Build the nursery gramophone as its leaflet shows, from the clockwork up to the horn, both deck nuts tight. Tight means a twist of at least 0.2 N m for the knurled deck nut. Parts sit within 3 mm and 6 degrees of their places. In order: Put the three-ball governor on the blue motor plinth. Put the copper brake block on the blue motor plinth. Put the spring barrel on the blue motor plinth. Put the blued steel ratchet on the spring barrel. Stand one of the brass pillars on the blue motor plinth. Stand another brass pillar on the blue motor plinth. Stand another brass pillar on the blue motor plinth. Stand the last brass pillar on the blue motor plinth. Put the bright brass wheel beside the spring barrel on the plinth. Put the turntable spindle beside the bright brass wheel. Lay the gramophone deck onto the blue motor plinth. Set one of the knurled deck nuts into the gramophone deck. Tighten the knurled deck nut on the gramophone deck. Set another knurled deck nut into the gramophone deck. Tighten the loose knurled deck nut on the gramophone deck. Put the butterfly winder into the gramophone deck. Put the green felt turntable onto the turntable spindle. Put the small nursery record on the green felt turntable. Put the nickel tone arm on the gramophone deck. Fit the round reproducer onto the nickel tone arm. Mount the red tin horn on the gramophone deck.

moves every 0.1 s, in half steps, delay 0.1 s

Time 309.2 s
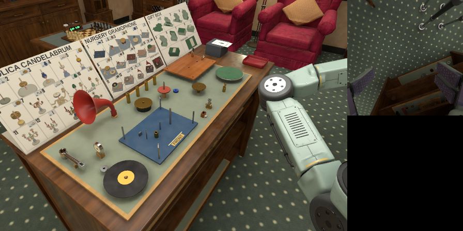C539 R660624388500600500413500450120e576595395

hold
B501499501
B502496502
B505493504
B508489506
B510485508
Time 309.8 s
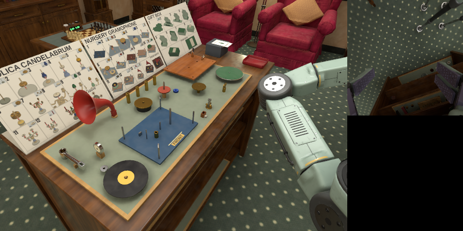C539 R660624391500600500414500449120e576595396

B512482510
B514479511
B517476513
B520473515
B521471516
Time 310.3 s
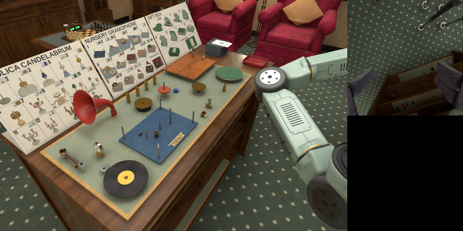C539 R660624407500600500416500445120e575595409

B522467518
B524465519
B526464520
B527462521
B528461522
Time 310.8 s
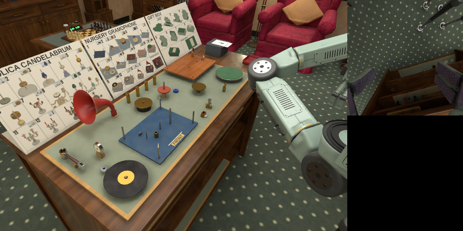C539 R659624429500600500420500440120e574595423

B530458523
B530458523
B530457524
B530457524
B530457524
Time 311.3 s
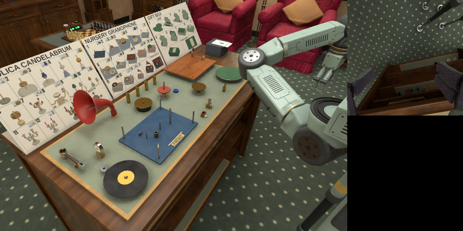C539 R654624461500600500427500432120e570595449

B531457523
B531457524
B530458523
B529459523
B528461522
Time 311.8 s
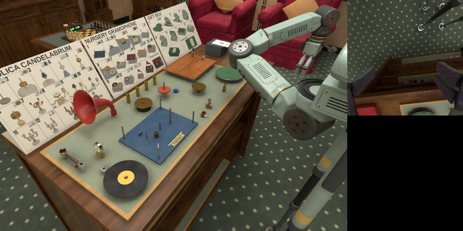C539 R647624490500600500433500426120e564595470

B527462521
B525465519
B523466518
B521469517
B520471516
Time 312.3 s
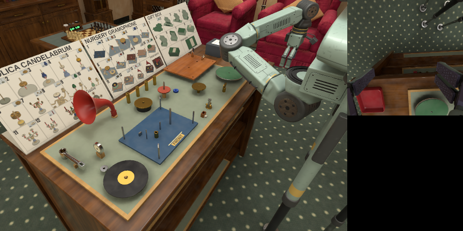C539 R639624513500600500439500421120e558595488

B518474514
B516477513
B514480511
B512484509
B509487507
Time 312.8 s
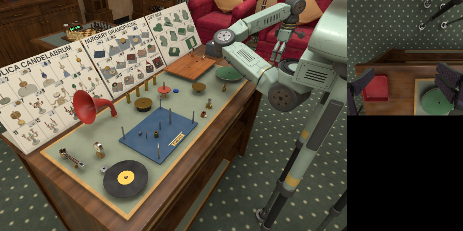C539 R634624527500600500442500418120e555595497

B507490506
B504494504
hold
hold
hold
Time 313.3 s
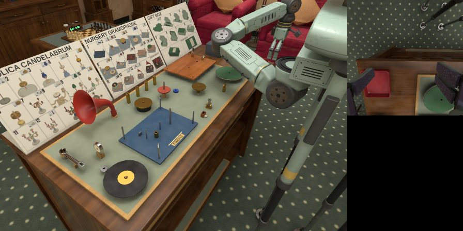C539 R632624531500600500443500418120e553595501

hold
hold
hold
R481502485500492500460e477486480
R461504468500482500460e451464453
R437504450500472500460e429446423
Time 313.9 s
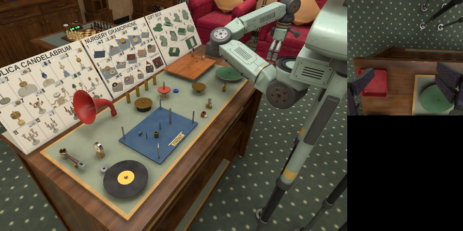C539 R627624527500600500449500414116e547591495

R419506435500462500460e417464407
R408508427500458500460e414478393
R407508426498458499460e423472377
R408508424498458499460e430484372
R406508423498456499460
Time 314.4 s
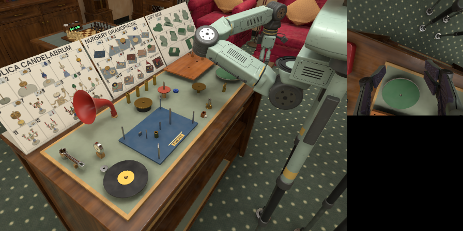C539 R603626508500600501485501401073e525583464

R407508426497456501460
R407510426497458501467e459518362
R406508423497458501500e476498336
R404508422497456501500e489502330
R407508426499458502500e506512340
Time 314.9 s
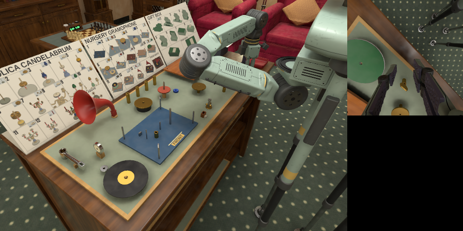C539 R580629489500600501522500402033e516586432

R405510425497456501500e525506335
R406508423497456501500e544500339
R408506424499458502500e559498352
R410508428499460502500e563506370
R413508431499460502500e573492389
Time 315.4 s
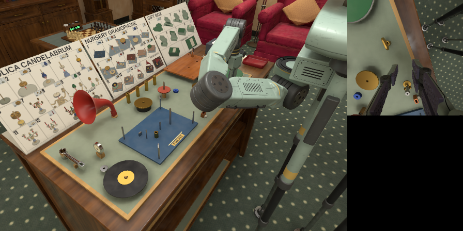C539 R555631468500600500559500419031e525588388

R428506445499468502500e562490420
R444504457499476502500e541502448
R461502471499482502500
R476502482499488502500
R487500490
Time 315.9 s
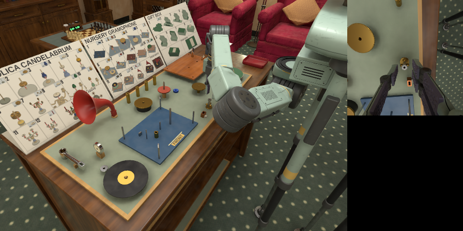C539 R538633456500600500578500437031e539589367

hold
R500500500
hold
R500504500500498500500
R502522501500494500500
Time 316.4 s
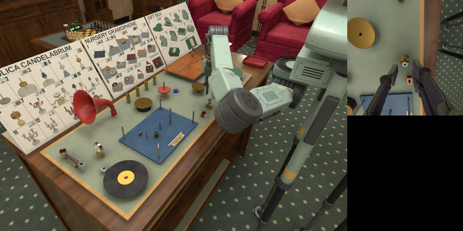C539 R538633455500600500578500437031e540589366

R502540501500488500500
R502540501500490500500
R500530500
R500516500
hold
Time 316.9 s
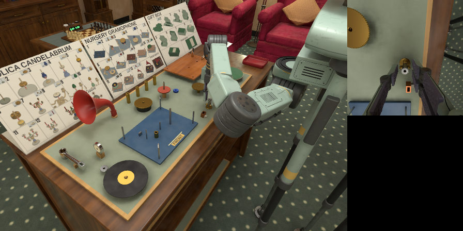C539 R538641455500600500582500443031e539592366

hold
R500498500500500500469
hold
R500500500
hold
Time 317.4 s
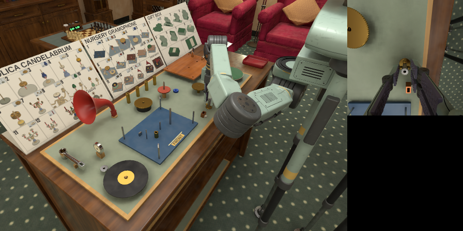C539 R538641455500600500582500443022e539592366

hold
hold
hold
hold
R500498500
R500482500
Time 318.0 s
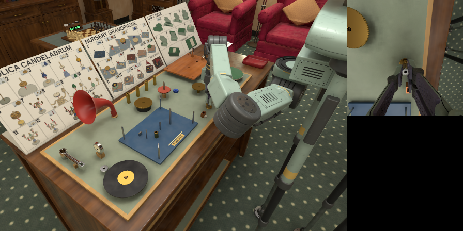C539 R538641455500600500582500443009e539592366

R500466500
R500464500
R500474500
R500486500
hold
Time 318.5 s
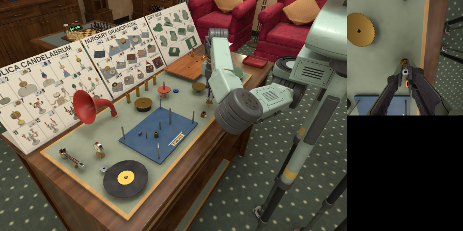C539 R538634455500600500582500443009e540589366

hold
R487482490
R470462476e520490486
R448450459e543468474
R427446442498500499500e546470471
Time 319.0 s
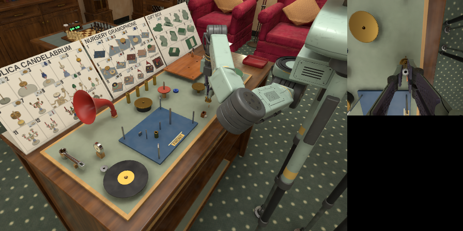C539 R534629452500600500582500443009e545586363

R417446432e549466475
R417452432e539468483
R412456429497498501500e522484490
R408466427e507500495
R408478427e513484498
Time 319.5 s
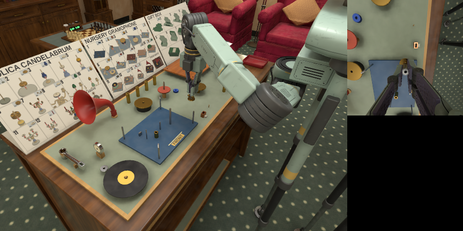C539 R511615433501600499582498443009e553581358

R409488425496500502500e512476502
R406496423e497492505
R405508425
R409520429497500501500
R418530434
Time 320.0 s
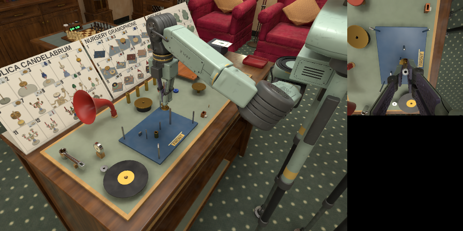C539 R488613414502600499582498443009e552580359

R437540450496500502500
R457548466
R477544484
R492532498
R499518502
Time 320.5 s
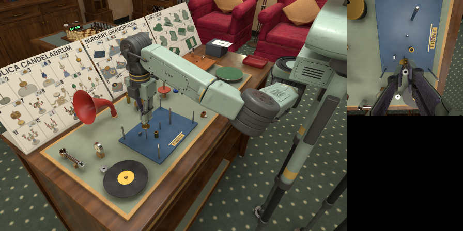C539 R473623402501600497583497444009e548586360

hold
hold
hold
R502500501
R503504502501500498500
R502518501e505494499
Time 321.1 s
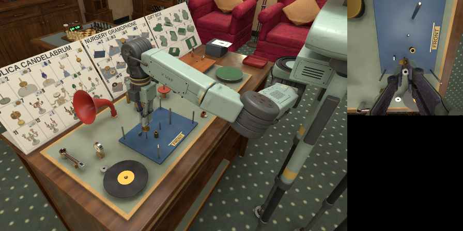C539 R473626402501600497582497443009e548587360

R500532500e510486499
R500546500e508500493
R500554500
R500546500
R501528498
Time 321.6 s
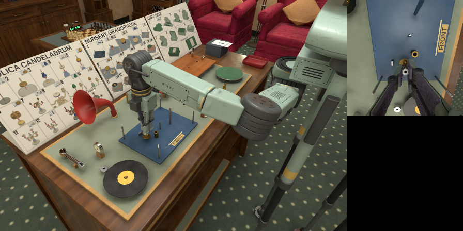C539 R473638402502600497582497443009e549589358

R503512499
hold
R502504501
hold
R502504501500500500514
R502504501500500500512
hold
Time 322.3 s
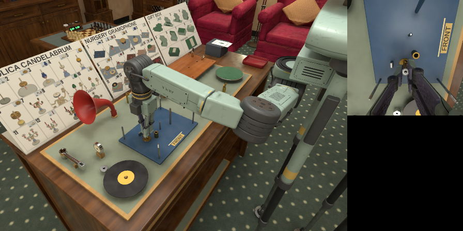C539 R473639402501600497583498444010e549589358

hold
R500496500
R502476501500498500500
R509454505500492500521
R529440519500480500500
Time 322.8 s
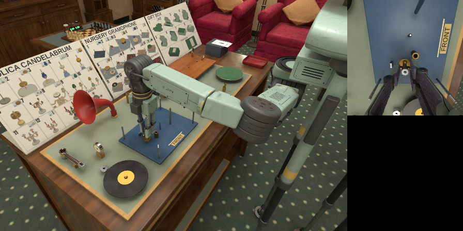C539 R473636403501600497583497445022e549587358

R548434532500466500500
R569440544502450501500
R585450553502438501500e535468490
R592464560501434498500e531480490
R595478564501432498500e521492491
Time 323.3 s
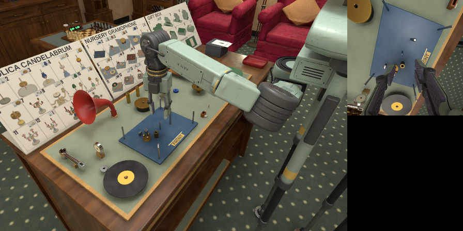C539 R490620414501600498599499484043e558577357

R596492562503430499500e522496490
R596506562503430499500e518500489
R596520562500432500500e514498492
R592532560500434500500e506502494
R583544552503440499500e499512495
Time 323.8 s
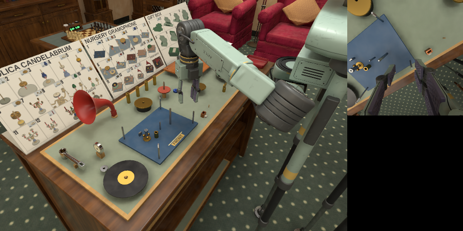C539 R514621429500600499591500541043e562576355

R569552544503450499500e497506498
R548556532501464498500e483524497
R530556520501478498500e477538496
R513544510503490499500
R505530503
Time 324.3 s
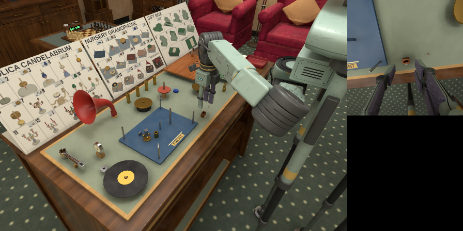C539 R530636440500600499566501575043e559581354

R503516499
hold
hold
hold
R496520500500488500500
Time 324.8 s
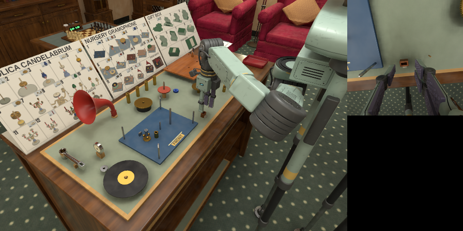C539 R531638440500600500566500575043e559582354

R494540499500478500500
R497542498500484500500
R500532500
R502518501
R500506500500500500500
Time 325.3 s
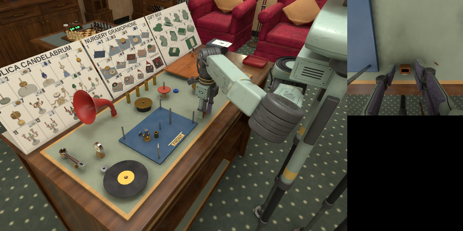C539 R530647440500600500557500582043e558584354

hold
R500498500500500500460
R500498500500500500460
R500500500500500500460
R500500500500500500461
hold
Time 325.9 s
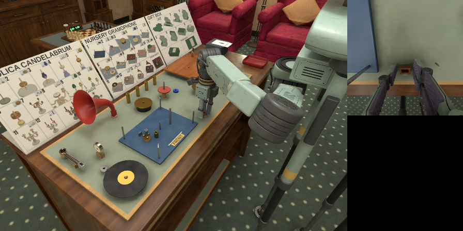C539 R530647440500600500557500582027e558584354

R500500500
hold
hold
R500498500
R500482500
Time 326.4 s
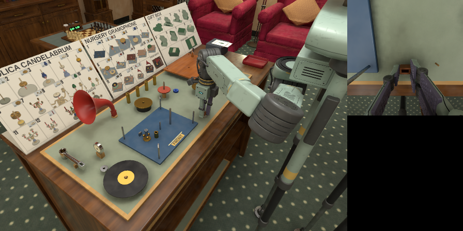C539 R530647440500600500557500582022e558584354

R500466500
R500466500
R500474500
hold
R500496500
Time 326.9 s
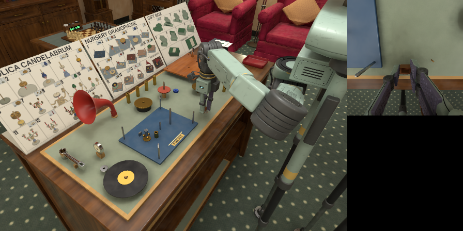C539 R530641440500600500557500582022e559582354

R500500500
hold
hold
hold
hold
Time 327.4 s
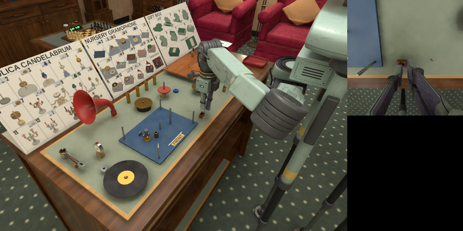C539 R530640440500600500557500582006e559581354

R494494494500502500540
R488488489500502500540
R492492491500502500540
R498498496500500500540
hold
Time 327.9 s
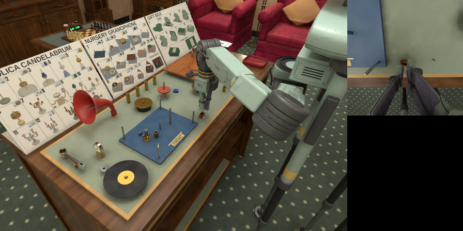C539 R528639438500600500558500581011e560582353

hold
hold
hold
hold
R500522500500502500500
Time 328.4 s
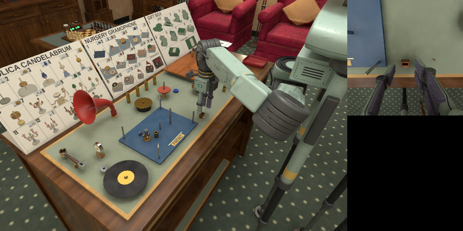C539 R528639438500600500558500582043e560582353

R500542500
R500542500
R499530502
R500516500
hold
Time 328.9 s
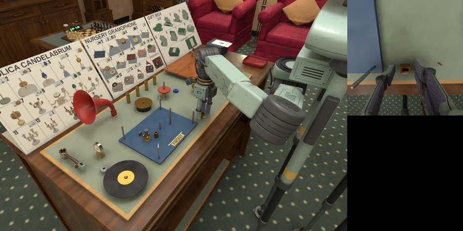C539 R528647438500600500559500581043e559585353

R500500500
R500500500500500500460
R500500500500500500460
R500500500500500500460
R500500500500500500461
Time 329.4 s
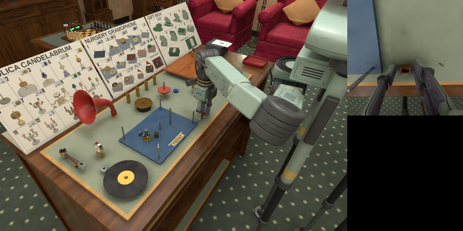C539 R528647438500600500559500581032e559585353

hold
hold
hold
hold
R500496500
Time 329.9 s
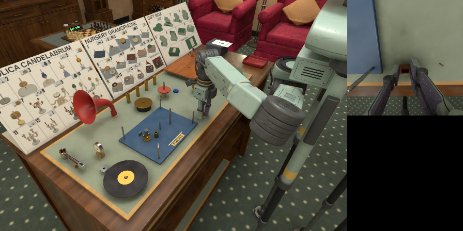C539 R528647438500600500559500581022e559585353

R500482500
R500466500
R500466500
R500474500
hold
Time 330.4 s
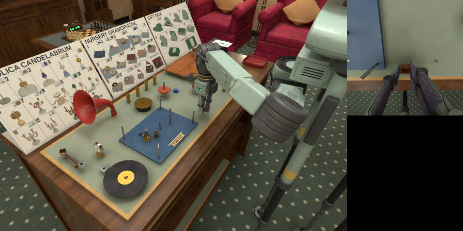C539 R528641438500600500559500581022e560582353

R500496500
hold
hold
R484484500
R461466500
R430458501
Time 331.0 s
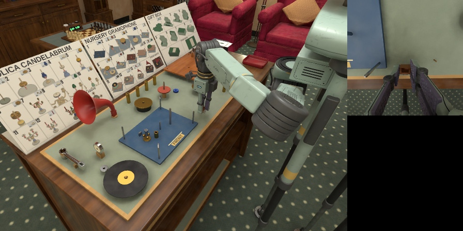C539 R527639438500600500559500581022e560582354

R403458500
R391464497
R389470489
R388480475
R390490458
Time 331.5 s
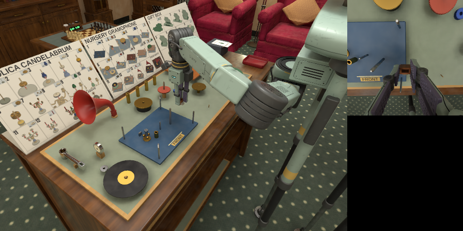C539 R502628437501600500559499581022e549579362

R403508440
R414520425498498503500
R424528415
R433534416
R448534429
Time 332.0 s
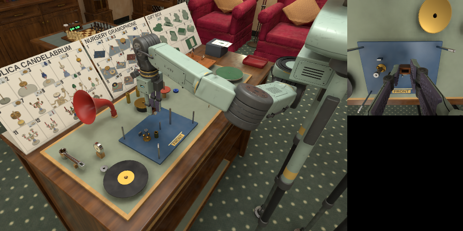C539 R474631418501600500558499582022e544586363

R460530445
R474526464
R486522480
hold
hold
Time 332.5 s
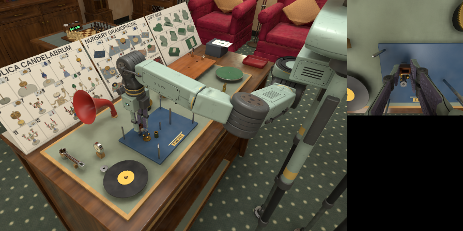C539 R466639407500600500558500582022e544590362

R500500500
hold
R500502500
R500508500
R500518500
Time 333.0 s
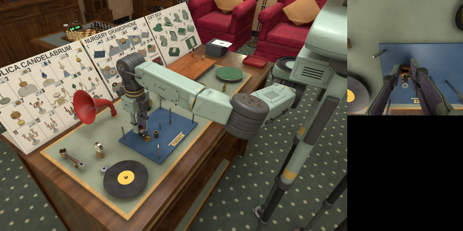C539 R466639407500600500558500582022e544590362

R500524500
R500522500
R500520500
R500516500
hold
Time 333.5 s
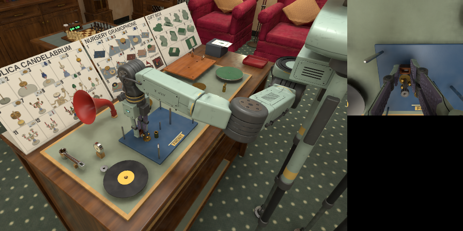C539 R466645407500600500558500582022e544592362

R500504500
hold
hold
R500504500500498500515
R500504500500498500512
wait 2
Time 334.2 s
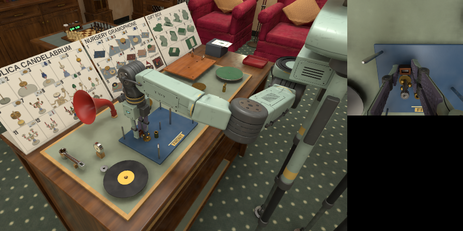C539 R466645407500600500557500582033e544593361

hold
hold
R500486504
R499464509
R499450530500500500540
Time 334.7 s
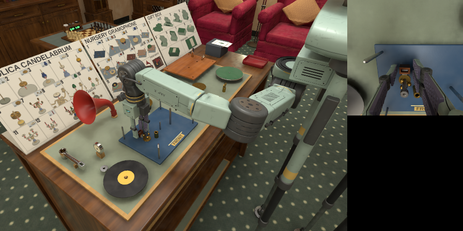C539 R466643408500600500557500582034e543592362

R498450564500500500540
R497462593500500500540
R497480609500500500540
R496492615501500498540
R496496615500500500540
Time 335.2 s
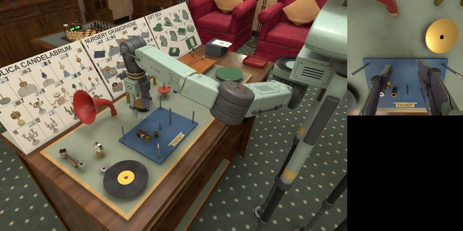C539 R465633433500600500557500582065e533586375

R498500607500500500534
R499504590
R498510564
R499516538
R500514516
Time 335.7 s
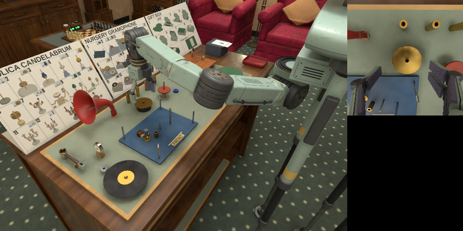C539 R465634453501600500557500582099e526585387

R500506504
hold
hold
R498522499
R496542500
R496544500
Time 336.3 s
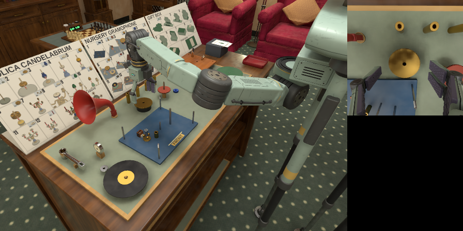C539 R465639455500600500557500582099e525588388

R498532499
R500516500
hold
R500502500
R500500500500500500460
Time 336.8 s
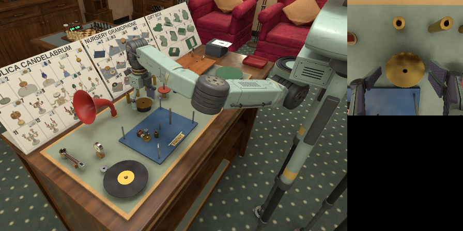C539 R464645455500600500557500582099e524590388

R500500500500500500460
R500500500500500500460
R500500500500500500460
R500500500500500500460
R500500500500500500460
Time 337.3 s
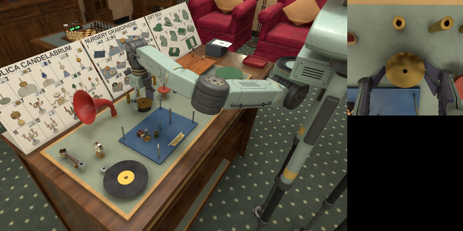C539 R464645455500600500557500582081e524590388

R500500500500500500490
R500500500500500500490
R500496500500500500490
R500482500
R500464500
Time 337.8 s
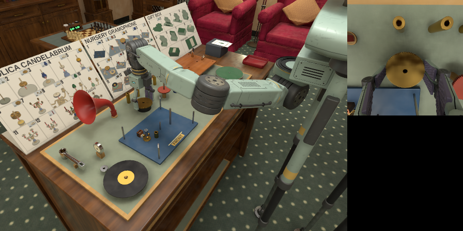C539 R464645455500600500557500582077e524590388

R502460501
R500470500
R500482500
hold
hold
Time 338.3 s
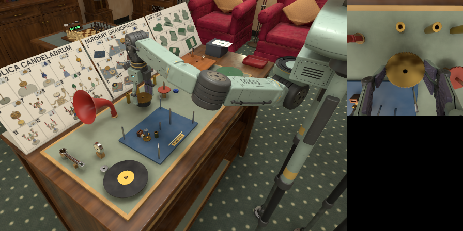C539 R464637455500600500557500582077e525587389

hold
R501476498
R502450497
R509430492500498500500
R521422480500494500500
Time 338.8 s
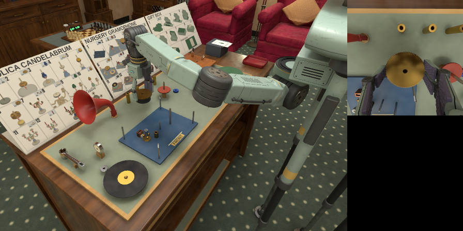C539 R465631454500600500557500582077e525584389

R537428459500490500500
R556440442500486500500
R569462431500484500500
R576478424500482500500
R577490422499482497500e570498422
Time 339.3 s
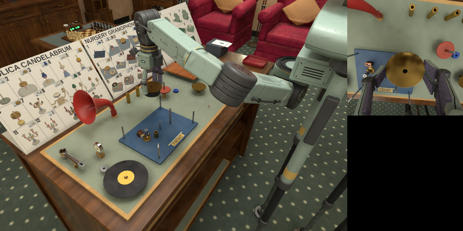C539 R478616440499600500547500588077e537575378

R571496428499482497500
R556508442499486497500
R544516456499490497500
R527520474501494498500
R510520490
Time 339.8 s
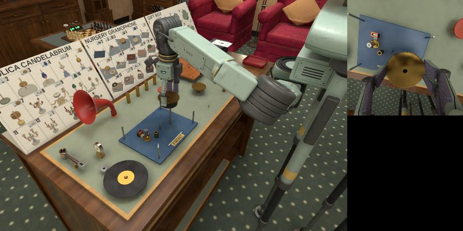C539 R494617424500600500535500594077e554576360

R504512498
hold
hold
R499510502
R499524502
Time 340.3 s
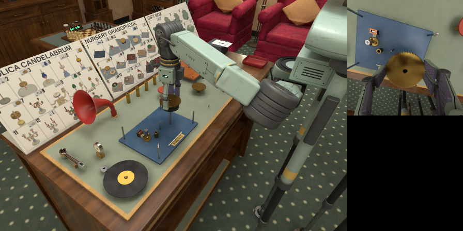C539 R495621424500600500534500594077e555578358

R500538500
R500546500
R500556500
R500558500
R500554500500498500500
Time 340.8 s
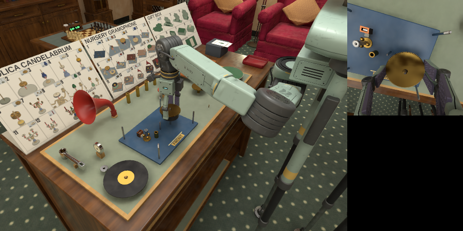C539 R494635424500600500534500594077e554584356

R500544500
R500528500500500500500
R500518500
R500508500
hold
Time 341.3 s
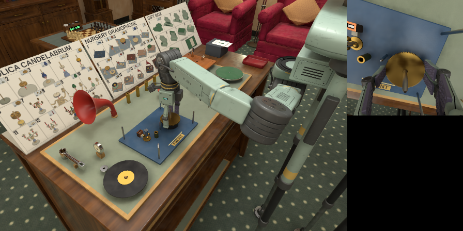C539 R494642424500600500534500594077e554587355

hold
R500506500500500500514
R500506500500500500512
hold
hold
hold
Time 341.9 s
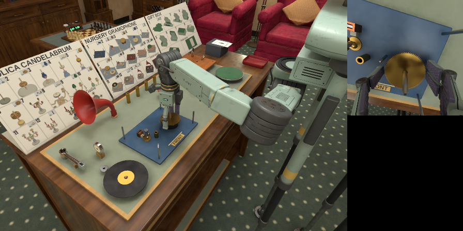C539 R494643424500600500534500594089e554588355

hold
R500486500
R500464500
R501440503
R502424508
R501420526
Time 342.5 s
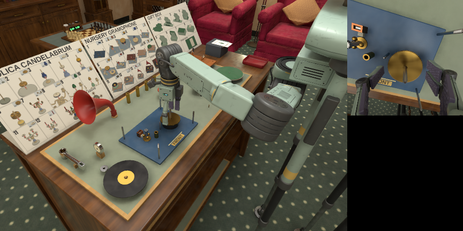C539 R494636424500600500534500594089e554584356

R505432551
R508456578498500499460
R510484600498500499460e437502554
R511506610500500500460e428520558
R512518613500500500460
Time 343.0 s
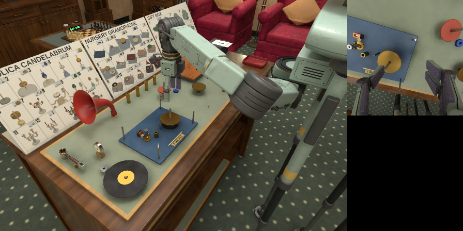C539 R497621444500600500534500594082e541578370

R512518613500500500466
R512518613
R511522610
R512524604
R510528591
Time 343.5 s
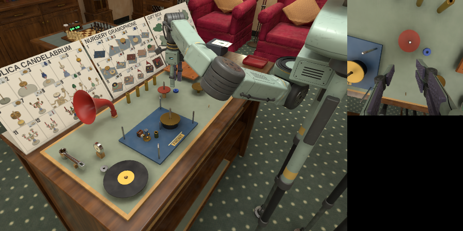C539 R499626472500600499534501594044e530576388

R507536568
R503536543
R501532522
R500520504
R500508500
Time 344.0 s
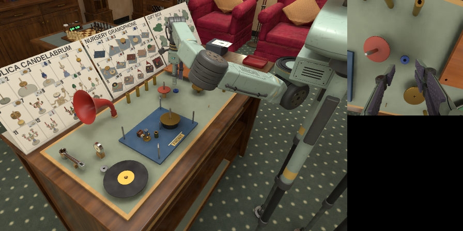C539 R501635488500600499534501594044e523578401

R500502500
hold
hold
R498518499
R497538498
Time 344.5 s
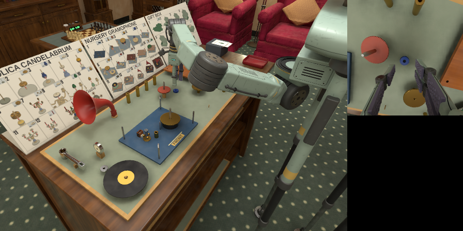C539 R501637488500600500534500594044e523579401

R497546498
R497546498
R497538501
R500526500
hold
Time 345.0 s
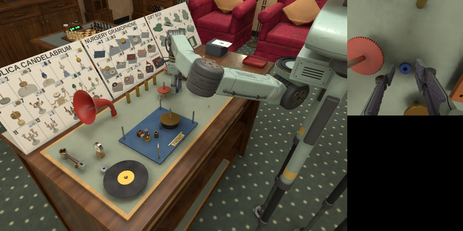C539 R500648488500600499534500594044e521583400

R500502500
hold
R500500500502500501460
R500500500500500500460
R500500500500500500460
R500500500500500500464
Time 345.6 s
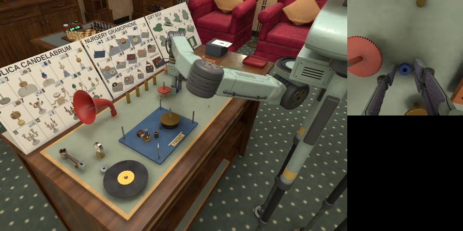C539 R501648488500600500534500594032e521584400

hold
hold
hold
hold
R500490500
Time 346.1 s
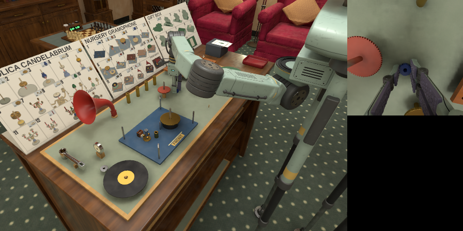C539 R501648488500600500534500594023e521584400

R500472500
R500464500
R500468500
R500482500
R500492500
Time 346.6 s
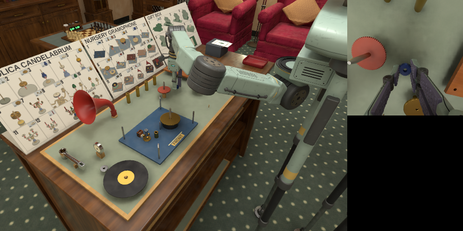C539 R501642488500600500534500594023e522581400

R500498500
hold
hold
R499476497
R500452493
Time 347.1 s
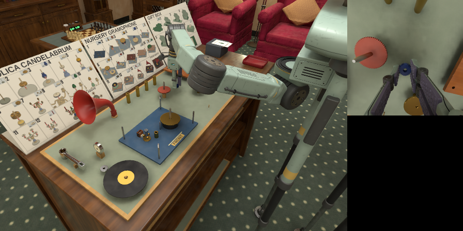C539 R501641488500600500534500594023e522581400

R497436473
R495436449
R491448419
R491466398e538502422
R490482388
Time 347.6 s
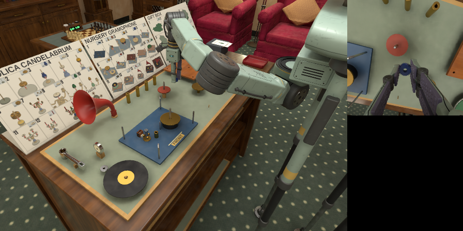C539 R499625471499600500534500594023e531575387

R488488387
R488490385
R488492387
R489492390
R490494397
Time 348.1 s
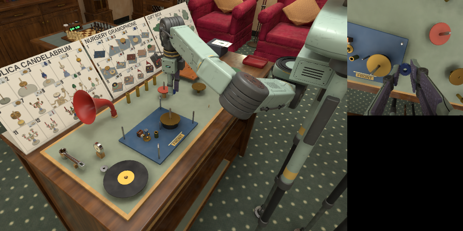C539 R496622443500600501534499594023e542579369

R491498412
R493502432
R497508457
R497512477
R498508492
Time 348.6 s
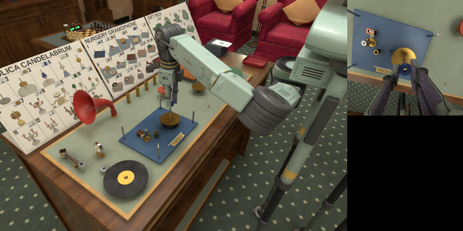C539 R494623424500600500534500594023e553583358

hold
hold
R502510501
R500524500
R500538500
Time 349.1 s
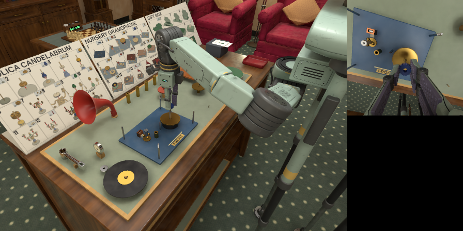C539 R494625424500600500534500594023e553583358

R500544500
R500546500
R500542500
R500534500
R500522500
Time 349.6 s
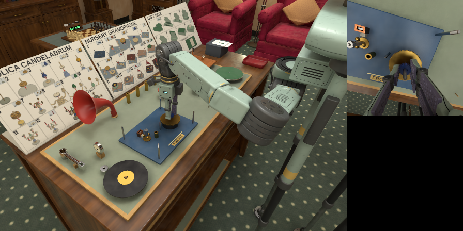C539 R494637424500600500534500594023e552588356

hold
hold
R500502500500500500515
R500502500500500500513
hold
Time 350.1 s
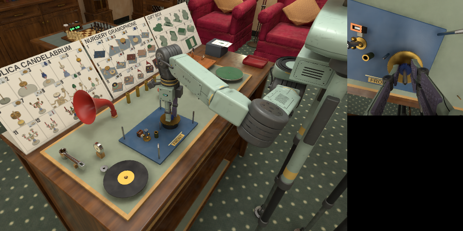C539 R494638424500600500534500594026e552590355

hold
R499496502
R491476508
R478452518
R458440538
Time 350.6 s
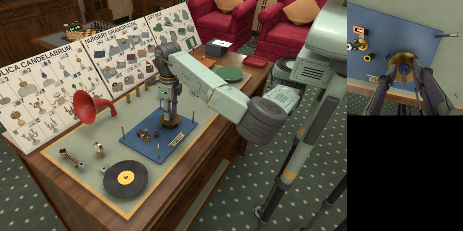C539 R492633425500600500534500594036e550587358

R435440557
R419450569
R413462575
R408480581
R405498582
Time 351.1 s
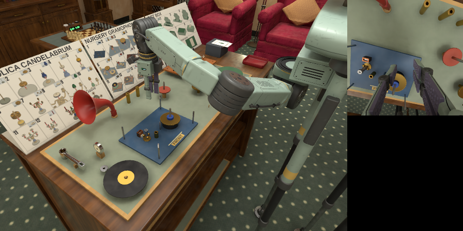C539 R470621444501600500534500594036e531580381

R406520580
R413534575
R424542565
R439540550
R461536533
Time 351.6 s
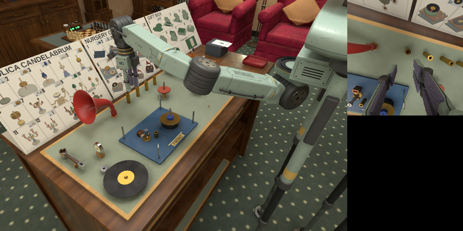C539 R449629463501600500534500594036e518586409

R479530516
R491518504
hold
hold
hold
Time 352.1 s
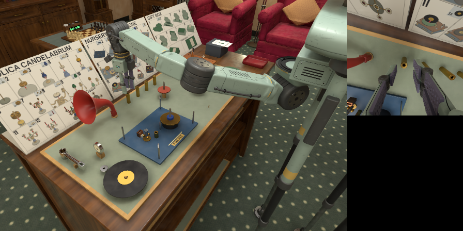C539 R446633465500600500534500594036e517588412

R498522499
R497542498
R498544496
R498532499
R500516500
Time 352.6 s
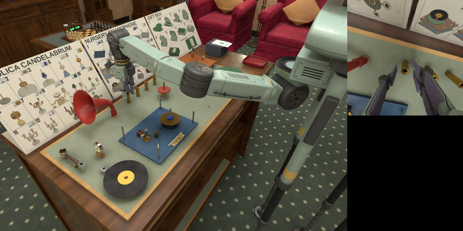C539 R445640465500600500534500594036e516591410

hold
hold
R500500500500500500464
hold
hold
hold
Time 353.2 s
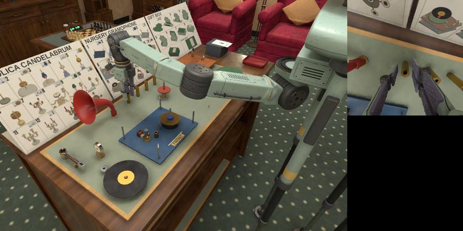C539 R445641465500600500534500594028e516592410

hold
hold
hold
hold
R500496500
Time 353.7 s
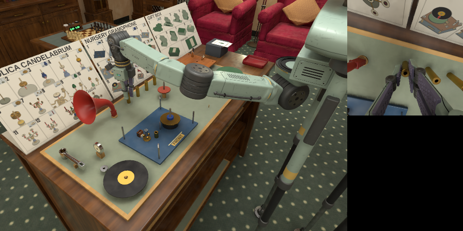C539 R445641465500600500534500594015e516592410

R500482500
R500466500
R500464500
R500472500
hold
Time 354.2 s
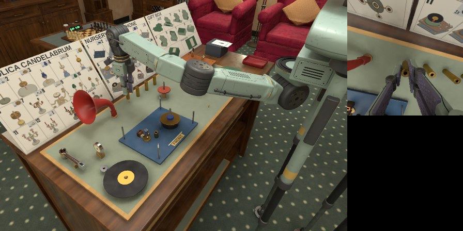C539 R445635465500600500534500594015e517589411

R500496500
hold
hold
R522488490
R549476479
R577460466
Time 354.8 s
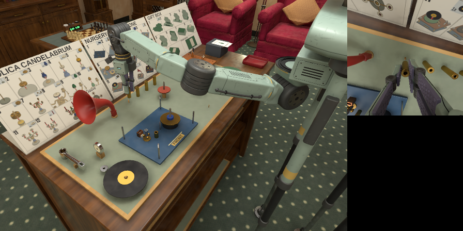C539 R449633463500600500534501594015e517588409

R595452460
R604448456e546474411
R600452458
R585462464
R571472469
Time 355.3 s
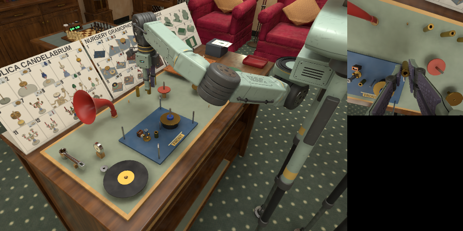C539 R476619452499600500534501594015e531579382

R549488479
R529500489
R512504495
hold
hold
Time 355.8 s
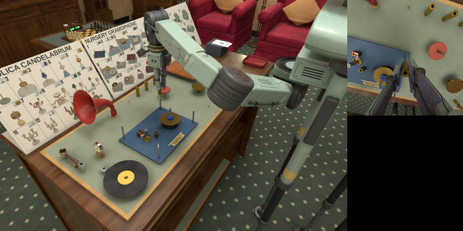C539 R484618448500600500534500594015e535578377

hold
R499510502
R497524501
R497536501
R500546500
R500554500
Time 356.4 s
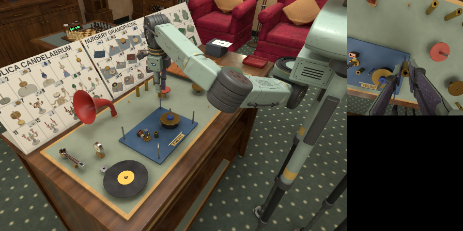C539 R483623449500600500534500594015e535580377

R500556500
R500552500
R499540502
R499530502
R499518502
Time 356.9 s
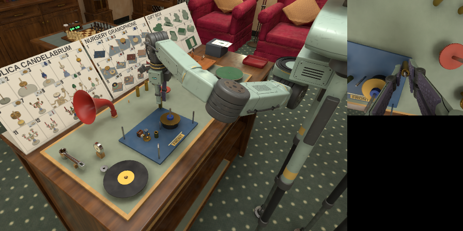C539 R483638448500600500534500594015e534587374

R499508502
R499506502
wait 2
R499506502500500500514
R499506502500500500512
hold
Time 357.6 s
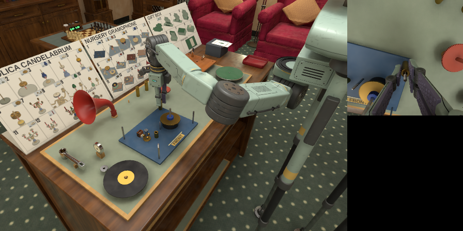C539 R483639448500600500534500594015e534588374

hold
hold
hold
R500486500
R500462500
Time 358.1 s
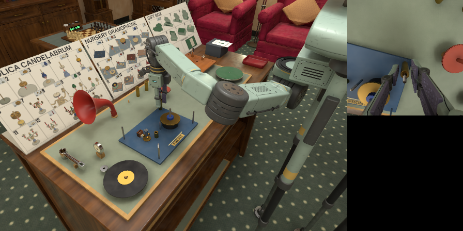C539 R483639449500600500534500594027e534587374

R492440509
R477428524
R458444545500500500509
R438478568
R427510583
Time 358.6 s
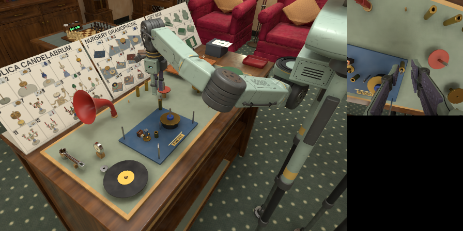C539 R477625456500600500534500594031e528581387

R423530587
R431534576
R443530564
R457522547
R470516531
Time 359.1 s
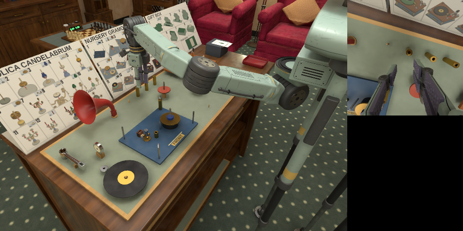C539 R460631475501600500534500594036e518585408

R484510516
hold
hold
hold
R498522496
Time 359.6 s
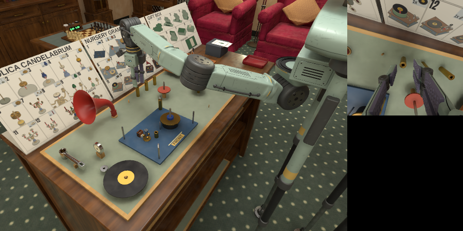C539 R456633479500600500534500594036e517587414

R492542493
R494544494
R498532499
R500516500
hold
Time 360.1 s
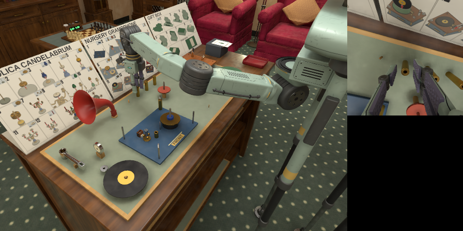C539 R455641478500600500534500594036e516591412

hold
R500500500500500500464
hold
hold
hold
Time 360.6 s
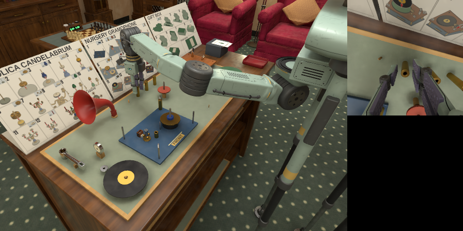C539 R455642478500600500534500594030e516591412

hold
hold
hold
hold
R500496500
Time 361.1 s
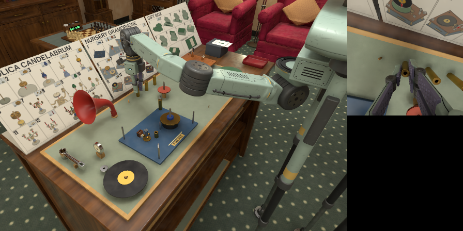C539 R455642478500600500534500594015e516591412

R500480500
R500464500
R500464500
R500476500
R500488500
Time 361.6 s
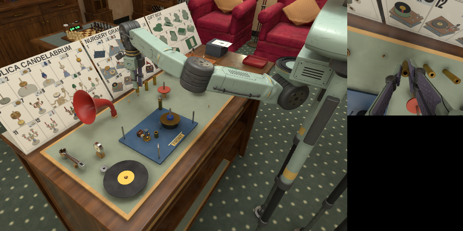C539 R455635478500600500534500594015e517588414

R502496501
hold
hold
R507496476
R514490451
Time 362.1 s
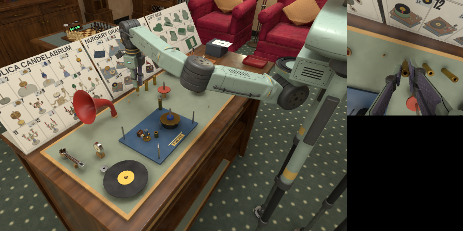C539 R455634476500600500534500594015e517587412

R522482421
R529480401
R532480392
R535478391
R535478386e548496412
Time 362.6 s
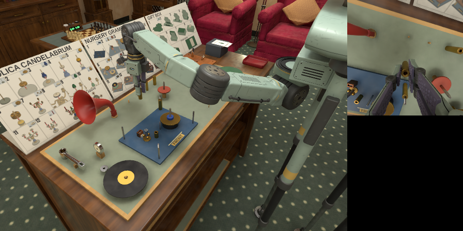C539 R462630453499600500534500594015e524584392

R534478388
R534478388
R534478388
R535478386
R535478386
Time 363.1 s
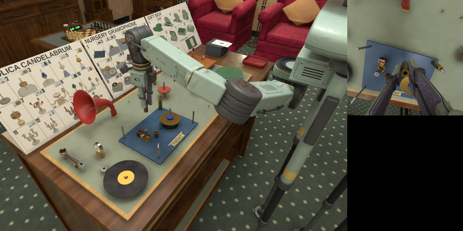C539 R473623419499600500534500594015e543583366

R533480390
R533480390
R534480393
R531482398
R527488412
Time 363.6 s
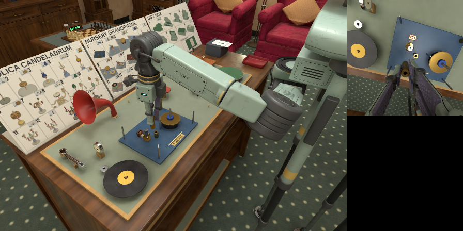C539 R482618389499600500534500594015e560583353

R521496431
R512504454
R508508474e515494495
R503506490e507490500
hold
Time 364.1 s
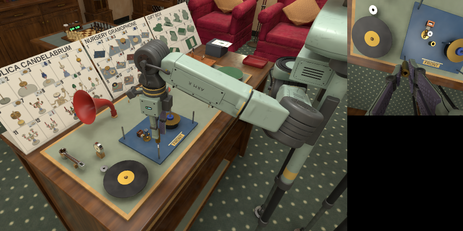C539 R485618378500600500534500594015e567583349

hold
R500514500
R500532500
R500552500
R500564500
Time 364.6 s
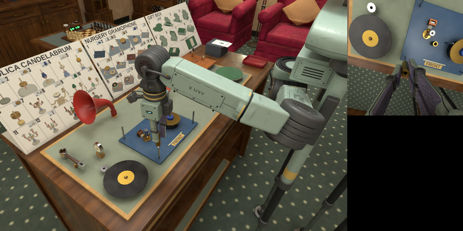C539 R485625378500600500534500594015e567586348

R500564500
R500560500
R499544502
R499526502
R499512502
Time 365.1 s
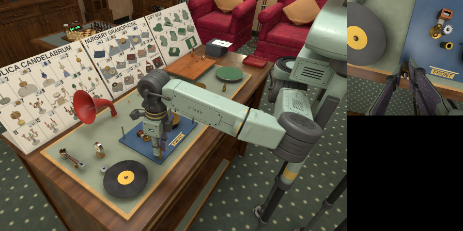C539 R485639378500600500534500594015e568593346

hold
hold
R499502502500500500514
R499502502500500500512
R500502500
hold
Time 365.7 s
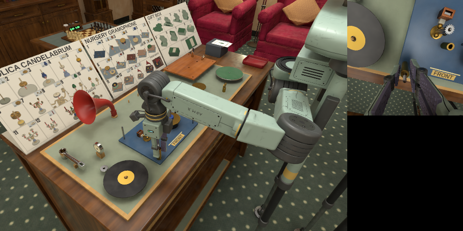C539 R485639379500600500534500594025e568593346

hold
hold
R500486500
R500460500
R500434504
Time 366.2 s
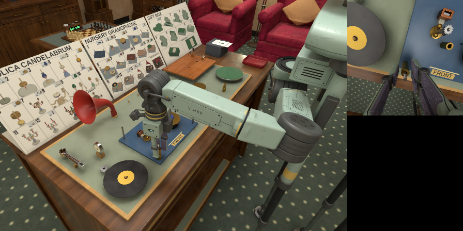C539 R485635378500600500534500594027e568591346

R498414512500502500500
R494416535501506498509
R487430566501508498500
R482460591500512500500
R481488609500514500500
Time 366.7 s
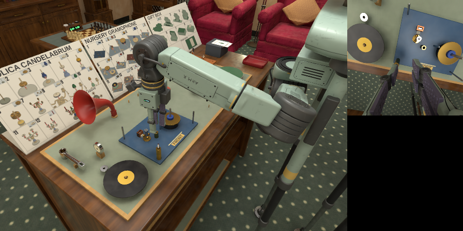C539 R483617389500600500538500592034e563582352

R480506620500516500500
R478512623500516500500
R479512622500516500500
R480512620500516500500
R478512619502516501500
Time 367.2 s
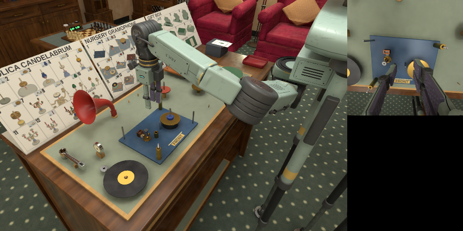C539 R478618422501600499552500585036e546579365

R479512622502516501500
R478510623502516501500
R479510622501516503500
R478512623501516503500
R478512623500516500500
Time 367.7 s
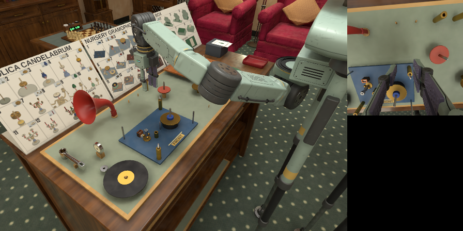C539 R471622460500600500566500576036e526579391

R478512619500516500500
R479516617502516501500
R482524607502514501500
R485532586501512503500
R488536553501508503500
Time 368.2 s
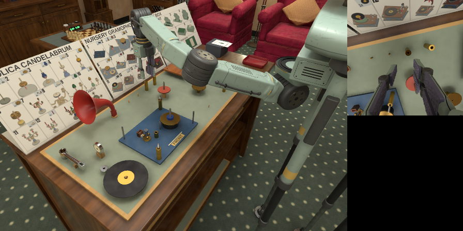C539 R466627487501600499575499567036e518582414

R494534527
R496524507
R498510499
hold
hold
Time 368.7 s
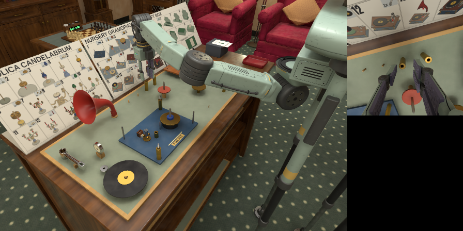C539 R465633493500600500576500565036e516586420

hold
R494510494
R489522491
R492532493
R498536499
R500530500
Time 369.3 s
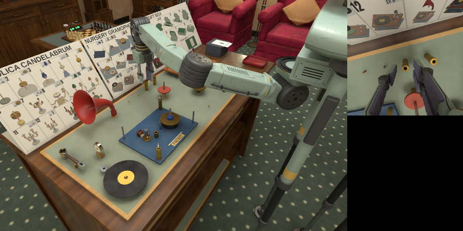C539 R464638491500600500576500565036e516589418

R500518500
R500508500
hold
hold
R500500500500500500464
hold
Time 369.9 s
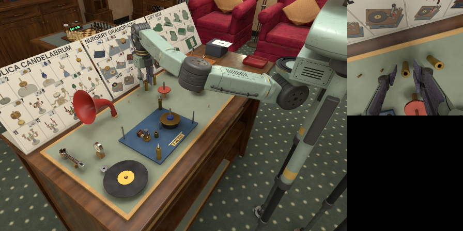C539 R464641492500600500576500565036e515590418

hold
hold
hold
hold
hold
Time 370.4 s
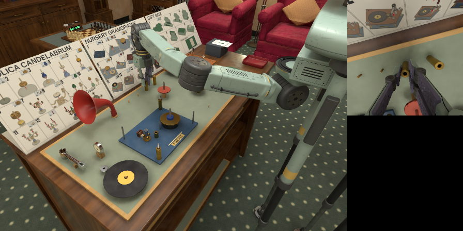C539 R464641491500600500576500565016e515590418

hold
R500490500
R500472500
R500464500
R500468500
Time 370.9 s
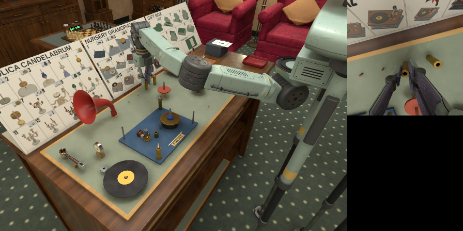C539 R464638491500600500576500565015e516588419

R500480500
hold
hold
hold
R497496477
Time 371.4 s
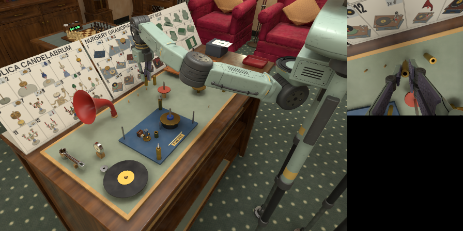C539 R464634491500600500576500565015e516587419

R492490449
R489484418
R488482401
R483482389
R484480387
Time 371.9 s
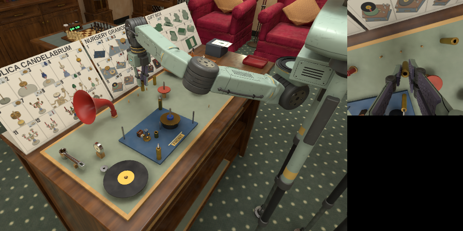C539 R460630469500600500576500565015e520585403

R485480385
R483480384
R483480384
R485482390
R486482388
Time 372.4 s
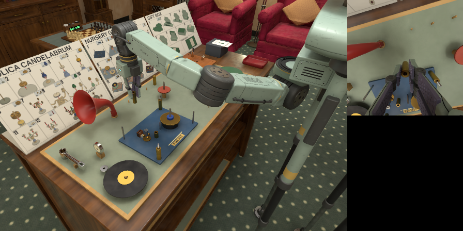C539 R456625438500600500576500565015e528583386

R483480384
R483482389
R487484398
R489490411
R490496430
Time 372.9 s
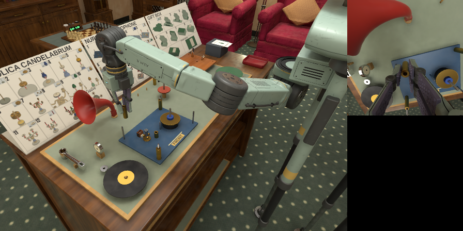C539 R452621409500600500576500565015e534583377

R493504457
R495510476
R499508490
hold
hold
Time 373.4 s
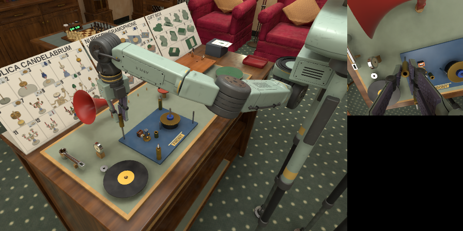C539 R451622402500600500576500565015e534583375

hold
R498512499
R498526499
R500542500
R500552500
R500554500
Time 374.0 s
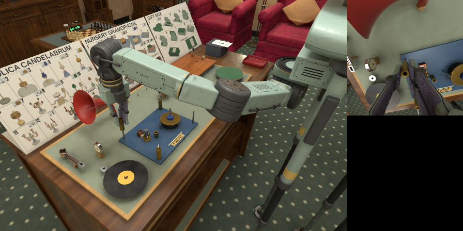C539 R451629402500600500576500565015e534587373

R500548500
R500534500
R500522500
R500510500
hold
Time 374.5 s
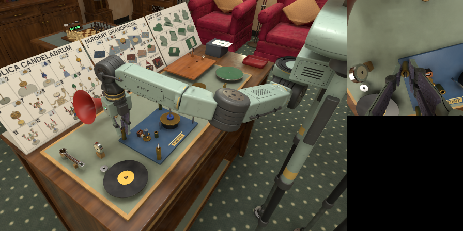C539 R451639402500600500576500565015e535591371

hold
R500506500500500500514
R500506500500500500512
hold
R499498502
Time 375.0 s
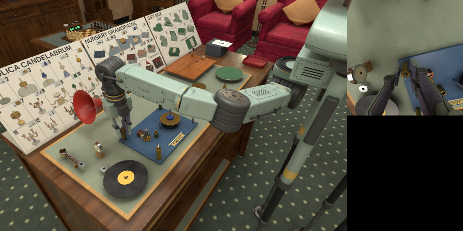C539 R451640402500600500576500565024e535592371

hold
hold
R500488500
R500462500
R503438511
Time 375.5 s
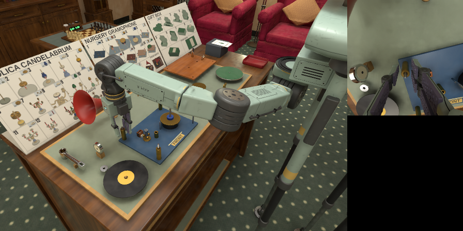C539 R451636402500600500576500565027e535590372

R507426527
R511434553500500500509
R519454584
R523480605
R525498613
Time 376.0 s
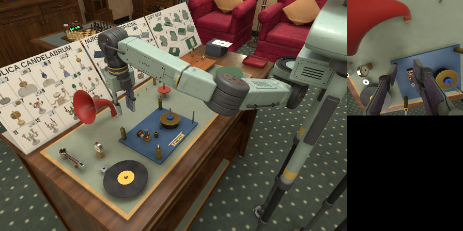C539 R454622417500600500576500565036e533583377

R526508616
R524510615
R525512618
R526512619
R527512617
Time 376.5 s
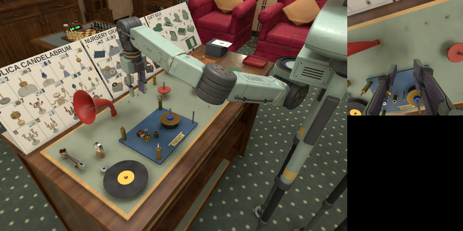C539 R462624452500600500576500565036e526581391

R526510616
R524510615
R525510613
R525512613
R525512613
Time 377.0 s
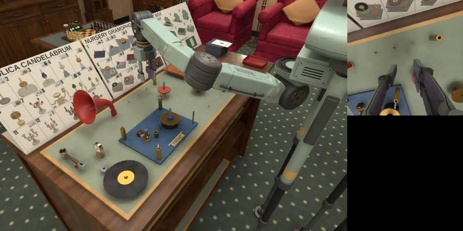C539 R468627481500600500576500565036e520581406

R522514602
R519516584
R514518561
R508520534
R503516515
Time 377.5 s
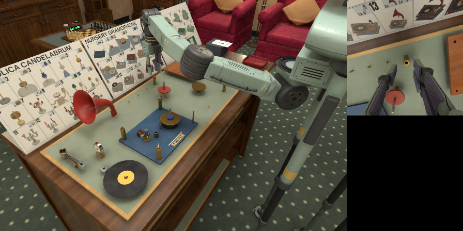C539 R474632505500600500576500565036e517584427

hold
hold
R500500500
hold
R500512500
R497532498
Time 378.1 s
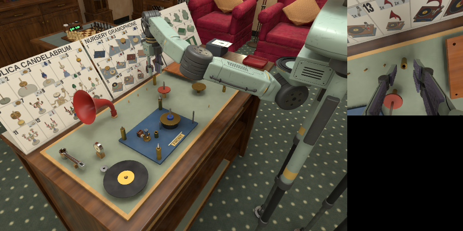C539 R474634505500600500576500565036e516585427

R495542497
R497538498
R499522497
R499510497
R500502500
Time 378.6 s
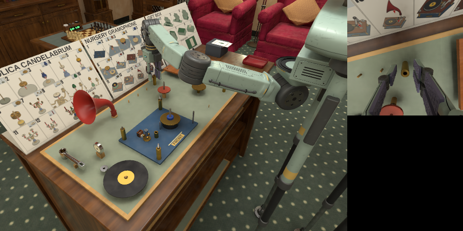C539 R473641505500600500576500565036e515588426

hold
R500500500500500500464
hold
hold
hold
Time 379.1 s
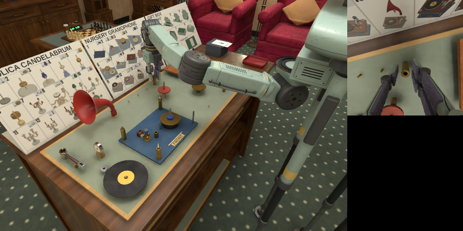C539 R473641505500600500576500565021e515588425

hold
hold
hold
hold
R500490500
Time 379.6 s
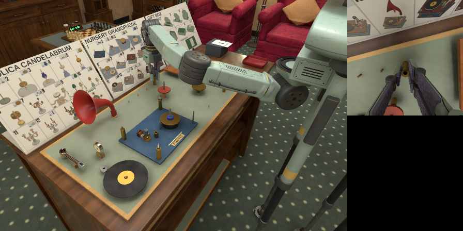C539 R473641505500600500576500565015e515588425

R500472500
R500462500
R500468500
R500480500
hold
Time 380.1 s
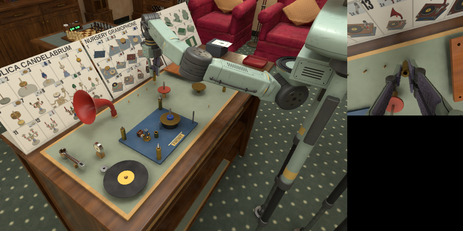C539 R473634505500600500576500565015e516585426

hold
hold
R518490485
R540476466
R563464446e513480425
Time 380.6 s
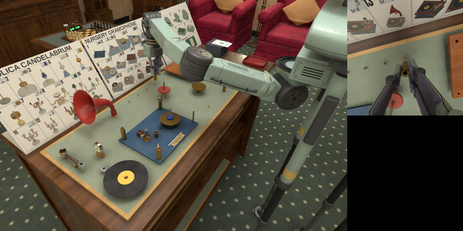C539 R477632501499600500576501565015e517583421

R580456433
R587454425
R587456421
R582460413
R575466405
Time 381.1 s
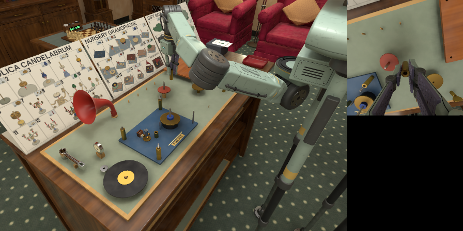C539 R500620481498600501576501565015e526575395

R565474399
R556482389
R544492382
R532500380
R526508379
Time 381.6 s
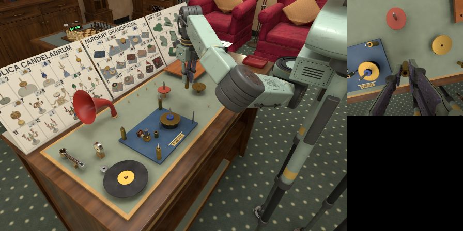C539 R513617454499600501576501565015e540576373

R521512383499502497500e581528419
R514514402e581510438
R511516421e568510454
R507516448
R503516471
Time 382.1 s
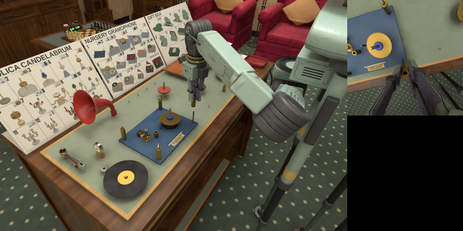C539 R517621426500600501577500564015e562584351

R502510489
hold
hold
R498512499
R498526499
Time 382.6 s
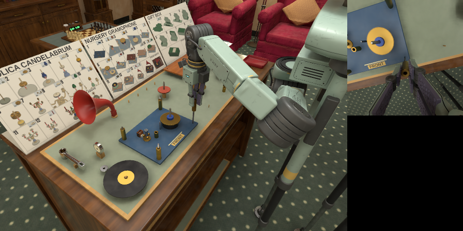C539 R518622425500600500577500564015e563585351

R500540500
R500552500
R500554500
R499548502
R501536503
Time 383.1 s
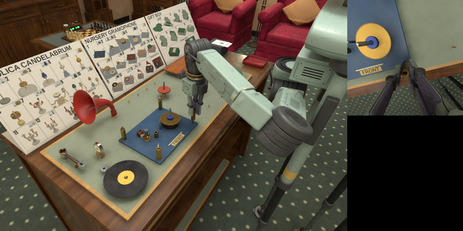C539 R517636425500600500577500564015e563592348

R500522500
R500512500
hold
hold
R499504502500500500514
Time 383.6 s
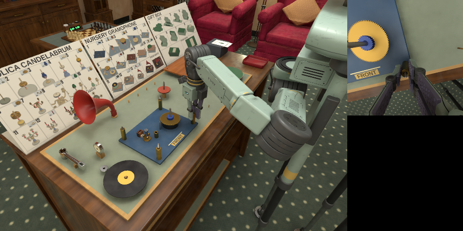C539 R517639425500600500577500564015e563593348

R499504502500500500512
hold
hold
hold
hold
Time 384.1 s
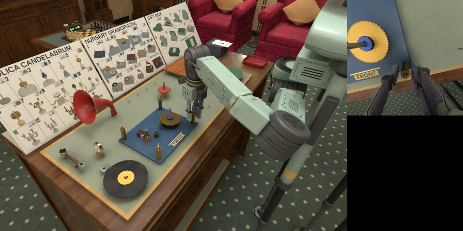C539 R517639425500600500577500564027e563593348

R500488500
R502464501
R503442511
R504430525
R508440551498500499540
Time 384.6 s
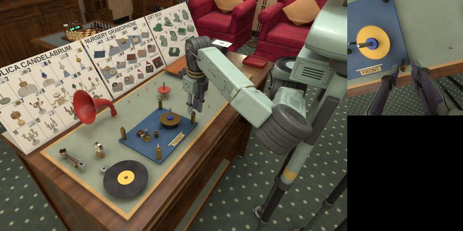C539 R518630427500600500577500564027e563589349

R515464582498500499540
R520494601500500500540
R521514609501500498540
R521524609501500498540
R520526610502498501540e420502579
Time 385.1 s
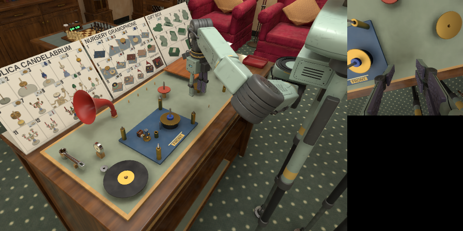C539 R523626454501600499577500564055e545576368

R521526609e419514585
R518526605e431506587
R519524596e436520588
R515520578e448526574
R509516556
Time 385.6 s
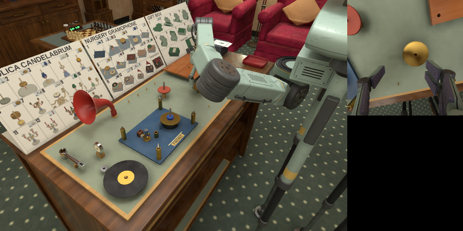C539 R528632479500600499576500565087e529579388

R506510538
R504504521
hold
hold
hold
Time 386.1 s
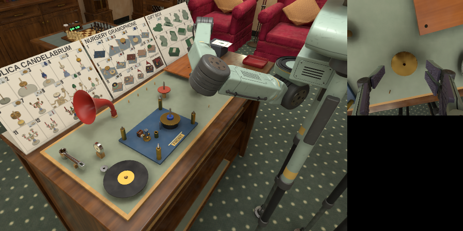C539 R529634487500600500576500565087e524580397

R498522499
R498542499
R498542499500502500500
R498530499
R500516500
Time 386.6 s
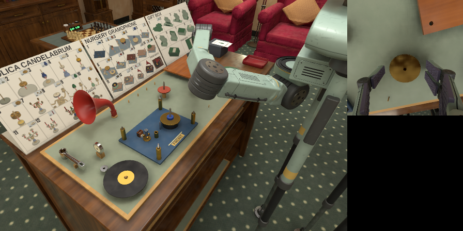C539 R529642486500600500577500564087e523583396

hold
hold
R500500500500500500460
R500500500500500500460
R500500500500500500460
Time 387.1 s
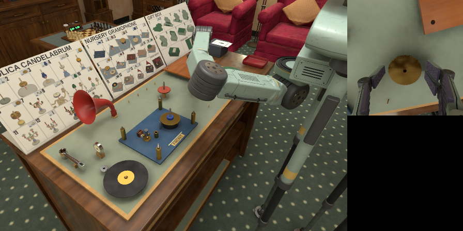C539 R529643486500600500577500564080e523583396

R500500500500500500460
R500500500500500500460
R500500500500500500490
R500500500500500500490
R500500500500500500490
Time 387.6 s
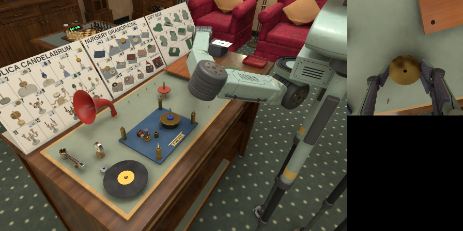C539 R529643486500600500577500564065e523583396

R500496500
R500482500
R500466500
R500466500
R500472500
R500484500
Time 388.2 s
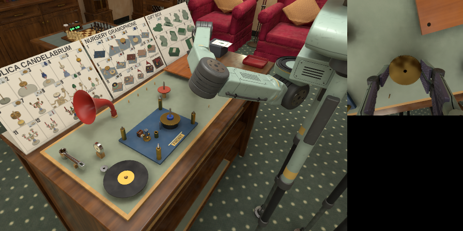C539 R529637486500600500577500564065e524580396

hold
R500500500
hold
R498498496500498500500
R489492480500486500500
R475484458500474500500
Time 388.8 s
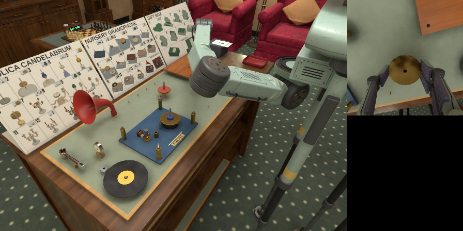C539 R528635486500600500575500566065e524580396

R456474431500458500500
R443466410500444500500
R438460400500436500500
R438460400498434499500
R436462399498434499500
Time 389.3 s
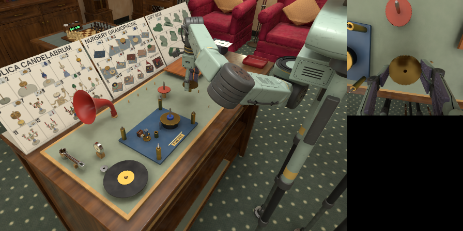C539 R513626461500600501530499596065e539576374

R436462399500436500500e549496450
R437460397497436501500e530518460
R435462396497434501500e528512468
R436464399497434501500
R436468399497436501500e527492481
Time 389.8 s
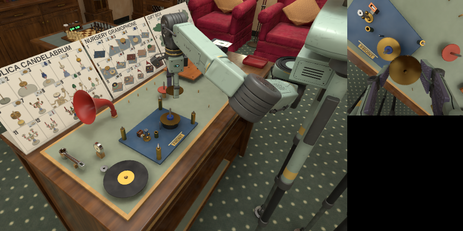C539 R497616435500600500474500596065e547577365

R444496413499444502500e515510481
R454530428500454500500
R470556455499472502500
R486568480499486502500
R496558495
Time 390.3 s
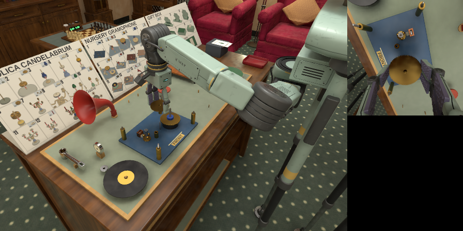C539 R485622416500600500437500577065e552580359

R498536499
R500516500500500500500
hold
hold
hold
R500512500
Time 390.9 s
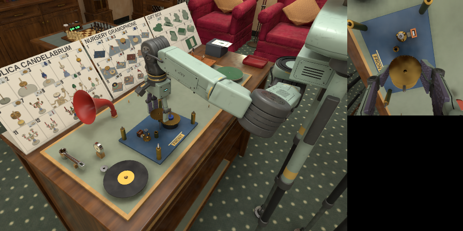C539 R484629415500600500435500576065e552583358

R500526500
R500540500
R500544500
R500536500
R500524500
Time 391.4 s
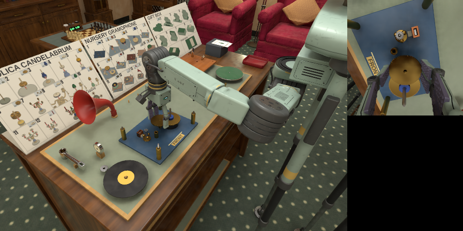C539 R484639415500600500435500576065e552588356

R500512500
hold
hold
R500504500500500500514
R500504500500500500512
hold
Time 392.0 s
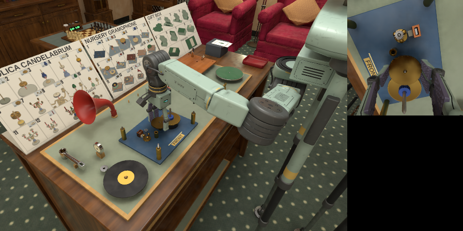C539 R484640415500600500436500576066e552589356

hold
R500500500
hold
R500488500
R499464502
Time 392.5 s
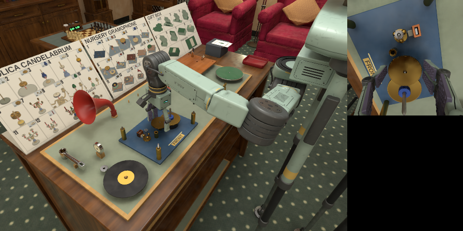C539 R484640415500600500436500576077e552588356

R499442509
R501428522500502500500
R502430545500506500500
R502444573498510499500
R503464596498512499500
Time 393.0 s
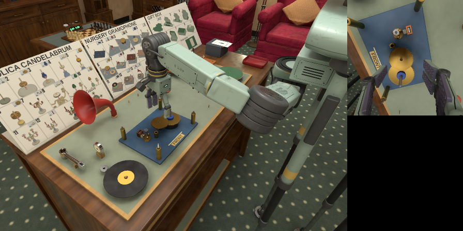C539 R485624423499600500438499578077e548579363

R505484609500512500500
R504496610500514500500
R504500610501514498500e446500566
R503502615501514498500
R504502610502514501500
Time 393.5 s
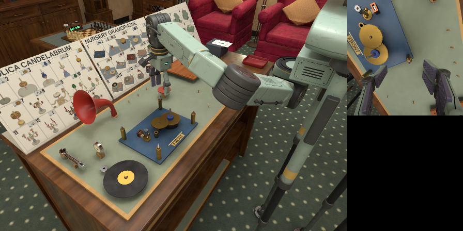C539 R486620453501600500448501586077e533576381

R505504600501512503500
R503508583502510501500
R501514558502508501500
R500518532
R501514514
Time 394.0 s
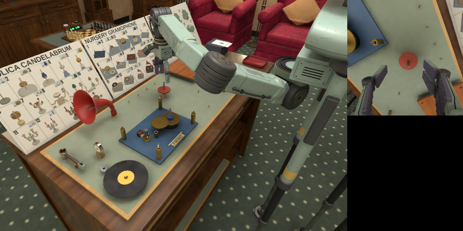C539 R486623475500600500457500590077e526576395

hold
R500502500500502500500
hold
hold
R500520500
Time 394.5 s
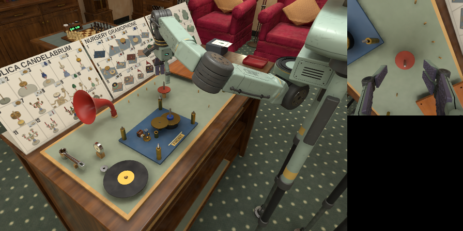C539 R487624476500600500458500591077e526577396

R500544500
R500556500
R500556500
R500544500
R501532498
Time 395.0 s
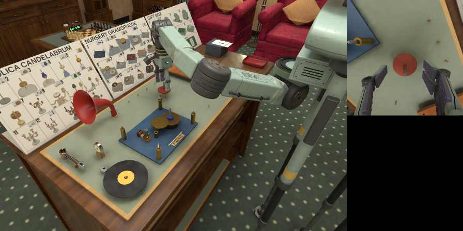C539 R486635476500600500457500591077e524581394

R500516500
R500504500
hold
R500500500500500500460
R500500500500500500460
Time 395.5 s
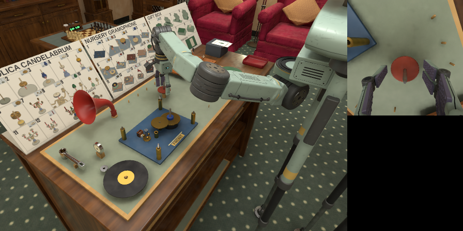C539 R486639476500600500458500591077e524583394

R500500500500500500460
R500500500500500500460
R500500500500500500460
R500500500500500500460
R500500500500500500490
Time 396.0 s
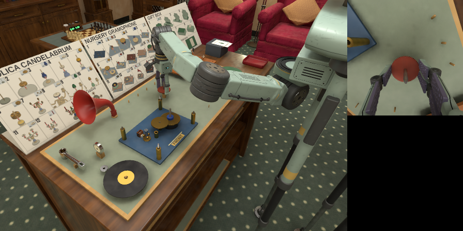C539 R486639476500600500457500591057e524583394

R500500500500500500490
R500496500500500500490
R500480500
R500466500
R500466500
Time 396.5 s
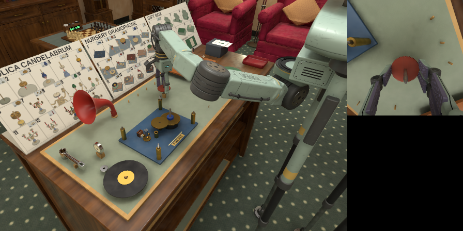C539 R487637476500600500457500591056e524582394

R500474500
R500486500
R500496500
hold
hold
R490480485
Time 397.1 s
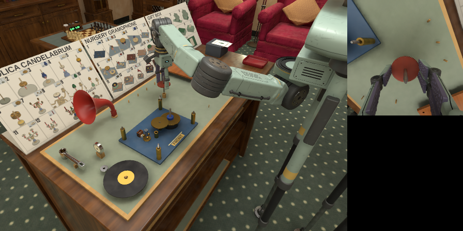C539 R487632476500600500458500591056e525580394

R479462465
R464452438
R452452415
R449456404e520500461
R453460397500500500500
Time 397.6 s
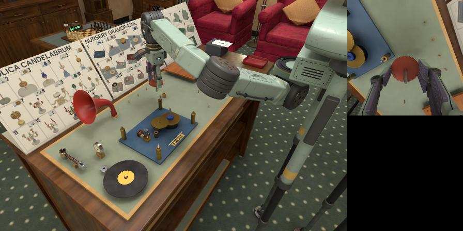C539 R477621460500600500457500590056e529577389

R465472388
R482484383
R501498381
R520512380
R534522388
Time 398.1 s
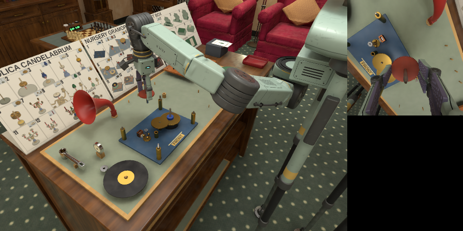C539 R473617425499600500457499590056e541579369

R540528398
R535536414
R525538436
R513534466
R505528487
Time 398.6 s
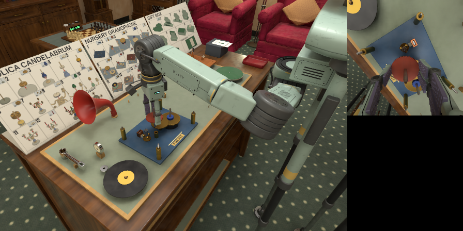C539 R481626405500600500457499591056e555585356

R504516498
hold
hold
hold
R497510501
R498520499
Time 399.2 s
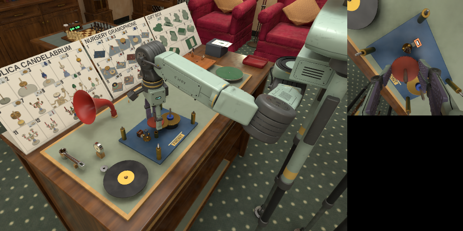C539 R482629405500600500457500591056e555586355

R500530500
R500532500
R500528500
R500518500
R500508500
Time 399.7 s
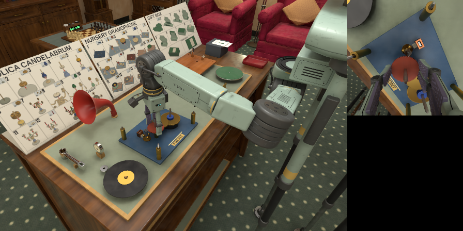C539 R481636405500600500457500590056e555589354

hold
hold
R500502500500500500515
R500502500500500500513
hold
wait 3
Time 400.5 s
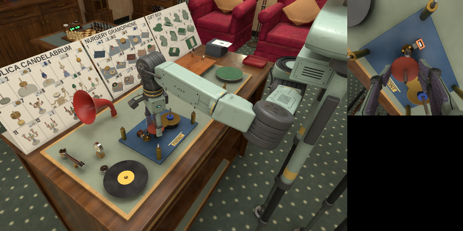C539 R481637405500600500457500590060e555589354

hold
R500500500
R500486500
R501460503
R503436511500506500500
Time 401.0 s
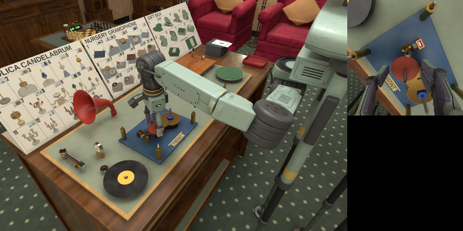C539 R481633405500600500457500590069e555588354

R507422525500516500500
R512428551500532500466
R521452584500552500500e467488529
R527476605498566499500
R531492619499576497500
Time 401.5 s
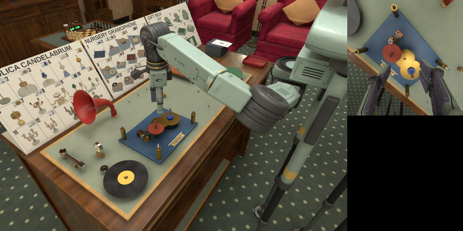C539 R486617422500600500495500600055e548582362

R532502617501576498500
R533504620503578499500
R532504622500578500500
R532502622500576500500
R531502619503574499500
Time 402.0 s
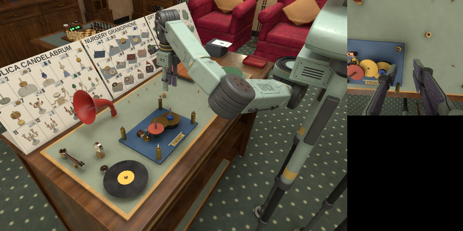C539 R494618452500600499557501582035e536583374

R531502619503576499500e460482578
R531504619500576500500e465476586
R533502620500576500500e460496594
R533504620502576501500
R531504619503576499500
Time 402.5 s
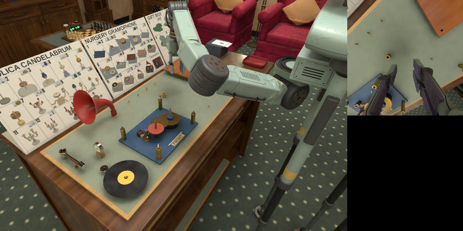C539 R503619485500600499597500523035e523580398

R531502619503576499500
R531502619502576501500
R532504617502576501500
R532504617502576501500
R530502621502576501500
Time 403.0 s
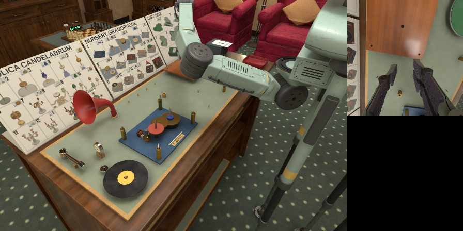C539 R513619521500600499584499445035e517584435

R530502621502576501500
R530504621502578501500
R531504619502578501500
R528502615502572501500
R529504611502570501500
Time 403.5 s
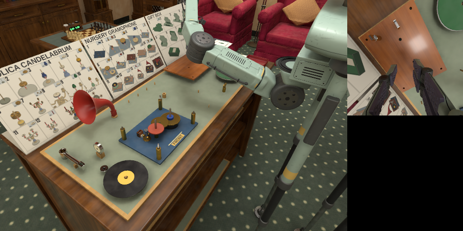C539 R521620554501600499526499403035e527586469

R523506596502560501500
R518510577503550502500
R510514554503536502500
R504520533502520501500
R498516515502508501500
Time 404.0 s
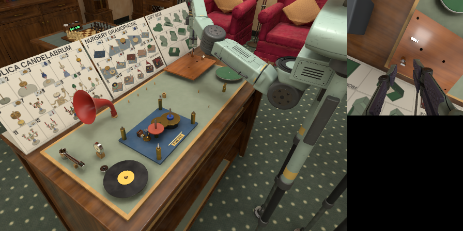C539 R526623573501600499485499401035e540587487

R498508503
R498500499
hold
hold
R500524500
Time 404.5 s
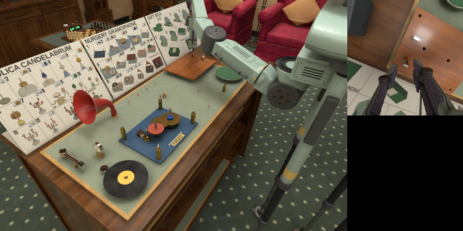C539 R526624573500600500483500401035e540588487

R499548497
R498560499
R498560499
R500550500
R500534500
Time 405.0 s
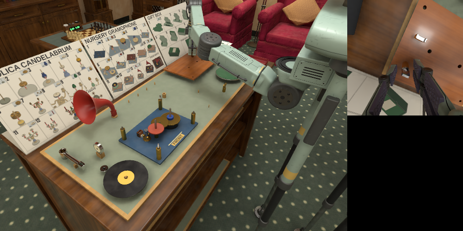C539 R526639573500600500484500401035e535595485

R500516500
hold
R500500500
R500500500500500500465
hold
hold
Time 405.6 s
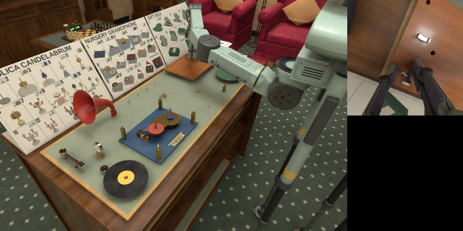C539 R526641573500600500484500401033e535596485

hold
hold
hold
hold
hold
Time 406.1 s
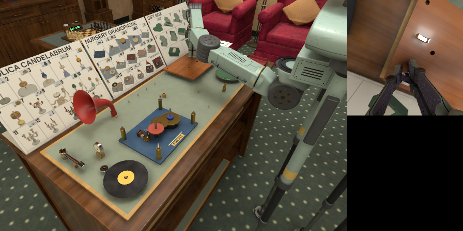C539 R526641573500600500483500401015e535596485

R500496500
R500482500
R500466500
R501464498
R501472498
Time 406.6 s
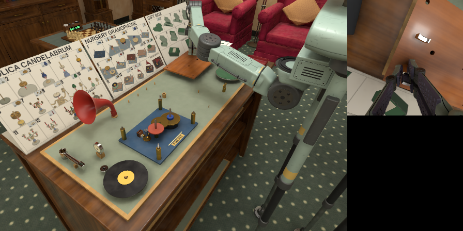C539 R526635573500600501484501401015e535594485

R500482500
hold
hold
R501498498496500502500
hold
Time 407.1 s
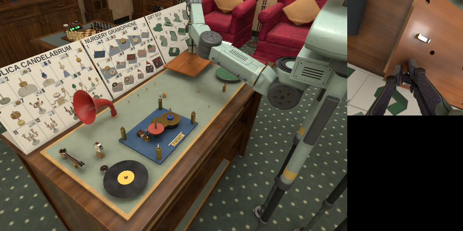C539 R526633573500600500484500401015e536592485

R500498496
R493492475
R486484453
R480474431496500500500
R478472418
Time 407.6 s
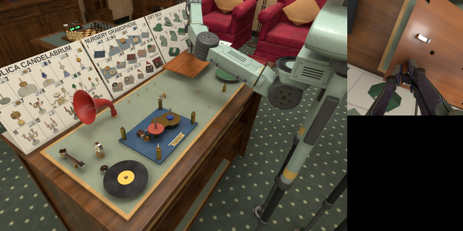C539 R524631564499600500484500401015e530591476

R476470413e462472414
R476470410e467468412
R476470410e473478415
R476470413e478484418
R476470413496500500500
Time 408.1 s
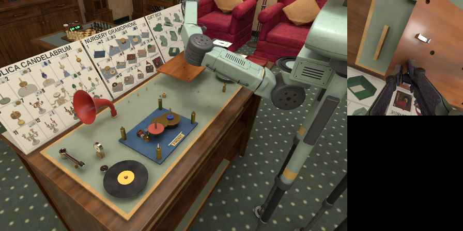C539 R518624542499600500484500401015e521586457

R475470412
R474472409
R476476410496500500500
R476480410
R474482409
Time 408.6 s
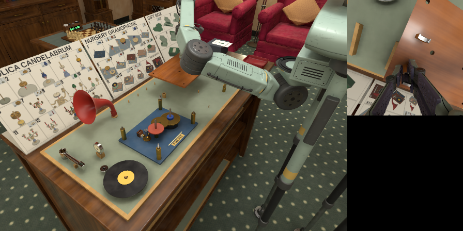C539 R510617516498600499483499401015e517583430

R475484407496500500500e509486413
R475486407e517472413
R476490410e519482419
R474494409495500501500e517498422
R475496412e517508427
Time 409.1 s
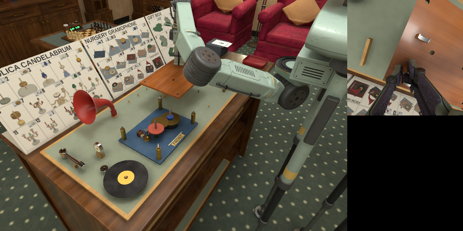C539 R503615490497600499483498401015e521580406

R474498409e519510426
R476502410e531494426
R474504409e541480424
R476502410e537492431
R476502410496500502500e531508437
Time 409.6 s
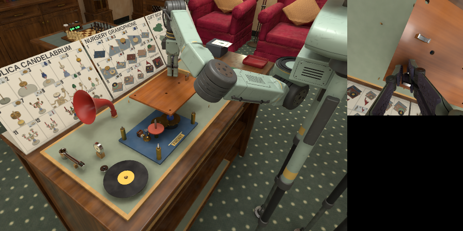C539 R496615466497600498483498401015e529580386

R474506409e532514440
R475506412e541498445
R479508421496500500500e544484451
R481510432e536490461
R489512455
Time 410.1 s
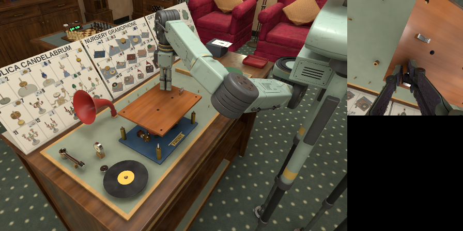C539 R490618444496600498483497402015e537581373

R493512475
R496508491
hold
hold
hold
R502506501
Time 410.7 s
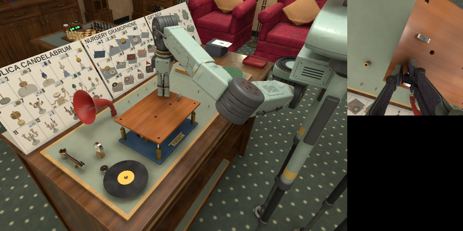C539 R489620440497600497483497402015e540582369

R502516501496502502500
R500522500
R500522500
R501524498498500499500
R501524498
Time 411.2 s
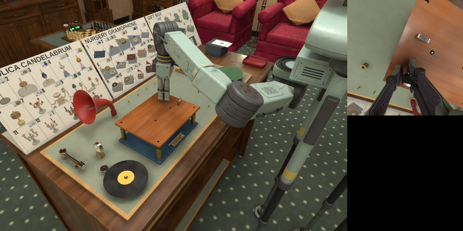C539 R489626440496600497482496402015e540585368

R500522500
R500520500
R500510500
hold
hold
R500502500500500500514
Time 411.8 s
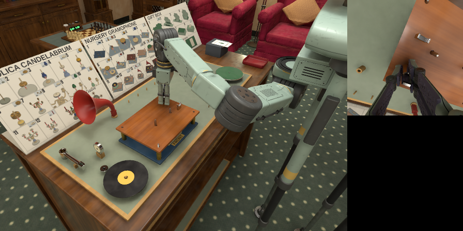C539 R489630440496600497482496402015e540587367

R500502500500500500511
hold
hold
hold
hold
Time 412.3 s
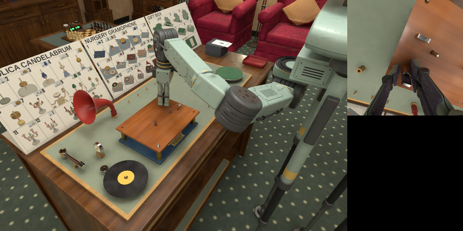C539 R489631440496600497482496402026e540588367

R500486500
R500460500
R499434497500496500500
R495414493500490500500
R485418478500472500520
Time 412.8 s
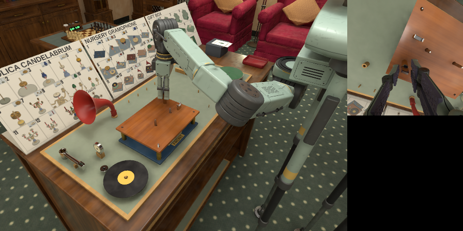C539 R488617439496600497485496401026e540581369

R473440459500446500500
R460470440500424500500
R452500427501410498500
R448520422503402499500
R448526422502398501500
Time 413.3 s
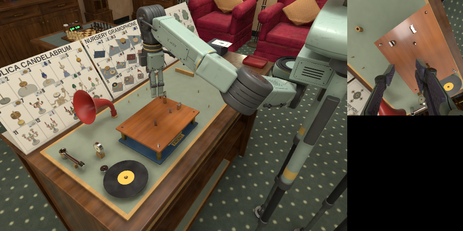C539 R479611425500600497546497411046e543575369

R451526424499400502500
R449526425499402502500
R450526423501402503500
R448526422501400503500
R448526422501400503500
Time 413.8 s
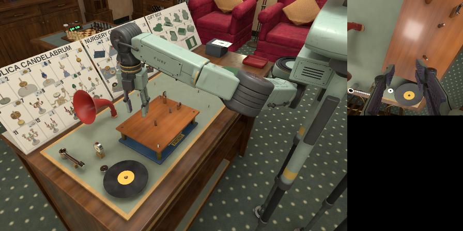C539 R464618401502600499600498495046e544576368

R447526424499400502500
R448524426499402502500
R449526425498400503500
R450526426498404503500
R451526428498406503500
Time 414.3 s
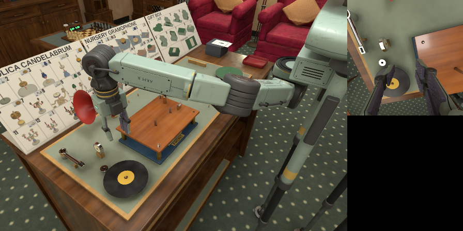C539 R450625380502600501561498579046e537581373

R457524438498418503500
R463526449498432503500
R474526464499452502500
R484526479497472501500
R491520492497488501500
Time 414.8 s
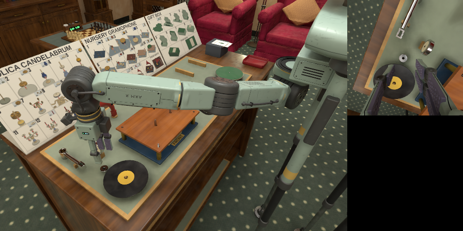C539 R441632368501600501510499600046e529587381

hold
hold
R500500500
hold
R500512500
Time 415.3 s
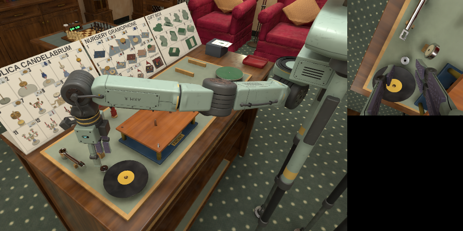C539 R441633367500600500508500600046e529588381

R500532500
R501550498
R500558500
R500548500
R500538500
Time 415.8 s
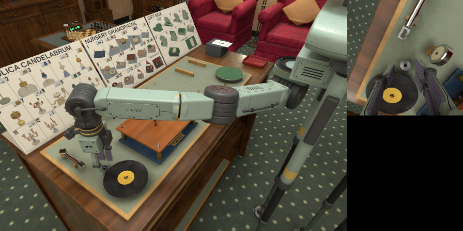C539 R441645367501600500508500600046e530593377

R500522500
R500508500
hold
R500500500502500501460
R500500500502500501460
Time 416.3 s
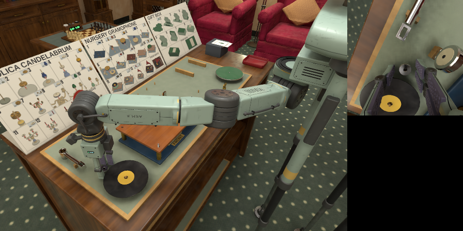C539 R441648367500600500508500600045e531594376

R500500500500500500460
R500500500500500500460
hold
hold
hold
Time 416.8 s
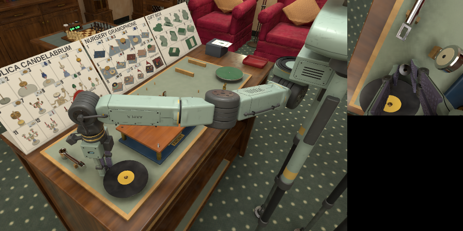C539 R441648367500600501508499600024e531594375

hold
R500496500
R500480500
R500466500
R500466500
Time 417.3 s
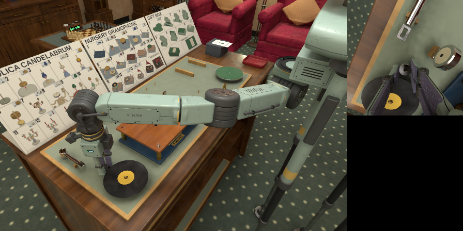C539 R441644367500600501508499600024e530592376

R500474500
R499486502
hold
R500500500
hold
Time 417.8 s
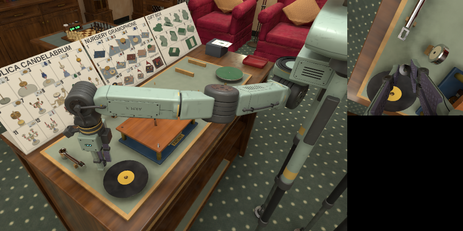C539 R441641367500600501508499600024e530591378

R500496500
R502476504
R506454513500496500500
R518440533500484500500
R530440556498472499500
R540448578500464500500
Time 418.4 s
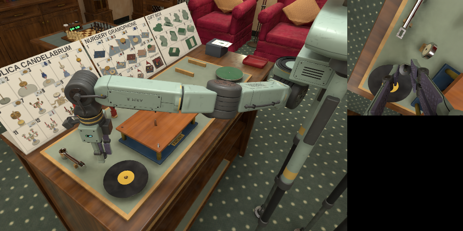C539 R444631372500600500500500600024e534583376

R549460595501458498500
R553466600501454498500
R555470601501452498500e523482483
R554470603503452499500e512504484
R552470599504454498500e501514491
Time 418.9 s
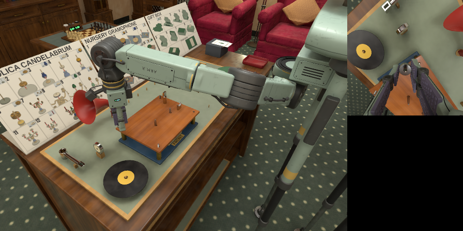C539 R456621396499600499464501593024e542575371

R552470602502454497500e498502503
R552472602501454498500e491502508
R551470603501452498500e491494516
R552472599501454498500e485492522
R552474599501454498500e482496524
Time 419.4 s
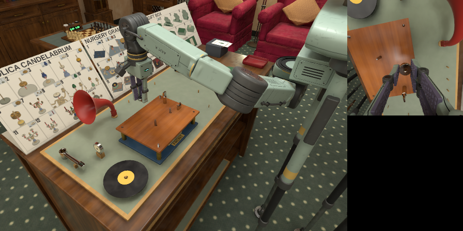C539 R472612426500600499424500565024e540575373

R548484597503456499500e484488528
R544514585501462498500e490490522
R533544563501470498500e491502511
R518562538503482499500e491516499
R509564517502492501500e493522492
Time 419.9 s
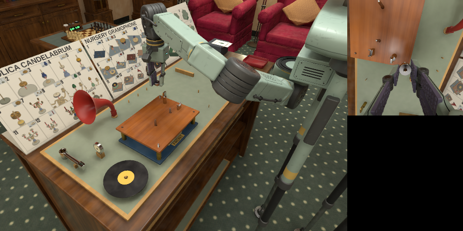C539 R483614446500600500407500537024e538573378

R503548506e494522490
R500530500e497516494
R498514499
hold
R500500500
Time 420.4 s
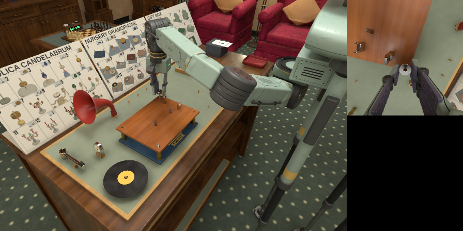C539 R484625449500600500406500534024e536578376

hold
R500502500
R502510501
R503520502
R502522501
R500516500
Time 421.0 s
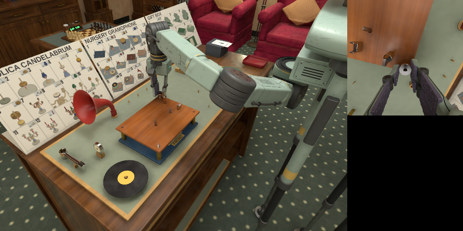C539 R484629449499600500406499534024e536579376

R500508500
hold
hold
R500502500500528500500
R500502500500558500500
R502502501500582500500
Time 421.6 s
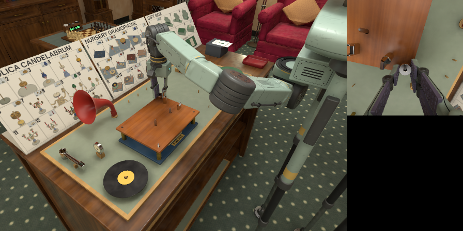C539 R484629449500600500412500548024e535581375

R502502501500600500500
R502502501500612500500
R500502500500612500500
R500502500500614500500e496512500
R500502500500614500500e497504501
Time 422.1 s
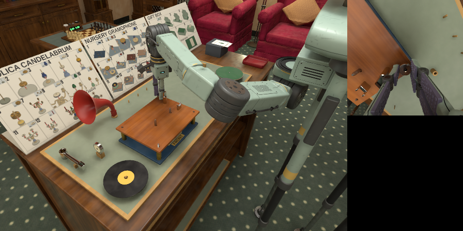C539 R484629448500600500489500599024e533587375

R500502500500614500500e498506499
R500502500500612500500e502494501
R500502500500610500500
R500502500500612500500e497506501
R499502502500614500500e502492501
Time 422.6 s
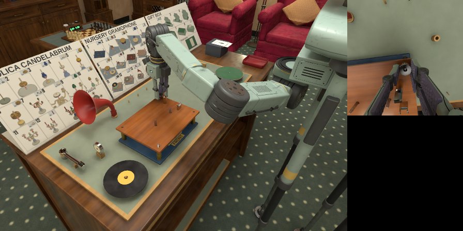C539 R484630448500600500581500558024e533588375

R501502503500604500515
R501502503500550500507
R502502501498490499500
R501500498498436499500
R500500500500400500500
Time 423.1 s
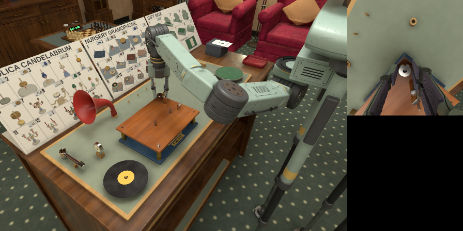C539 R484630448500600500598500519031e534586375

R498498499502388501500
R500500500500384500500
R500500500500384500500
R499500502500382500500e504490500
R500498500500384500500e503496499
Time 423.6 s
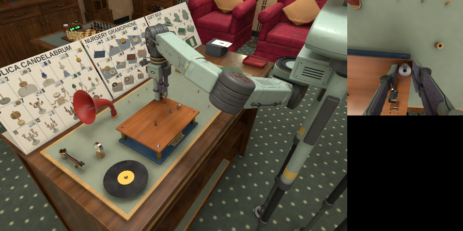C539 R484630448500600500530500595031e536579375

R500500500500384500500e500500500
R500500500500384500500e500500500
R501500503500384500500e498504499
R500500500500384500500e500502500
R500500500500382500500e502496501
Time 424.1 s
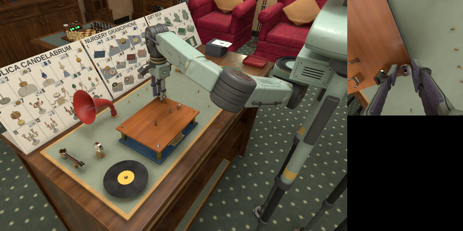C539 R484630449500600500428500569031e536579376

R500500500500384500500e500500500
R500500500500396500469
hold
R500500500500508500500
R500500500500564500500
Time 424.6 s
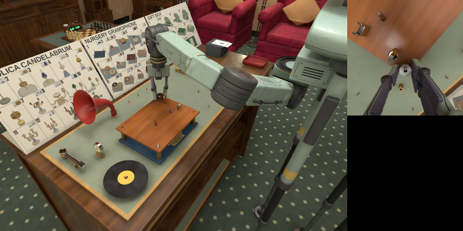C539 R484630448500600500400500498025e537578376

R502500501500600500500e486534497
R502500501500614500500
R500500500500616500500
R500500500500616500500
R499500502500616500500
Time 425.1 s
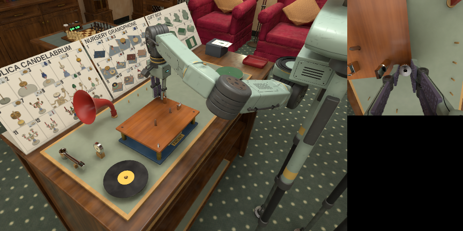C539 R484630448500600500441500581024e533586375

R501500503500618500500e497504501
R501500503500616500500
R501500503500616500500e502496501
R501498503501616498500e502494501
R501498503501616498500
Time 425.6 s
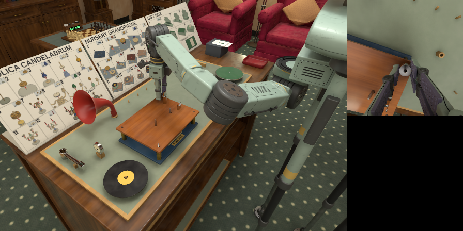C539 R484630448500600500547500588024e533587375

R501498503500616500500e503494499
R501498503500618500500
R501498503500608500515
R502498501500556500508
R502498501500492500500
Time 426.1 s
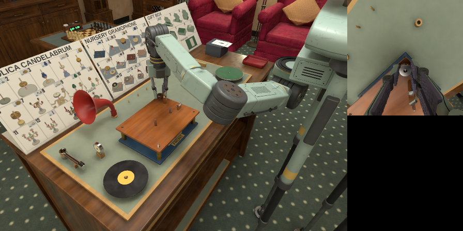C539 R484630449500600500600500506026e532589375

R500500500500436500500
R500502500500400500500
R500500500501384498500
R500498500502384501500
R501500498500384500500
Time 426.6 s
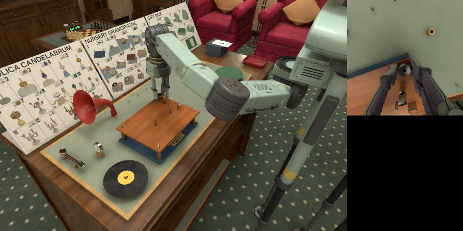C539 R484630449500600500567500574032e535582375

R500500500500386500500
R499500502500386500500e503488502
R500500500500384500500
R500500500500382500500e501502498
R500498500500382500500e501504498
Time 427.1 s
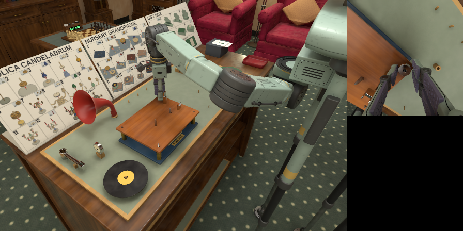C539 R484630449500600500476500597032e537578376

R500500500500384500500e497510498
R500500500500382500500e500500500
R500502500500384500500
R500500500500392500468e508482502
R500498500500448500500
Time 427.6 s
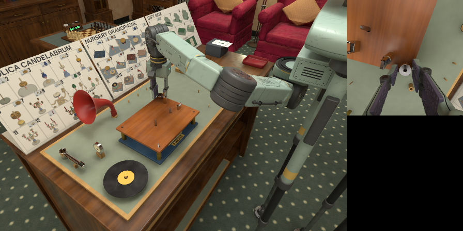C539 R484630448500600500401500510032e537576376

R500500500500510500500
R500500500500562500500
R500500500500600500500
R500500500500614500500e484540496
R500500500500618500500
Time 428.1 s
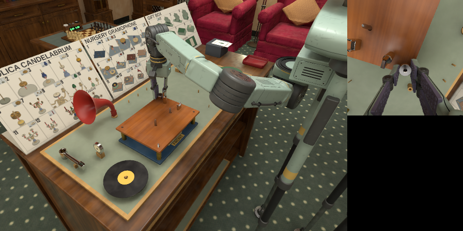C539 R484630449500600500407500538024e536580375

R500500500500620500500
R500500500500618500500
R500500500500616500500e497506501
R499500502500616500500
R499500502500618500500e500500500
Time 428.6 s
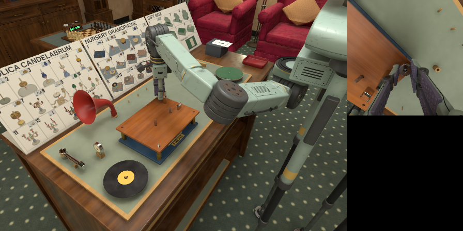C539 R484630448500600500493500600024e533587375

R501500503501618498500e502492501
R501500503500614500500
R501500503500616500500e500502500
R501500503501618498500e502496501
R501500503500608500500
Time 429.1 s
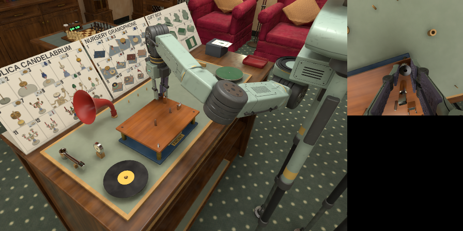C539 R484630448500600500586500550024e533588375

R501500503500568500500
hold
hold
hold
R502500501501486498515
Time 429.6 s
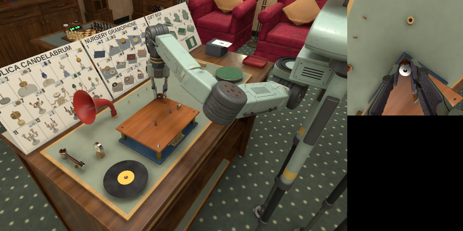C539 R483630448500600500600500500024e533589375

R502500501501466498508
R502500501500432500500
R502500501500400500500
R500500500500384500500
R500500500500384500500
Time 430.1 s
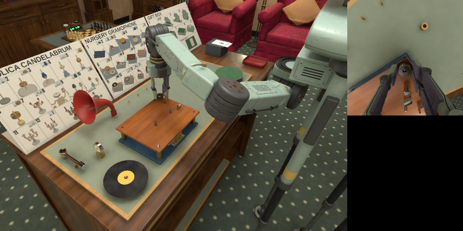C539 R484630449500600500583500556032e534583375

R500500500500382500500
R500498500500384500500e511474502
R500498500500384500500e503494499
R500500500502382501500e501500498
R500502500500384500500e499506497
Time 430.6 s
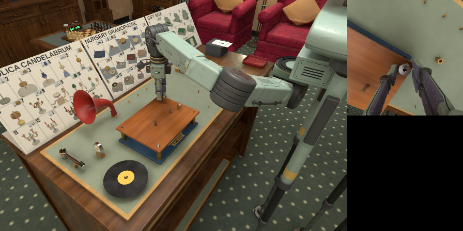C539 R484630449500600500487500599032e536579376

R500500500500382500500
R500500500500384500500e500500500
R500500500500384500500e500500500
R500500500500384500500e498504499
R500500500500392500468e498504499
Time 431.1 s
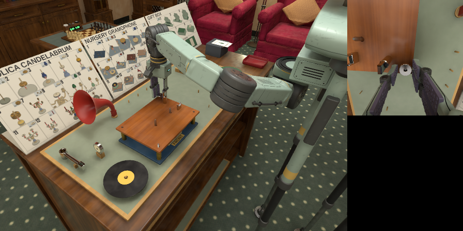C539 R484630449500600500409500542032e537578376

R500500500500446500500
R500500500500508500500
R500500500500564500500
R502500501500600500500
R502500501500614500500
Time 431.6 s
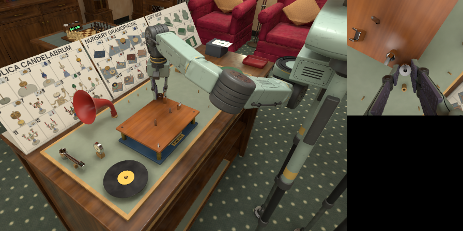C539 R484630448500600500402500518024e536580375

R502500501500616500500
R502500501500616500500
R502500501500620500500e495512501
R501500503500618500500
R501500503500614500500e495512501
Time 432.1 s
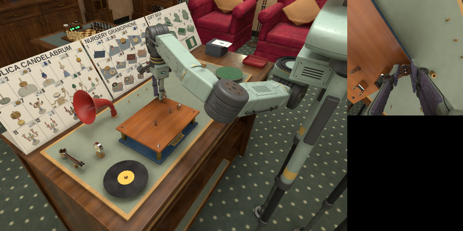C539 R484630448500600500483500599024e533588375

R501500503500614500500e502494501
R502500501500616500500
R502500501500616500500e499500502
R502500501500616500500e502490501
R501500503500618500500
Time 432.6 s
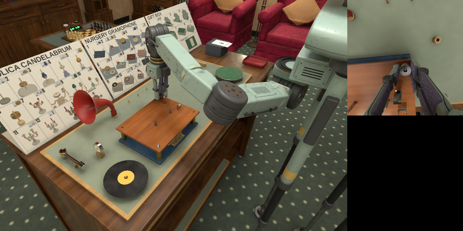C539 R484630448500600500573500569024e533588375

R501500503500606500515e501492503
R502500501500554500508
R502500501500492500500e506482501
R500500500500436500500e508476502
R501498498500400500500
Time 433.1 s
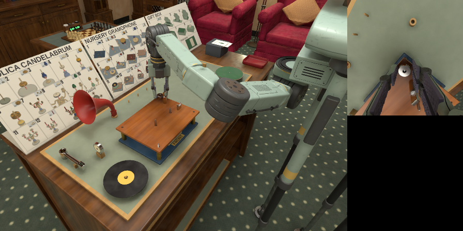C539 R484630449500600500599500512032e534585375

R500498500501386498500
R500500500501384498500
R500500500500386500500e504492500
R500500500500384500500
R500500500500384500500e498504499
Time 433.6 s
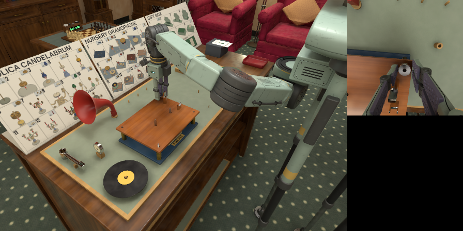C539 R484630449500600500530500595032e537578376

R500498500500384500500
R500502500500382500500e497508498
R500500500500384500500
R500502500500384500500e498506499
R500498500500384500500e499502502
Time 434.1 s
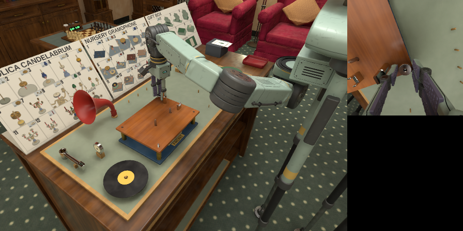C539 R484630449500600500427500569032e536579375

R500500500500386500500
R500500500500394500468e502494501
R500500500500446500500
R500500500500508500500e490524497
R500500500500564500500e488530498
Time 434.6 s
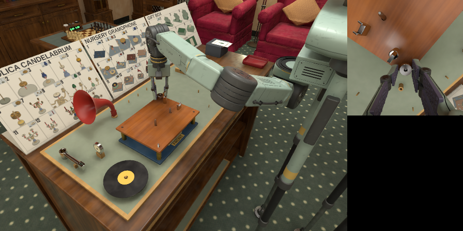C539 R484630449500600500400500497028e537578376

R500500500500598500500
R500500500500616500500
R500500500500616500500
R500500500500618500500
R500500500500618500500e497506501
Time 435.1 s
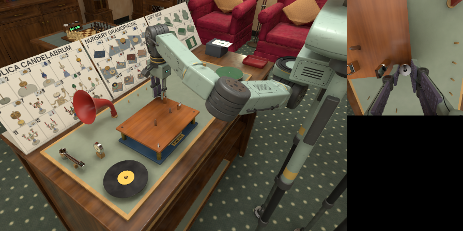C539 R484630448500600500442500582024e533588375

R499500502500614500500
R501500503500616500500e497504501
R501500503500616500500e502492501
R501500503500616500500
R501500503500618500500e501494503
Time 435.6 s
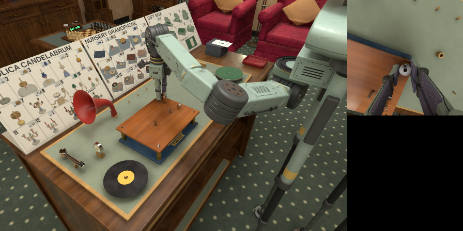C539 R484630448500600500546500589024e533588375

R501500503500618500500e502494501
R501500503500616500500
R501500503500608500500e502494501
R501500503500568500500
hold
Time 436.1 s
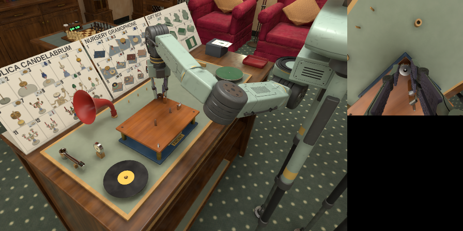C539 R483630448500600500599500510024e533587375

R502500501500504500500
hold
R501500503500498500514
R501500503500486500508
R502500501500466500500
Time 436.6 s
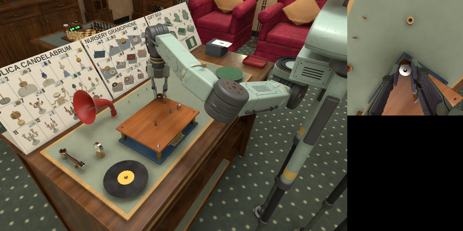C539 R483630448500600500600500500024e533587375

R502500501500432500500
R500500500502400501500
R501500498500386500500
R500498500501384498500
R500498500500382500500e506484501
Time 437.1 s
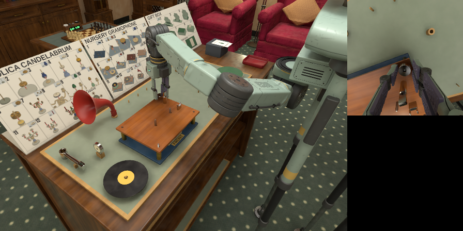C539 R484630449500600500568500574032e536579376

R500500500500384500500
R500500500500382500500e501500498
R500500500500382500500e501502498
R500502500500386500500e499506497
R500500500500384500500e500500500
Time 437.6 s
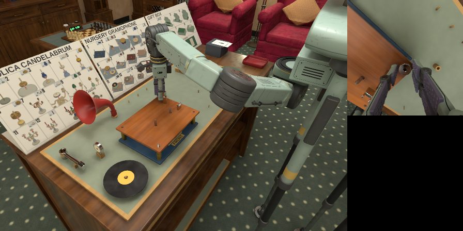C539 R484630449500600500464500593032e536578376

R500500500500386500500e500498500
R500500500500382500500e500500500
R500500500500382500500
R500500500500394500468
R500498500500446500500
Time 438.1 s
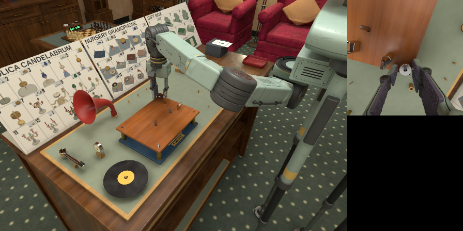C539 R484630448500600500401500511032e538575376

R500500500500508500500
R498500499500564500500e490528494
R500500500500600500500
R502500501500612500500
R502500501500618500500
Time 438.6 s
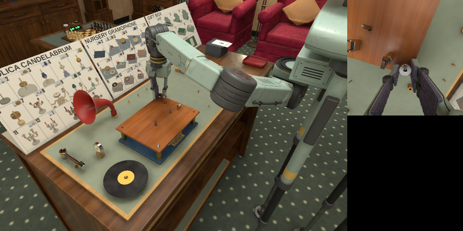C539 R484630448500600500408500538024e536579375

R502500501500618500500
R500500500500616500500
R501500503501616498500
R501500503501614498500e497506501
R501500503500616500500
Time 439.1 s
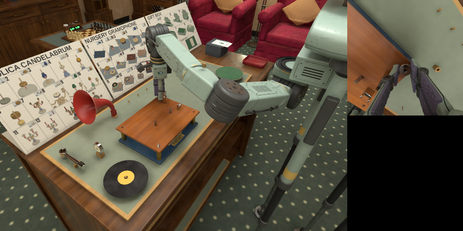C539 R484630448500600500505500600024e533587375

R502500501500616500500e500498500
R501498503500614500500e502492501
R501498503500618500500
R501498503500618500500e500500500
R502498501500604500515e503492499
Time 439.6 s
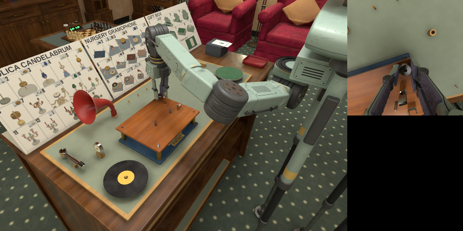C539 R484630448500600500591500541024e533588375

R502498501500554500508
R502498501500492500500
R500500500500438500500
R500502500500400500500
R500500500500386500500
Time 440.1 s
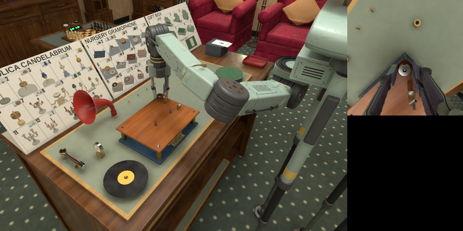C539 R484630449500600500593500537032e534584375

R500500500500384500500
R500498500500382500500
R500500500502386501500e504492500
R500500500502382501500e503498499
R500500500500386500500e498506499
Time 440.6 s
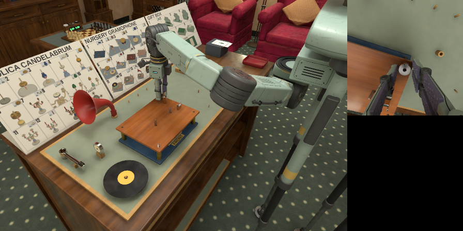C539 R484630449500600500508500600032e537578376

R500498500500384500500
R500500500500386500500e500500500
R500500500500386500500e500500500
R500502500501384498500e497510498
R500500500500384500500e500500500
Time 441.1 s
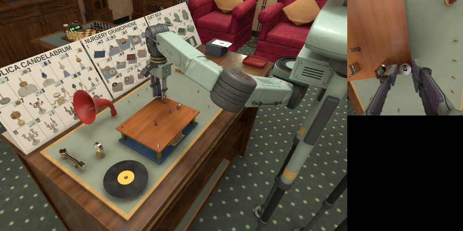C539 R484630449500600500415500552032e536579376

R500500500500392500468
R500498500500446500500
R500500500500508500500
R502500501500562500500
R502500501500598500500
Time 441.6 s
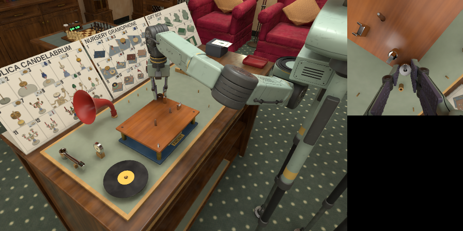C539 R484630448500600500400500508024e537578376

R500500500500612500500
R500500500500612500500e483542497
R502500501500612500500
R501500503501614498500
R501500503501612498500e497506501
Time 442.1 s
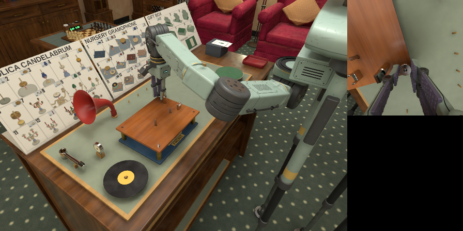C539 R484630448500600500457500590024e533587375

R501500503500614500500e502494501
R502500501500612500500
R502500501500614500500e500500500
R502500501501612498500e499498502
R501500503501610498500e500500500
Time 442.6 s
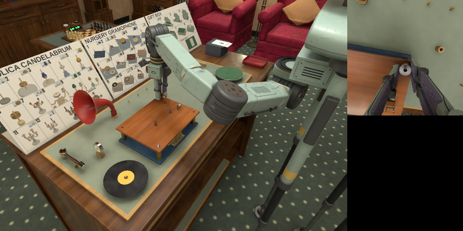C539 R484630448500600500559500581024e533587375

R501500503500614500500e502494501
R502500501500608500500
R502500501500576500500
R502500501501538498500
R502500501501516498500
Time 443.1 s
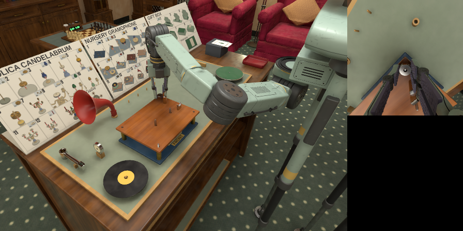C539 R483630448500600500600500507024e533589375

R502500501500510500500
hold
hold
R502500501500486500514
R502500501500468500507
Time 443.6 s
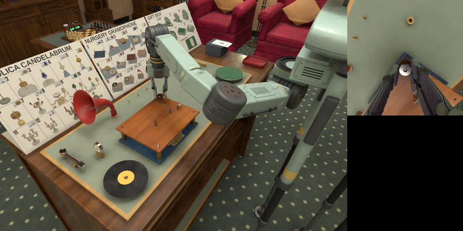C539 R483630448500600500600500502024e532589375

R502500501500436500500
R500500500500408500500
R500500500500396500500
R500498500500392500500
R501500498500392500500
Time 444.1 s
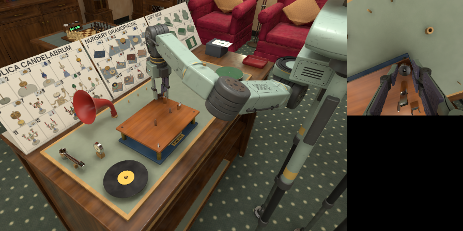C539 R484630449500600500572500569031e535582375

R498500499502394501500
R500500500502392501500e504490500
R500498500500394500500
R500500500500392500500e499500502
R500500500500396500500e497508498
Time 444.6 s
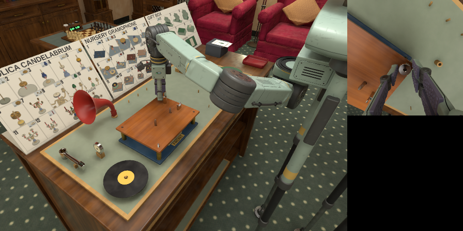C539 R484630448500600500479500598031e536578376

R500502500501396498500
R500500500500394500500e502496501
R502498501500392500500e500500500
R500500500500394500500e498504499
R500500500500392500500e500502500
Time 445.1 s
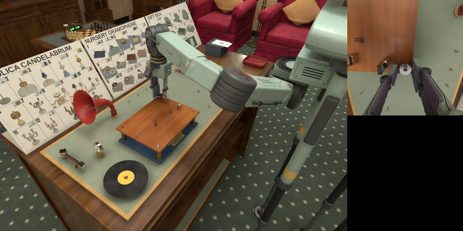C539 R484630449500600500410500544031e537578376

R500500500500402500469
R500500500500452500500
R500500500500510500500
R500500500500560500500
R500500500500592500500
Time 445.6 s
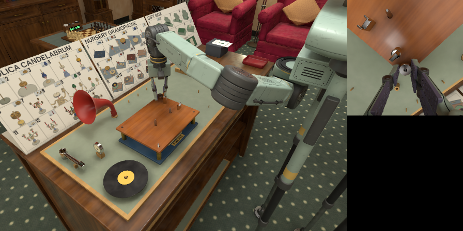C539 R484630448500600500401500489025e537577376

R500500500500604500500
R500500500500608500500e486538497
R502500501500606500500
R502500501500606500500
R502500501501608498500
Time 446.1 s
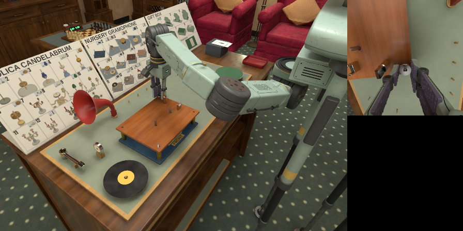C539 R484630448500600500441500581024e533587375

R501500503501604498500e500498500
R501500503500606500500
R501500503500606500500e503494499
R502500501500608500500e503494499
R502500501500606500500
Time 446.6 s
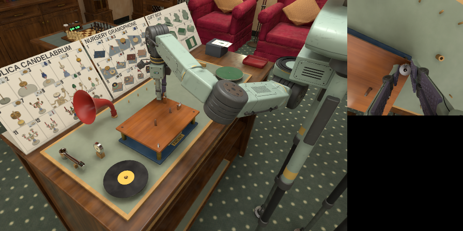C539 R484630448500600500537500593024e533587375

R501500503501606498500e500500500
R501500503501606498500e502492501
R502500501500606500500
R502500501500596500515e497508501
R502500501500550500507
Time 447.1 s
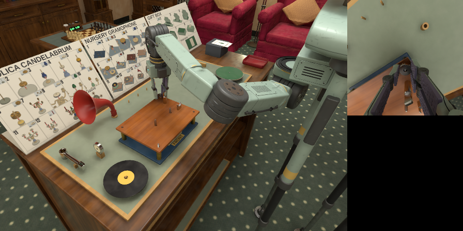C539 R483630448500600500598500519024e533588375

R502498501500490500500
R500500500500440500500
R500500500501408498500
R500500500500398500500
R500500500500394500500e515462502
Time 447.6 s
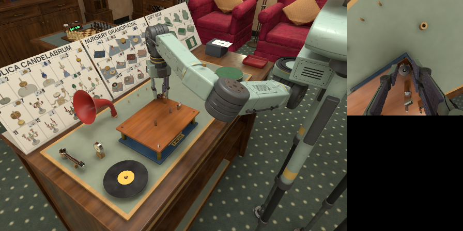C539 R484630449500600500590500544031e534585375

R500500500500392500500
R500498500500392500500e506484501
R500500500500394500500e501500498
R500502500500396500500e503496499
R500500500500396500500e498504499
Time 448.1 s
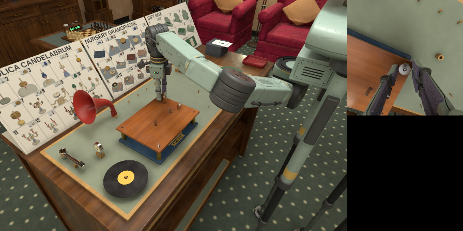C539 R484630449500600500499500600031e536578376

R500498500500396500500
R500500500500392500500e502496501
R500500500500394500500e501502498
R500500500500394500500e500500500
R500500500500394500500e498504499
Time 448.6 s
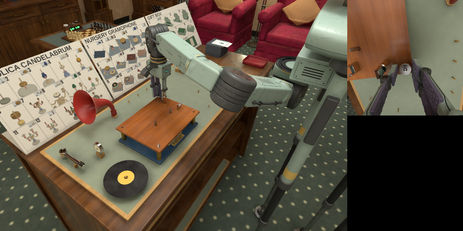C539 R484630449500600500415500552031e537578376

R500500500500396500500
R500500500500406500469
R500500500500452500500
R500500500500508500500
R500500500500558500500e489526496
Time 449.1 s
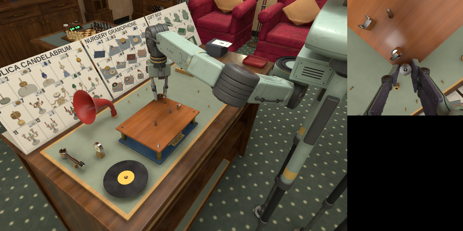C539 R484630449500600500401500483025e538575376

R500500500500590500500
R500500500500604500500
R500500500500604500500
R500500500500602500500
R500500500500604500500
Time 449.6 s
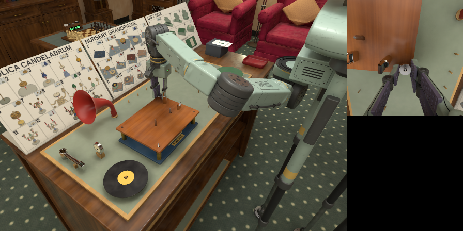C539 R484630448500600500424500565024e534584375

R502500501500604500500
R501500503500604500500e495514501
R501500503500606500500e499502502
R501500503500604500500
R502500501501604498500e501500498
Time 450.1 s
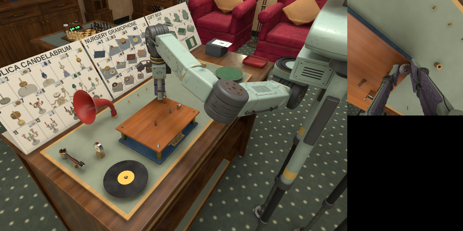C539 R484630448500600500512500599025e533588375

R502500501501604498500e503494499
R502500501500604500500
R501500503500598500500e497506501
R502500501501568498500e502492501
R501500503501536498500e504486500
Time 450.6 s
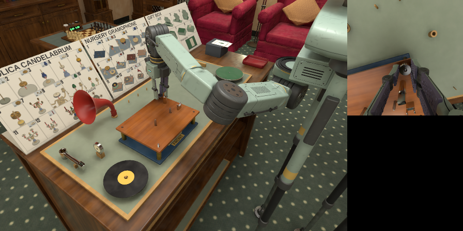C539 R484630448500600500586500550025e533587375

R502500501500520500500
R502500501500512500500
hold
hold
R502500501500516500500
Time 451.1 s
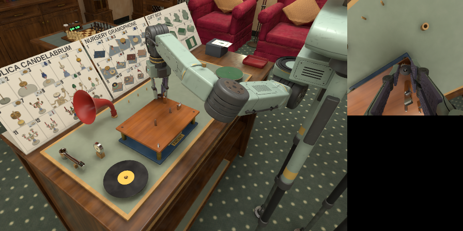C539 R483630448500600500592500538024e533586375

R502500501500532500500
R502500501501542498500
R503500499501546498500
R503500499500538500500
R501500498500526500500
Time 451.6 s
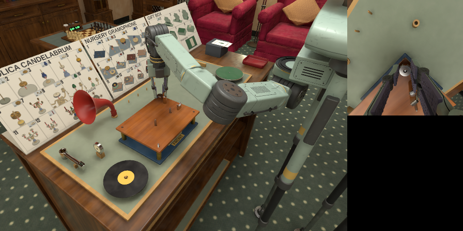C539 R484630449500600500599500511025e533589375

R502500501498516499500
R502500501498510499500
R502500501500506500500
hold
hold
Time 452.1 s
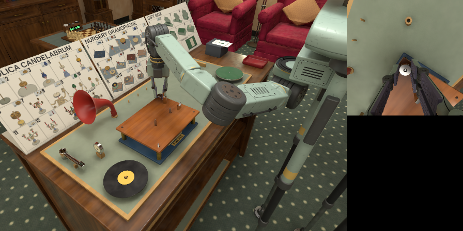C539 R483630449500600500600500495024e532589375

R502500501500486500514
R502500501500468500507
R502500501501436498500
R500500500500406500500
R499500497500394500500
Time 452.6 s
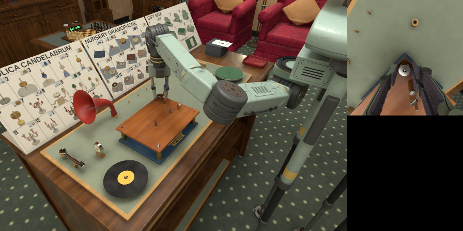C539 R484630449500600500595500530038e533586375

R501500498500390500500
R500500500500394500500
R500500500500392500500
R500500500500390500500e506484501
R500500500500390500500e503498499
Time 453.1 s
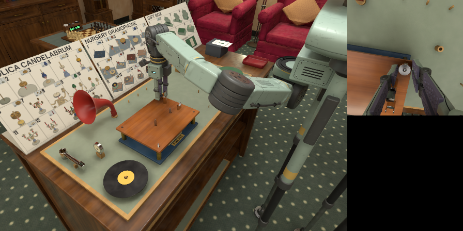C539 R484630448500600500522500597031e536579376

R499500502500392500500e503496499
R500498500500392500500e500500500
R500498500500392500500
R500502500500392500500e499506497
R500500500500392500500e499506497
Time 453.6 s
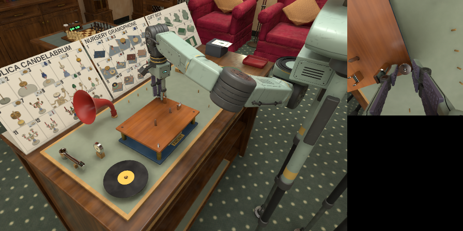C539 R484630449500600500435500576031e537577376

R500502500500402500469
R500500500500450500500
R500498500500510500500
R500500500500562500500
R500500500500598500500
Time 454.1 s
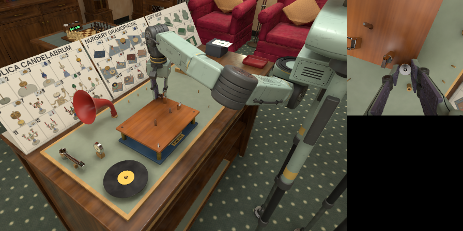C539 R484630448500600500404500528025e537577376

R501500503500612500500
R502500501500614500500
R502500501500614500500
R502500501500614500500e488536498
R502500501501614498500e494516499
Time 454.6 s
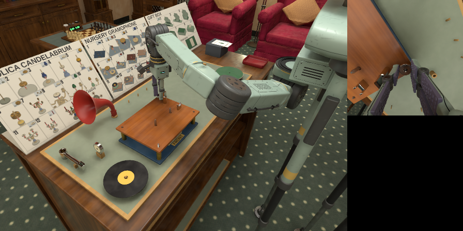C539 R484630448500600500472500596025e534585375

R501500503501614498500e501500498
R502500501500614500500
R502500501500612500500e500500500
R501500503501614498500e500500500
R502500501501606498500
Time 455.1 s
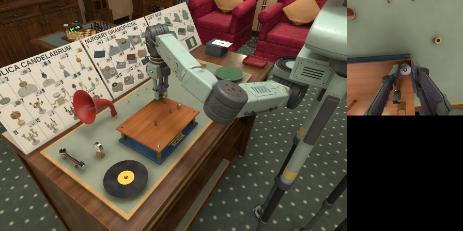C539 R483630448500600500578500562025e533587375

R501500503500574500500e498506499
R502502501500540500500e503492499
R502500501500520500500e507484500
R503500499500510500500
R502500501500506500500e504488500
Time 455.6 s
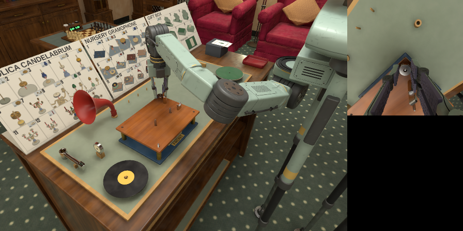C539 R484630449500600500598500519024e533587375

hold
hold
hold
R502500501501504498500
R502500501501510498500
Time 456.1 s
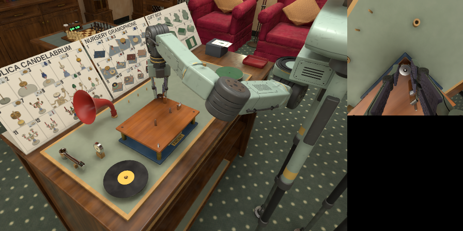C539 R484630449499600500599501516024e534585375

hold
hold
R503500499500506500500
R503500499500512500500
hold
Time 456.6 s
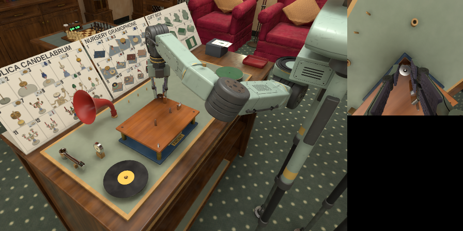C539 R484630449500600500600500510024e534586375

R502500501
hold
hold
R502500501500506500500
R502500501500512500500
hold
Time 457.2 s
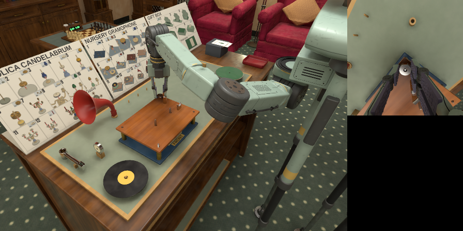C539 R484630448499600500600501503024e534586375

hold
R502500501501502498514
R502500501501502498509
hold
hold
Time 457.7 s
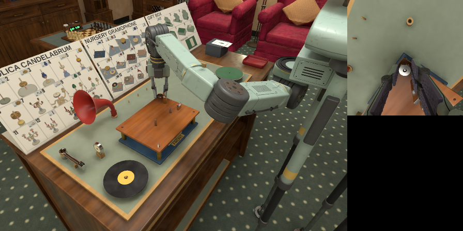C539 R484630449500600501600500500031e533587375

R500496500
R500474500
R500448500
R500430500
R500428500
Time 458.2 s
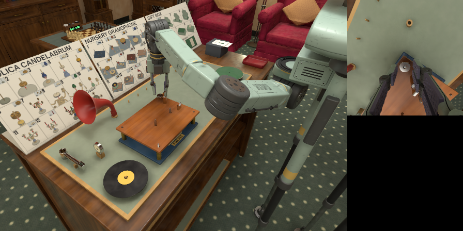C539 R484622449500600501600500500033e534582377

R500446500
R500468500
R500486500
R500494500
hold
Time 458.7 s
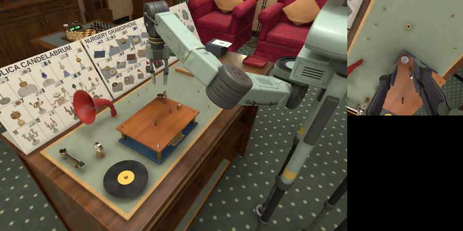C539 R484611449500600501600500500033e534578379

hold
hold
B495503500
B487509500
B478515500
B470520500
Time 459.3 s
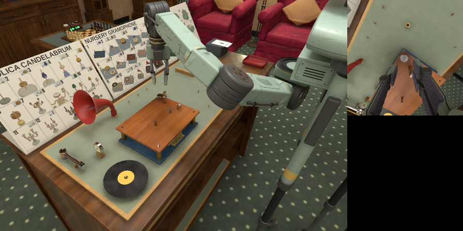C539 R485611446500600500600500500033e535578376

B463525499
B457530499
B452533500
B449535500
B446537499
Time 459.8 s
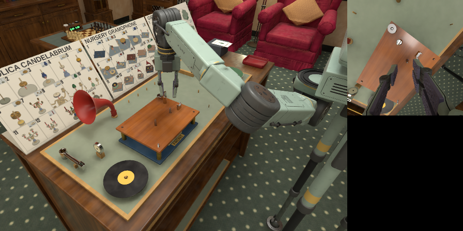C539 R495611419500600500600500500033e547578346

B445537499
B446536500
B449534500
B452533500
B457529500
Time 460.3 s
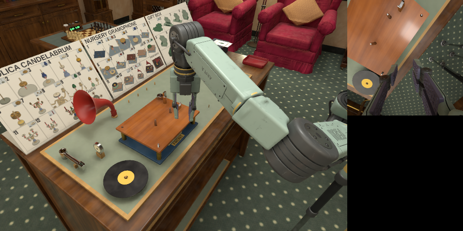C539 R509611386500600501600500500033e560578313

B465524499
B471520499
B479514500
B488508500
hold
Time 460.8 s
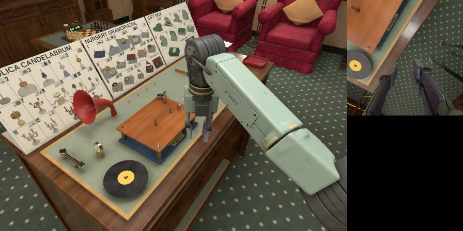C539 R516611367500600501600500500033e566578297

hold
hold
hold
hold
hold
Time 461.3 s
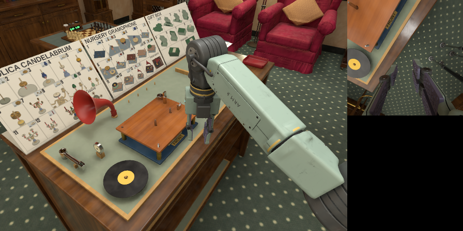C539 R516611368500600501600500500033e566578298

R492506491504482493512
R481512480512460484500
R471520470520438477500
R465526461528420475500
R459528458534414473500
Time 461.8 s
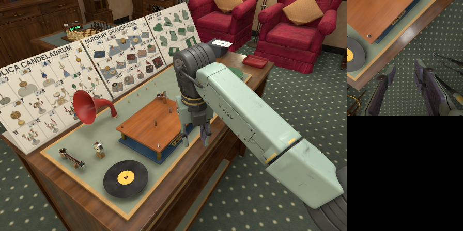C539 R512613364509599510596488527045e566581295

R458526457537414475500
R456528461539416476500
R455530462543418476500
R454530464549422479500
R454530464553426484500
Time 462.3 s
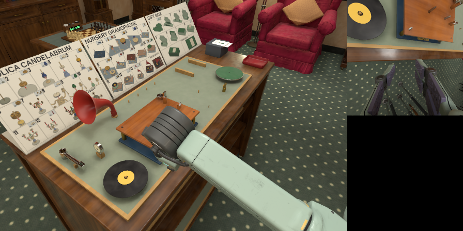C539 R499622352505582557536445575045e576600278

R453530466558428487500
R453528469561432494500
R454528471564436502500
R456526472561442507500
R462522474551450511500
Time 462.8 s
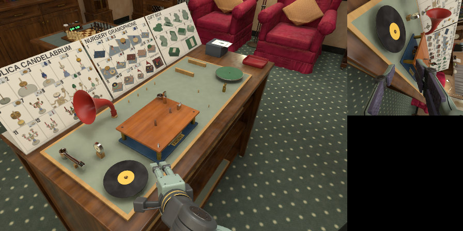C539 R486630343463541583490409540045e595630266

R469518478542458515500
R480512486529470514500
R488508493516482509500
R495504497506492506500
hold
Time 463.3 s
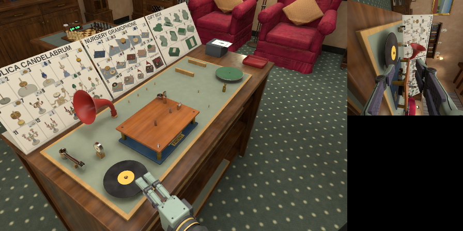C539 R480634338436512576492401509045e604647268

hold
hold
hold
R499500502
hold
hold
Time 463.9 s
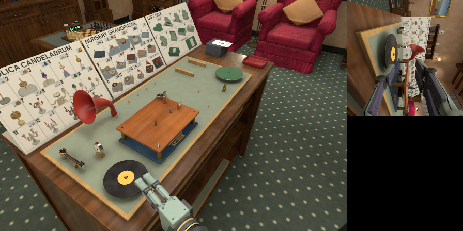C539 R480634338436511576493401509045e604647268

hold
R501520505500492500500
R502538508500484500500
R501540510500484500500
R498534511500486500500
R490522513
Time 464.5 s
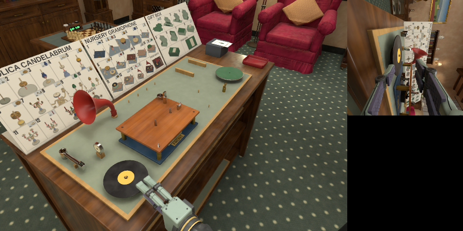C539 R480641340429511569492401508045e608647266

R483512518
R479504520
R480502519
R481500517
R480500519
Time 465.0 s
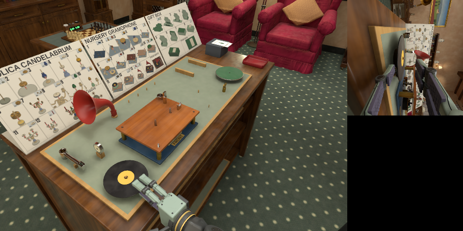C539 R475643345427511568492401508045e602646268

R479498516500498500500
R483500518
R496500519500502500500
R509500521500506500500
R515500522500510500500
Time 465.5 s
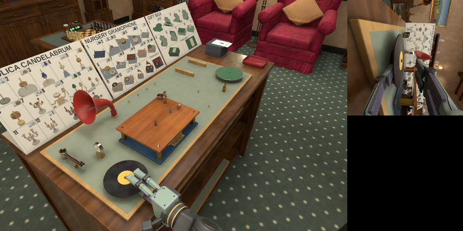C539 R471643350428511568492401508045e597644269

R517500523500514500500
R518500522500516500500
R518500522500516500500
R518500522500516500500
R520500521500516500500
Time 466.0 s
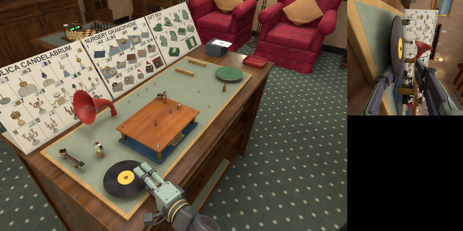C539 R476643356438512577493401509045e596650273

R518500517500514500500
R514498515502510501500
R508500509
R503500502500502500500
hold
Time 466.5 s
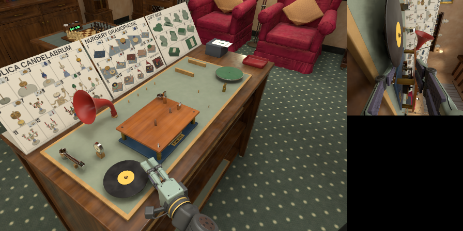C539 R480643360445511583494401509045e596653274

hold
R506500485
R513498469
R517488459
R519480463497502498500
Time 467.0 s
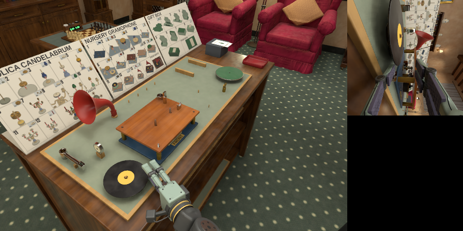C539 R482643355445511583494401509045e600653273

R516474477482512495500
R511474488465524489500
R508480502446534490500
R506484510432542493500
R504484514427546499500
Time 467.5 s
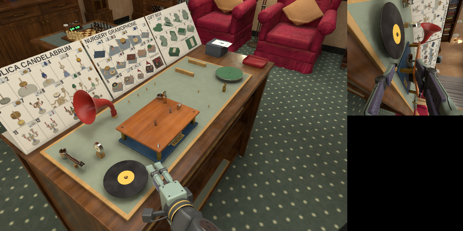C539 R485637351460535585492407535045e593634268

R504486514429548508500
R504488514434556515500
R501492514442562520500
R498494515450572522500
R498496515458580522500
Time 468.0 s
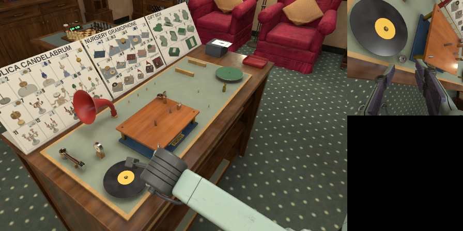C539 R486633355493583555537451579045e569600285

R498500515467584518500
R497502517472590516500
R496506516476594514500
R496508516477596512500
R494508515480596514500
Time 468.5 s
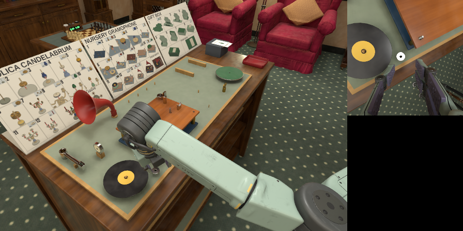C539 R486633359513596526593479530045e556594305

R493508517484594516500
R493506517486596520500
R494506515488592521500
R493510512494582519500
R493514512497570517500
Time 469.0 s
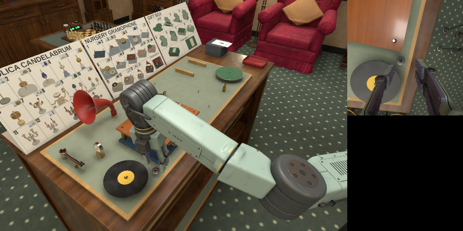C539 R484635363507600502584495447045e553592312

R495518509500546512500
R499520506500524507500
R499514502501510503500
hold
hold
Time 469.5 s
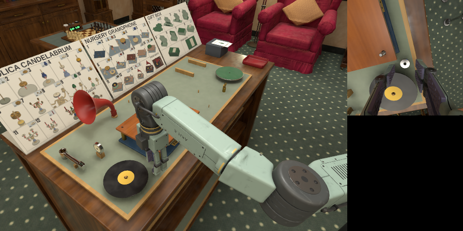C539 R483639365500600500564500423045e553594310

hold
R502522501
R501542503
R501544503
R501532503
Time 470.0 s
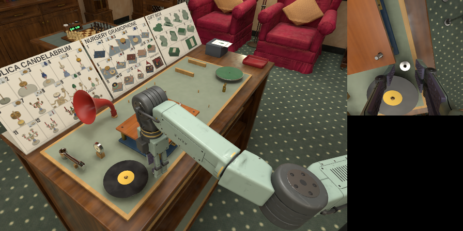C539 R483645365500600500564500423045e553597309

R500516500
hold
hold
R500500500500500500460
R500500500500500500460
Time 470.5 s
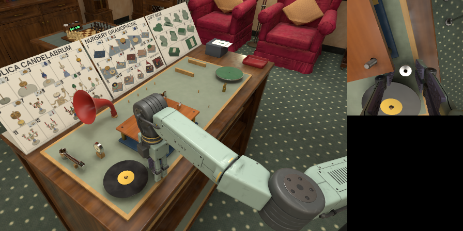C539 R483648366500600500564500423044e553599309

R500500500500500500460
R500500500500500500462
hold
hold
hold
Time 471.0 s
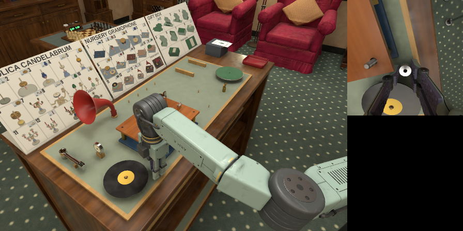C539 R483648366500600500564500423024e553599309

hold
R500490500
R500472500
R500464500
R500468500
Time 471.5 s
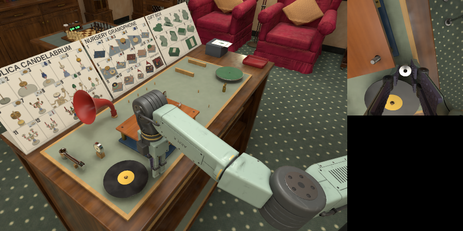C539 R483644365500600500564500423024e553597309

R500480500
hold
hold
hold
R500480500
R501456503
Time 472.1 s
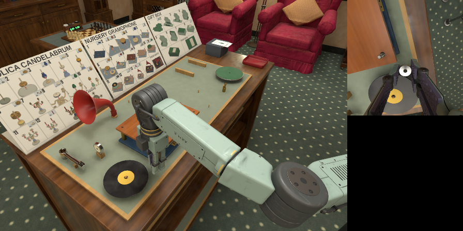C539 R483641365500600500564500423024e553594310

R503436511
R504428521
R507434536
R509448549
R508476551
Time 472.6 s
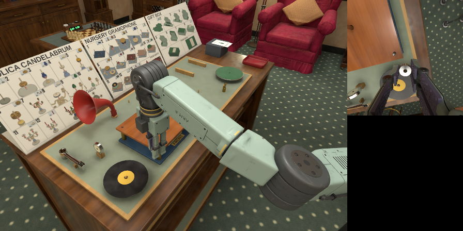C539 R485624371500600501564500423024e553586318

R508504539
R503518523
R500518507
R500512500
R500504500
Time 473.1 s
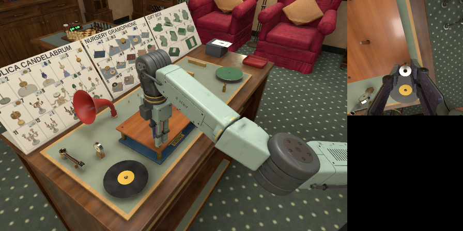C539 R486624379500600500564500423024e552586321

hold
hold
R500510500
R500520500
R498522499
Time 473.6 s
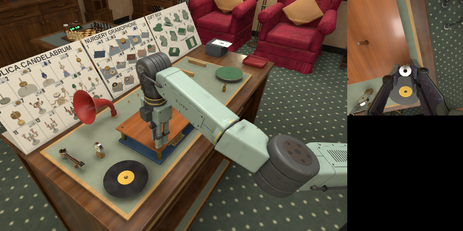C539 R486627379500600500564500423024e551587321

R498518499
R500512500
hold
hold
R500502500500526500500
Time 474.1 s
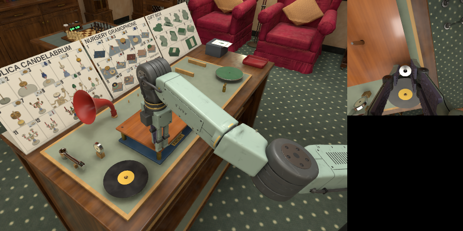C539 R486629379500600500564500423024e551589320

R500502500500558500500
R500502500500588500500
R500502500500606500500
R500502500500614500500
R500502500500608500514
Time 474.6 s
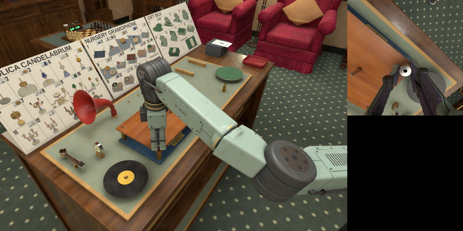C539 R486629378500600500498500400024e551590320

R500502500500552500507
R500502500500492500500
R500500500500436500500
R500500500500400500500
R500500500500384500500
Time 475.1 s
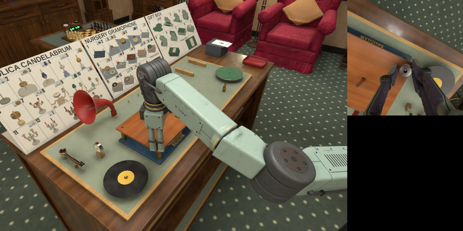C539 R486630378500600500494500400031e551591320

R500498500500382500500
R500498500500384500500
R500500500500382500500
R498500499500382500500
R500500500500382500500
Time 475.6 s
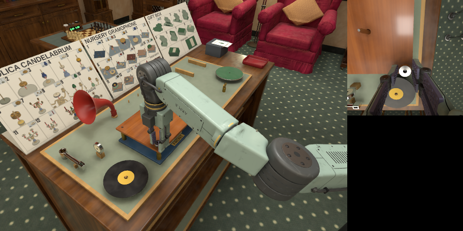C539 R486630378500600500592500461031e552588320

R500500500500382500500
R500500500500382500500
R500500500500384500500
R500500500500382500500
R500500500500382500500
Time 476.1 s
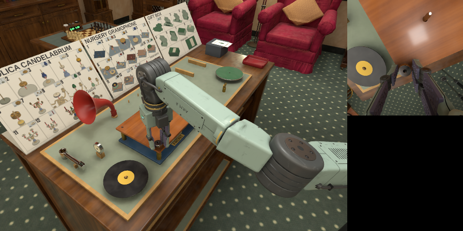C539 R486630379500600500575500566031e553584320

R500500500500382500500
R500500500500382500500
R500498500500384500500
R500498500500382500500
R500500500500384500500
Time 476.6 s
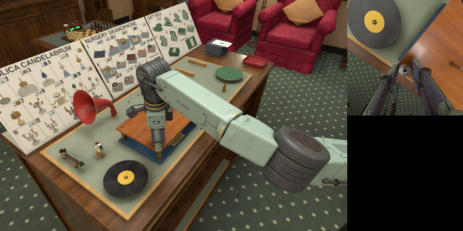C539 R486630378500600500472500596031e554580320

R500500500500384500500
R500500500500382500500
R499500502500384500500e502492504
R500500500500386500500e498504499
R500502500500382500500
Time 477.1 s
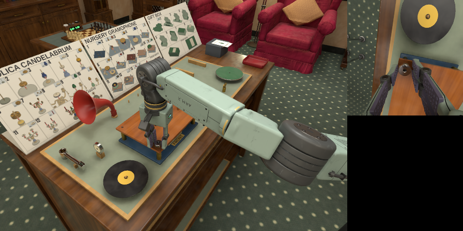C539 R486630379500600500402500518031e555578321

R500500500500394500469
R500498500
R500500500500508500500
R498500499500564500500
R498500499500602500500
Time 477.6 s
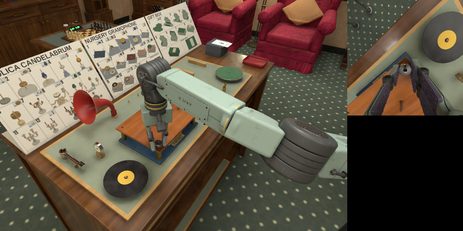C539 R486630379500600500401500483024e555576321

R498500499500616500500
R498500499500616500500
R498500499500616500500
R498500499500618500500
R497500501500618500500
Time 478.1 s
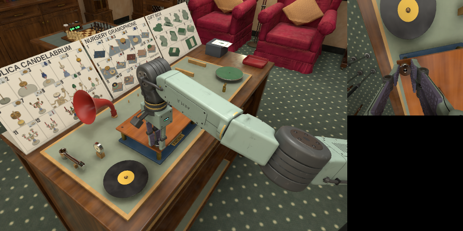C539 R486630378500600500449500586024e553581320

R497500501500618500500
R497500501500616500500
R497500501502618501500
R497500501502618501500
R497500501500620500500
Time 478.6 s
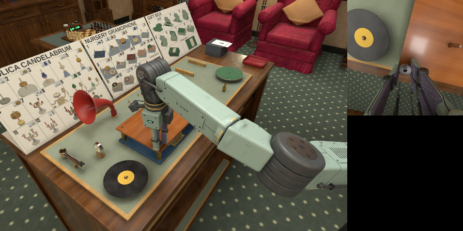C539 R486630378500600500545500589024e552585320

R499500502500618500500
R499500502502618501500
R499500502502620501500
R499500502500618500500
R499500502500616500500
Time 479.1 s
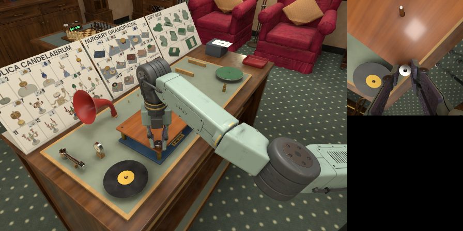C539 R485630378500600500599500486024e551588320

R501500503500616500500
R501500503500616500500
R501500503501616498500
R501500503501620498500
R502500501500620500500e500498500
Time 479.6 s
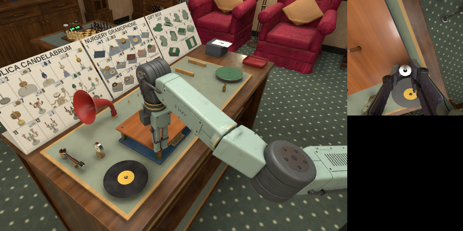C539 R485630378500600500532500405024e551591320

R502500501500620500500e503490499
R500500500500610500500
R500500500500568500500
R500500500500522500500
hold
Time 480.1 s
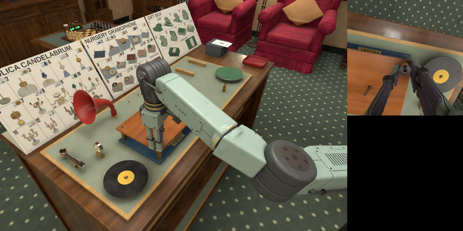C539 R485630378500600500458500409024e551590320

hold
R500500500500486500515
R500500500500466500508
R500500500500432500500
R500500500500400500500
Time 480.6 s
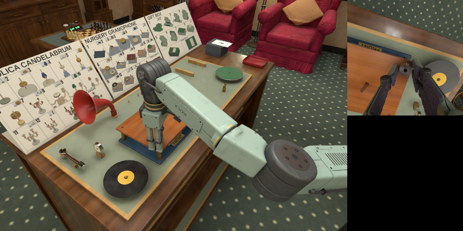C539 R485630379500600500484500401032e551589320

R500498500500384500500
R500498500500382500500
R500500500500384500500
R500500500500384500500
R500500500500380500500
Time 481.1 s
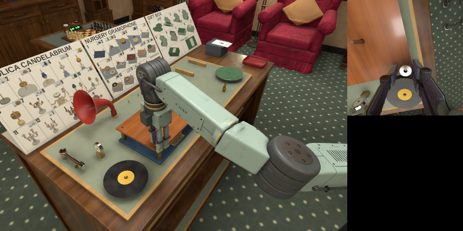C539 R485630379500600500581500442032e552586320

R500500500500382500500
R500500500500384500500
R500500500500382500500
R501500498500382500500
R499500497500382500500
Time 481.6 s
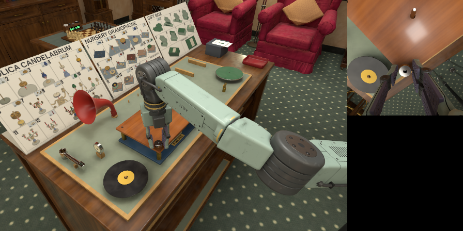C539 R486630379501600500587500549032e553583320

R500500500499384502500
R499500502499384502500
R500500500500382500500
R500498500500380500500
R500500500500384500500
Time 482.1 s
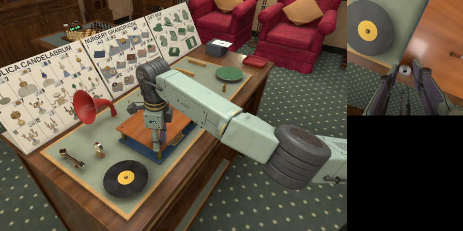C539 R485630378500600500494500600032e554579321

R500500500500384500500e504492500
R500500500500384500500
R500500500500384500500e504492500
R500500500500382500500e499504497
R500500500500384500500e498508496
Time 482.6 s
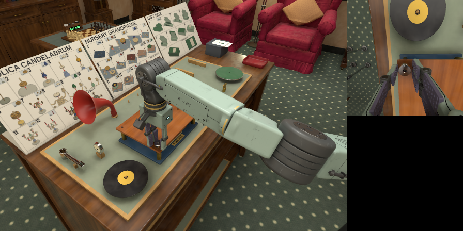C539 R485630379500600500408500539032e555577321

R500500500500382500500
R500500500500392500468
R502500501500448500500
R500500500500506500500
R500500500500564500500
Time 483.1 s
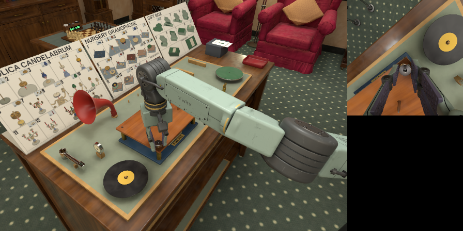C539 R486630379500600500404500473025e555576322

R498500499500602500500
R498500499500616500500
R498500499500618500500
R498500499500620500500
R498500499500616500500
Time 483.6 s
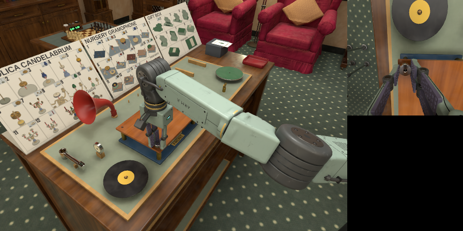C539 R486630378500600500431500572024e554581320

R497500501500618500500
R497500501502618501500
R497500501502618501500
R497500501500616500500
R499500502500618500500
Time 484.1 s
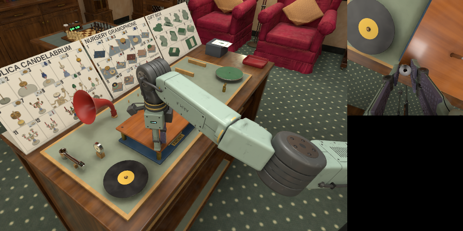C539 R486630378500600500525500597024e553584320

R499498502502616501500
R499498502502616501500
R499498502500620500500
R499498502500616500500
R499498502500618500500
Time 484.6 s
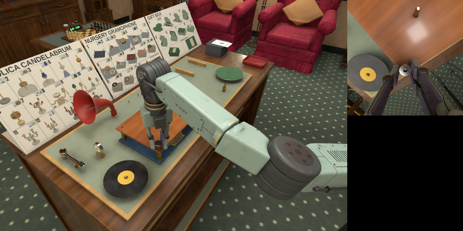C539 R485630378500600500600500509024e552588320

R499498502501618498500
R501498503501618498500
R501498503500620500500
R501498503500620500500
R502498501501618498500
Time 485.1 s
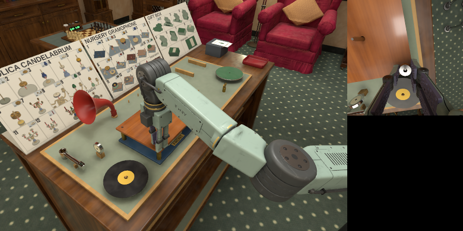C539 R485630378500600500551500414024e551590320

R500498500501616498500
R500498500500616500500
R500498500500606500514
R500498500500552500508
R500500500500492500500
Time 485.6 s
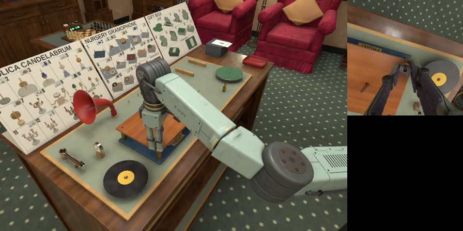C539 R485630378500600500464500407028e550592320

R500500500500436500500e505484499
R500500500500400500500e508474498
R500500500500386500500
R500500500500380500500
R500500500500382500500
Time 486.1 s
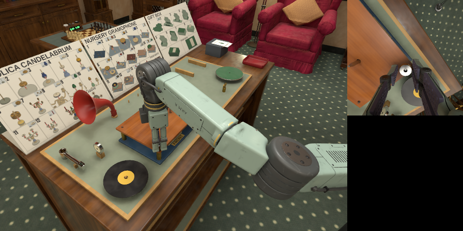C539 R485630379500600500548500412032e551587320

R500498500500382500500
R501500498500382500500
R500500500500384500500
R500500500499382502500
R500500500500382500500
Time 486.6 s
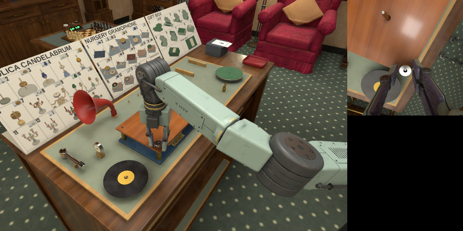C539 R485630379500600500600500506032e553584320

R500500500500384500500
R500500500500382500500e503494499
R500500500500382500500
R500500500500380500500
R500498500500382500500
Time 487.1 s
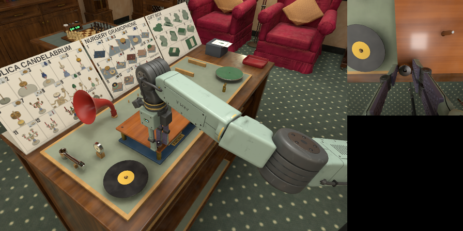C539 R485630378500600500540500592032e553581320

R500500500500380500500
R500500500500384500500
R500500500500382500500
R500500500500380500500
R500500500500380500500e498498503
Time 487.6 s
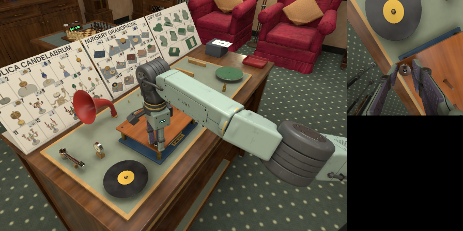C539 R485630378500600500434500575032e555577321

R500500500500384500500e495514497
R500500500500384500500
R500500500500384500500
R500498500500390500500
R500500500500434500500
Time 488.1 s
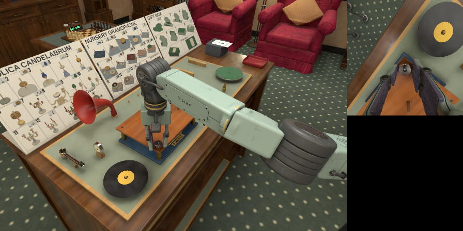C539 R485630379500600500403500476032e556576322

R500500500500476500500
hold
hold
R500500500500514500468
R500500500500534500500
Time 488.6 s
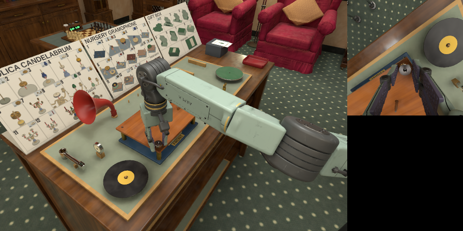C539 R485630379500600500405500469031e556575322

R500500500500570500500
R498500499500602500500
R498500499500612500500
R498500499500618500500
R498500499500620500500
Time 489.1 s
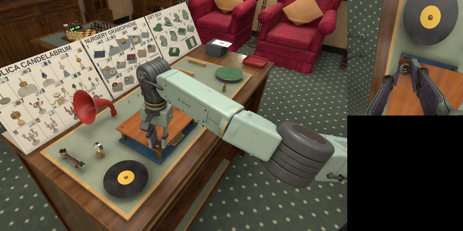C539 R486630379500600500411500546024e555578321

R498500499500616500500
R497500501500616500500
R497500501500618500500
R497500501502618501500
R497500501502620501500
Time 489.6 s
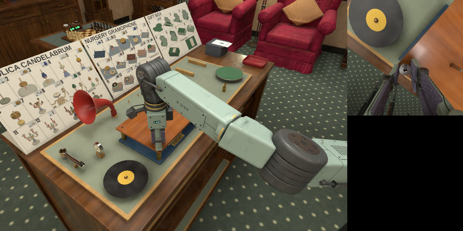C539 R486630378501600500514500599024e553584320

R497500501502616501500
R498500503500618500500
R498500503500616500500
R498500503502616501500
R499500502502620501500
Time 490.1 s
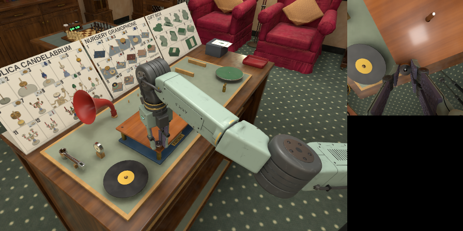C539 R486630378500600500595500531024e552587320

R499500502502618501500
R501500503500616500500
R501500503500618500500
R501500503501616498500
R501500503501618498500
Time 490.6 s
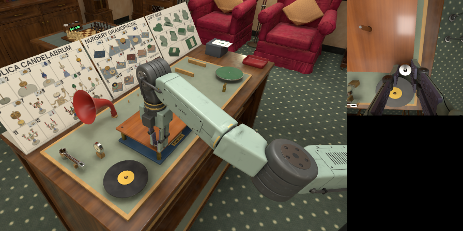C539 R485630378500600500577500436024e551589320

R502498501500618500500
R502498501500620500500
R502498501501618498500
R502498501501606498514
R502498501500552500507
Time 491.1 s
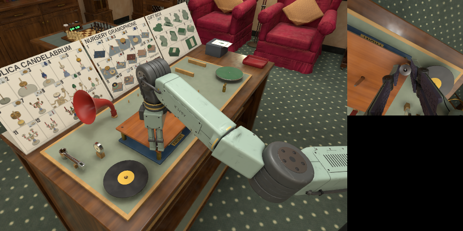C539 R485630379500600500468500405024e550592320

R500498500500492500500
R498500499500436500500
R500502500500400500500
R501500498500386500500
R500500500500380500500
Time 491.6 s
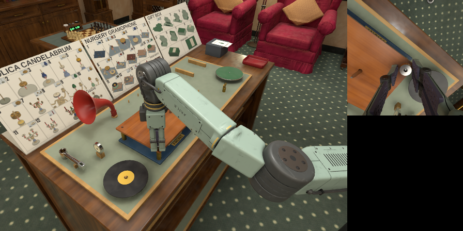C539 R486630379500600500517500401031e551591320

R500500500500382500500
R500500500500382500500
R500500500500384500500
R500500500500382500500
R500500500500384500500
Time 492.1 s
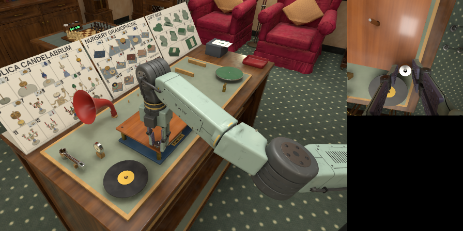C539 R486630379501600500598499482031e551588320

R498500499499382502500
R500500500499384502500
R500500500500384500500
R500498500500382500500e503496499
R500498500500384500500
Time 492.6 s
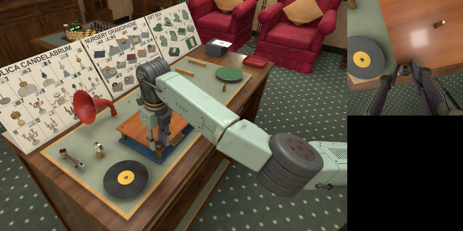C539 R485630378500600500567500574031e552585320

R500500500500382500500
R500500500500380500500
R500500500500382500500
R500500500500382500500
R500500500500382500500
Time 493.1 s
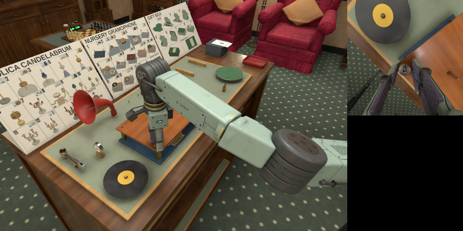C539 R485630379500600500453500588031e553582320

R501500498500380500500
R500500500500382500500
R500500500500384500500
R500500500500382500500
R500498500500392500469
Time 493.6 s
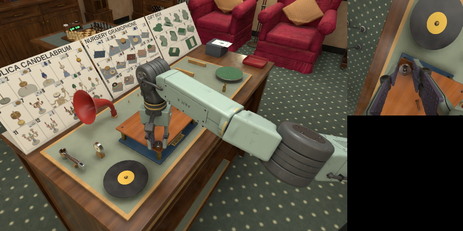C539 R485630378500600500400500507031e555578321

hold
R500500500500508500500
R500502500500564500500
R500502500500600500500
R500502500500614500500
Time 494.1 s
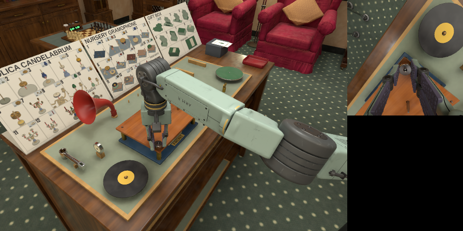C539 R486630378500600500401500513024e555578321

R498500499500620500500
R497500501500620500500
R497500501500616500500
R499500502500616500500
R499500502502618501500
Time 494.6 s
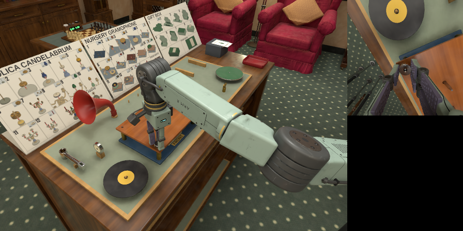C539 R486630378500600500458501591024e553581320

R499500502502620501500
R499500502500620500500
R499500502500618500500
R499500502501618498500
R499500502501620498500
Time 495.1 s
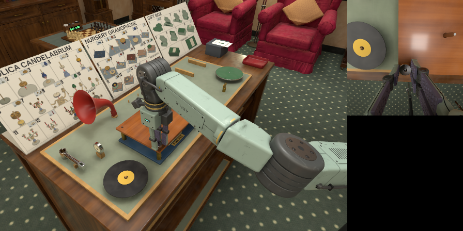C539 R486630378500600500573500569024e552586320

R499500502502616501500
R499500502502618501500
R499500502500618500500
R499500502500616500500
R499500502501616498500
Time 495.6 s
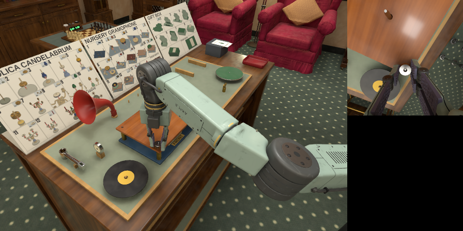C539 R485630378500600500597500476024e551588320

R500500500501618498500
R500500500500620500500
R500500500500618500500
R500500500500616500500
R500500500500618500500
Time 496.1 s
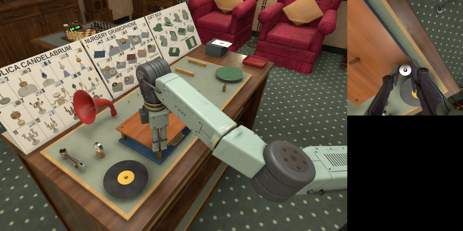C539 R485630378500600500521500402024e551591320

R500500500500612500500
R500500500500568500500
R500500500500522500500
hold
hold
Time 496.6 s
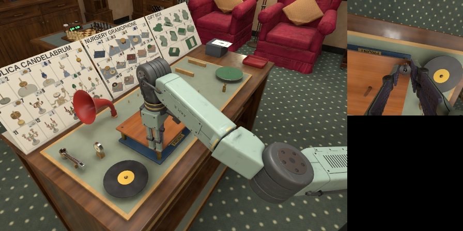C539 R486630378500600500458500409024e550592320

R500500500500486500514
R500500500500466500507
R500500500500434500500e505480499
R500500500500404500500
R500500500500392500500
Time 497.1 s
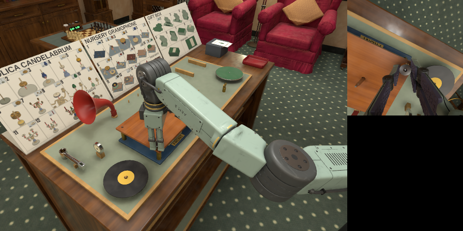C539 R486630379500600500504500400028e551589320

R500500500500388500500
R500500500500386500500
R500498500500386500500
R498498499500390500500
R500500500500388500500e507482500
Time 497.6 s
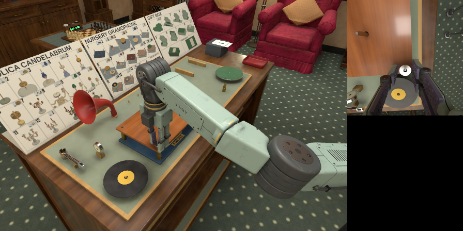C539 R485630378500600500589500455031e552586320

R500500500500388500500
R500498500499388502500
R500500500500388500500e501498498
R500500500500388500500
R500500500500388500500
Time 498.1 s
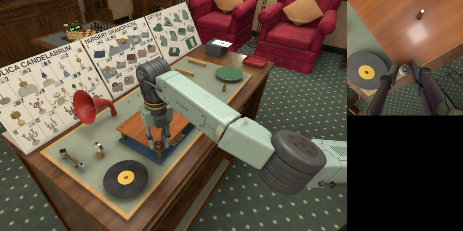C539 R485630378500600500583500556031e553583320

R500500500500386500500
R500500500500388500500
R500500500500388500500
R500500500499386502500
R500500500500388500500
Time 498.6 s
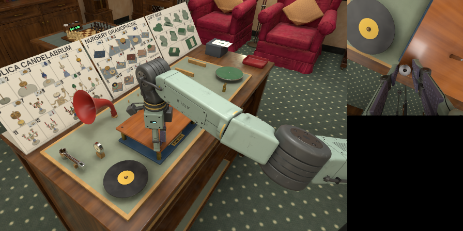C539 R485630379500600500490500600031e554579321

R500500500500388500500
R500500500500390500500e502492504
R500500500500390500500
R500500500500386500500e497508498
R500498500500388500500
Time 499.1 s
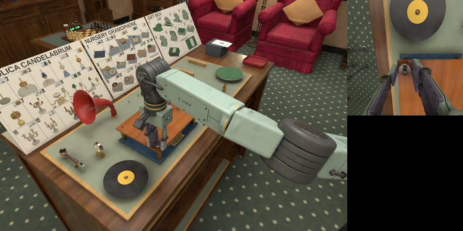C539 R485630378500600500413500549031e555577321

R500500500500390500500
R500500500500388500500
R500500500500396500469
R500500500500450500500
R500500500500508500500
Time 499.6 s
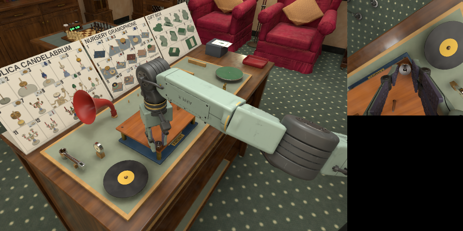C539 R486630379500600500410500455025e556574322

R500500500500564500500
R500500500500600500500
R500500500500614500500
R498500499500618500500
R498500499500616500500
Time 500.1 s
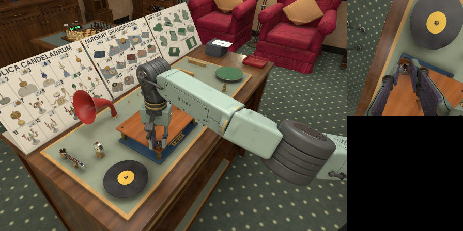C539 R486630379500600500408500539024e555578321

R498500499501618498500
R497500501501616498500
R497500501500618500500
R497500501502616501500
R497500501502614501500
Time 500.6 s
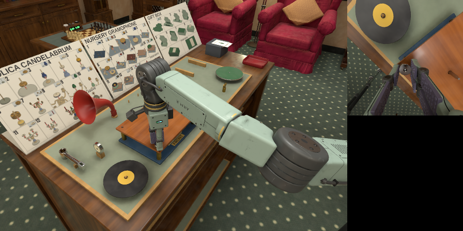C539 R486630378501600500484500599024e553582320

R499500502502616501500
R499500502502618501500
R499500502502618501500
R499500502502616501500
R499498502500618500500
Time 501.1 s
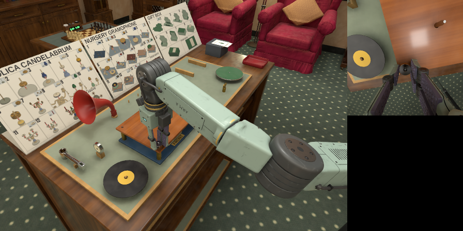C539 R486630378500600500587500550024e552586319

R499498502500618500500
R499498502500618500500
R499498502500618500500
R500498500500620500500
R500500500500620500500
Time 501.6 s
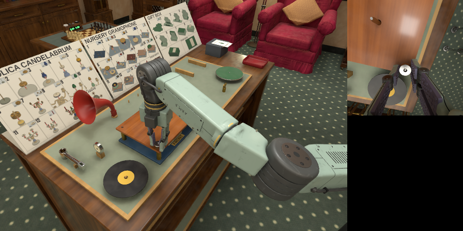C539 R486630378500600500589500453025e551588320

R500500500501616498500
R500500500500616500500
R500500500500616500500
R500500500500610500500
R500500500500576500500
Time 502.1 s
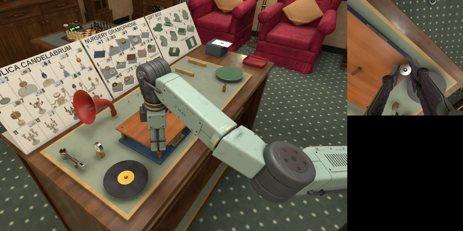C539 R486630378500600500488500401025e551591320

R497500501500538500500
R497500501500520500500
R500500500500514500500
hold
hold
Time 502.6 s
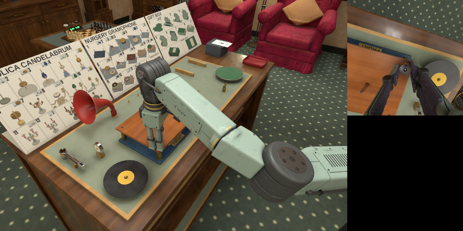C539 R486630378501600500468500405024e550591320

R500500500500508500500
R500500500500512500500
R500500500500508500500
hold
hold
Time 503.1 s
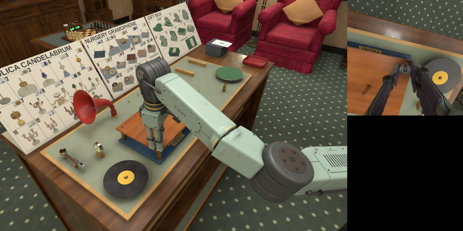C539 R486630378501600500463500407024e550591320

R500500500500508500500
R500500500500512500500
hold
R500500500500504500500
hold
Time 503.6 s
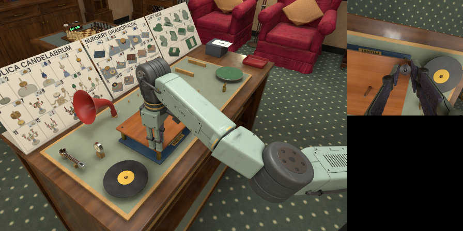C539 R486630378501600500458500409024e550591320

hold
R500500500502508501500
R500500500502512501500
R499500502500508500500
hold
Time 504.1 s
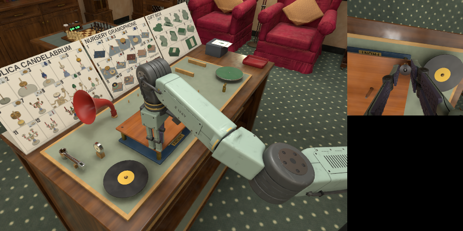C539 R486630378500600500453500411024e550592320

hold
R497500501499502502514
R497500501499502502509
hold
hold
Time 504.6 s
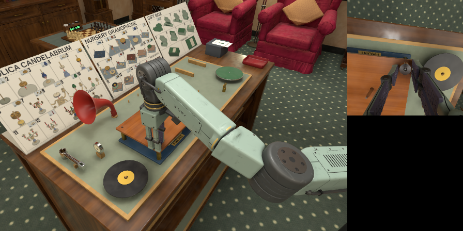C539 R485630379500600500453500412033e550591320

R502488501
R503464502500498500500
R513446517500492500500
R529440542500484500500
R545458567500476500505
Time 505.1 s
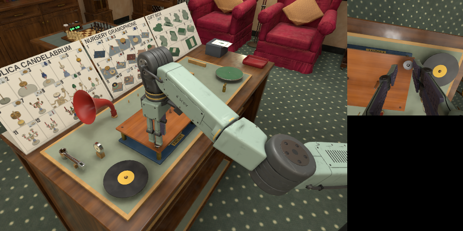C539 R487621381500600500456500410033e551588322

R557484586500470500500
R565506595500464500500
R565514595501464498497
R567516596501464498500
R567516596501464498500
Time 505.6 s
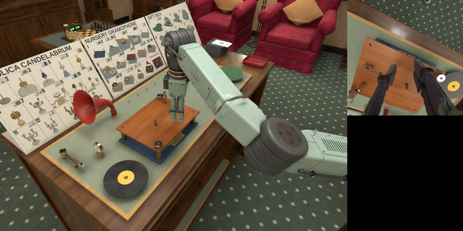C539 R506620408500600500489500401035e550584333

R568518599500462500500
R564516597502462501500
R565516595503464499500
R567516596501464498500
R567518596500462500500
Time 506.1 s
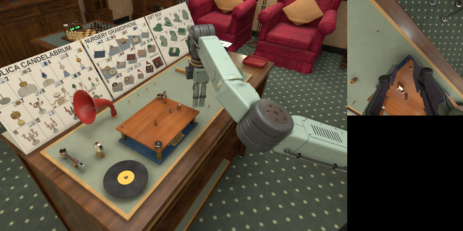C539 R524624434500600500524500403035e549583350

R566518598502462501500
R565516595503464499500
R565516595501464498500
R567516596500464500500
R569516597502464501500
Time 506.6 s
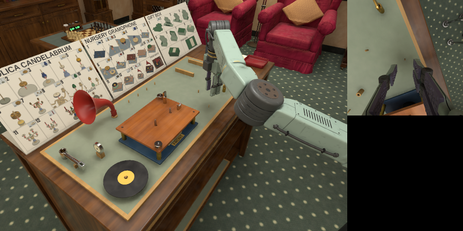C539 R543629461501600499556499417035e554584373

R565516595502464501500
R560516588502466501500
R554514579502470501500
R544512564502476501500
R532508548502482501500
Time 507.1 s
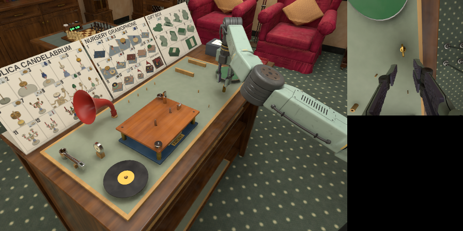C539 R559633484500600500578500438035e564585395

R520504530502488501500
R512502516500494500500
R503502506500498500500
hold
hold
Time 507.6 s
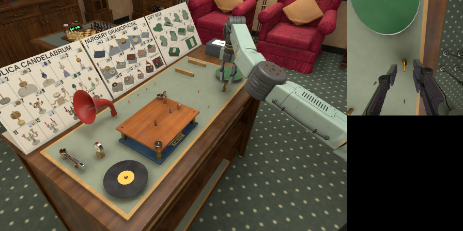C539 R562634489500600500582500443035e567586399

R500498500
R500508500
R497526498
R494542499
R497548501
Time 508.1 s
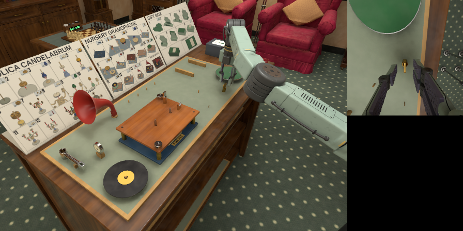C539 R561639488500600500582500443035e566588399

R500544500
R498530499
R498518499
R500508500
hold
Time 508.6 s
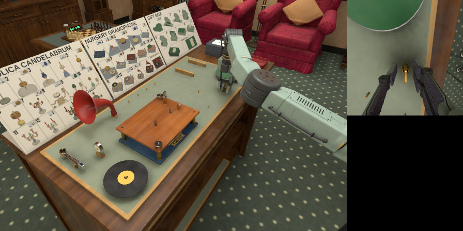C539 R561646488500600500582500443035e564592398

R500498500500498500465
hold
R500500500
hold
hold
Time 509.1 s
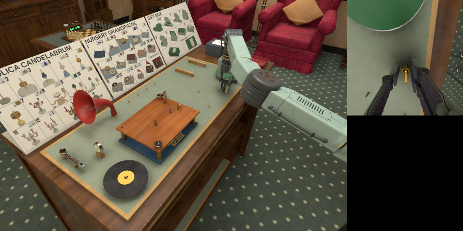C539 R561646488500600500583500444017e564592398

hold
hold
hold
R500496500
R500482500
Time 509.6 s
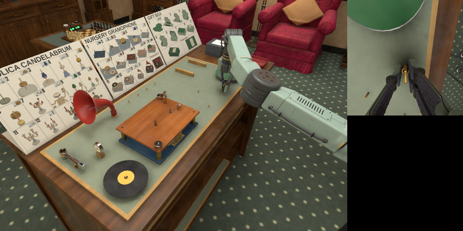C539 R561646488500600500583500444014e564592398

R500466500
R500466500
R500474500
R500486500
hold
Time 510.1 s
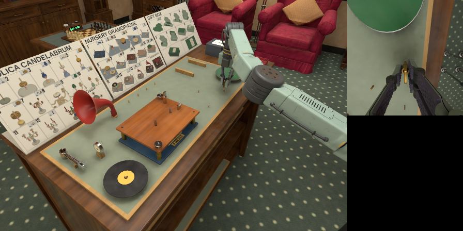C539 R561639488500600500583500444014e566588399

hold
hold
R482492483
R460484461500502500500
R438474439
R424468424
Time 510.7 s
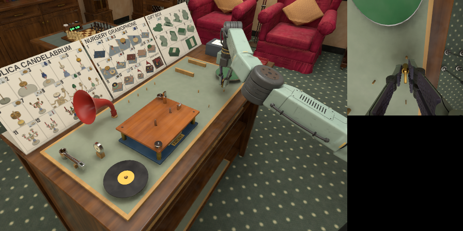C539 R555637483500600500582500443014e561586391

R418464418
R414464414498502499500
R416466417
R414464416
R415464415
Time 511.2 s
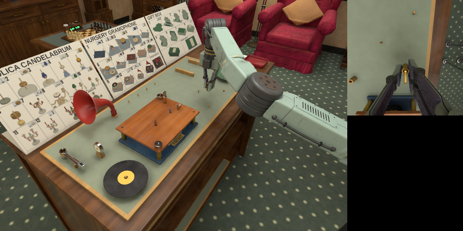C539 R532627460500600500581500442014e554582372

R414464416500502500500
R414464416
R414466416
R418470418
R420476422
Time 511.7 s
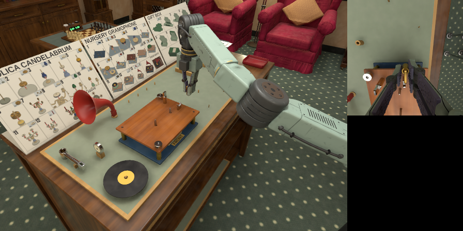C539 R508617437501600500581500441014e552579360

R436500435499502502500
R452524452
R473532475
R491528492
R500516500
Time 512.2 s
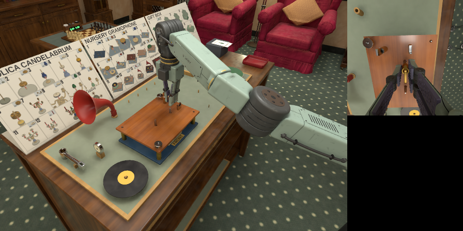C539 R495620424500600500580500440014e550582356

hold
hold
R500500500
R500500500
R500506500
R500514500500498500500
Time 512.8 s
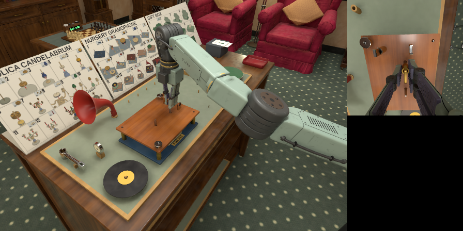C539 R495622423500600500580500440014e550582355

R498524499500496500500
R500530500
R500528500
R500522500
R500512500
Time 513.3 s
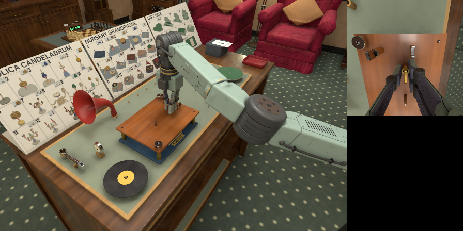C539 R495629424500600500581500442014e549586353

hold
R500508500
hold
hold
R500508500500500500514
R500508500500500500512
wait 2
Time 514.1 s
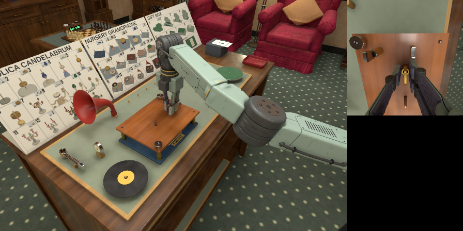C539 R495630424500600500581500442023e548586353

hold
hold
R500488500
R500468500
R500452500
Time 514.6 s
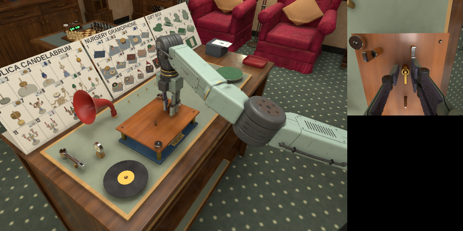C539 R495628424500600500581500442026e549585354

R500448500
R502454501
R500466500
R500482500
R500494500
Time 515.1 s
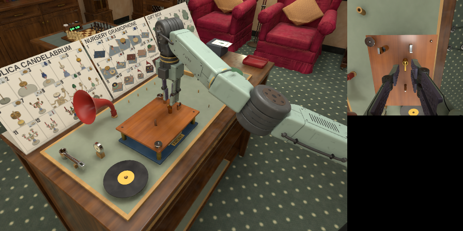C539 R495616423500600500581500442026e551580357

hold
hold
R518496508502488489489
R540492518504474477500
R566486533512460463500
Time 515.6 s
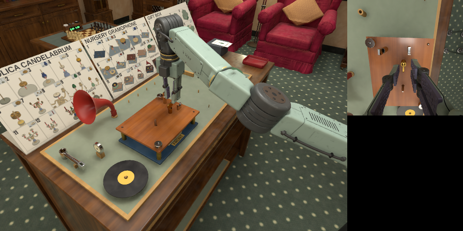C539 R499615425508600502586494450019e551580359

R588480544521446452500
R600476550530436448500
R609474555537430447500
R610472554545428450500
R604470552548432456500
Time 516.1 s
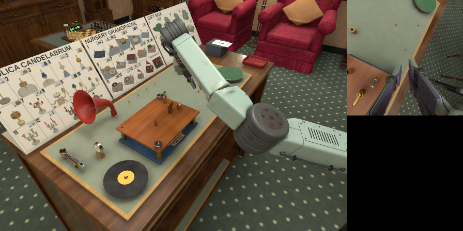C539 R523610438536585538593464493015e548587347

R603470554554434462500
R602472556556434467500
R594476556552444470500
R584484555547456474500e519506446
R571492552539466476500e517470470
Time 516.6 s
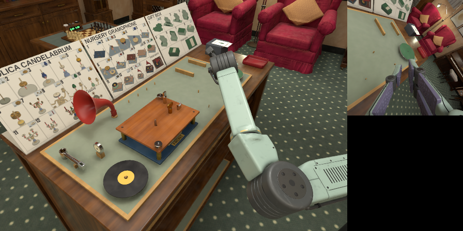C539 R552603455516541590570431519015e551599313

R553496540529480482500e512456491
R539500532521490484500e508456507
R530504529517494487500e512438516
R531506530514496487500
R532504528514496487500e540372543
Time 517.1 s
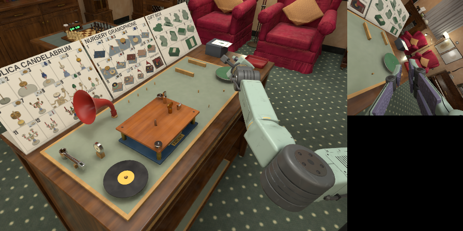C539 R562603464510522597557419512015e554586313

R536506537518498480500e520418558
R546516565526502467500e463532576
R557530590533506454500e431606601
R559542598535504455500e440614620
R564544594532492461500e465590637
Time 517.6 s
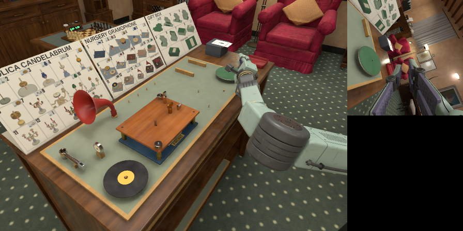C539 R576609484514491599527404488015e548587339

R561546586523470467500
R556552576515450474500
R551556564502434480500
R546552549491424483500e566552687
R542548536487420483500e591558683
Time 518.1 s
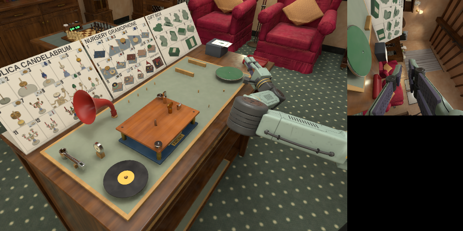C539 R590622504464482591511402485015e554603386

R538544526485424482500e604562661
R530536520487436483500e599558621
R523526513492450486500e589540590
R517518507495466488500e563528555
R510508506498480492500
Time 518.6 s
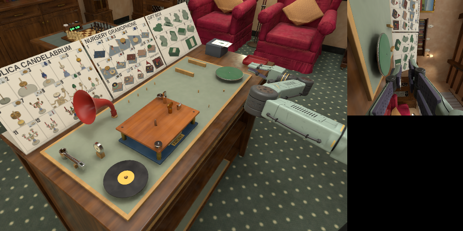C539 R597631508422497562503400499015e575614413

R503504502499490497500
hold
hold
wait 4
R500498500
hold
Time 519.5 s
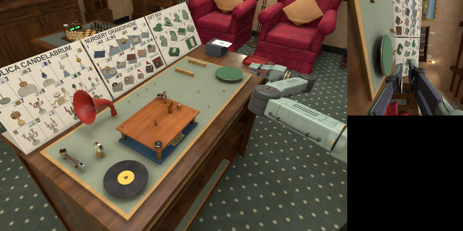C539 R598632509418500557500400500015e580616417

hold
hold
R496522502
R492546502
R489560503
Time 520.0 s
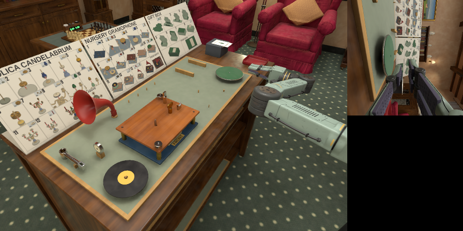C539 R598635509418500557500400500015e580617417

R488560505
R485546510e501520498
R480532514498500499500e500506500
R477512517
R475504516
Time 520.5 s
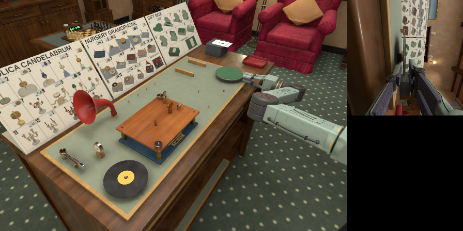C539 R592647512418500557500400500015e580624417

R478502515
R481500512
R489502507
hold
hold
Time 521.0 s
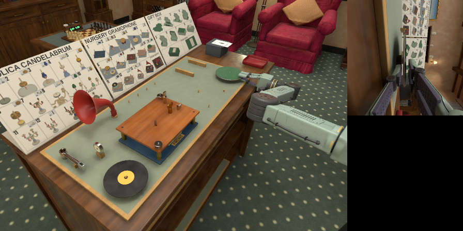C539 R589647515418500557500400500014e579624416

R497502501500500500486
hold
hold
hold
hold
hold
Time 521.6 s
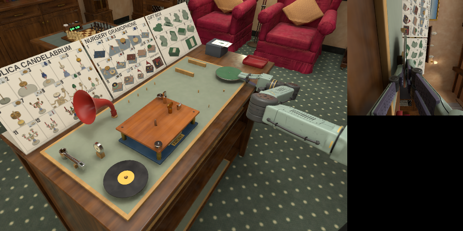C539 R588647515418501557500400500006e579624416

R501490498
R501472498
R500462500
R500466500
R500478500
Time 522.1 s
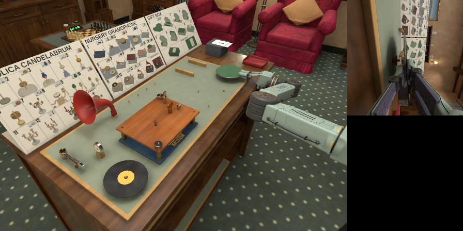C539 R589643515418501557499400501006e578622415

R500488500503500502500
hold
hold
hold
R484490479
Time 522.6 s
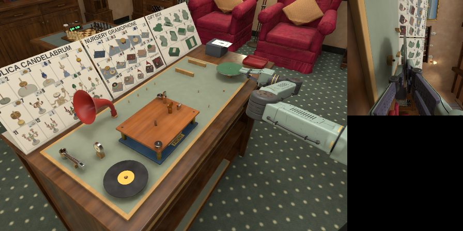C539 R589640515418501557499400500006e578621415

R467480458e461478468
R451472440
R446470430
R442468425
R442466425e442474425
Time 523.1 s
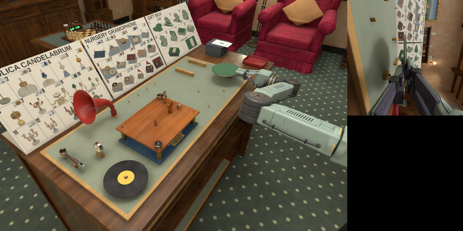C539 R578634500418501558499400500006e563615401

R442466425e450470426
R440466424499498502500e453468420
R440466424e456474412
R442466425e460474408
R443468426e468474408
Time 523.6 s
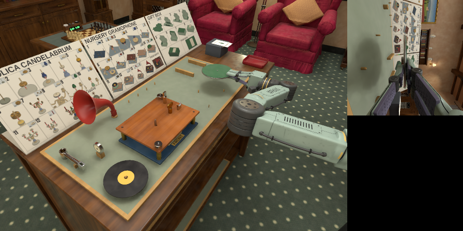C539 R563626482418501558499400501006e552609382

R442470425e473472402
R442474425e480476399
R442474425e485480393
R442476425e492480389
R441482422500498500500e500482387
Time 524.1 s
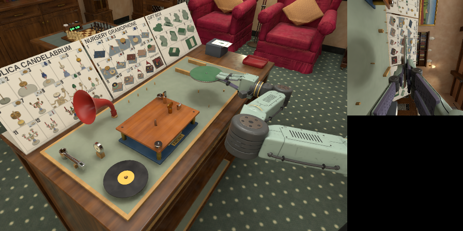C539 R546618459418501557499400501006e545601348

R439484421e508484385
R441486422e516490387
R439488421e524490385
R439492421e532492387
R439496421e540494394
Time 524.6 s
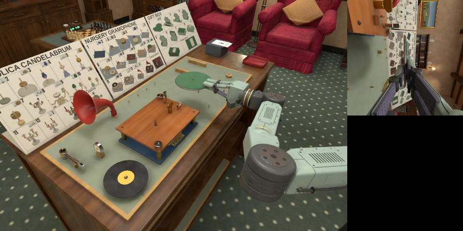C539 R531615440418502557499400501006e549598322

R441496422
R440498420
R440498420
R439498421500498500500e557496417
R439498421e557496429
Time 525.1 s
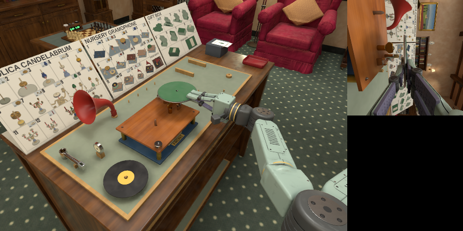C539 R512614416418502557498400501006e565597290

R441504422e554506439
R442512425e549520443
R452526438e537536456
R463538451e525546468
R480540475e510544483
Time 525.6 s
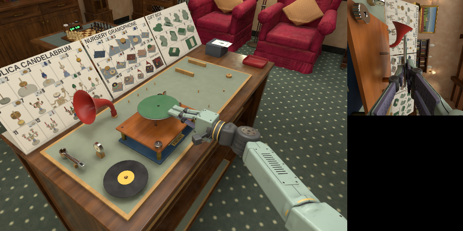C539 R498617398418503557498400502006e576600278

R493530489e503532495
R500516500e500518496
Re499508497
R502498501
hold
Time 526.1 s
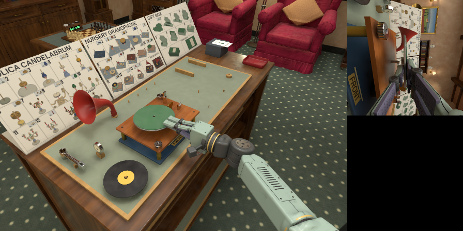C539 R496624394418503556498400502006e577607276

hold
R501506503500502500500
R502514504
R502518504
R501520503502500501500
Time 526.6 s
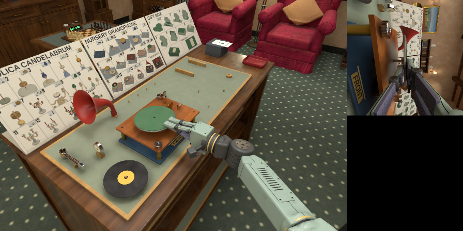C539 R496627395418503557497400502006e577609276

R500518500
R500516500
R500510500
hold
hold
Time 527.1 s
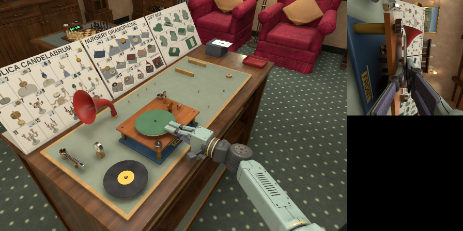C539 R496631395418503557498400502006e577613276

R500500500500500500514
R500498500500500500505
R500496500
R501500498
R517502487
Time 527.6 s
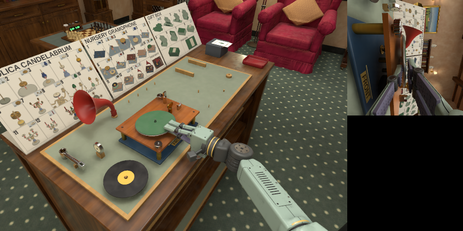C539 R496630395418504557497400502011e577612276

R532502468
R537502443
R529502422502500501500
R503504407
R474506397
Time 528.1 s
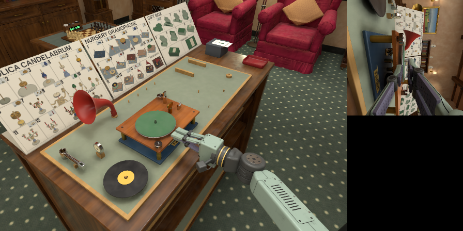C539 R503631383418503557497400502011e590614267

R457506397502500501500
R450506398501500503500
R451506405501500503500
R452508410
R460506422502500501500
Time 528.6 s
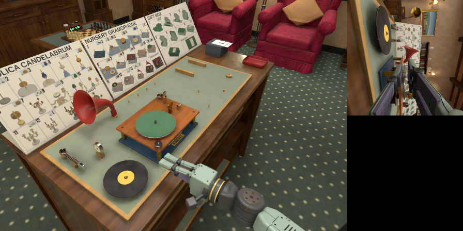C539 R491632353418501557499400501011e610626259

R469504441
R478502458
R486502476
R493502489
R498500496
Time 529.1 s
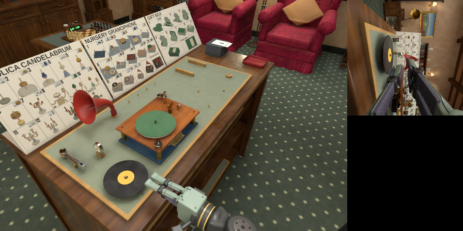C539 R485633341418501557499400500011e613630260

hold
hold
R498522503
R494544506
R490554506501498503500
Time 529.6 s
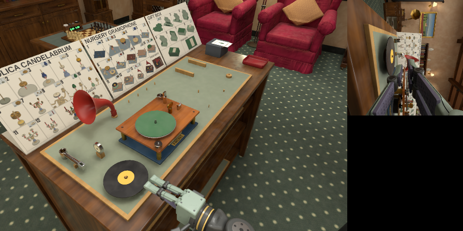C539 R484638341418500557499400500011e612635261

R489554507
R484544512500500500500
R479526516
R477512517
R477504517
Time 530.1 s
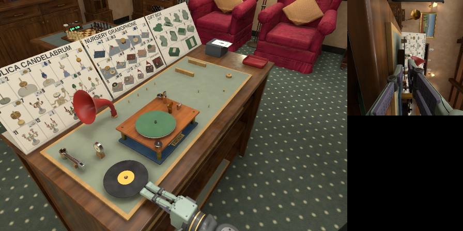C539 R479648345418499557500400500011e608645266

R479500513
R481500512
hold
hold
hold
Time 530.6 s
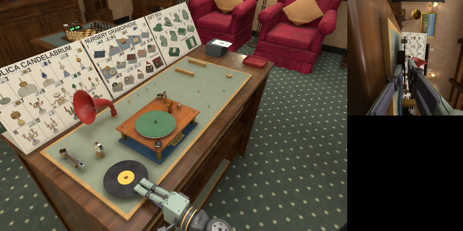C539 R475648347418500557500400500010e604645267

R499502502500500500490
hold
hold
hold
hold
hold
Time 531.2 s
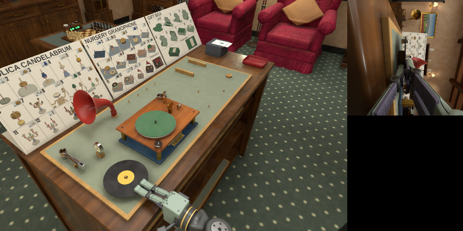C539 R475648347418500557500400500002e604645267

R501496498
R501480498
R500466500
R500466500
R500474500
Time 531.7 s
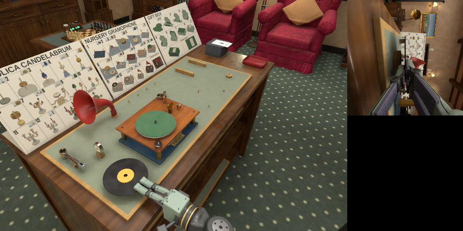C539 R475643347418500557500400500002e603639265

R500486500
hold
hold
hold
hold
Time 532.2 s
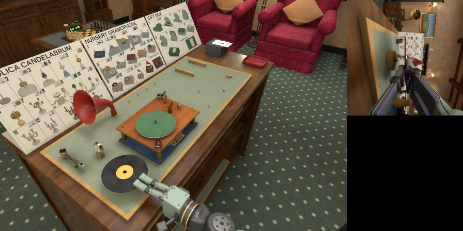C539 R475641347418500557500400500002e603637265

hold
hold
R500502500
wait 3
R502476501
R503452506
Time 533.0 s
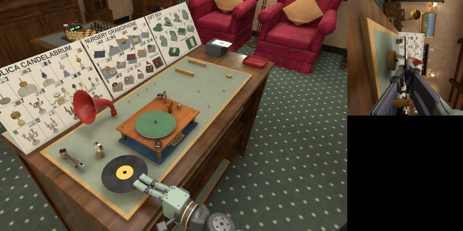C539 R475639347418500557500400500002e603636265

R511436525
R519436543498500499500
R526448559e476406498
R531464571499500497500e469414505
R535478580498500496500e466428515
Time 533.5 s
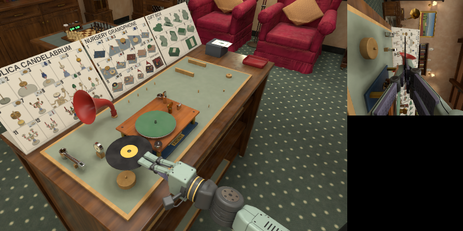C539 R481624360418502557499400501002e597613263

R536484583498500496500
R536488583498502496500
R536490583498502496500
R535492580498500496500
R535494580498500496500
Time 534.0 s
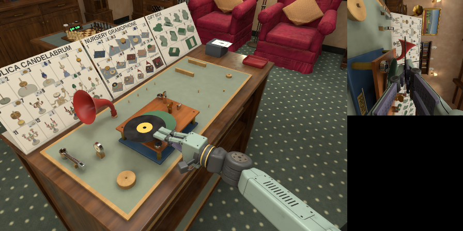C539 R491621382418506557495400503002e585598271

R531504571e456470537
R526514559498502499500e460482537
R515520534498500499500e474502522
R506520513e487516506
R502512504e495512501
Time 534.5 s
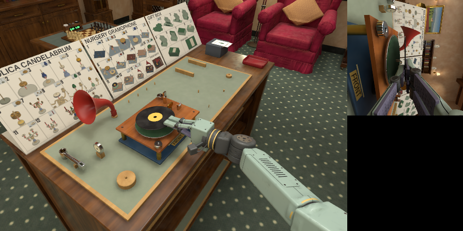C539 R496625395418509556493400505002e576595278

Re498506499
hold
hold
R498502499
R496504500
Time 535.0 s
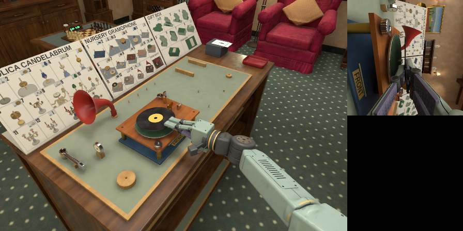C539 R496625395418509557493400505002e576596278

R496508502
R496510502499502497500
R497510501
R500510500500500500500
R501508498
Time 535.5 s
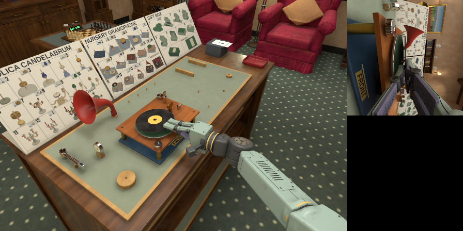C539 R496628395418509557492400505002e576598279

R504502498
R504500498
R504500498
R503500499
hold
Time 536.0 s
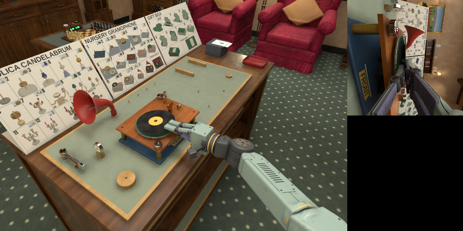C539 R496628395418509557492400505002e576598278

hold
R501496498500500500514
R501494498500500500503
hold
R503498499
R518500489
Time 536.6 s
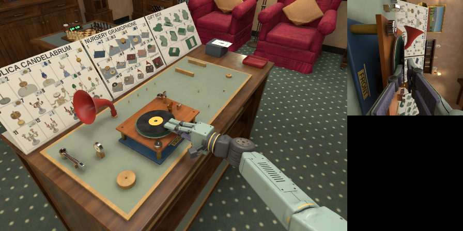C539 R497628395418509557492400505008e576598278

R534498478
R536496474497504501500
R530490480493510505500
R508478498487522511500
R487468515478536518500
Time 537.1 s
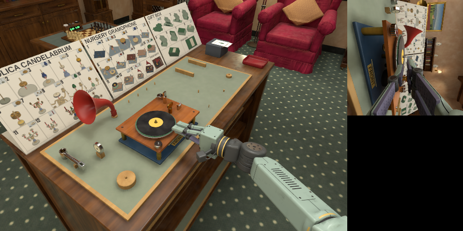C539 R504626390420510559494401508008e584596272

R476464521472544521500
R475466520466546522500
R476470518464546523500
R473476515460548521500
R473484507454546520500
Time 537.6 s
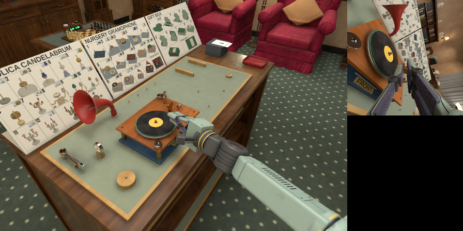C539 R498617395450519584524409535008e583592274

R470488504449546521537
R469494498443546518500
R461500492434546515500
R456504480424542512500e437448598
R452506468417536508500e427474611
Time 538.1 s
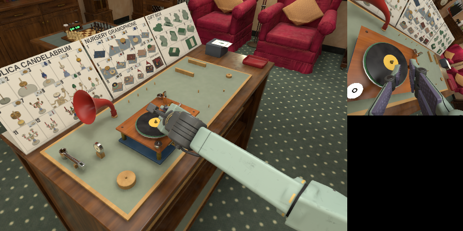C539 R488615394481559578558443557026e569580293

R449512452410522497500e426486626
R449514443410504488500e431494640
R458514444421490485500e446496635
R473516455438482483500e470494617
R483512465456484489500
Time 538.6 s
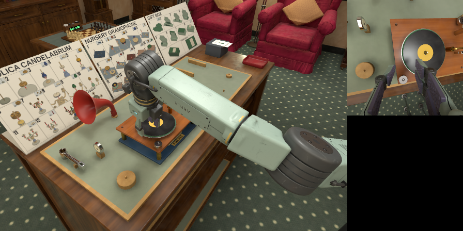C539 R477618382494597524564485575045e555579320

R491506479472488493500
R494504490
R498504499496498500500
hold
hold
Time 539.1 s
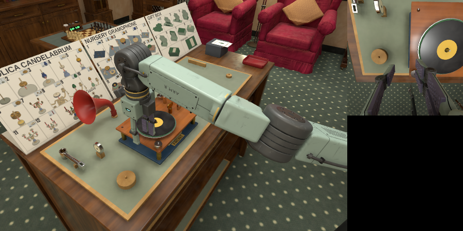C539 R474619377500600501557499582045e552578334

B501500500
B506503500
B515508500
B525515500
B535521500
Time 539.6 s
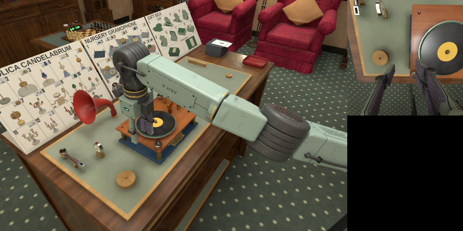C539 R471619377499600500557500582045e549578335

B543525501
B549528501
B553531500
B555533500
R498502499 B554532501
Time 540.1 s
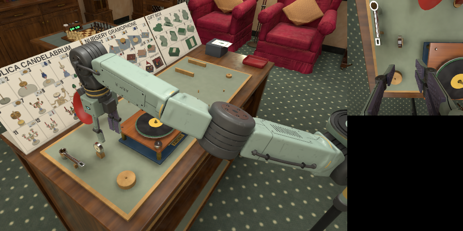C539 R439619380500600500557500582045e514578337

B553531501
B549529500
B542525500
B535520500
B525515500
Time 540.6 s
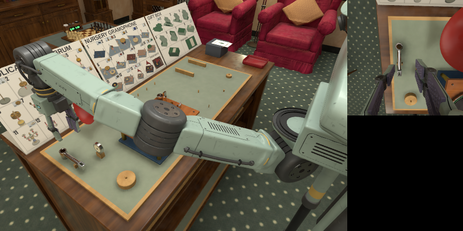C539 R408620381500600501556499583045e484578339

B516509500
hold
hold
hold
hold
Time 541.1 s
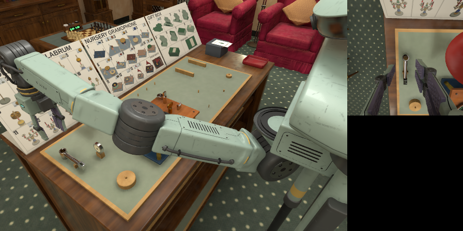C539 R403619382500600500556500583045e480578340

hold
hold
R500502500
R499520502
R499540502500502500500
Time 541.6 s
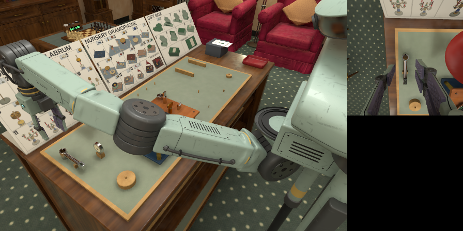C539 R402620382500600501556500583045e480578339

R499550502
R499554502
R499556502
R500556500
R502556501
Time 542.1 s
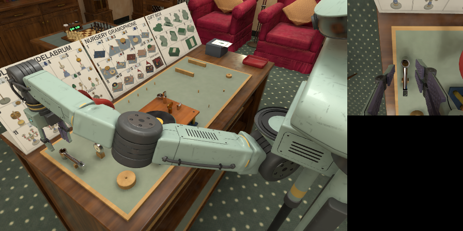C539 R402634382500600500557500582045e479583335

R500552500
R501542498
R500526500
R500512500
hold
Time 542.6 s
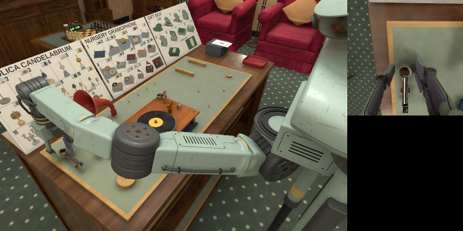C539 R402645382500600500557500582045e478588332

hold
R500500500500500500460
R500500500500500500460
R500500500500500500460
R500500500500500500461
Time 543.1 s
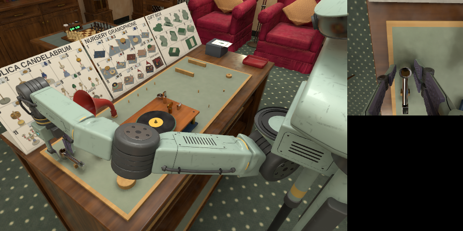C539 R402646382500600500557500582035e478589332

hold
hold
hold
hold
R500496500
R500482500
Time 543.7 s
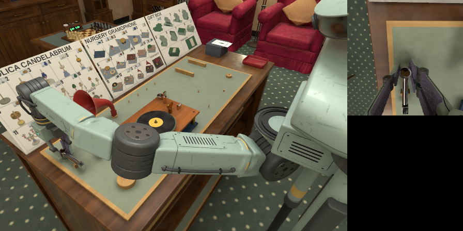C539 R402646382500600500557500582023e478588332

R500466500
R502464501
R500472500
R500486500
R500496500
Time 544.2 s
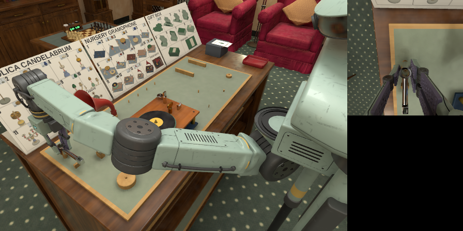C539 R402638382500600501557500582023e478585333

hold
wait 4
R501500498
hold
hold
hold
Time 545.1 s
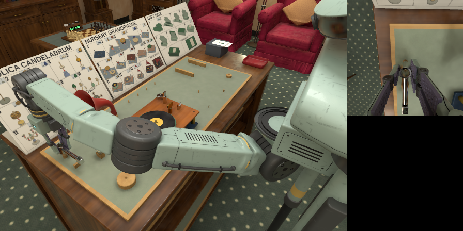C539 R402638382500600501557500582023e478585333

R524488507
R550474513
R577458519
R598448526499500497500e529464454
R608442529e528472456
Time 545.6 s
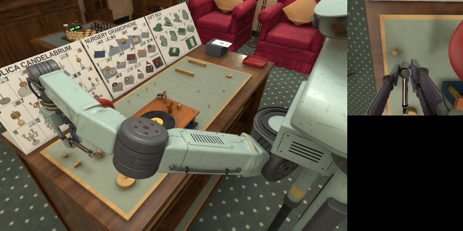C539 R418630386499600500557501582023e484578324

R609444530500500496500e521484464
R609446535e516492472
R606450540
R605456551e511480502
R602460559e497494514
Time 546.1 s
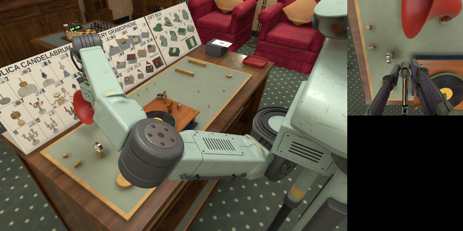C539 R447616397499600500557500582023e489573318

R599468568e492492530
R595474580e493480544
R588480587e480498562
R584488594e474506573
R579494596501502498500e484496581
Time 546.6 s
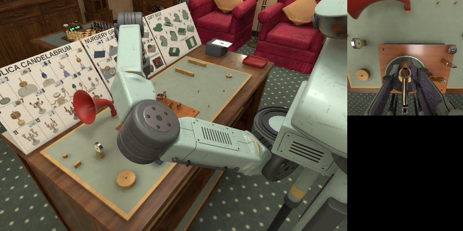C539 R473610418500600500557500582023e485571332

R574496593e491490580
R563500582e486510577
R550504566e486518565
R532510541
R516512521501500498500
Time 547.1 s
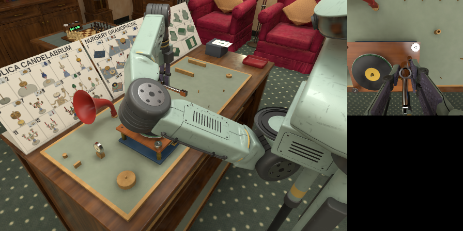C539 R488611438501600500558500582023e482572350

R507508508
hold
hold
hold
R500510500500498500500
R501524503
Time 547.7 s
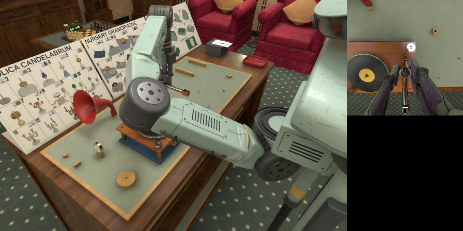C539 R489612439501600501558499582023e481573351

R501540503
R500552500
R498550499
R500546500
R500532500
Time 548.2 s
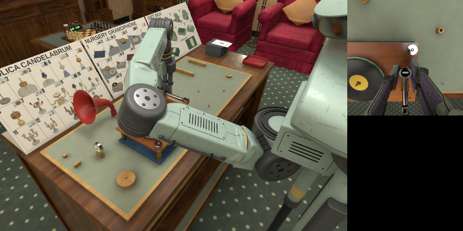C539 R489623439501600500557499582023e480577350

R500522500
R500510500
hold
hold
R500502500500500500515
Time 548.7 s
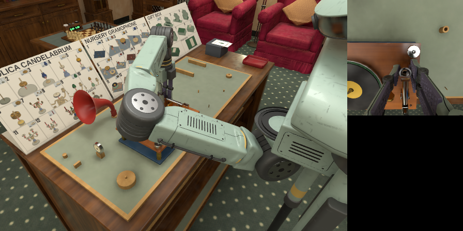C539 R489628439501600501557499582023e479579350

R500502500500500500512
hold
hold
hold
hold
R500486500
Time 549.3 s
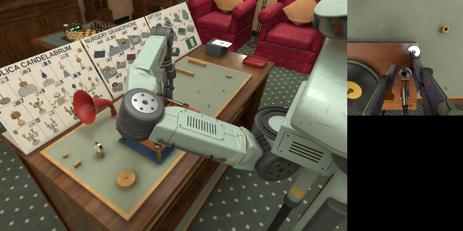C539 R489628439501600501557499582036e479579350

R500458500
R498432496
R492416491
R474420473498500496496
R450440446495500493500
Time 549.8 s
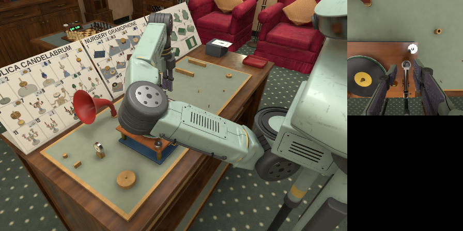C539 R487613438501600501557499582036e482572349

R428468424493500492500
R417496411493500489500
R414512409491500488500e492532449
R409518409490500490500
R408518415490500490500e502508469
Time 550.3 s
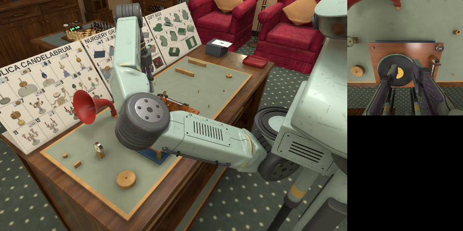C539 R467608416511599494557498582032e481577335

R402518418490500490500e505494482
R399520426490500490500e502494501
R394524432488500489500e501486526
R400528441488502489500e500482544
R411536447490500490500e500490548
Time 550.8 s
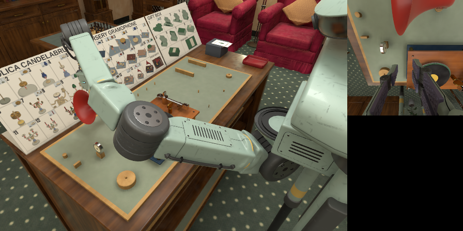C539 R439614395524596485557499582032e481575338

R435552456492500493500e495504532
R473568471e493516496
R500564484497502501500e496516475
R509544492
R508524498
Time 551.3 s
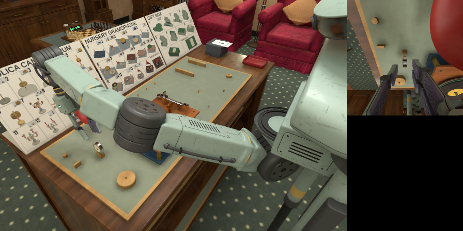C539 R429628386529594481557499582032e480578338

hold
hold
hold
R500500500
R500504500
R504516498500498500500
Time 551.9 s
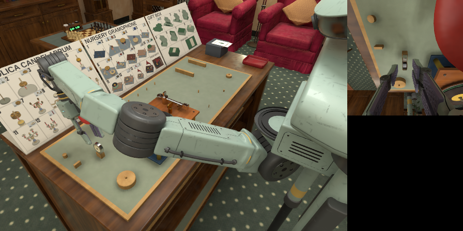C539 R430631386528594481557500582032e480578337

R508530493
R510538490500498500500
R510538490500498500500
R508530493
R506518497
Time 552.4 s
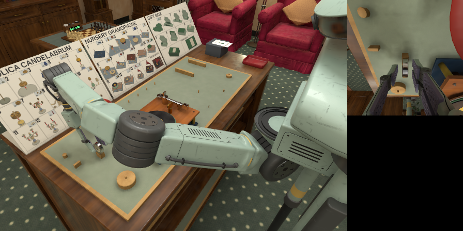C539 R433639384528594481556500583032e480581332

R503510499
hold
R500500500
R500500500500500500468
hold
R500500500
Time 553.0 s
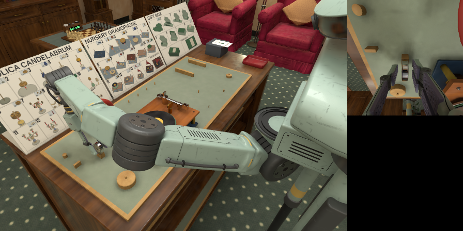C539 R433641384528594481556500583031e480581332

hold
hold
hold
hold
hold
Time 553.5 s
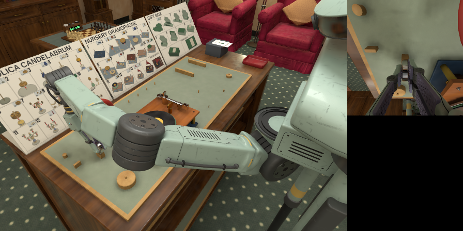C539 R433641384528594481556500583011e480581332

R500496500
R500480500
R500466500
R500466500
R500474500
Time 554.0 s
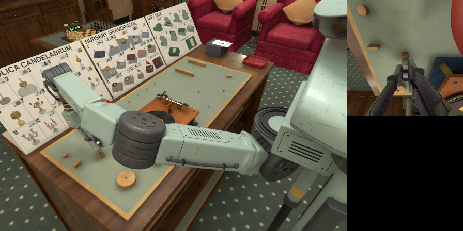C539 R433637384528594481556500583012e481580332

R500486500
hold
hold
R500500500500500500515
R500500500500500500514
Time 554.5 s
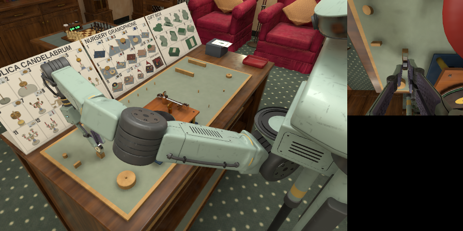C539 R433633384528594481556500583012e481578333

hold
hold
hold
hold
R500504500
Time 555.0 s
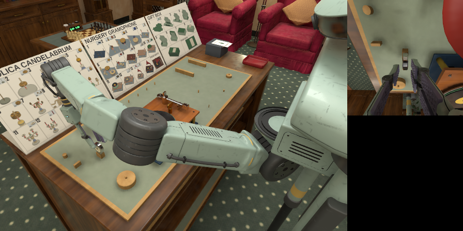C539 R433633384528594481556500583026e481578333

R500518500
R500534500
R500534500
R500524500
R500512500
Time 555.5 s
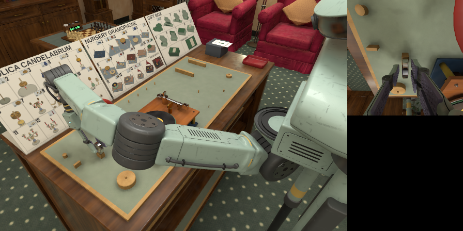C539 R433640384528594481556500583026e480581332

R500504500
hold
R500500500500498500474
hold
hold
hold
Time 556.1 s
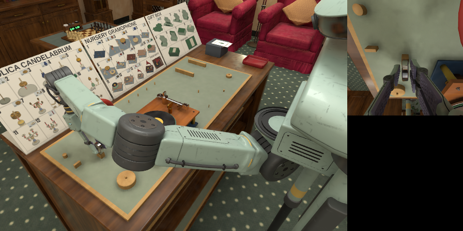C539 R433641384529594481555500583015e480581332

hold
hold
R500490500
R500472500
R500464500
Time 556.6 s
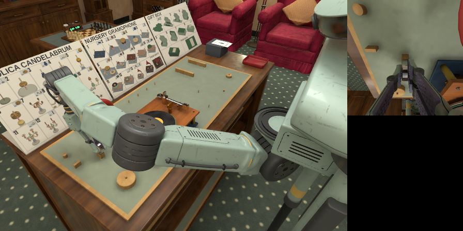C539 R433640384529594481555500583011e480581332

R500470500
R500480500
hold
hold
hold
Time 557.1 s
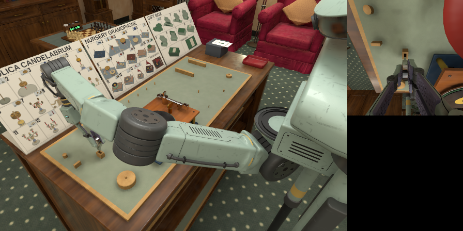C539 R433633384529594481555500583011e481578333

R502476501
R503448502
R514428508
R530424515
R557432530501502503500
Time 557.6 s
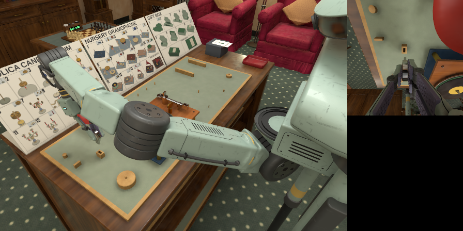C539 R435622385528594482555500583011e484572334

R580446541502502504500
R594468549502500504500e522474478
R601484553504500505500e505502475
R603492554505500503500e498512480
R604492555505500503500e493514492
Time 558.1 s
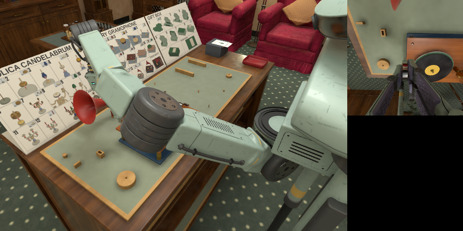C539 R456611396523596483556501583011e488566330

R603492554505500503500e493510505
R603492554505500503500e495502513
R603492557504500505500e488510525
R608492557504500505500e487508534
R604494555505500503500e484512544
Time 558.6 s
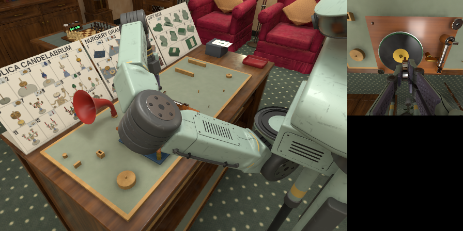C539 R488609412517598487557501582011e486568333

R596498553505500503500e489504547
R581510544503500502500e490506545
R562518533502500501500e483524541
R535522520e482528527
R514522508e490518510
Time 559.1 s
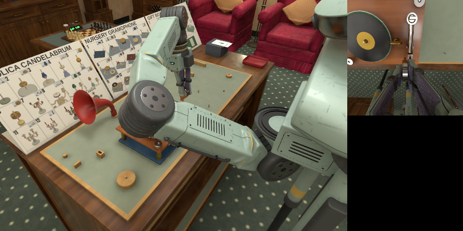C539 R509611424514598489557501582011e482572345

R505514503503500499500
hold
hold
R498500499
hold
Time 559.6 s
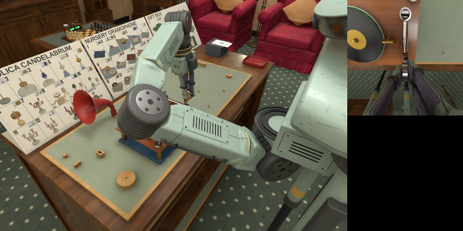C539 R510613425514599491557500582011e482573344

hold
R499504502
R499508502
R500510500
R500508500
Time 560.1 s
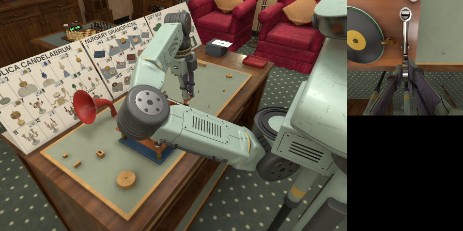C539 R510615425514599491557500582011e481573344

R503506499
R505504499499498497500
R500504500495498493500
R496506502491500488500
R493508505490502485500
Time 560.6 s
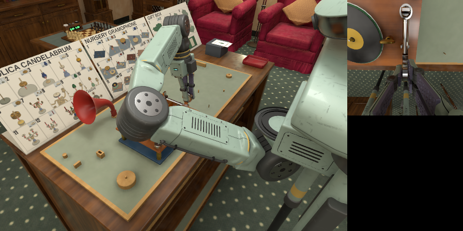C539 R510616425519597487556500583011e481575346

R493508505490500485500
R495510504493500489500
R496512502495500493500
R499510502
R500506500
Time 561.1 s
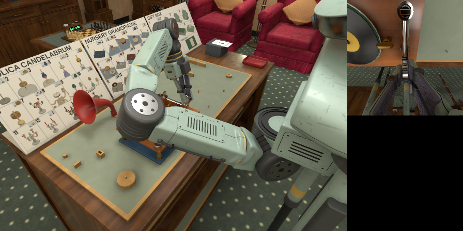C539 R509619426528594481556499583011e479578349

R500504500
hold
hold
R500500500500500500514
R500500500500500500512
hold
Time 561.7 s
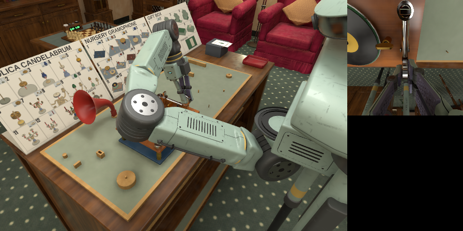C539 R509620426528594481556499583011e479579349

hold
hold
hold
R498488499
R497464501500502500500
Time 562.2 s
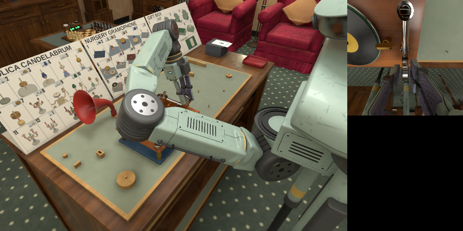C539 R509619426528594481556499583023e479579349

R483444506501512503500
R461436512504528505500
R434448522507544508514e508486539
R408472532510562510500e513476537
R393498538508572509500e518470538
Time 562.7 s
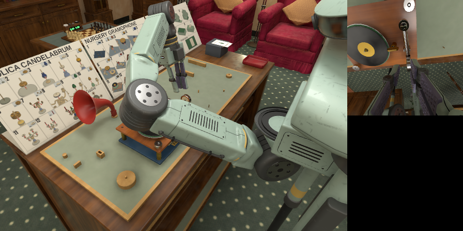C539 R498606429519596480576499565025e482573357

R391514537503574506500e516478541
R389528538496574502500e514488552
R394540536487572502500e518492566
R398552534479570504500e520498578
R400558533470568508500e521510588
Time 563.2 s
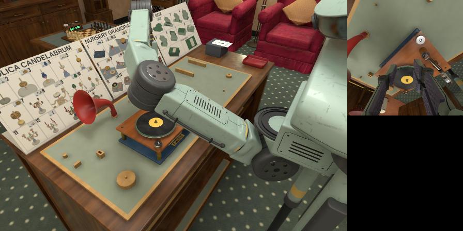C539 R469612439501595469600500503037e486570373

R407560530468562512500e517524583
R418558527469554514500
R430550522472548516500
R445540519478538515500
R460530514484528512500
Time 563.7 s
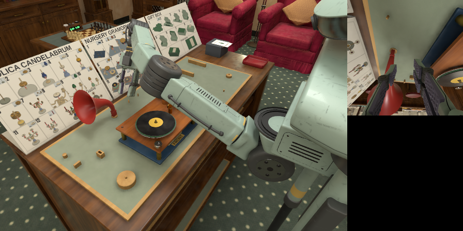C539 R446626446472582450589503454037e490578391

R472522509491520508500
R484512507496512507500
hold
hold
hold
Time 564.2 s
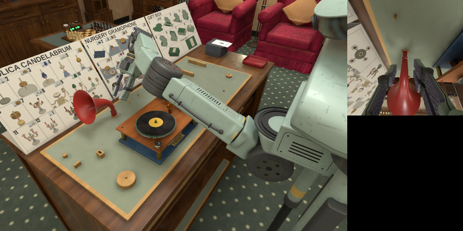C539 R441630448461577449582504443037e490579393

R498502499
hold
R499500497 B499499500
R498500496 B499498500
R498500496 B500497500
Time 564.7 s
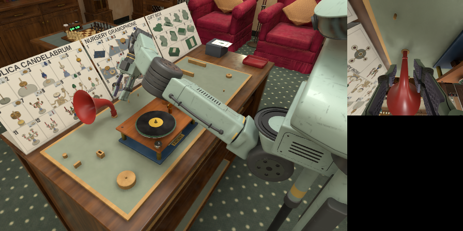C539 R441630448461577449582504443037e490579392

R496500495 B500497500
R494500494 B500496500
R494498494 B499495500
R492500493 B499494500
R493502492 B499494500
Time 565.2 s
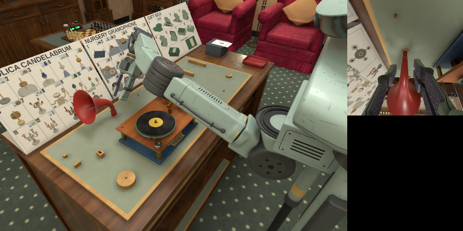C539 R441630448461577449582504443037e491579393

R493500489 B499494500
R491498488 B499493500
R489498487 B499492500
R488500489 B499492500
R486500488 B499491500
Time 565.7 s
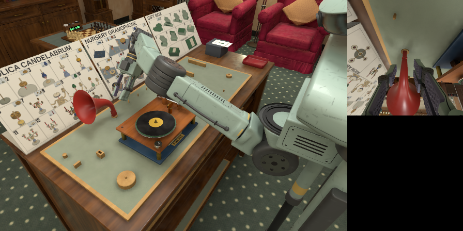C539 R441630448461577449582504443037e492578393

R487500486 B499490500
R488500484 B499489500
R487500483 B499489500
R484500484 B499489500
R485500482 B499488500
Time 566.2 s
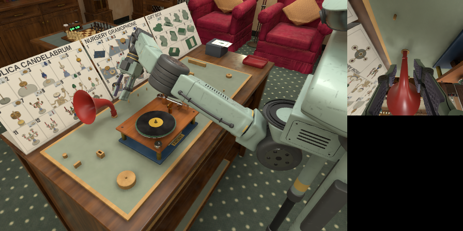C539 R441630448461577449582504443037e495578394

R483500481 B498488500
R483500481 B498487499
R482500478 B498486499
R483500481 B499486500
R481502480 B499486500
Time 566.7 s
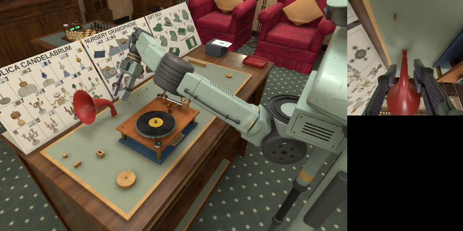C539 R442630449461577449582504443037e498577396

R479500476 B498486500
R481500477 B498485500
R481500477 B498484500
R481500477 B498484500
R479500476 B498485500
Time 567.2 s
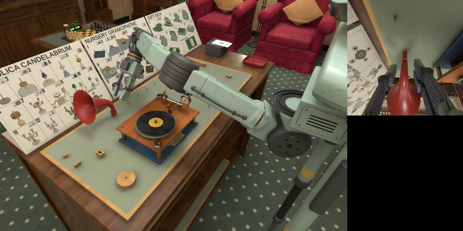C539 R442631449461577449582504443037e503577397

R479498476 B498484500
R478500474 B498484500
R479500476 B498484500
R477500475 B498483500
R478500474 B498483500
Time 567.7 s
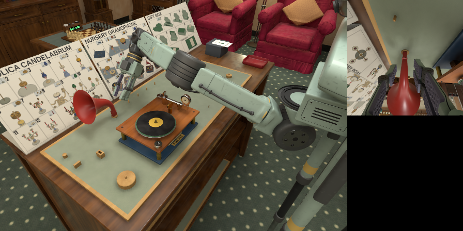C539 R442630449461577449582504443037e507577400

R480500475 B498482500
R478500474 B498483499
R476500473 B498483500
R477500475 B498483500
R475500474 B498482500
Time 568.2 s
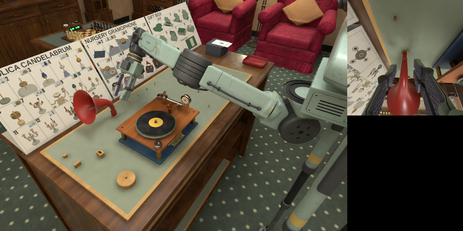C539 R442630449461577449582504443037e513577403

R477500475 B498483500
R478500474 B498483500
R478500474 B498483500
R477500475 B498483500
R479500476 B498484500
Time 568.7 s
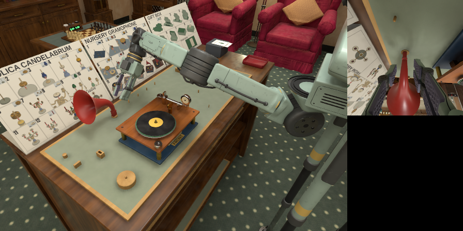C539 R442630449461577449582504443037e517577406

R479500476 B498484499
R479500476 B498484499
R481500477 B498484500
R481500477 B498484500
R480500475 B499484500
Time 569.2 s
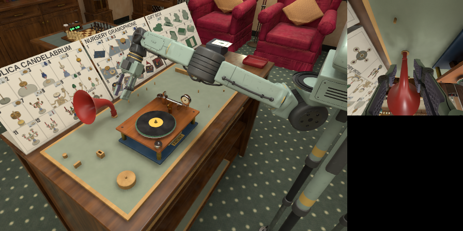C539 R442630449461577449582504443037e524578411

R481500477 B499485500
R480500479 B498485500
R481500477 B498486500
R482498478 B498486500
R480500479 B498486500
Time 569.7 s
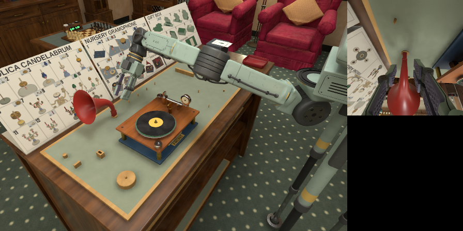C539 R442630449461577449582504443037e527579414

R483500481 B499487500
R485500482 B499488500
R483502481 B499488500
R485502482 B498488500
R487500483 B498489500
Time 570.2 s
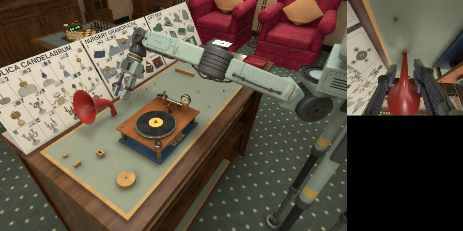C539 R442631450461577449582504443037e532580419

R487498486 B499490500
R486500485 B499490500
R487502486 B499490500
R489500487 B499491500
R489498487 B499492500
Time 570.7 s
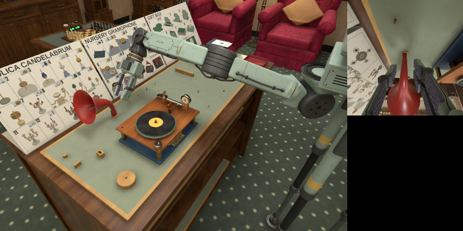C539 R443631450461577449582504443037e535581421

R490500490 B499493500
R492500491 B499493499
R493498492 B499494499
R492500493 B499494500
R492500493 B500495500
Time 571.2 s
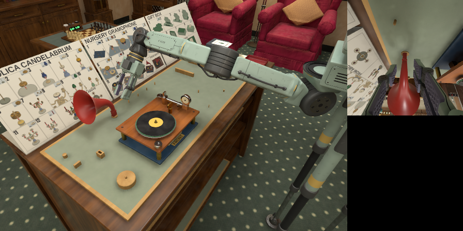C539 R443630450461577450582504443037e538582425

R494500494 B500496500
R496500495 B500497500
B500498500
R498500496 B500498500
hold
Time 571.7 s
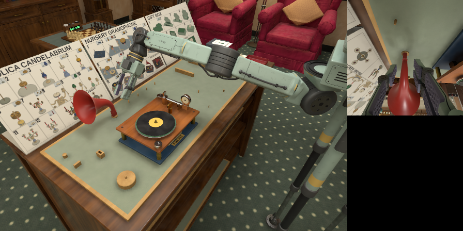C539 R443630450460577450582504443037e538583426

hold
hold
R489510487
R480522475
R477534468498502499500
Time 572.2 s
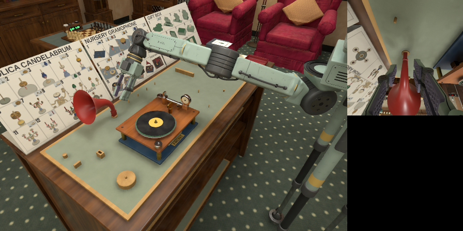C539 R441633448461577449582504443037e538584425

R476538470
R479540472
R480540475
R484530479
R489520487
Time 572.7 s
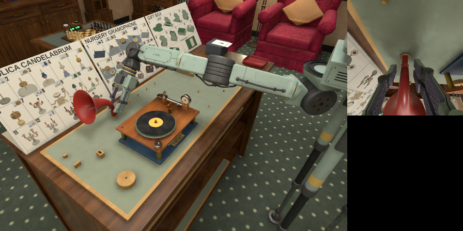C539 R435642441461577449581503442037e536590424

hold
R499504497
R500500500500500500463
hold
hold
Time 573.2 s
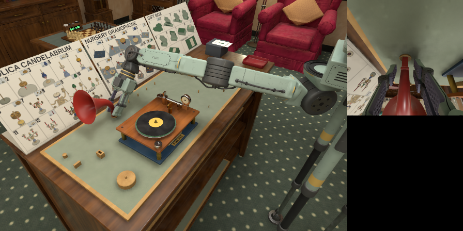C539 R434644439460577449581503442033e536592424

hold
hold
hold
hold
hold
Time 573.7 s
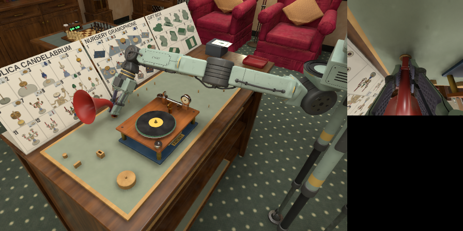C539 R434644439460577449581504442017e536592424

R500496500
R500482500
R500464500
R500462500
R500474500
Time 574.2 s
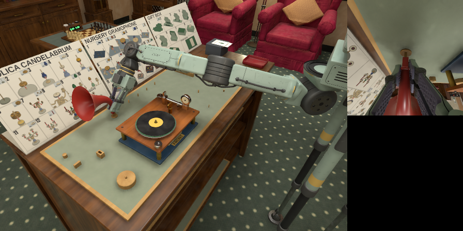C539 R434639439460577450581504442016e536590424

R500486500
hold
hold
hold
R523486500502500501500
R549470498503500499500
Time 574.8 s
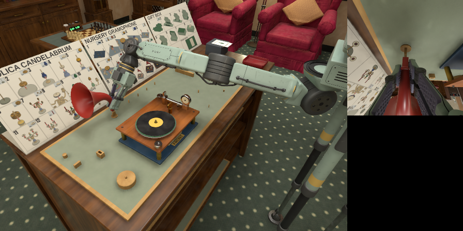C539 R435637439461577450581504442016e537587422

R571456497504500498500e519446430
R584454498506500494500e519462423
R587450497506498494500e521470427
R587448497506498494500e525468436
R589446498e524476442
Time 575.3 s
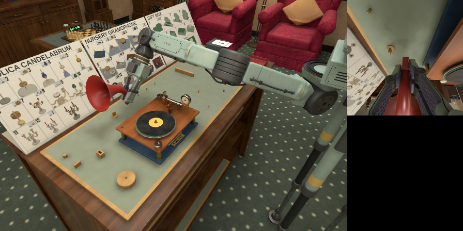C539 R453626439461579453581505442016e542577405

R587450497503498495500e525480448
R585452496506498494500
R589450498506500494500
R583462497504500493500
R573478498
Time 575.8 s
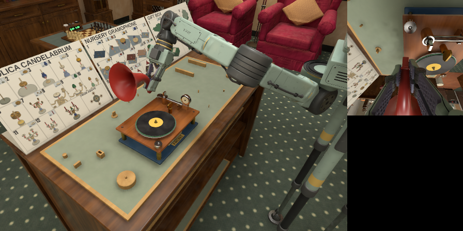C539 R479611438464583457581505442016e552567389

R547500499502498497500
R525514501
R507514500
hold
hold
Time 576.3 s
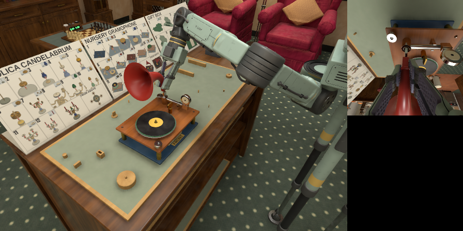C539 R488612438466584458582504442016e554566386

hold
R502504501
R502508501
R500510500
R500508500
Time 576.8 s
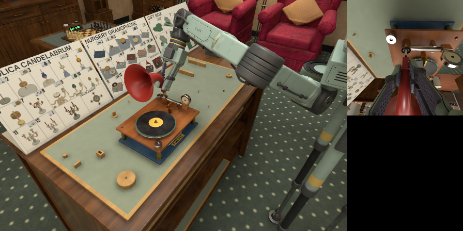C539 R488613438466584458582504442016e554567385

R502506504
R505504507
R505504507495500504500
R504504505489500507500
R504504505485500510500e494498515
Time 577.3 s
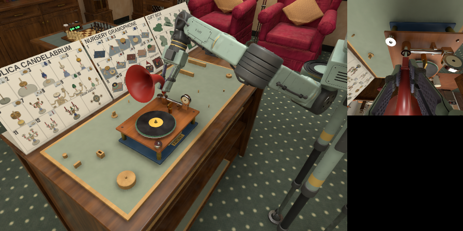C539 R489615439463581454582505442016e553566387

R502506504485500510500e490508513
R502512504489500507500e488514509
R502514504493500505500e487518506
R501516503496500502500e489514503
R502516501
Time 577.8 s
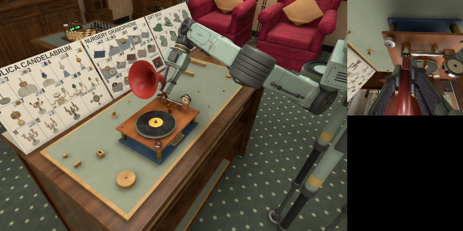C539 R489618440458574447581504442016e551569389

R502510501
hold
hold
R500504500500500500517
hold
hold
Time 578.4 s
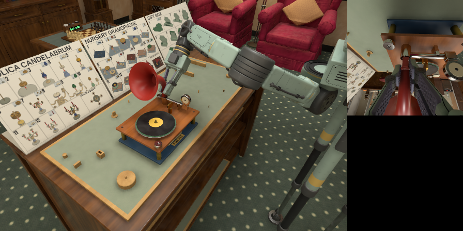C539 R489619440458574447581505442018e550570389

R500500500
hold
hold
R505492507501500498500
R513478517
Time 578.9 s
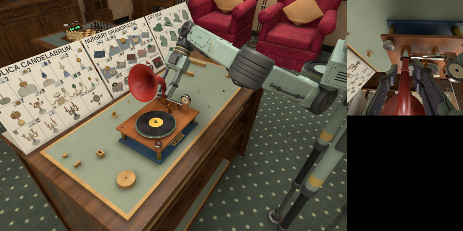C539 R489620440458574447581505442034e550570389

R523466532508500493500
R533458547520500486500
R538458554529500477536
R537466556535500472500
R531476550537500471500
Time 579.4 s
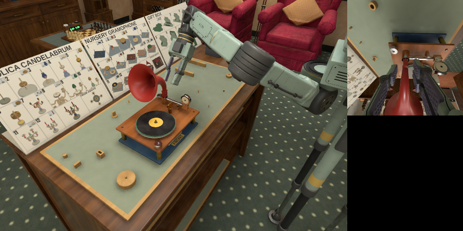C539 R496610450466584458582504443034e550568392

R526482540534500473500
R518488529525500480500
R511494520517500487500
R506498510508500493500
R502500504
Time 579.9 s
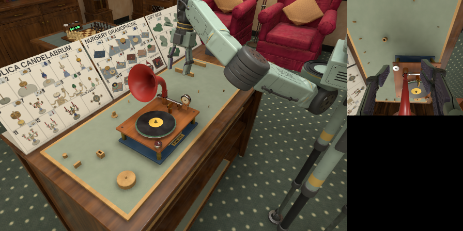C539 R503606460486598483582502443070e548572392

hold
R500500500
hold
hold
hold
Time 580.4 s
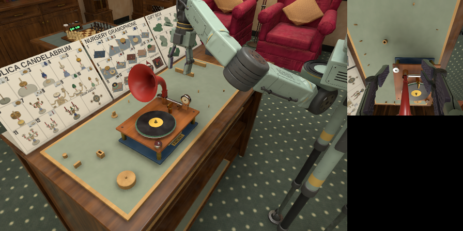C539 R503606460487598484582502443070e548572392

hold
hold
hold
hold
hold
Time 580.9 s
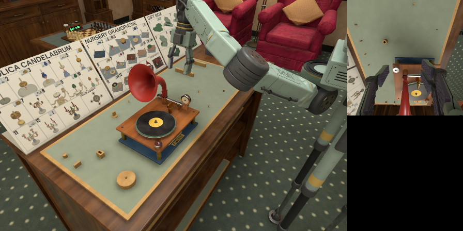C539 R503606460487598484582502443070e548572392

done
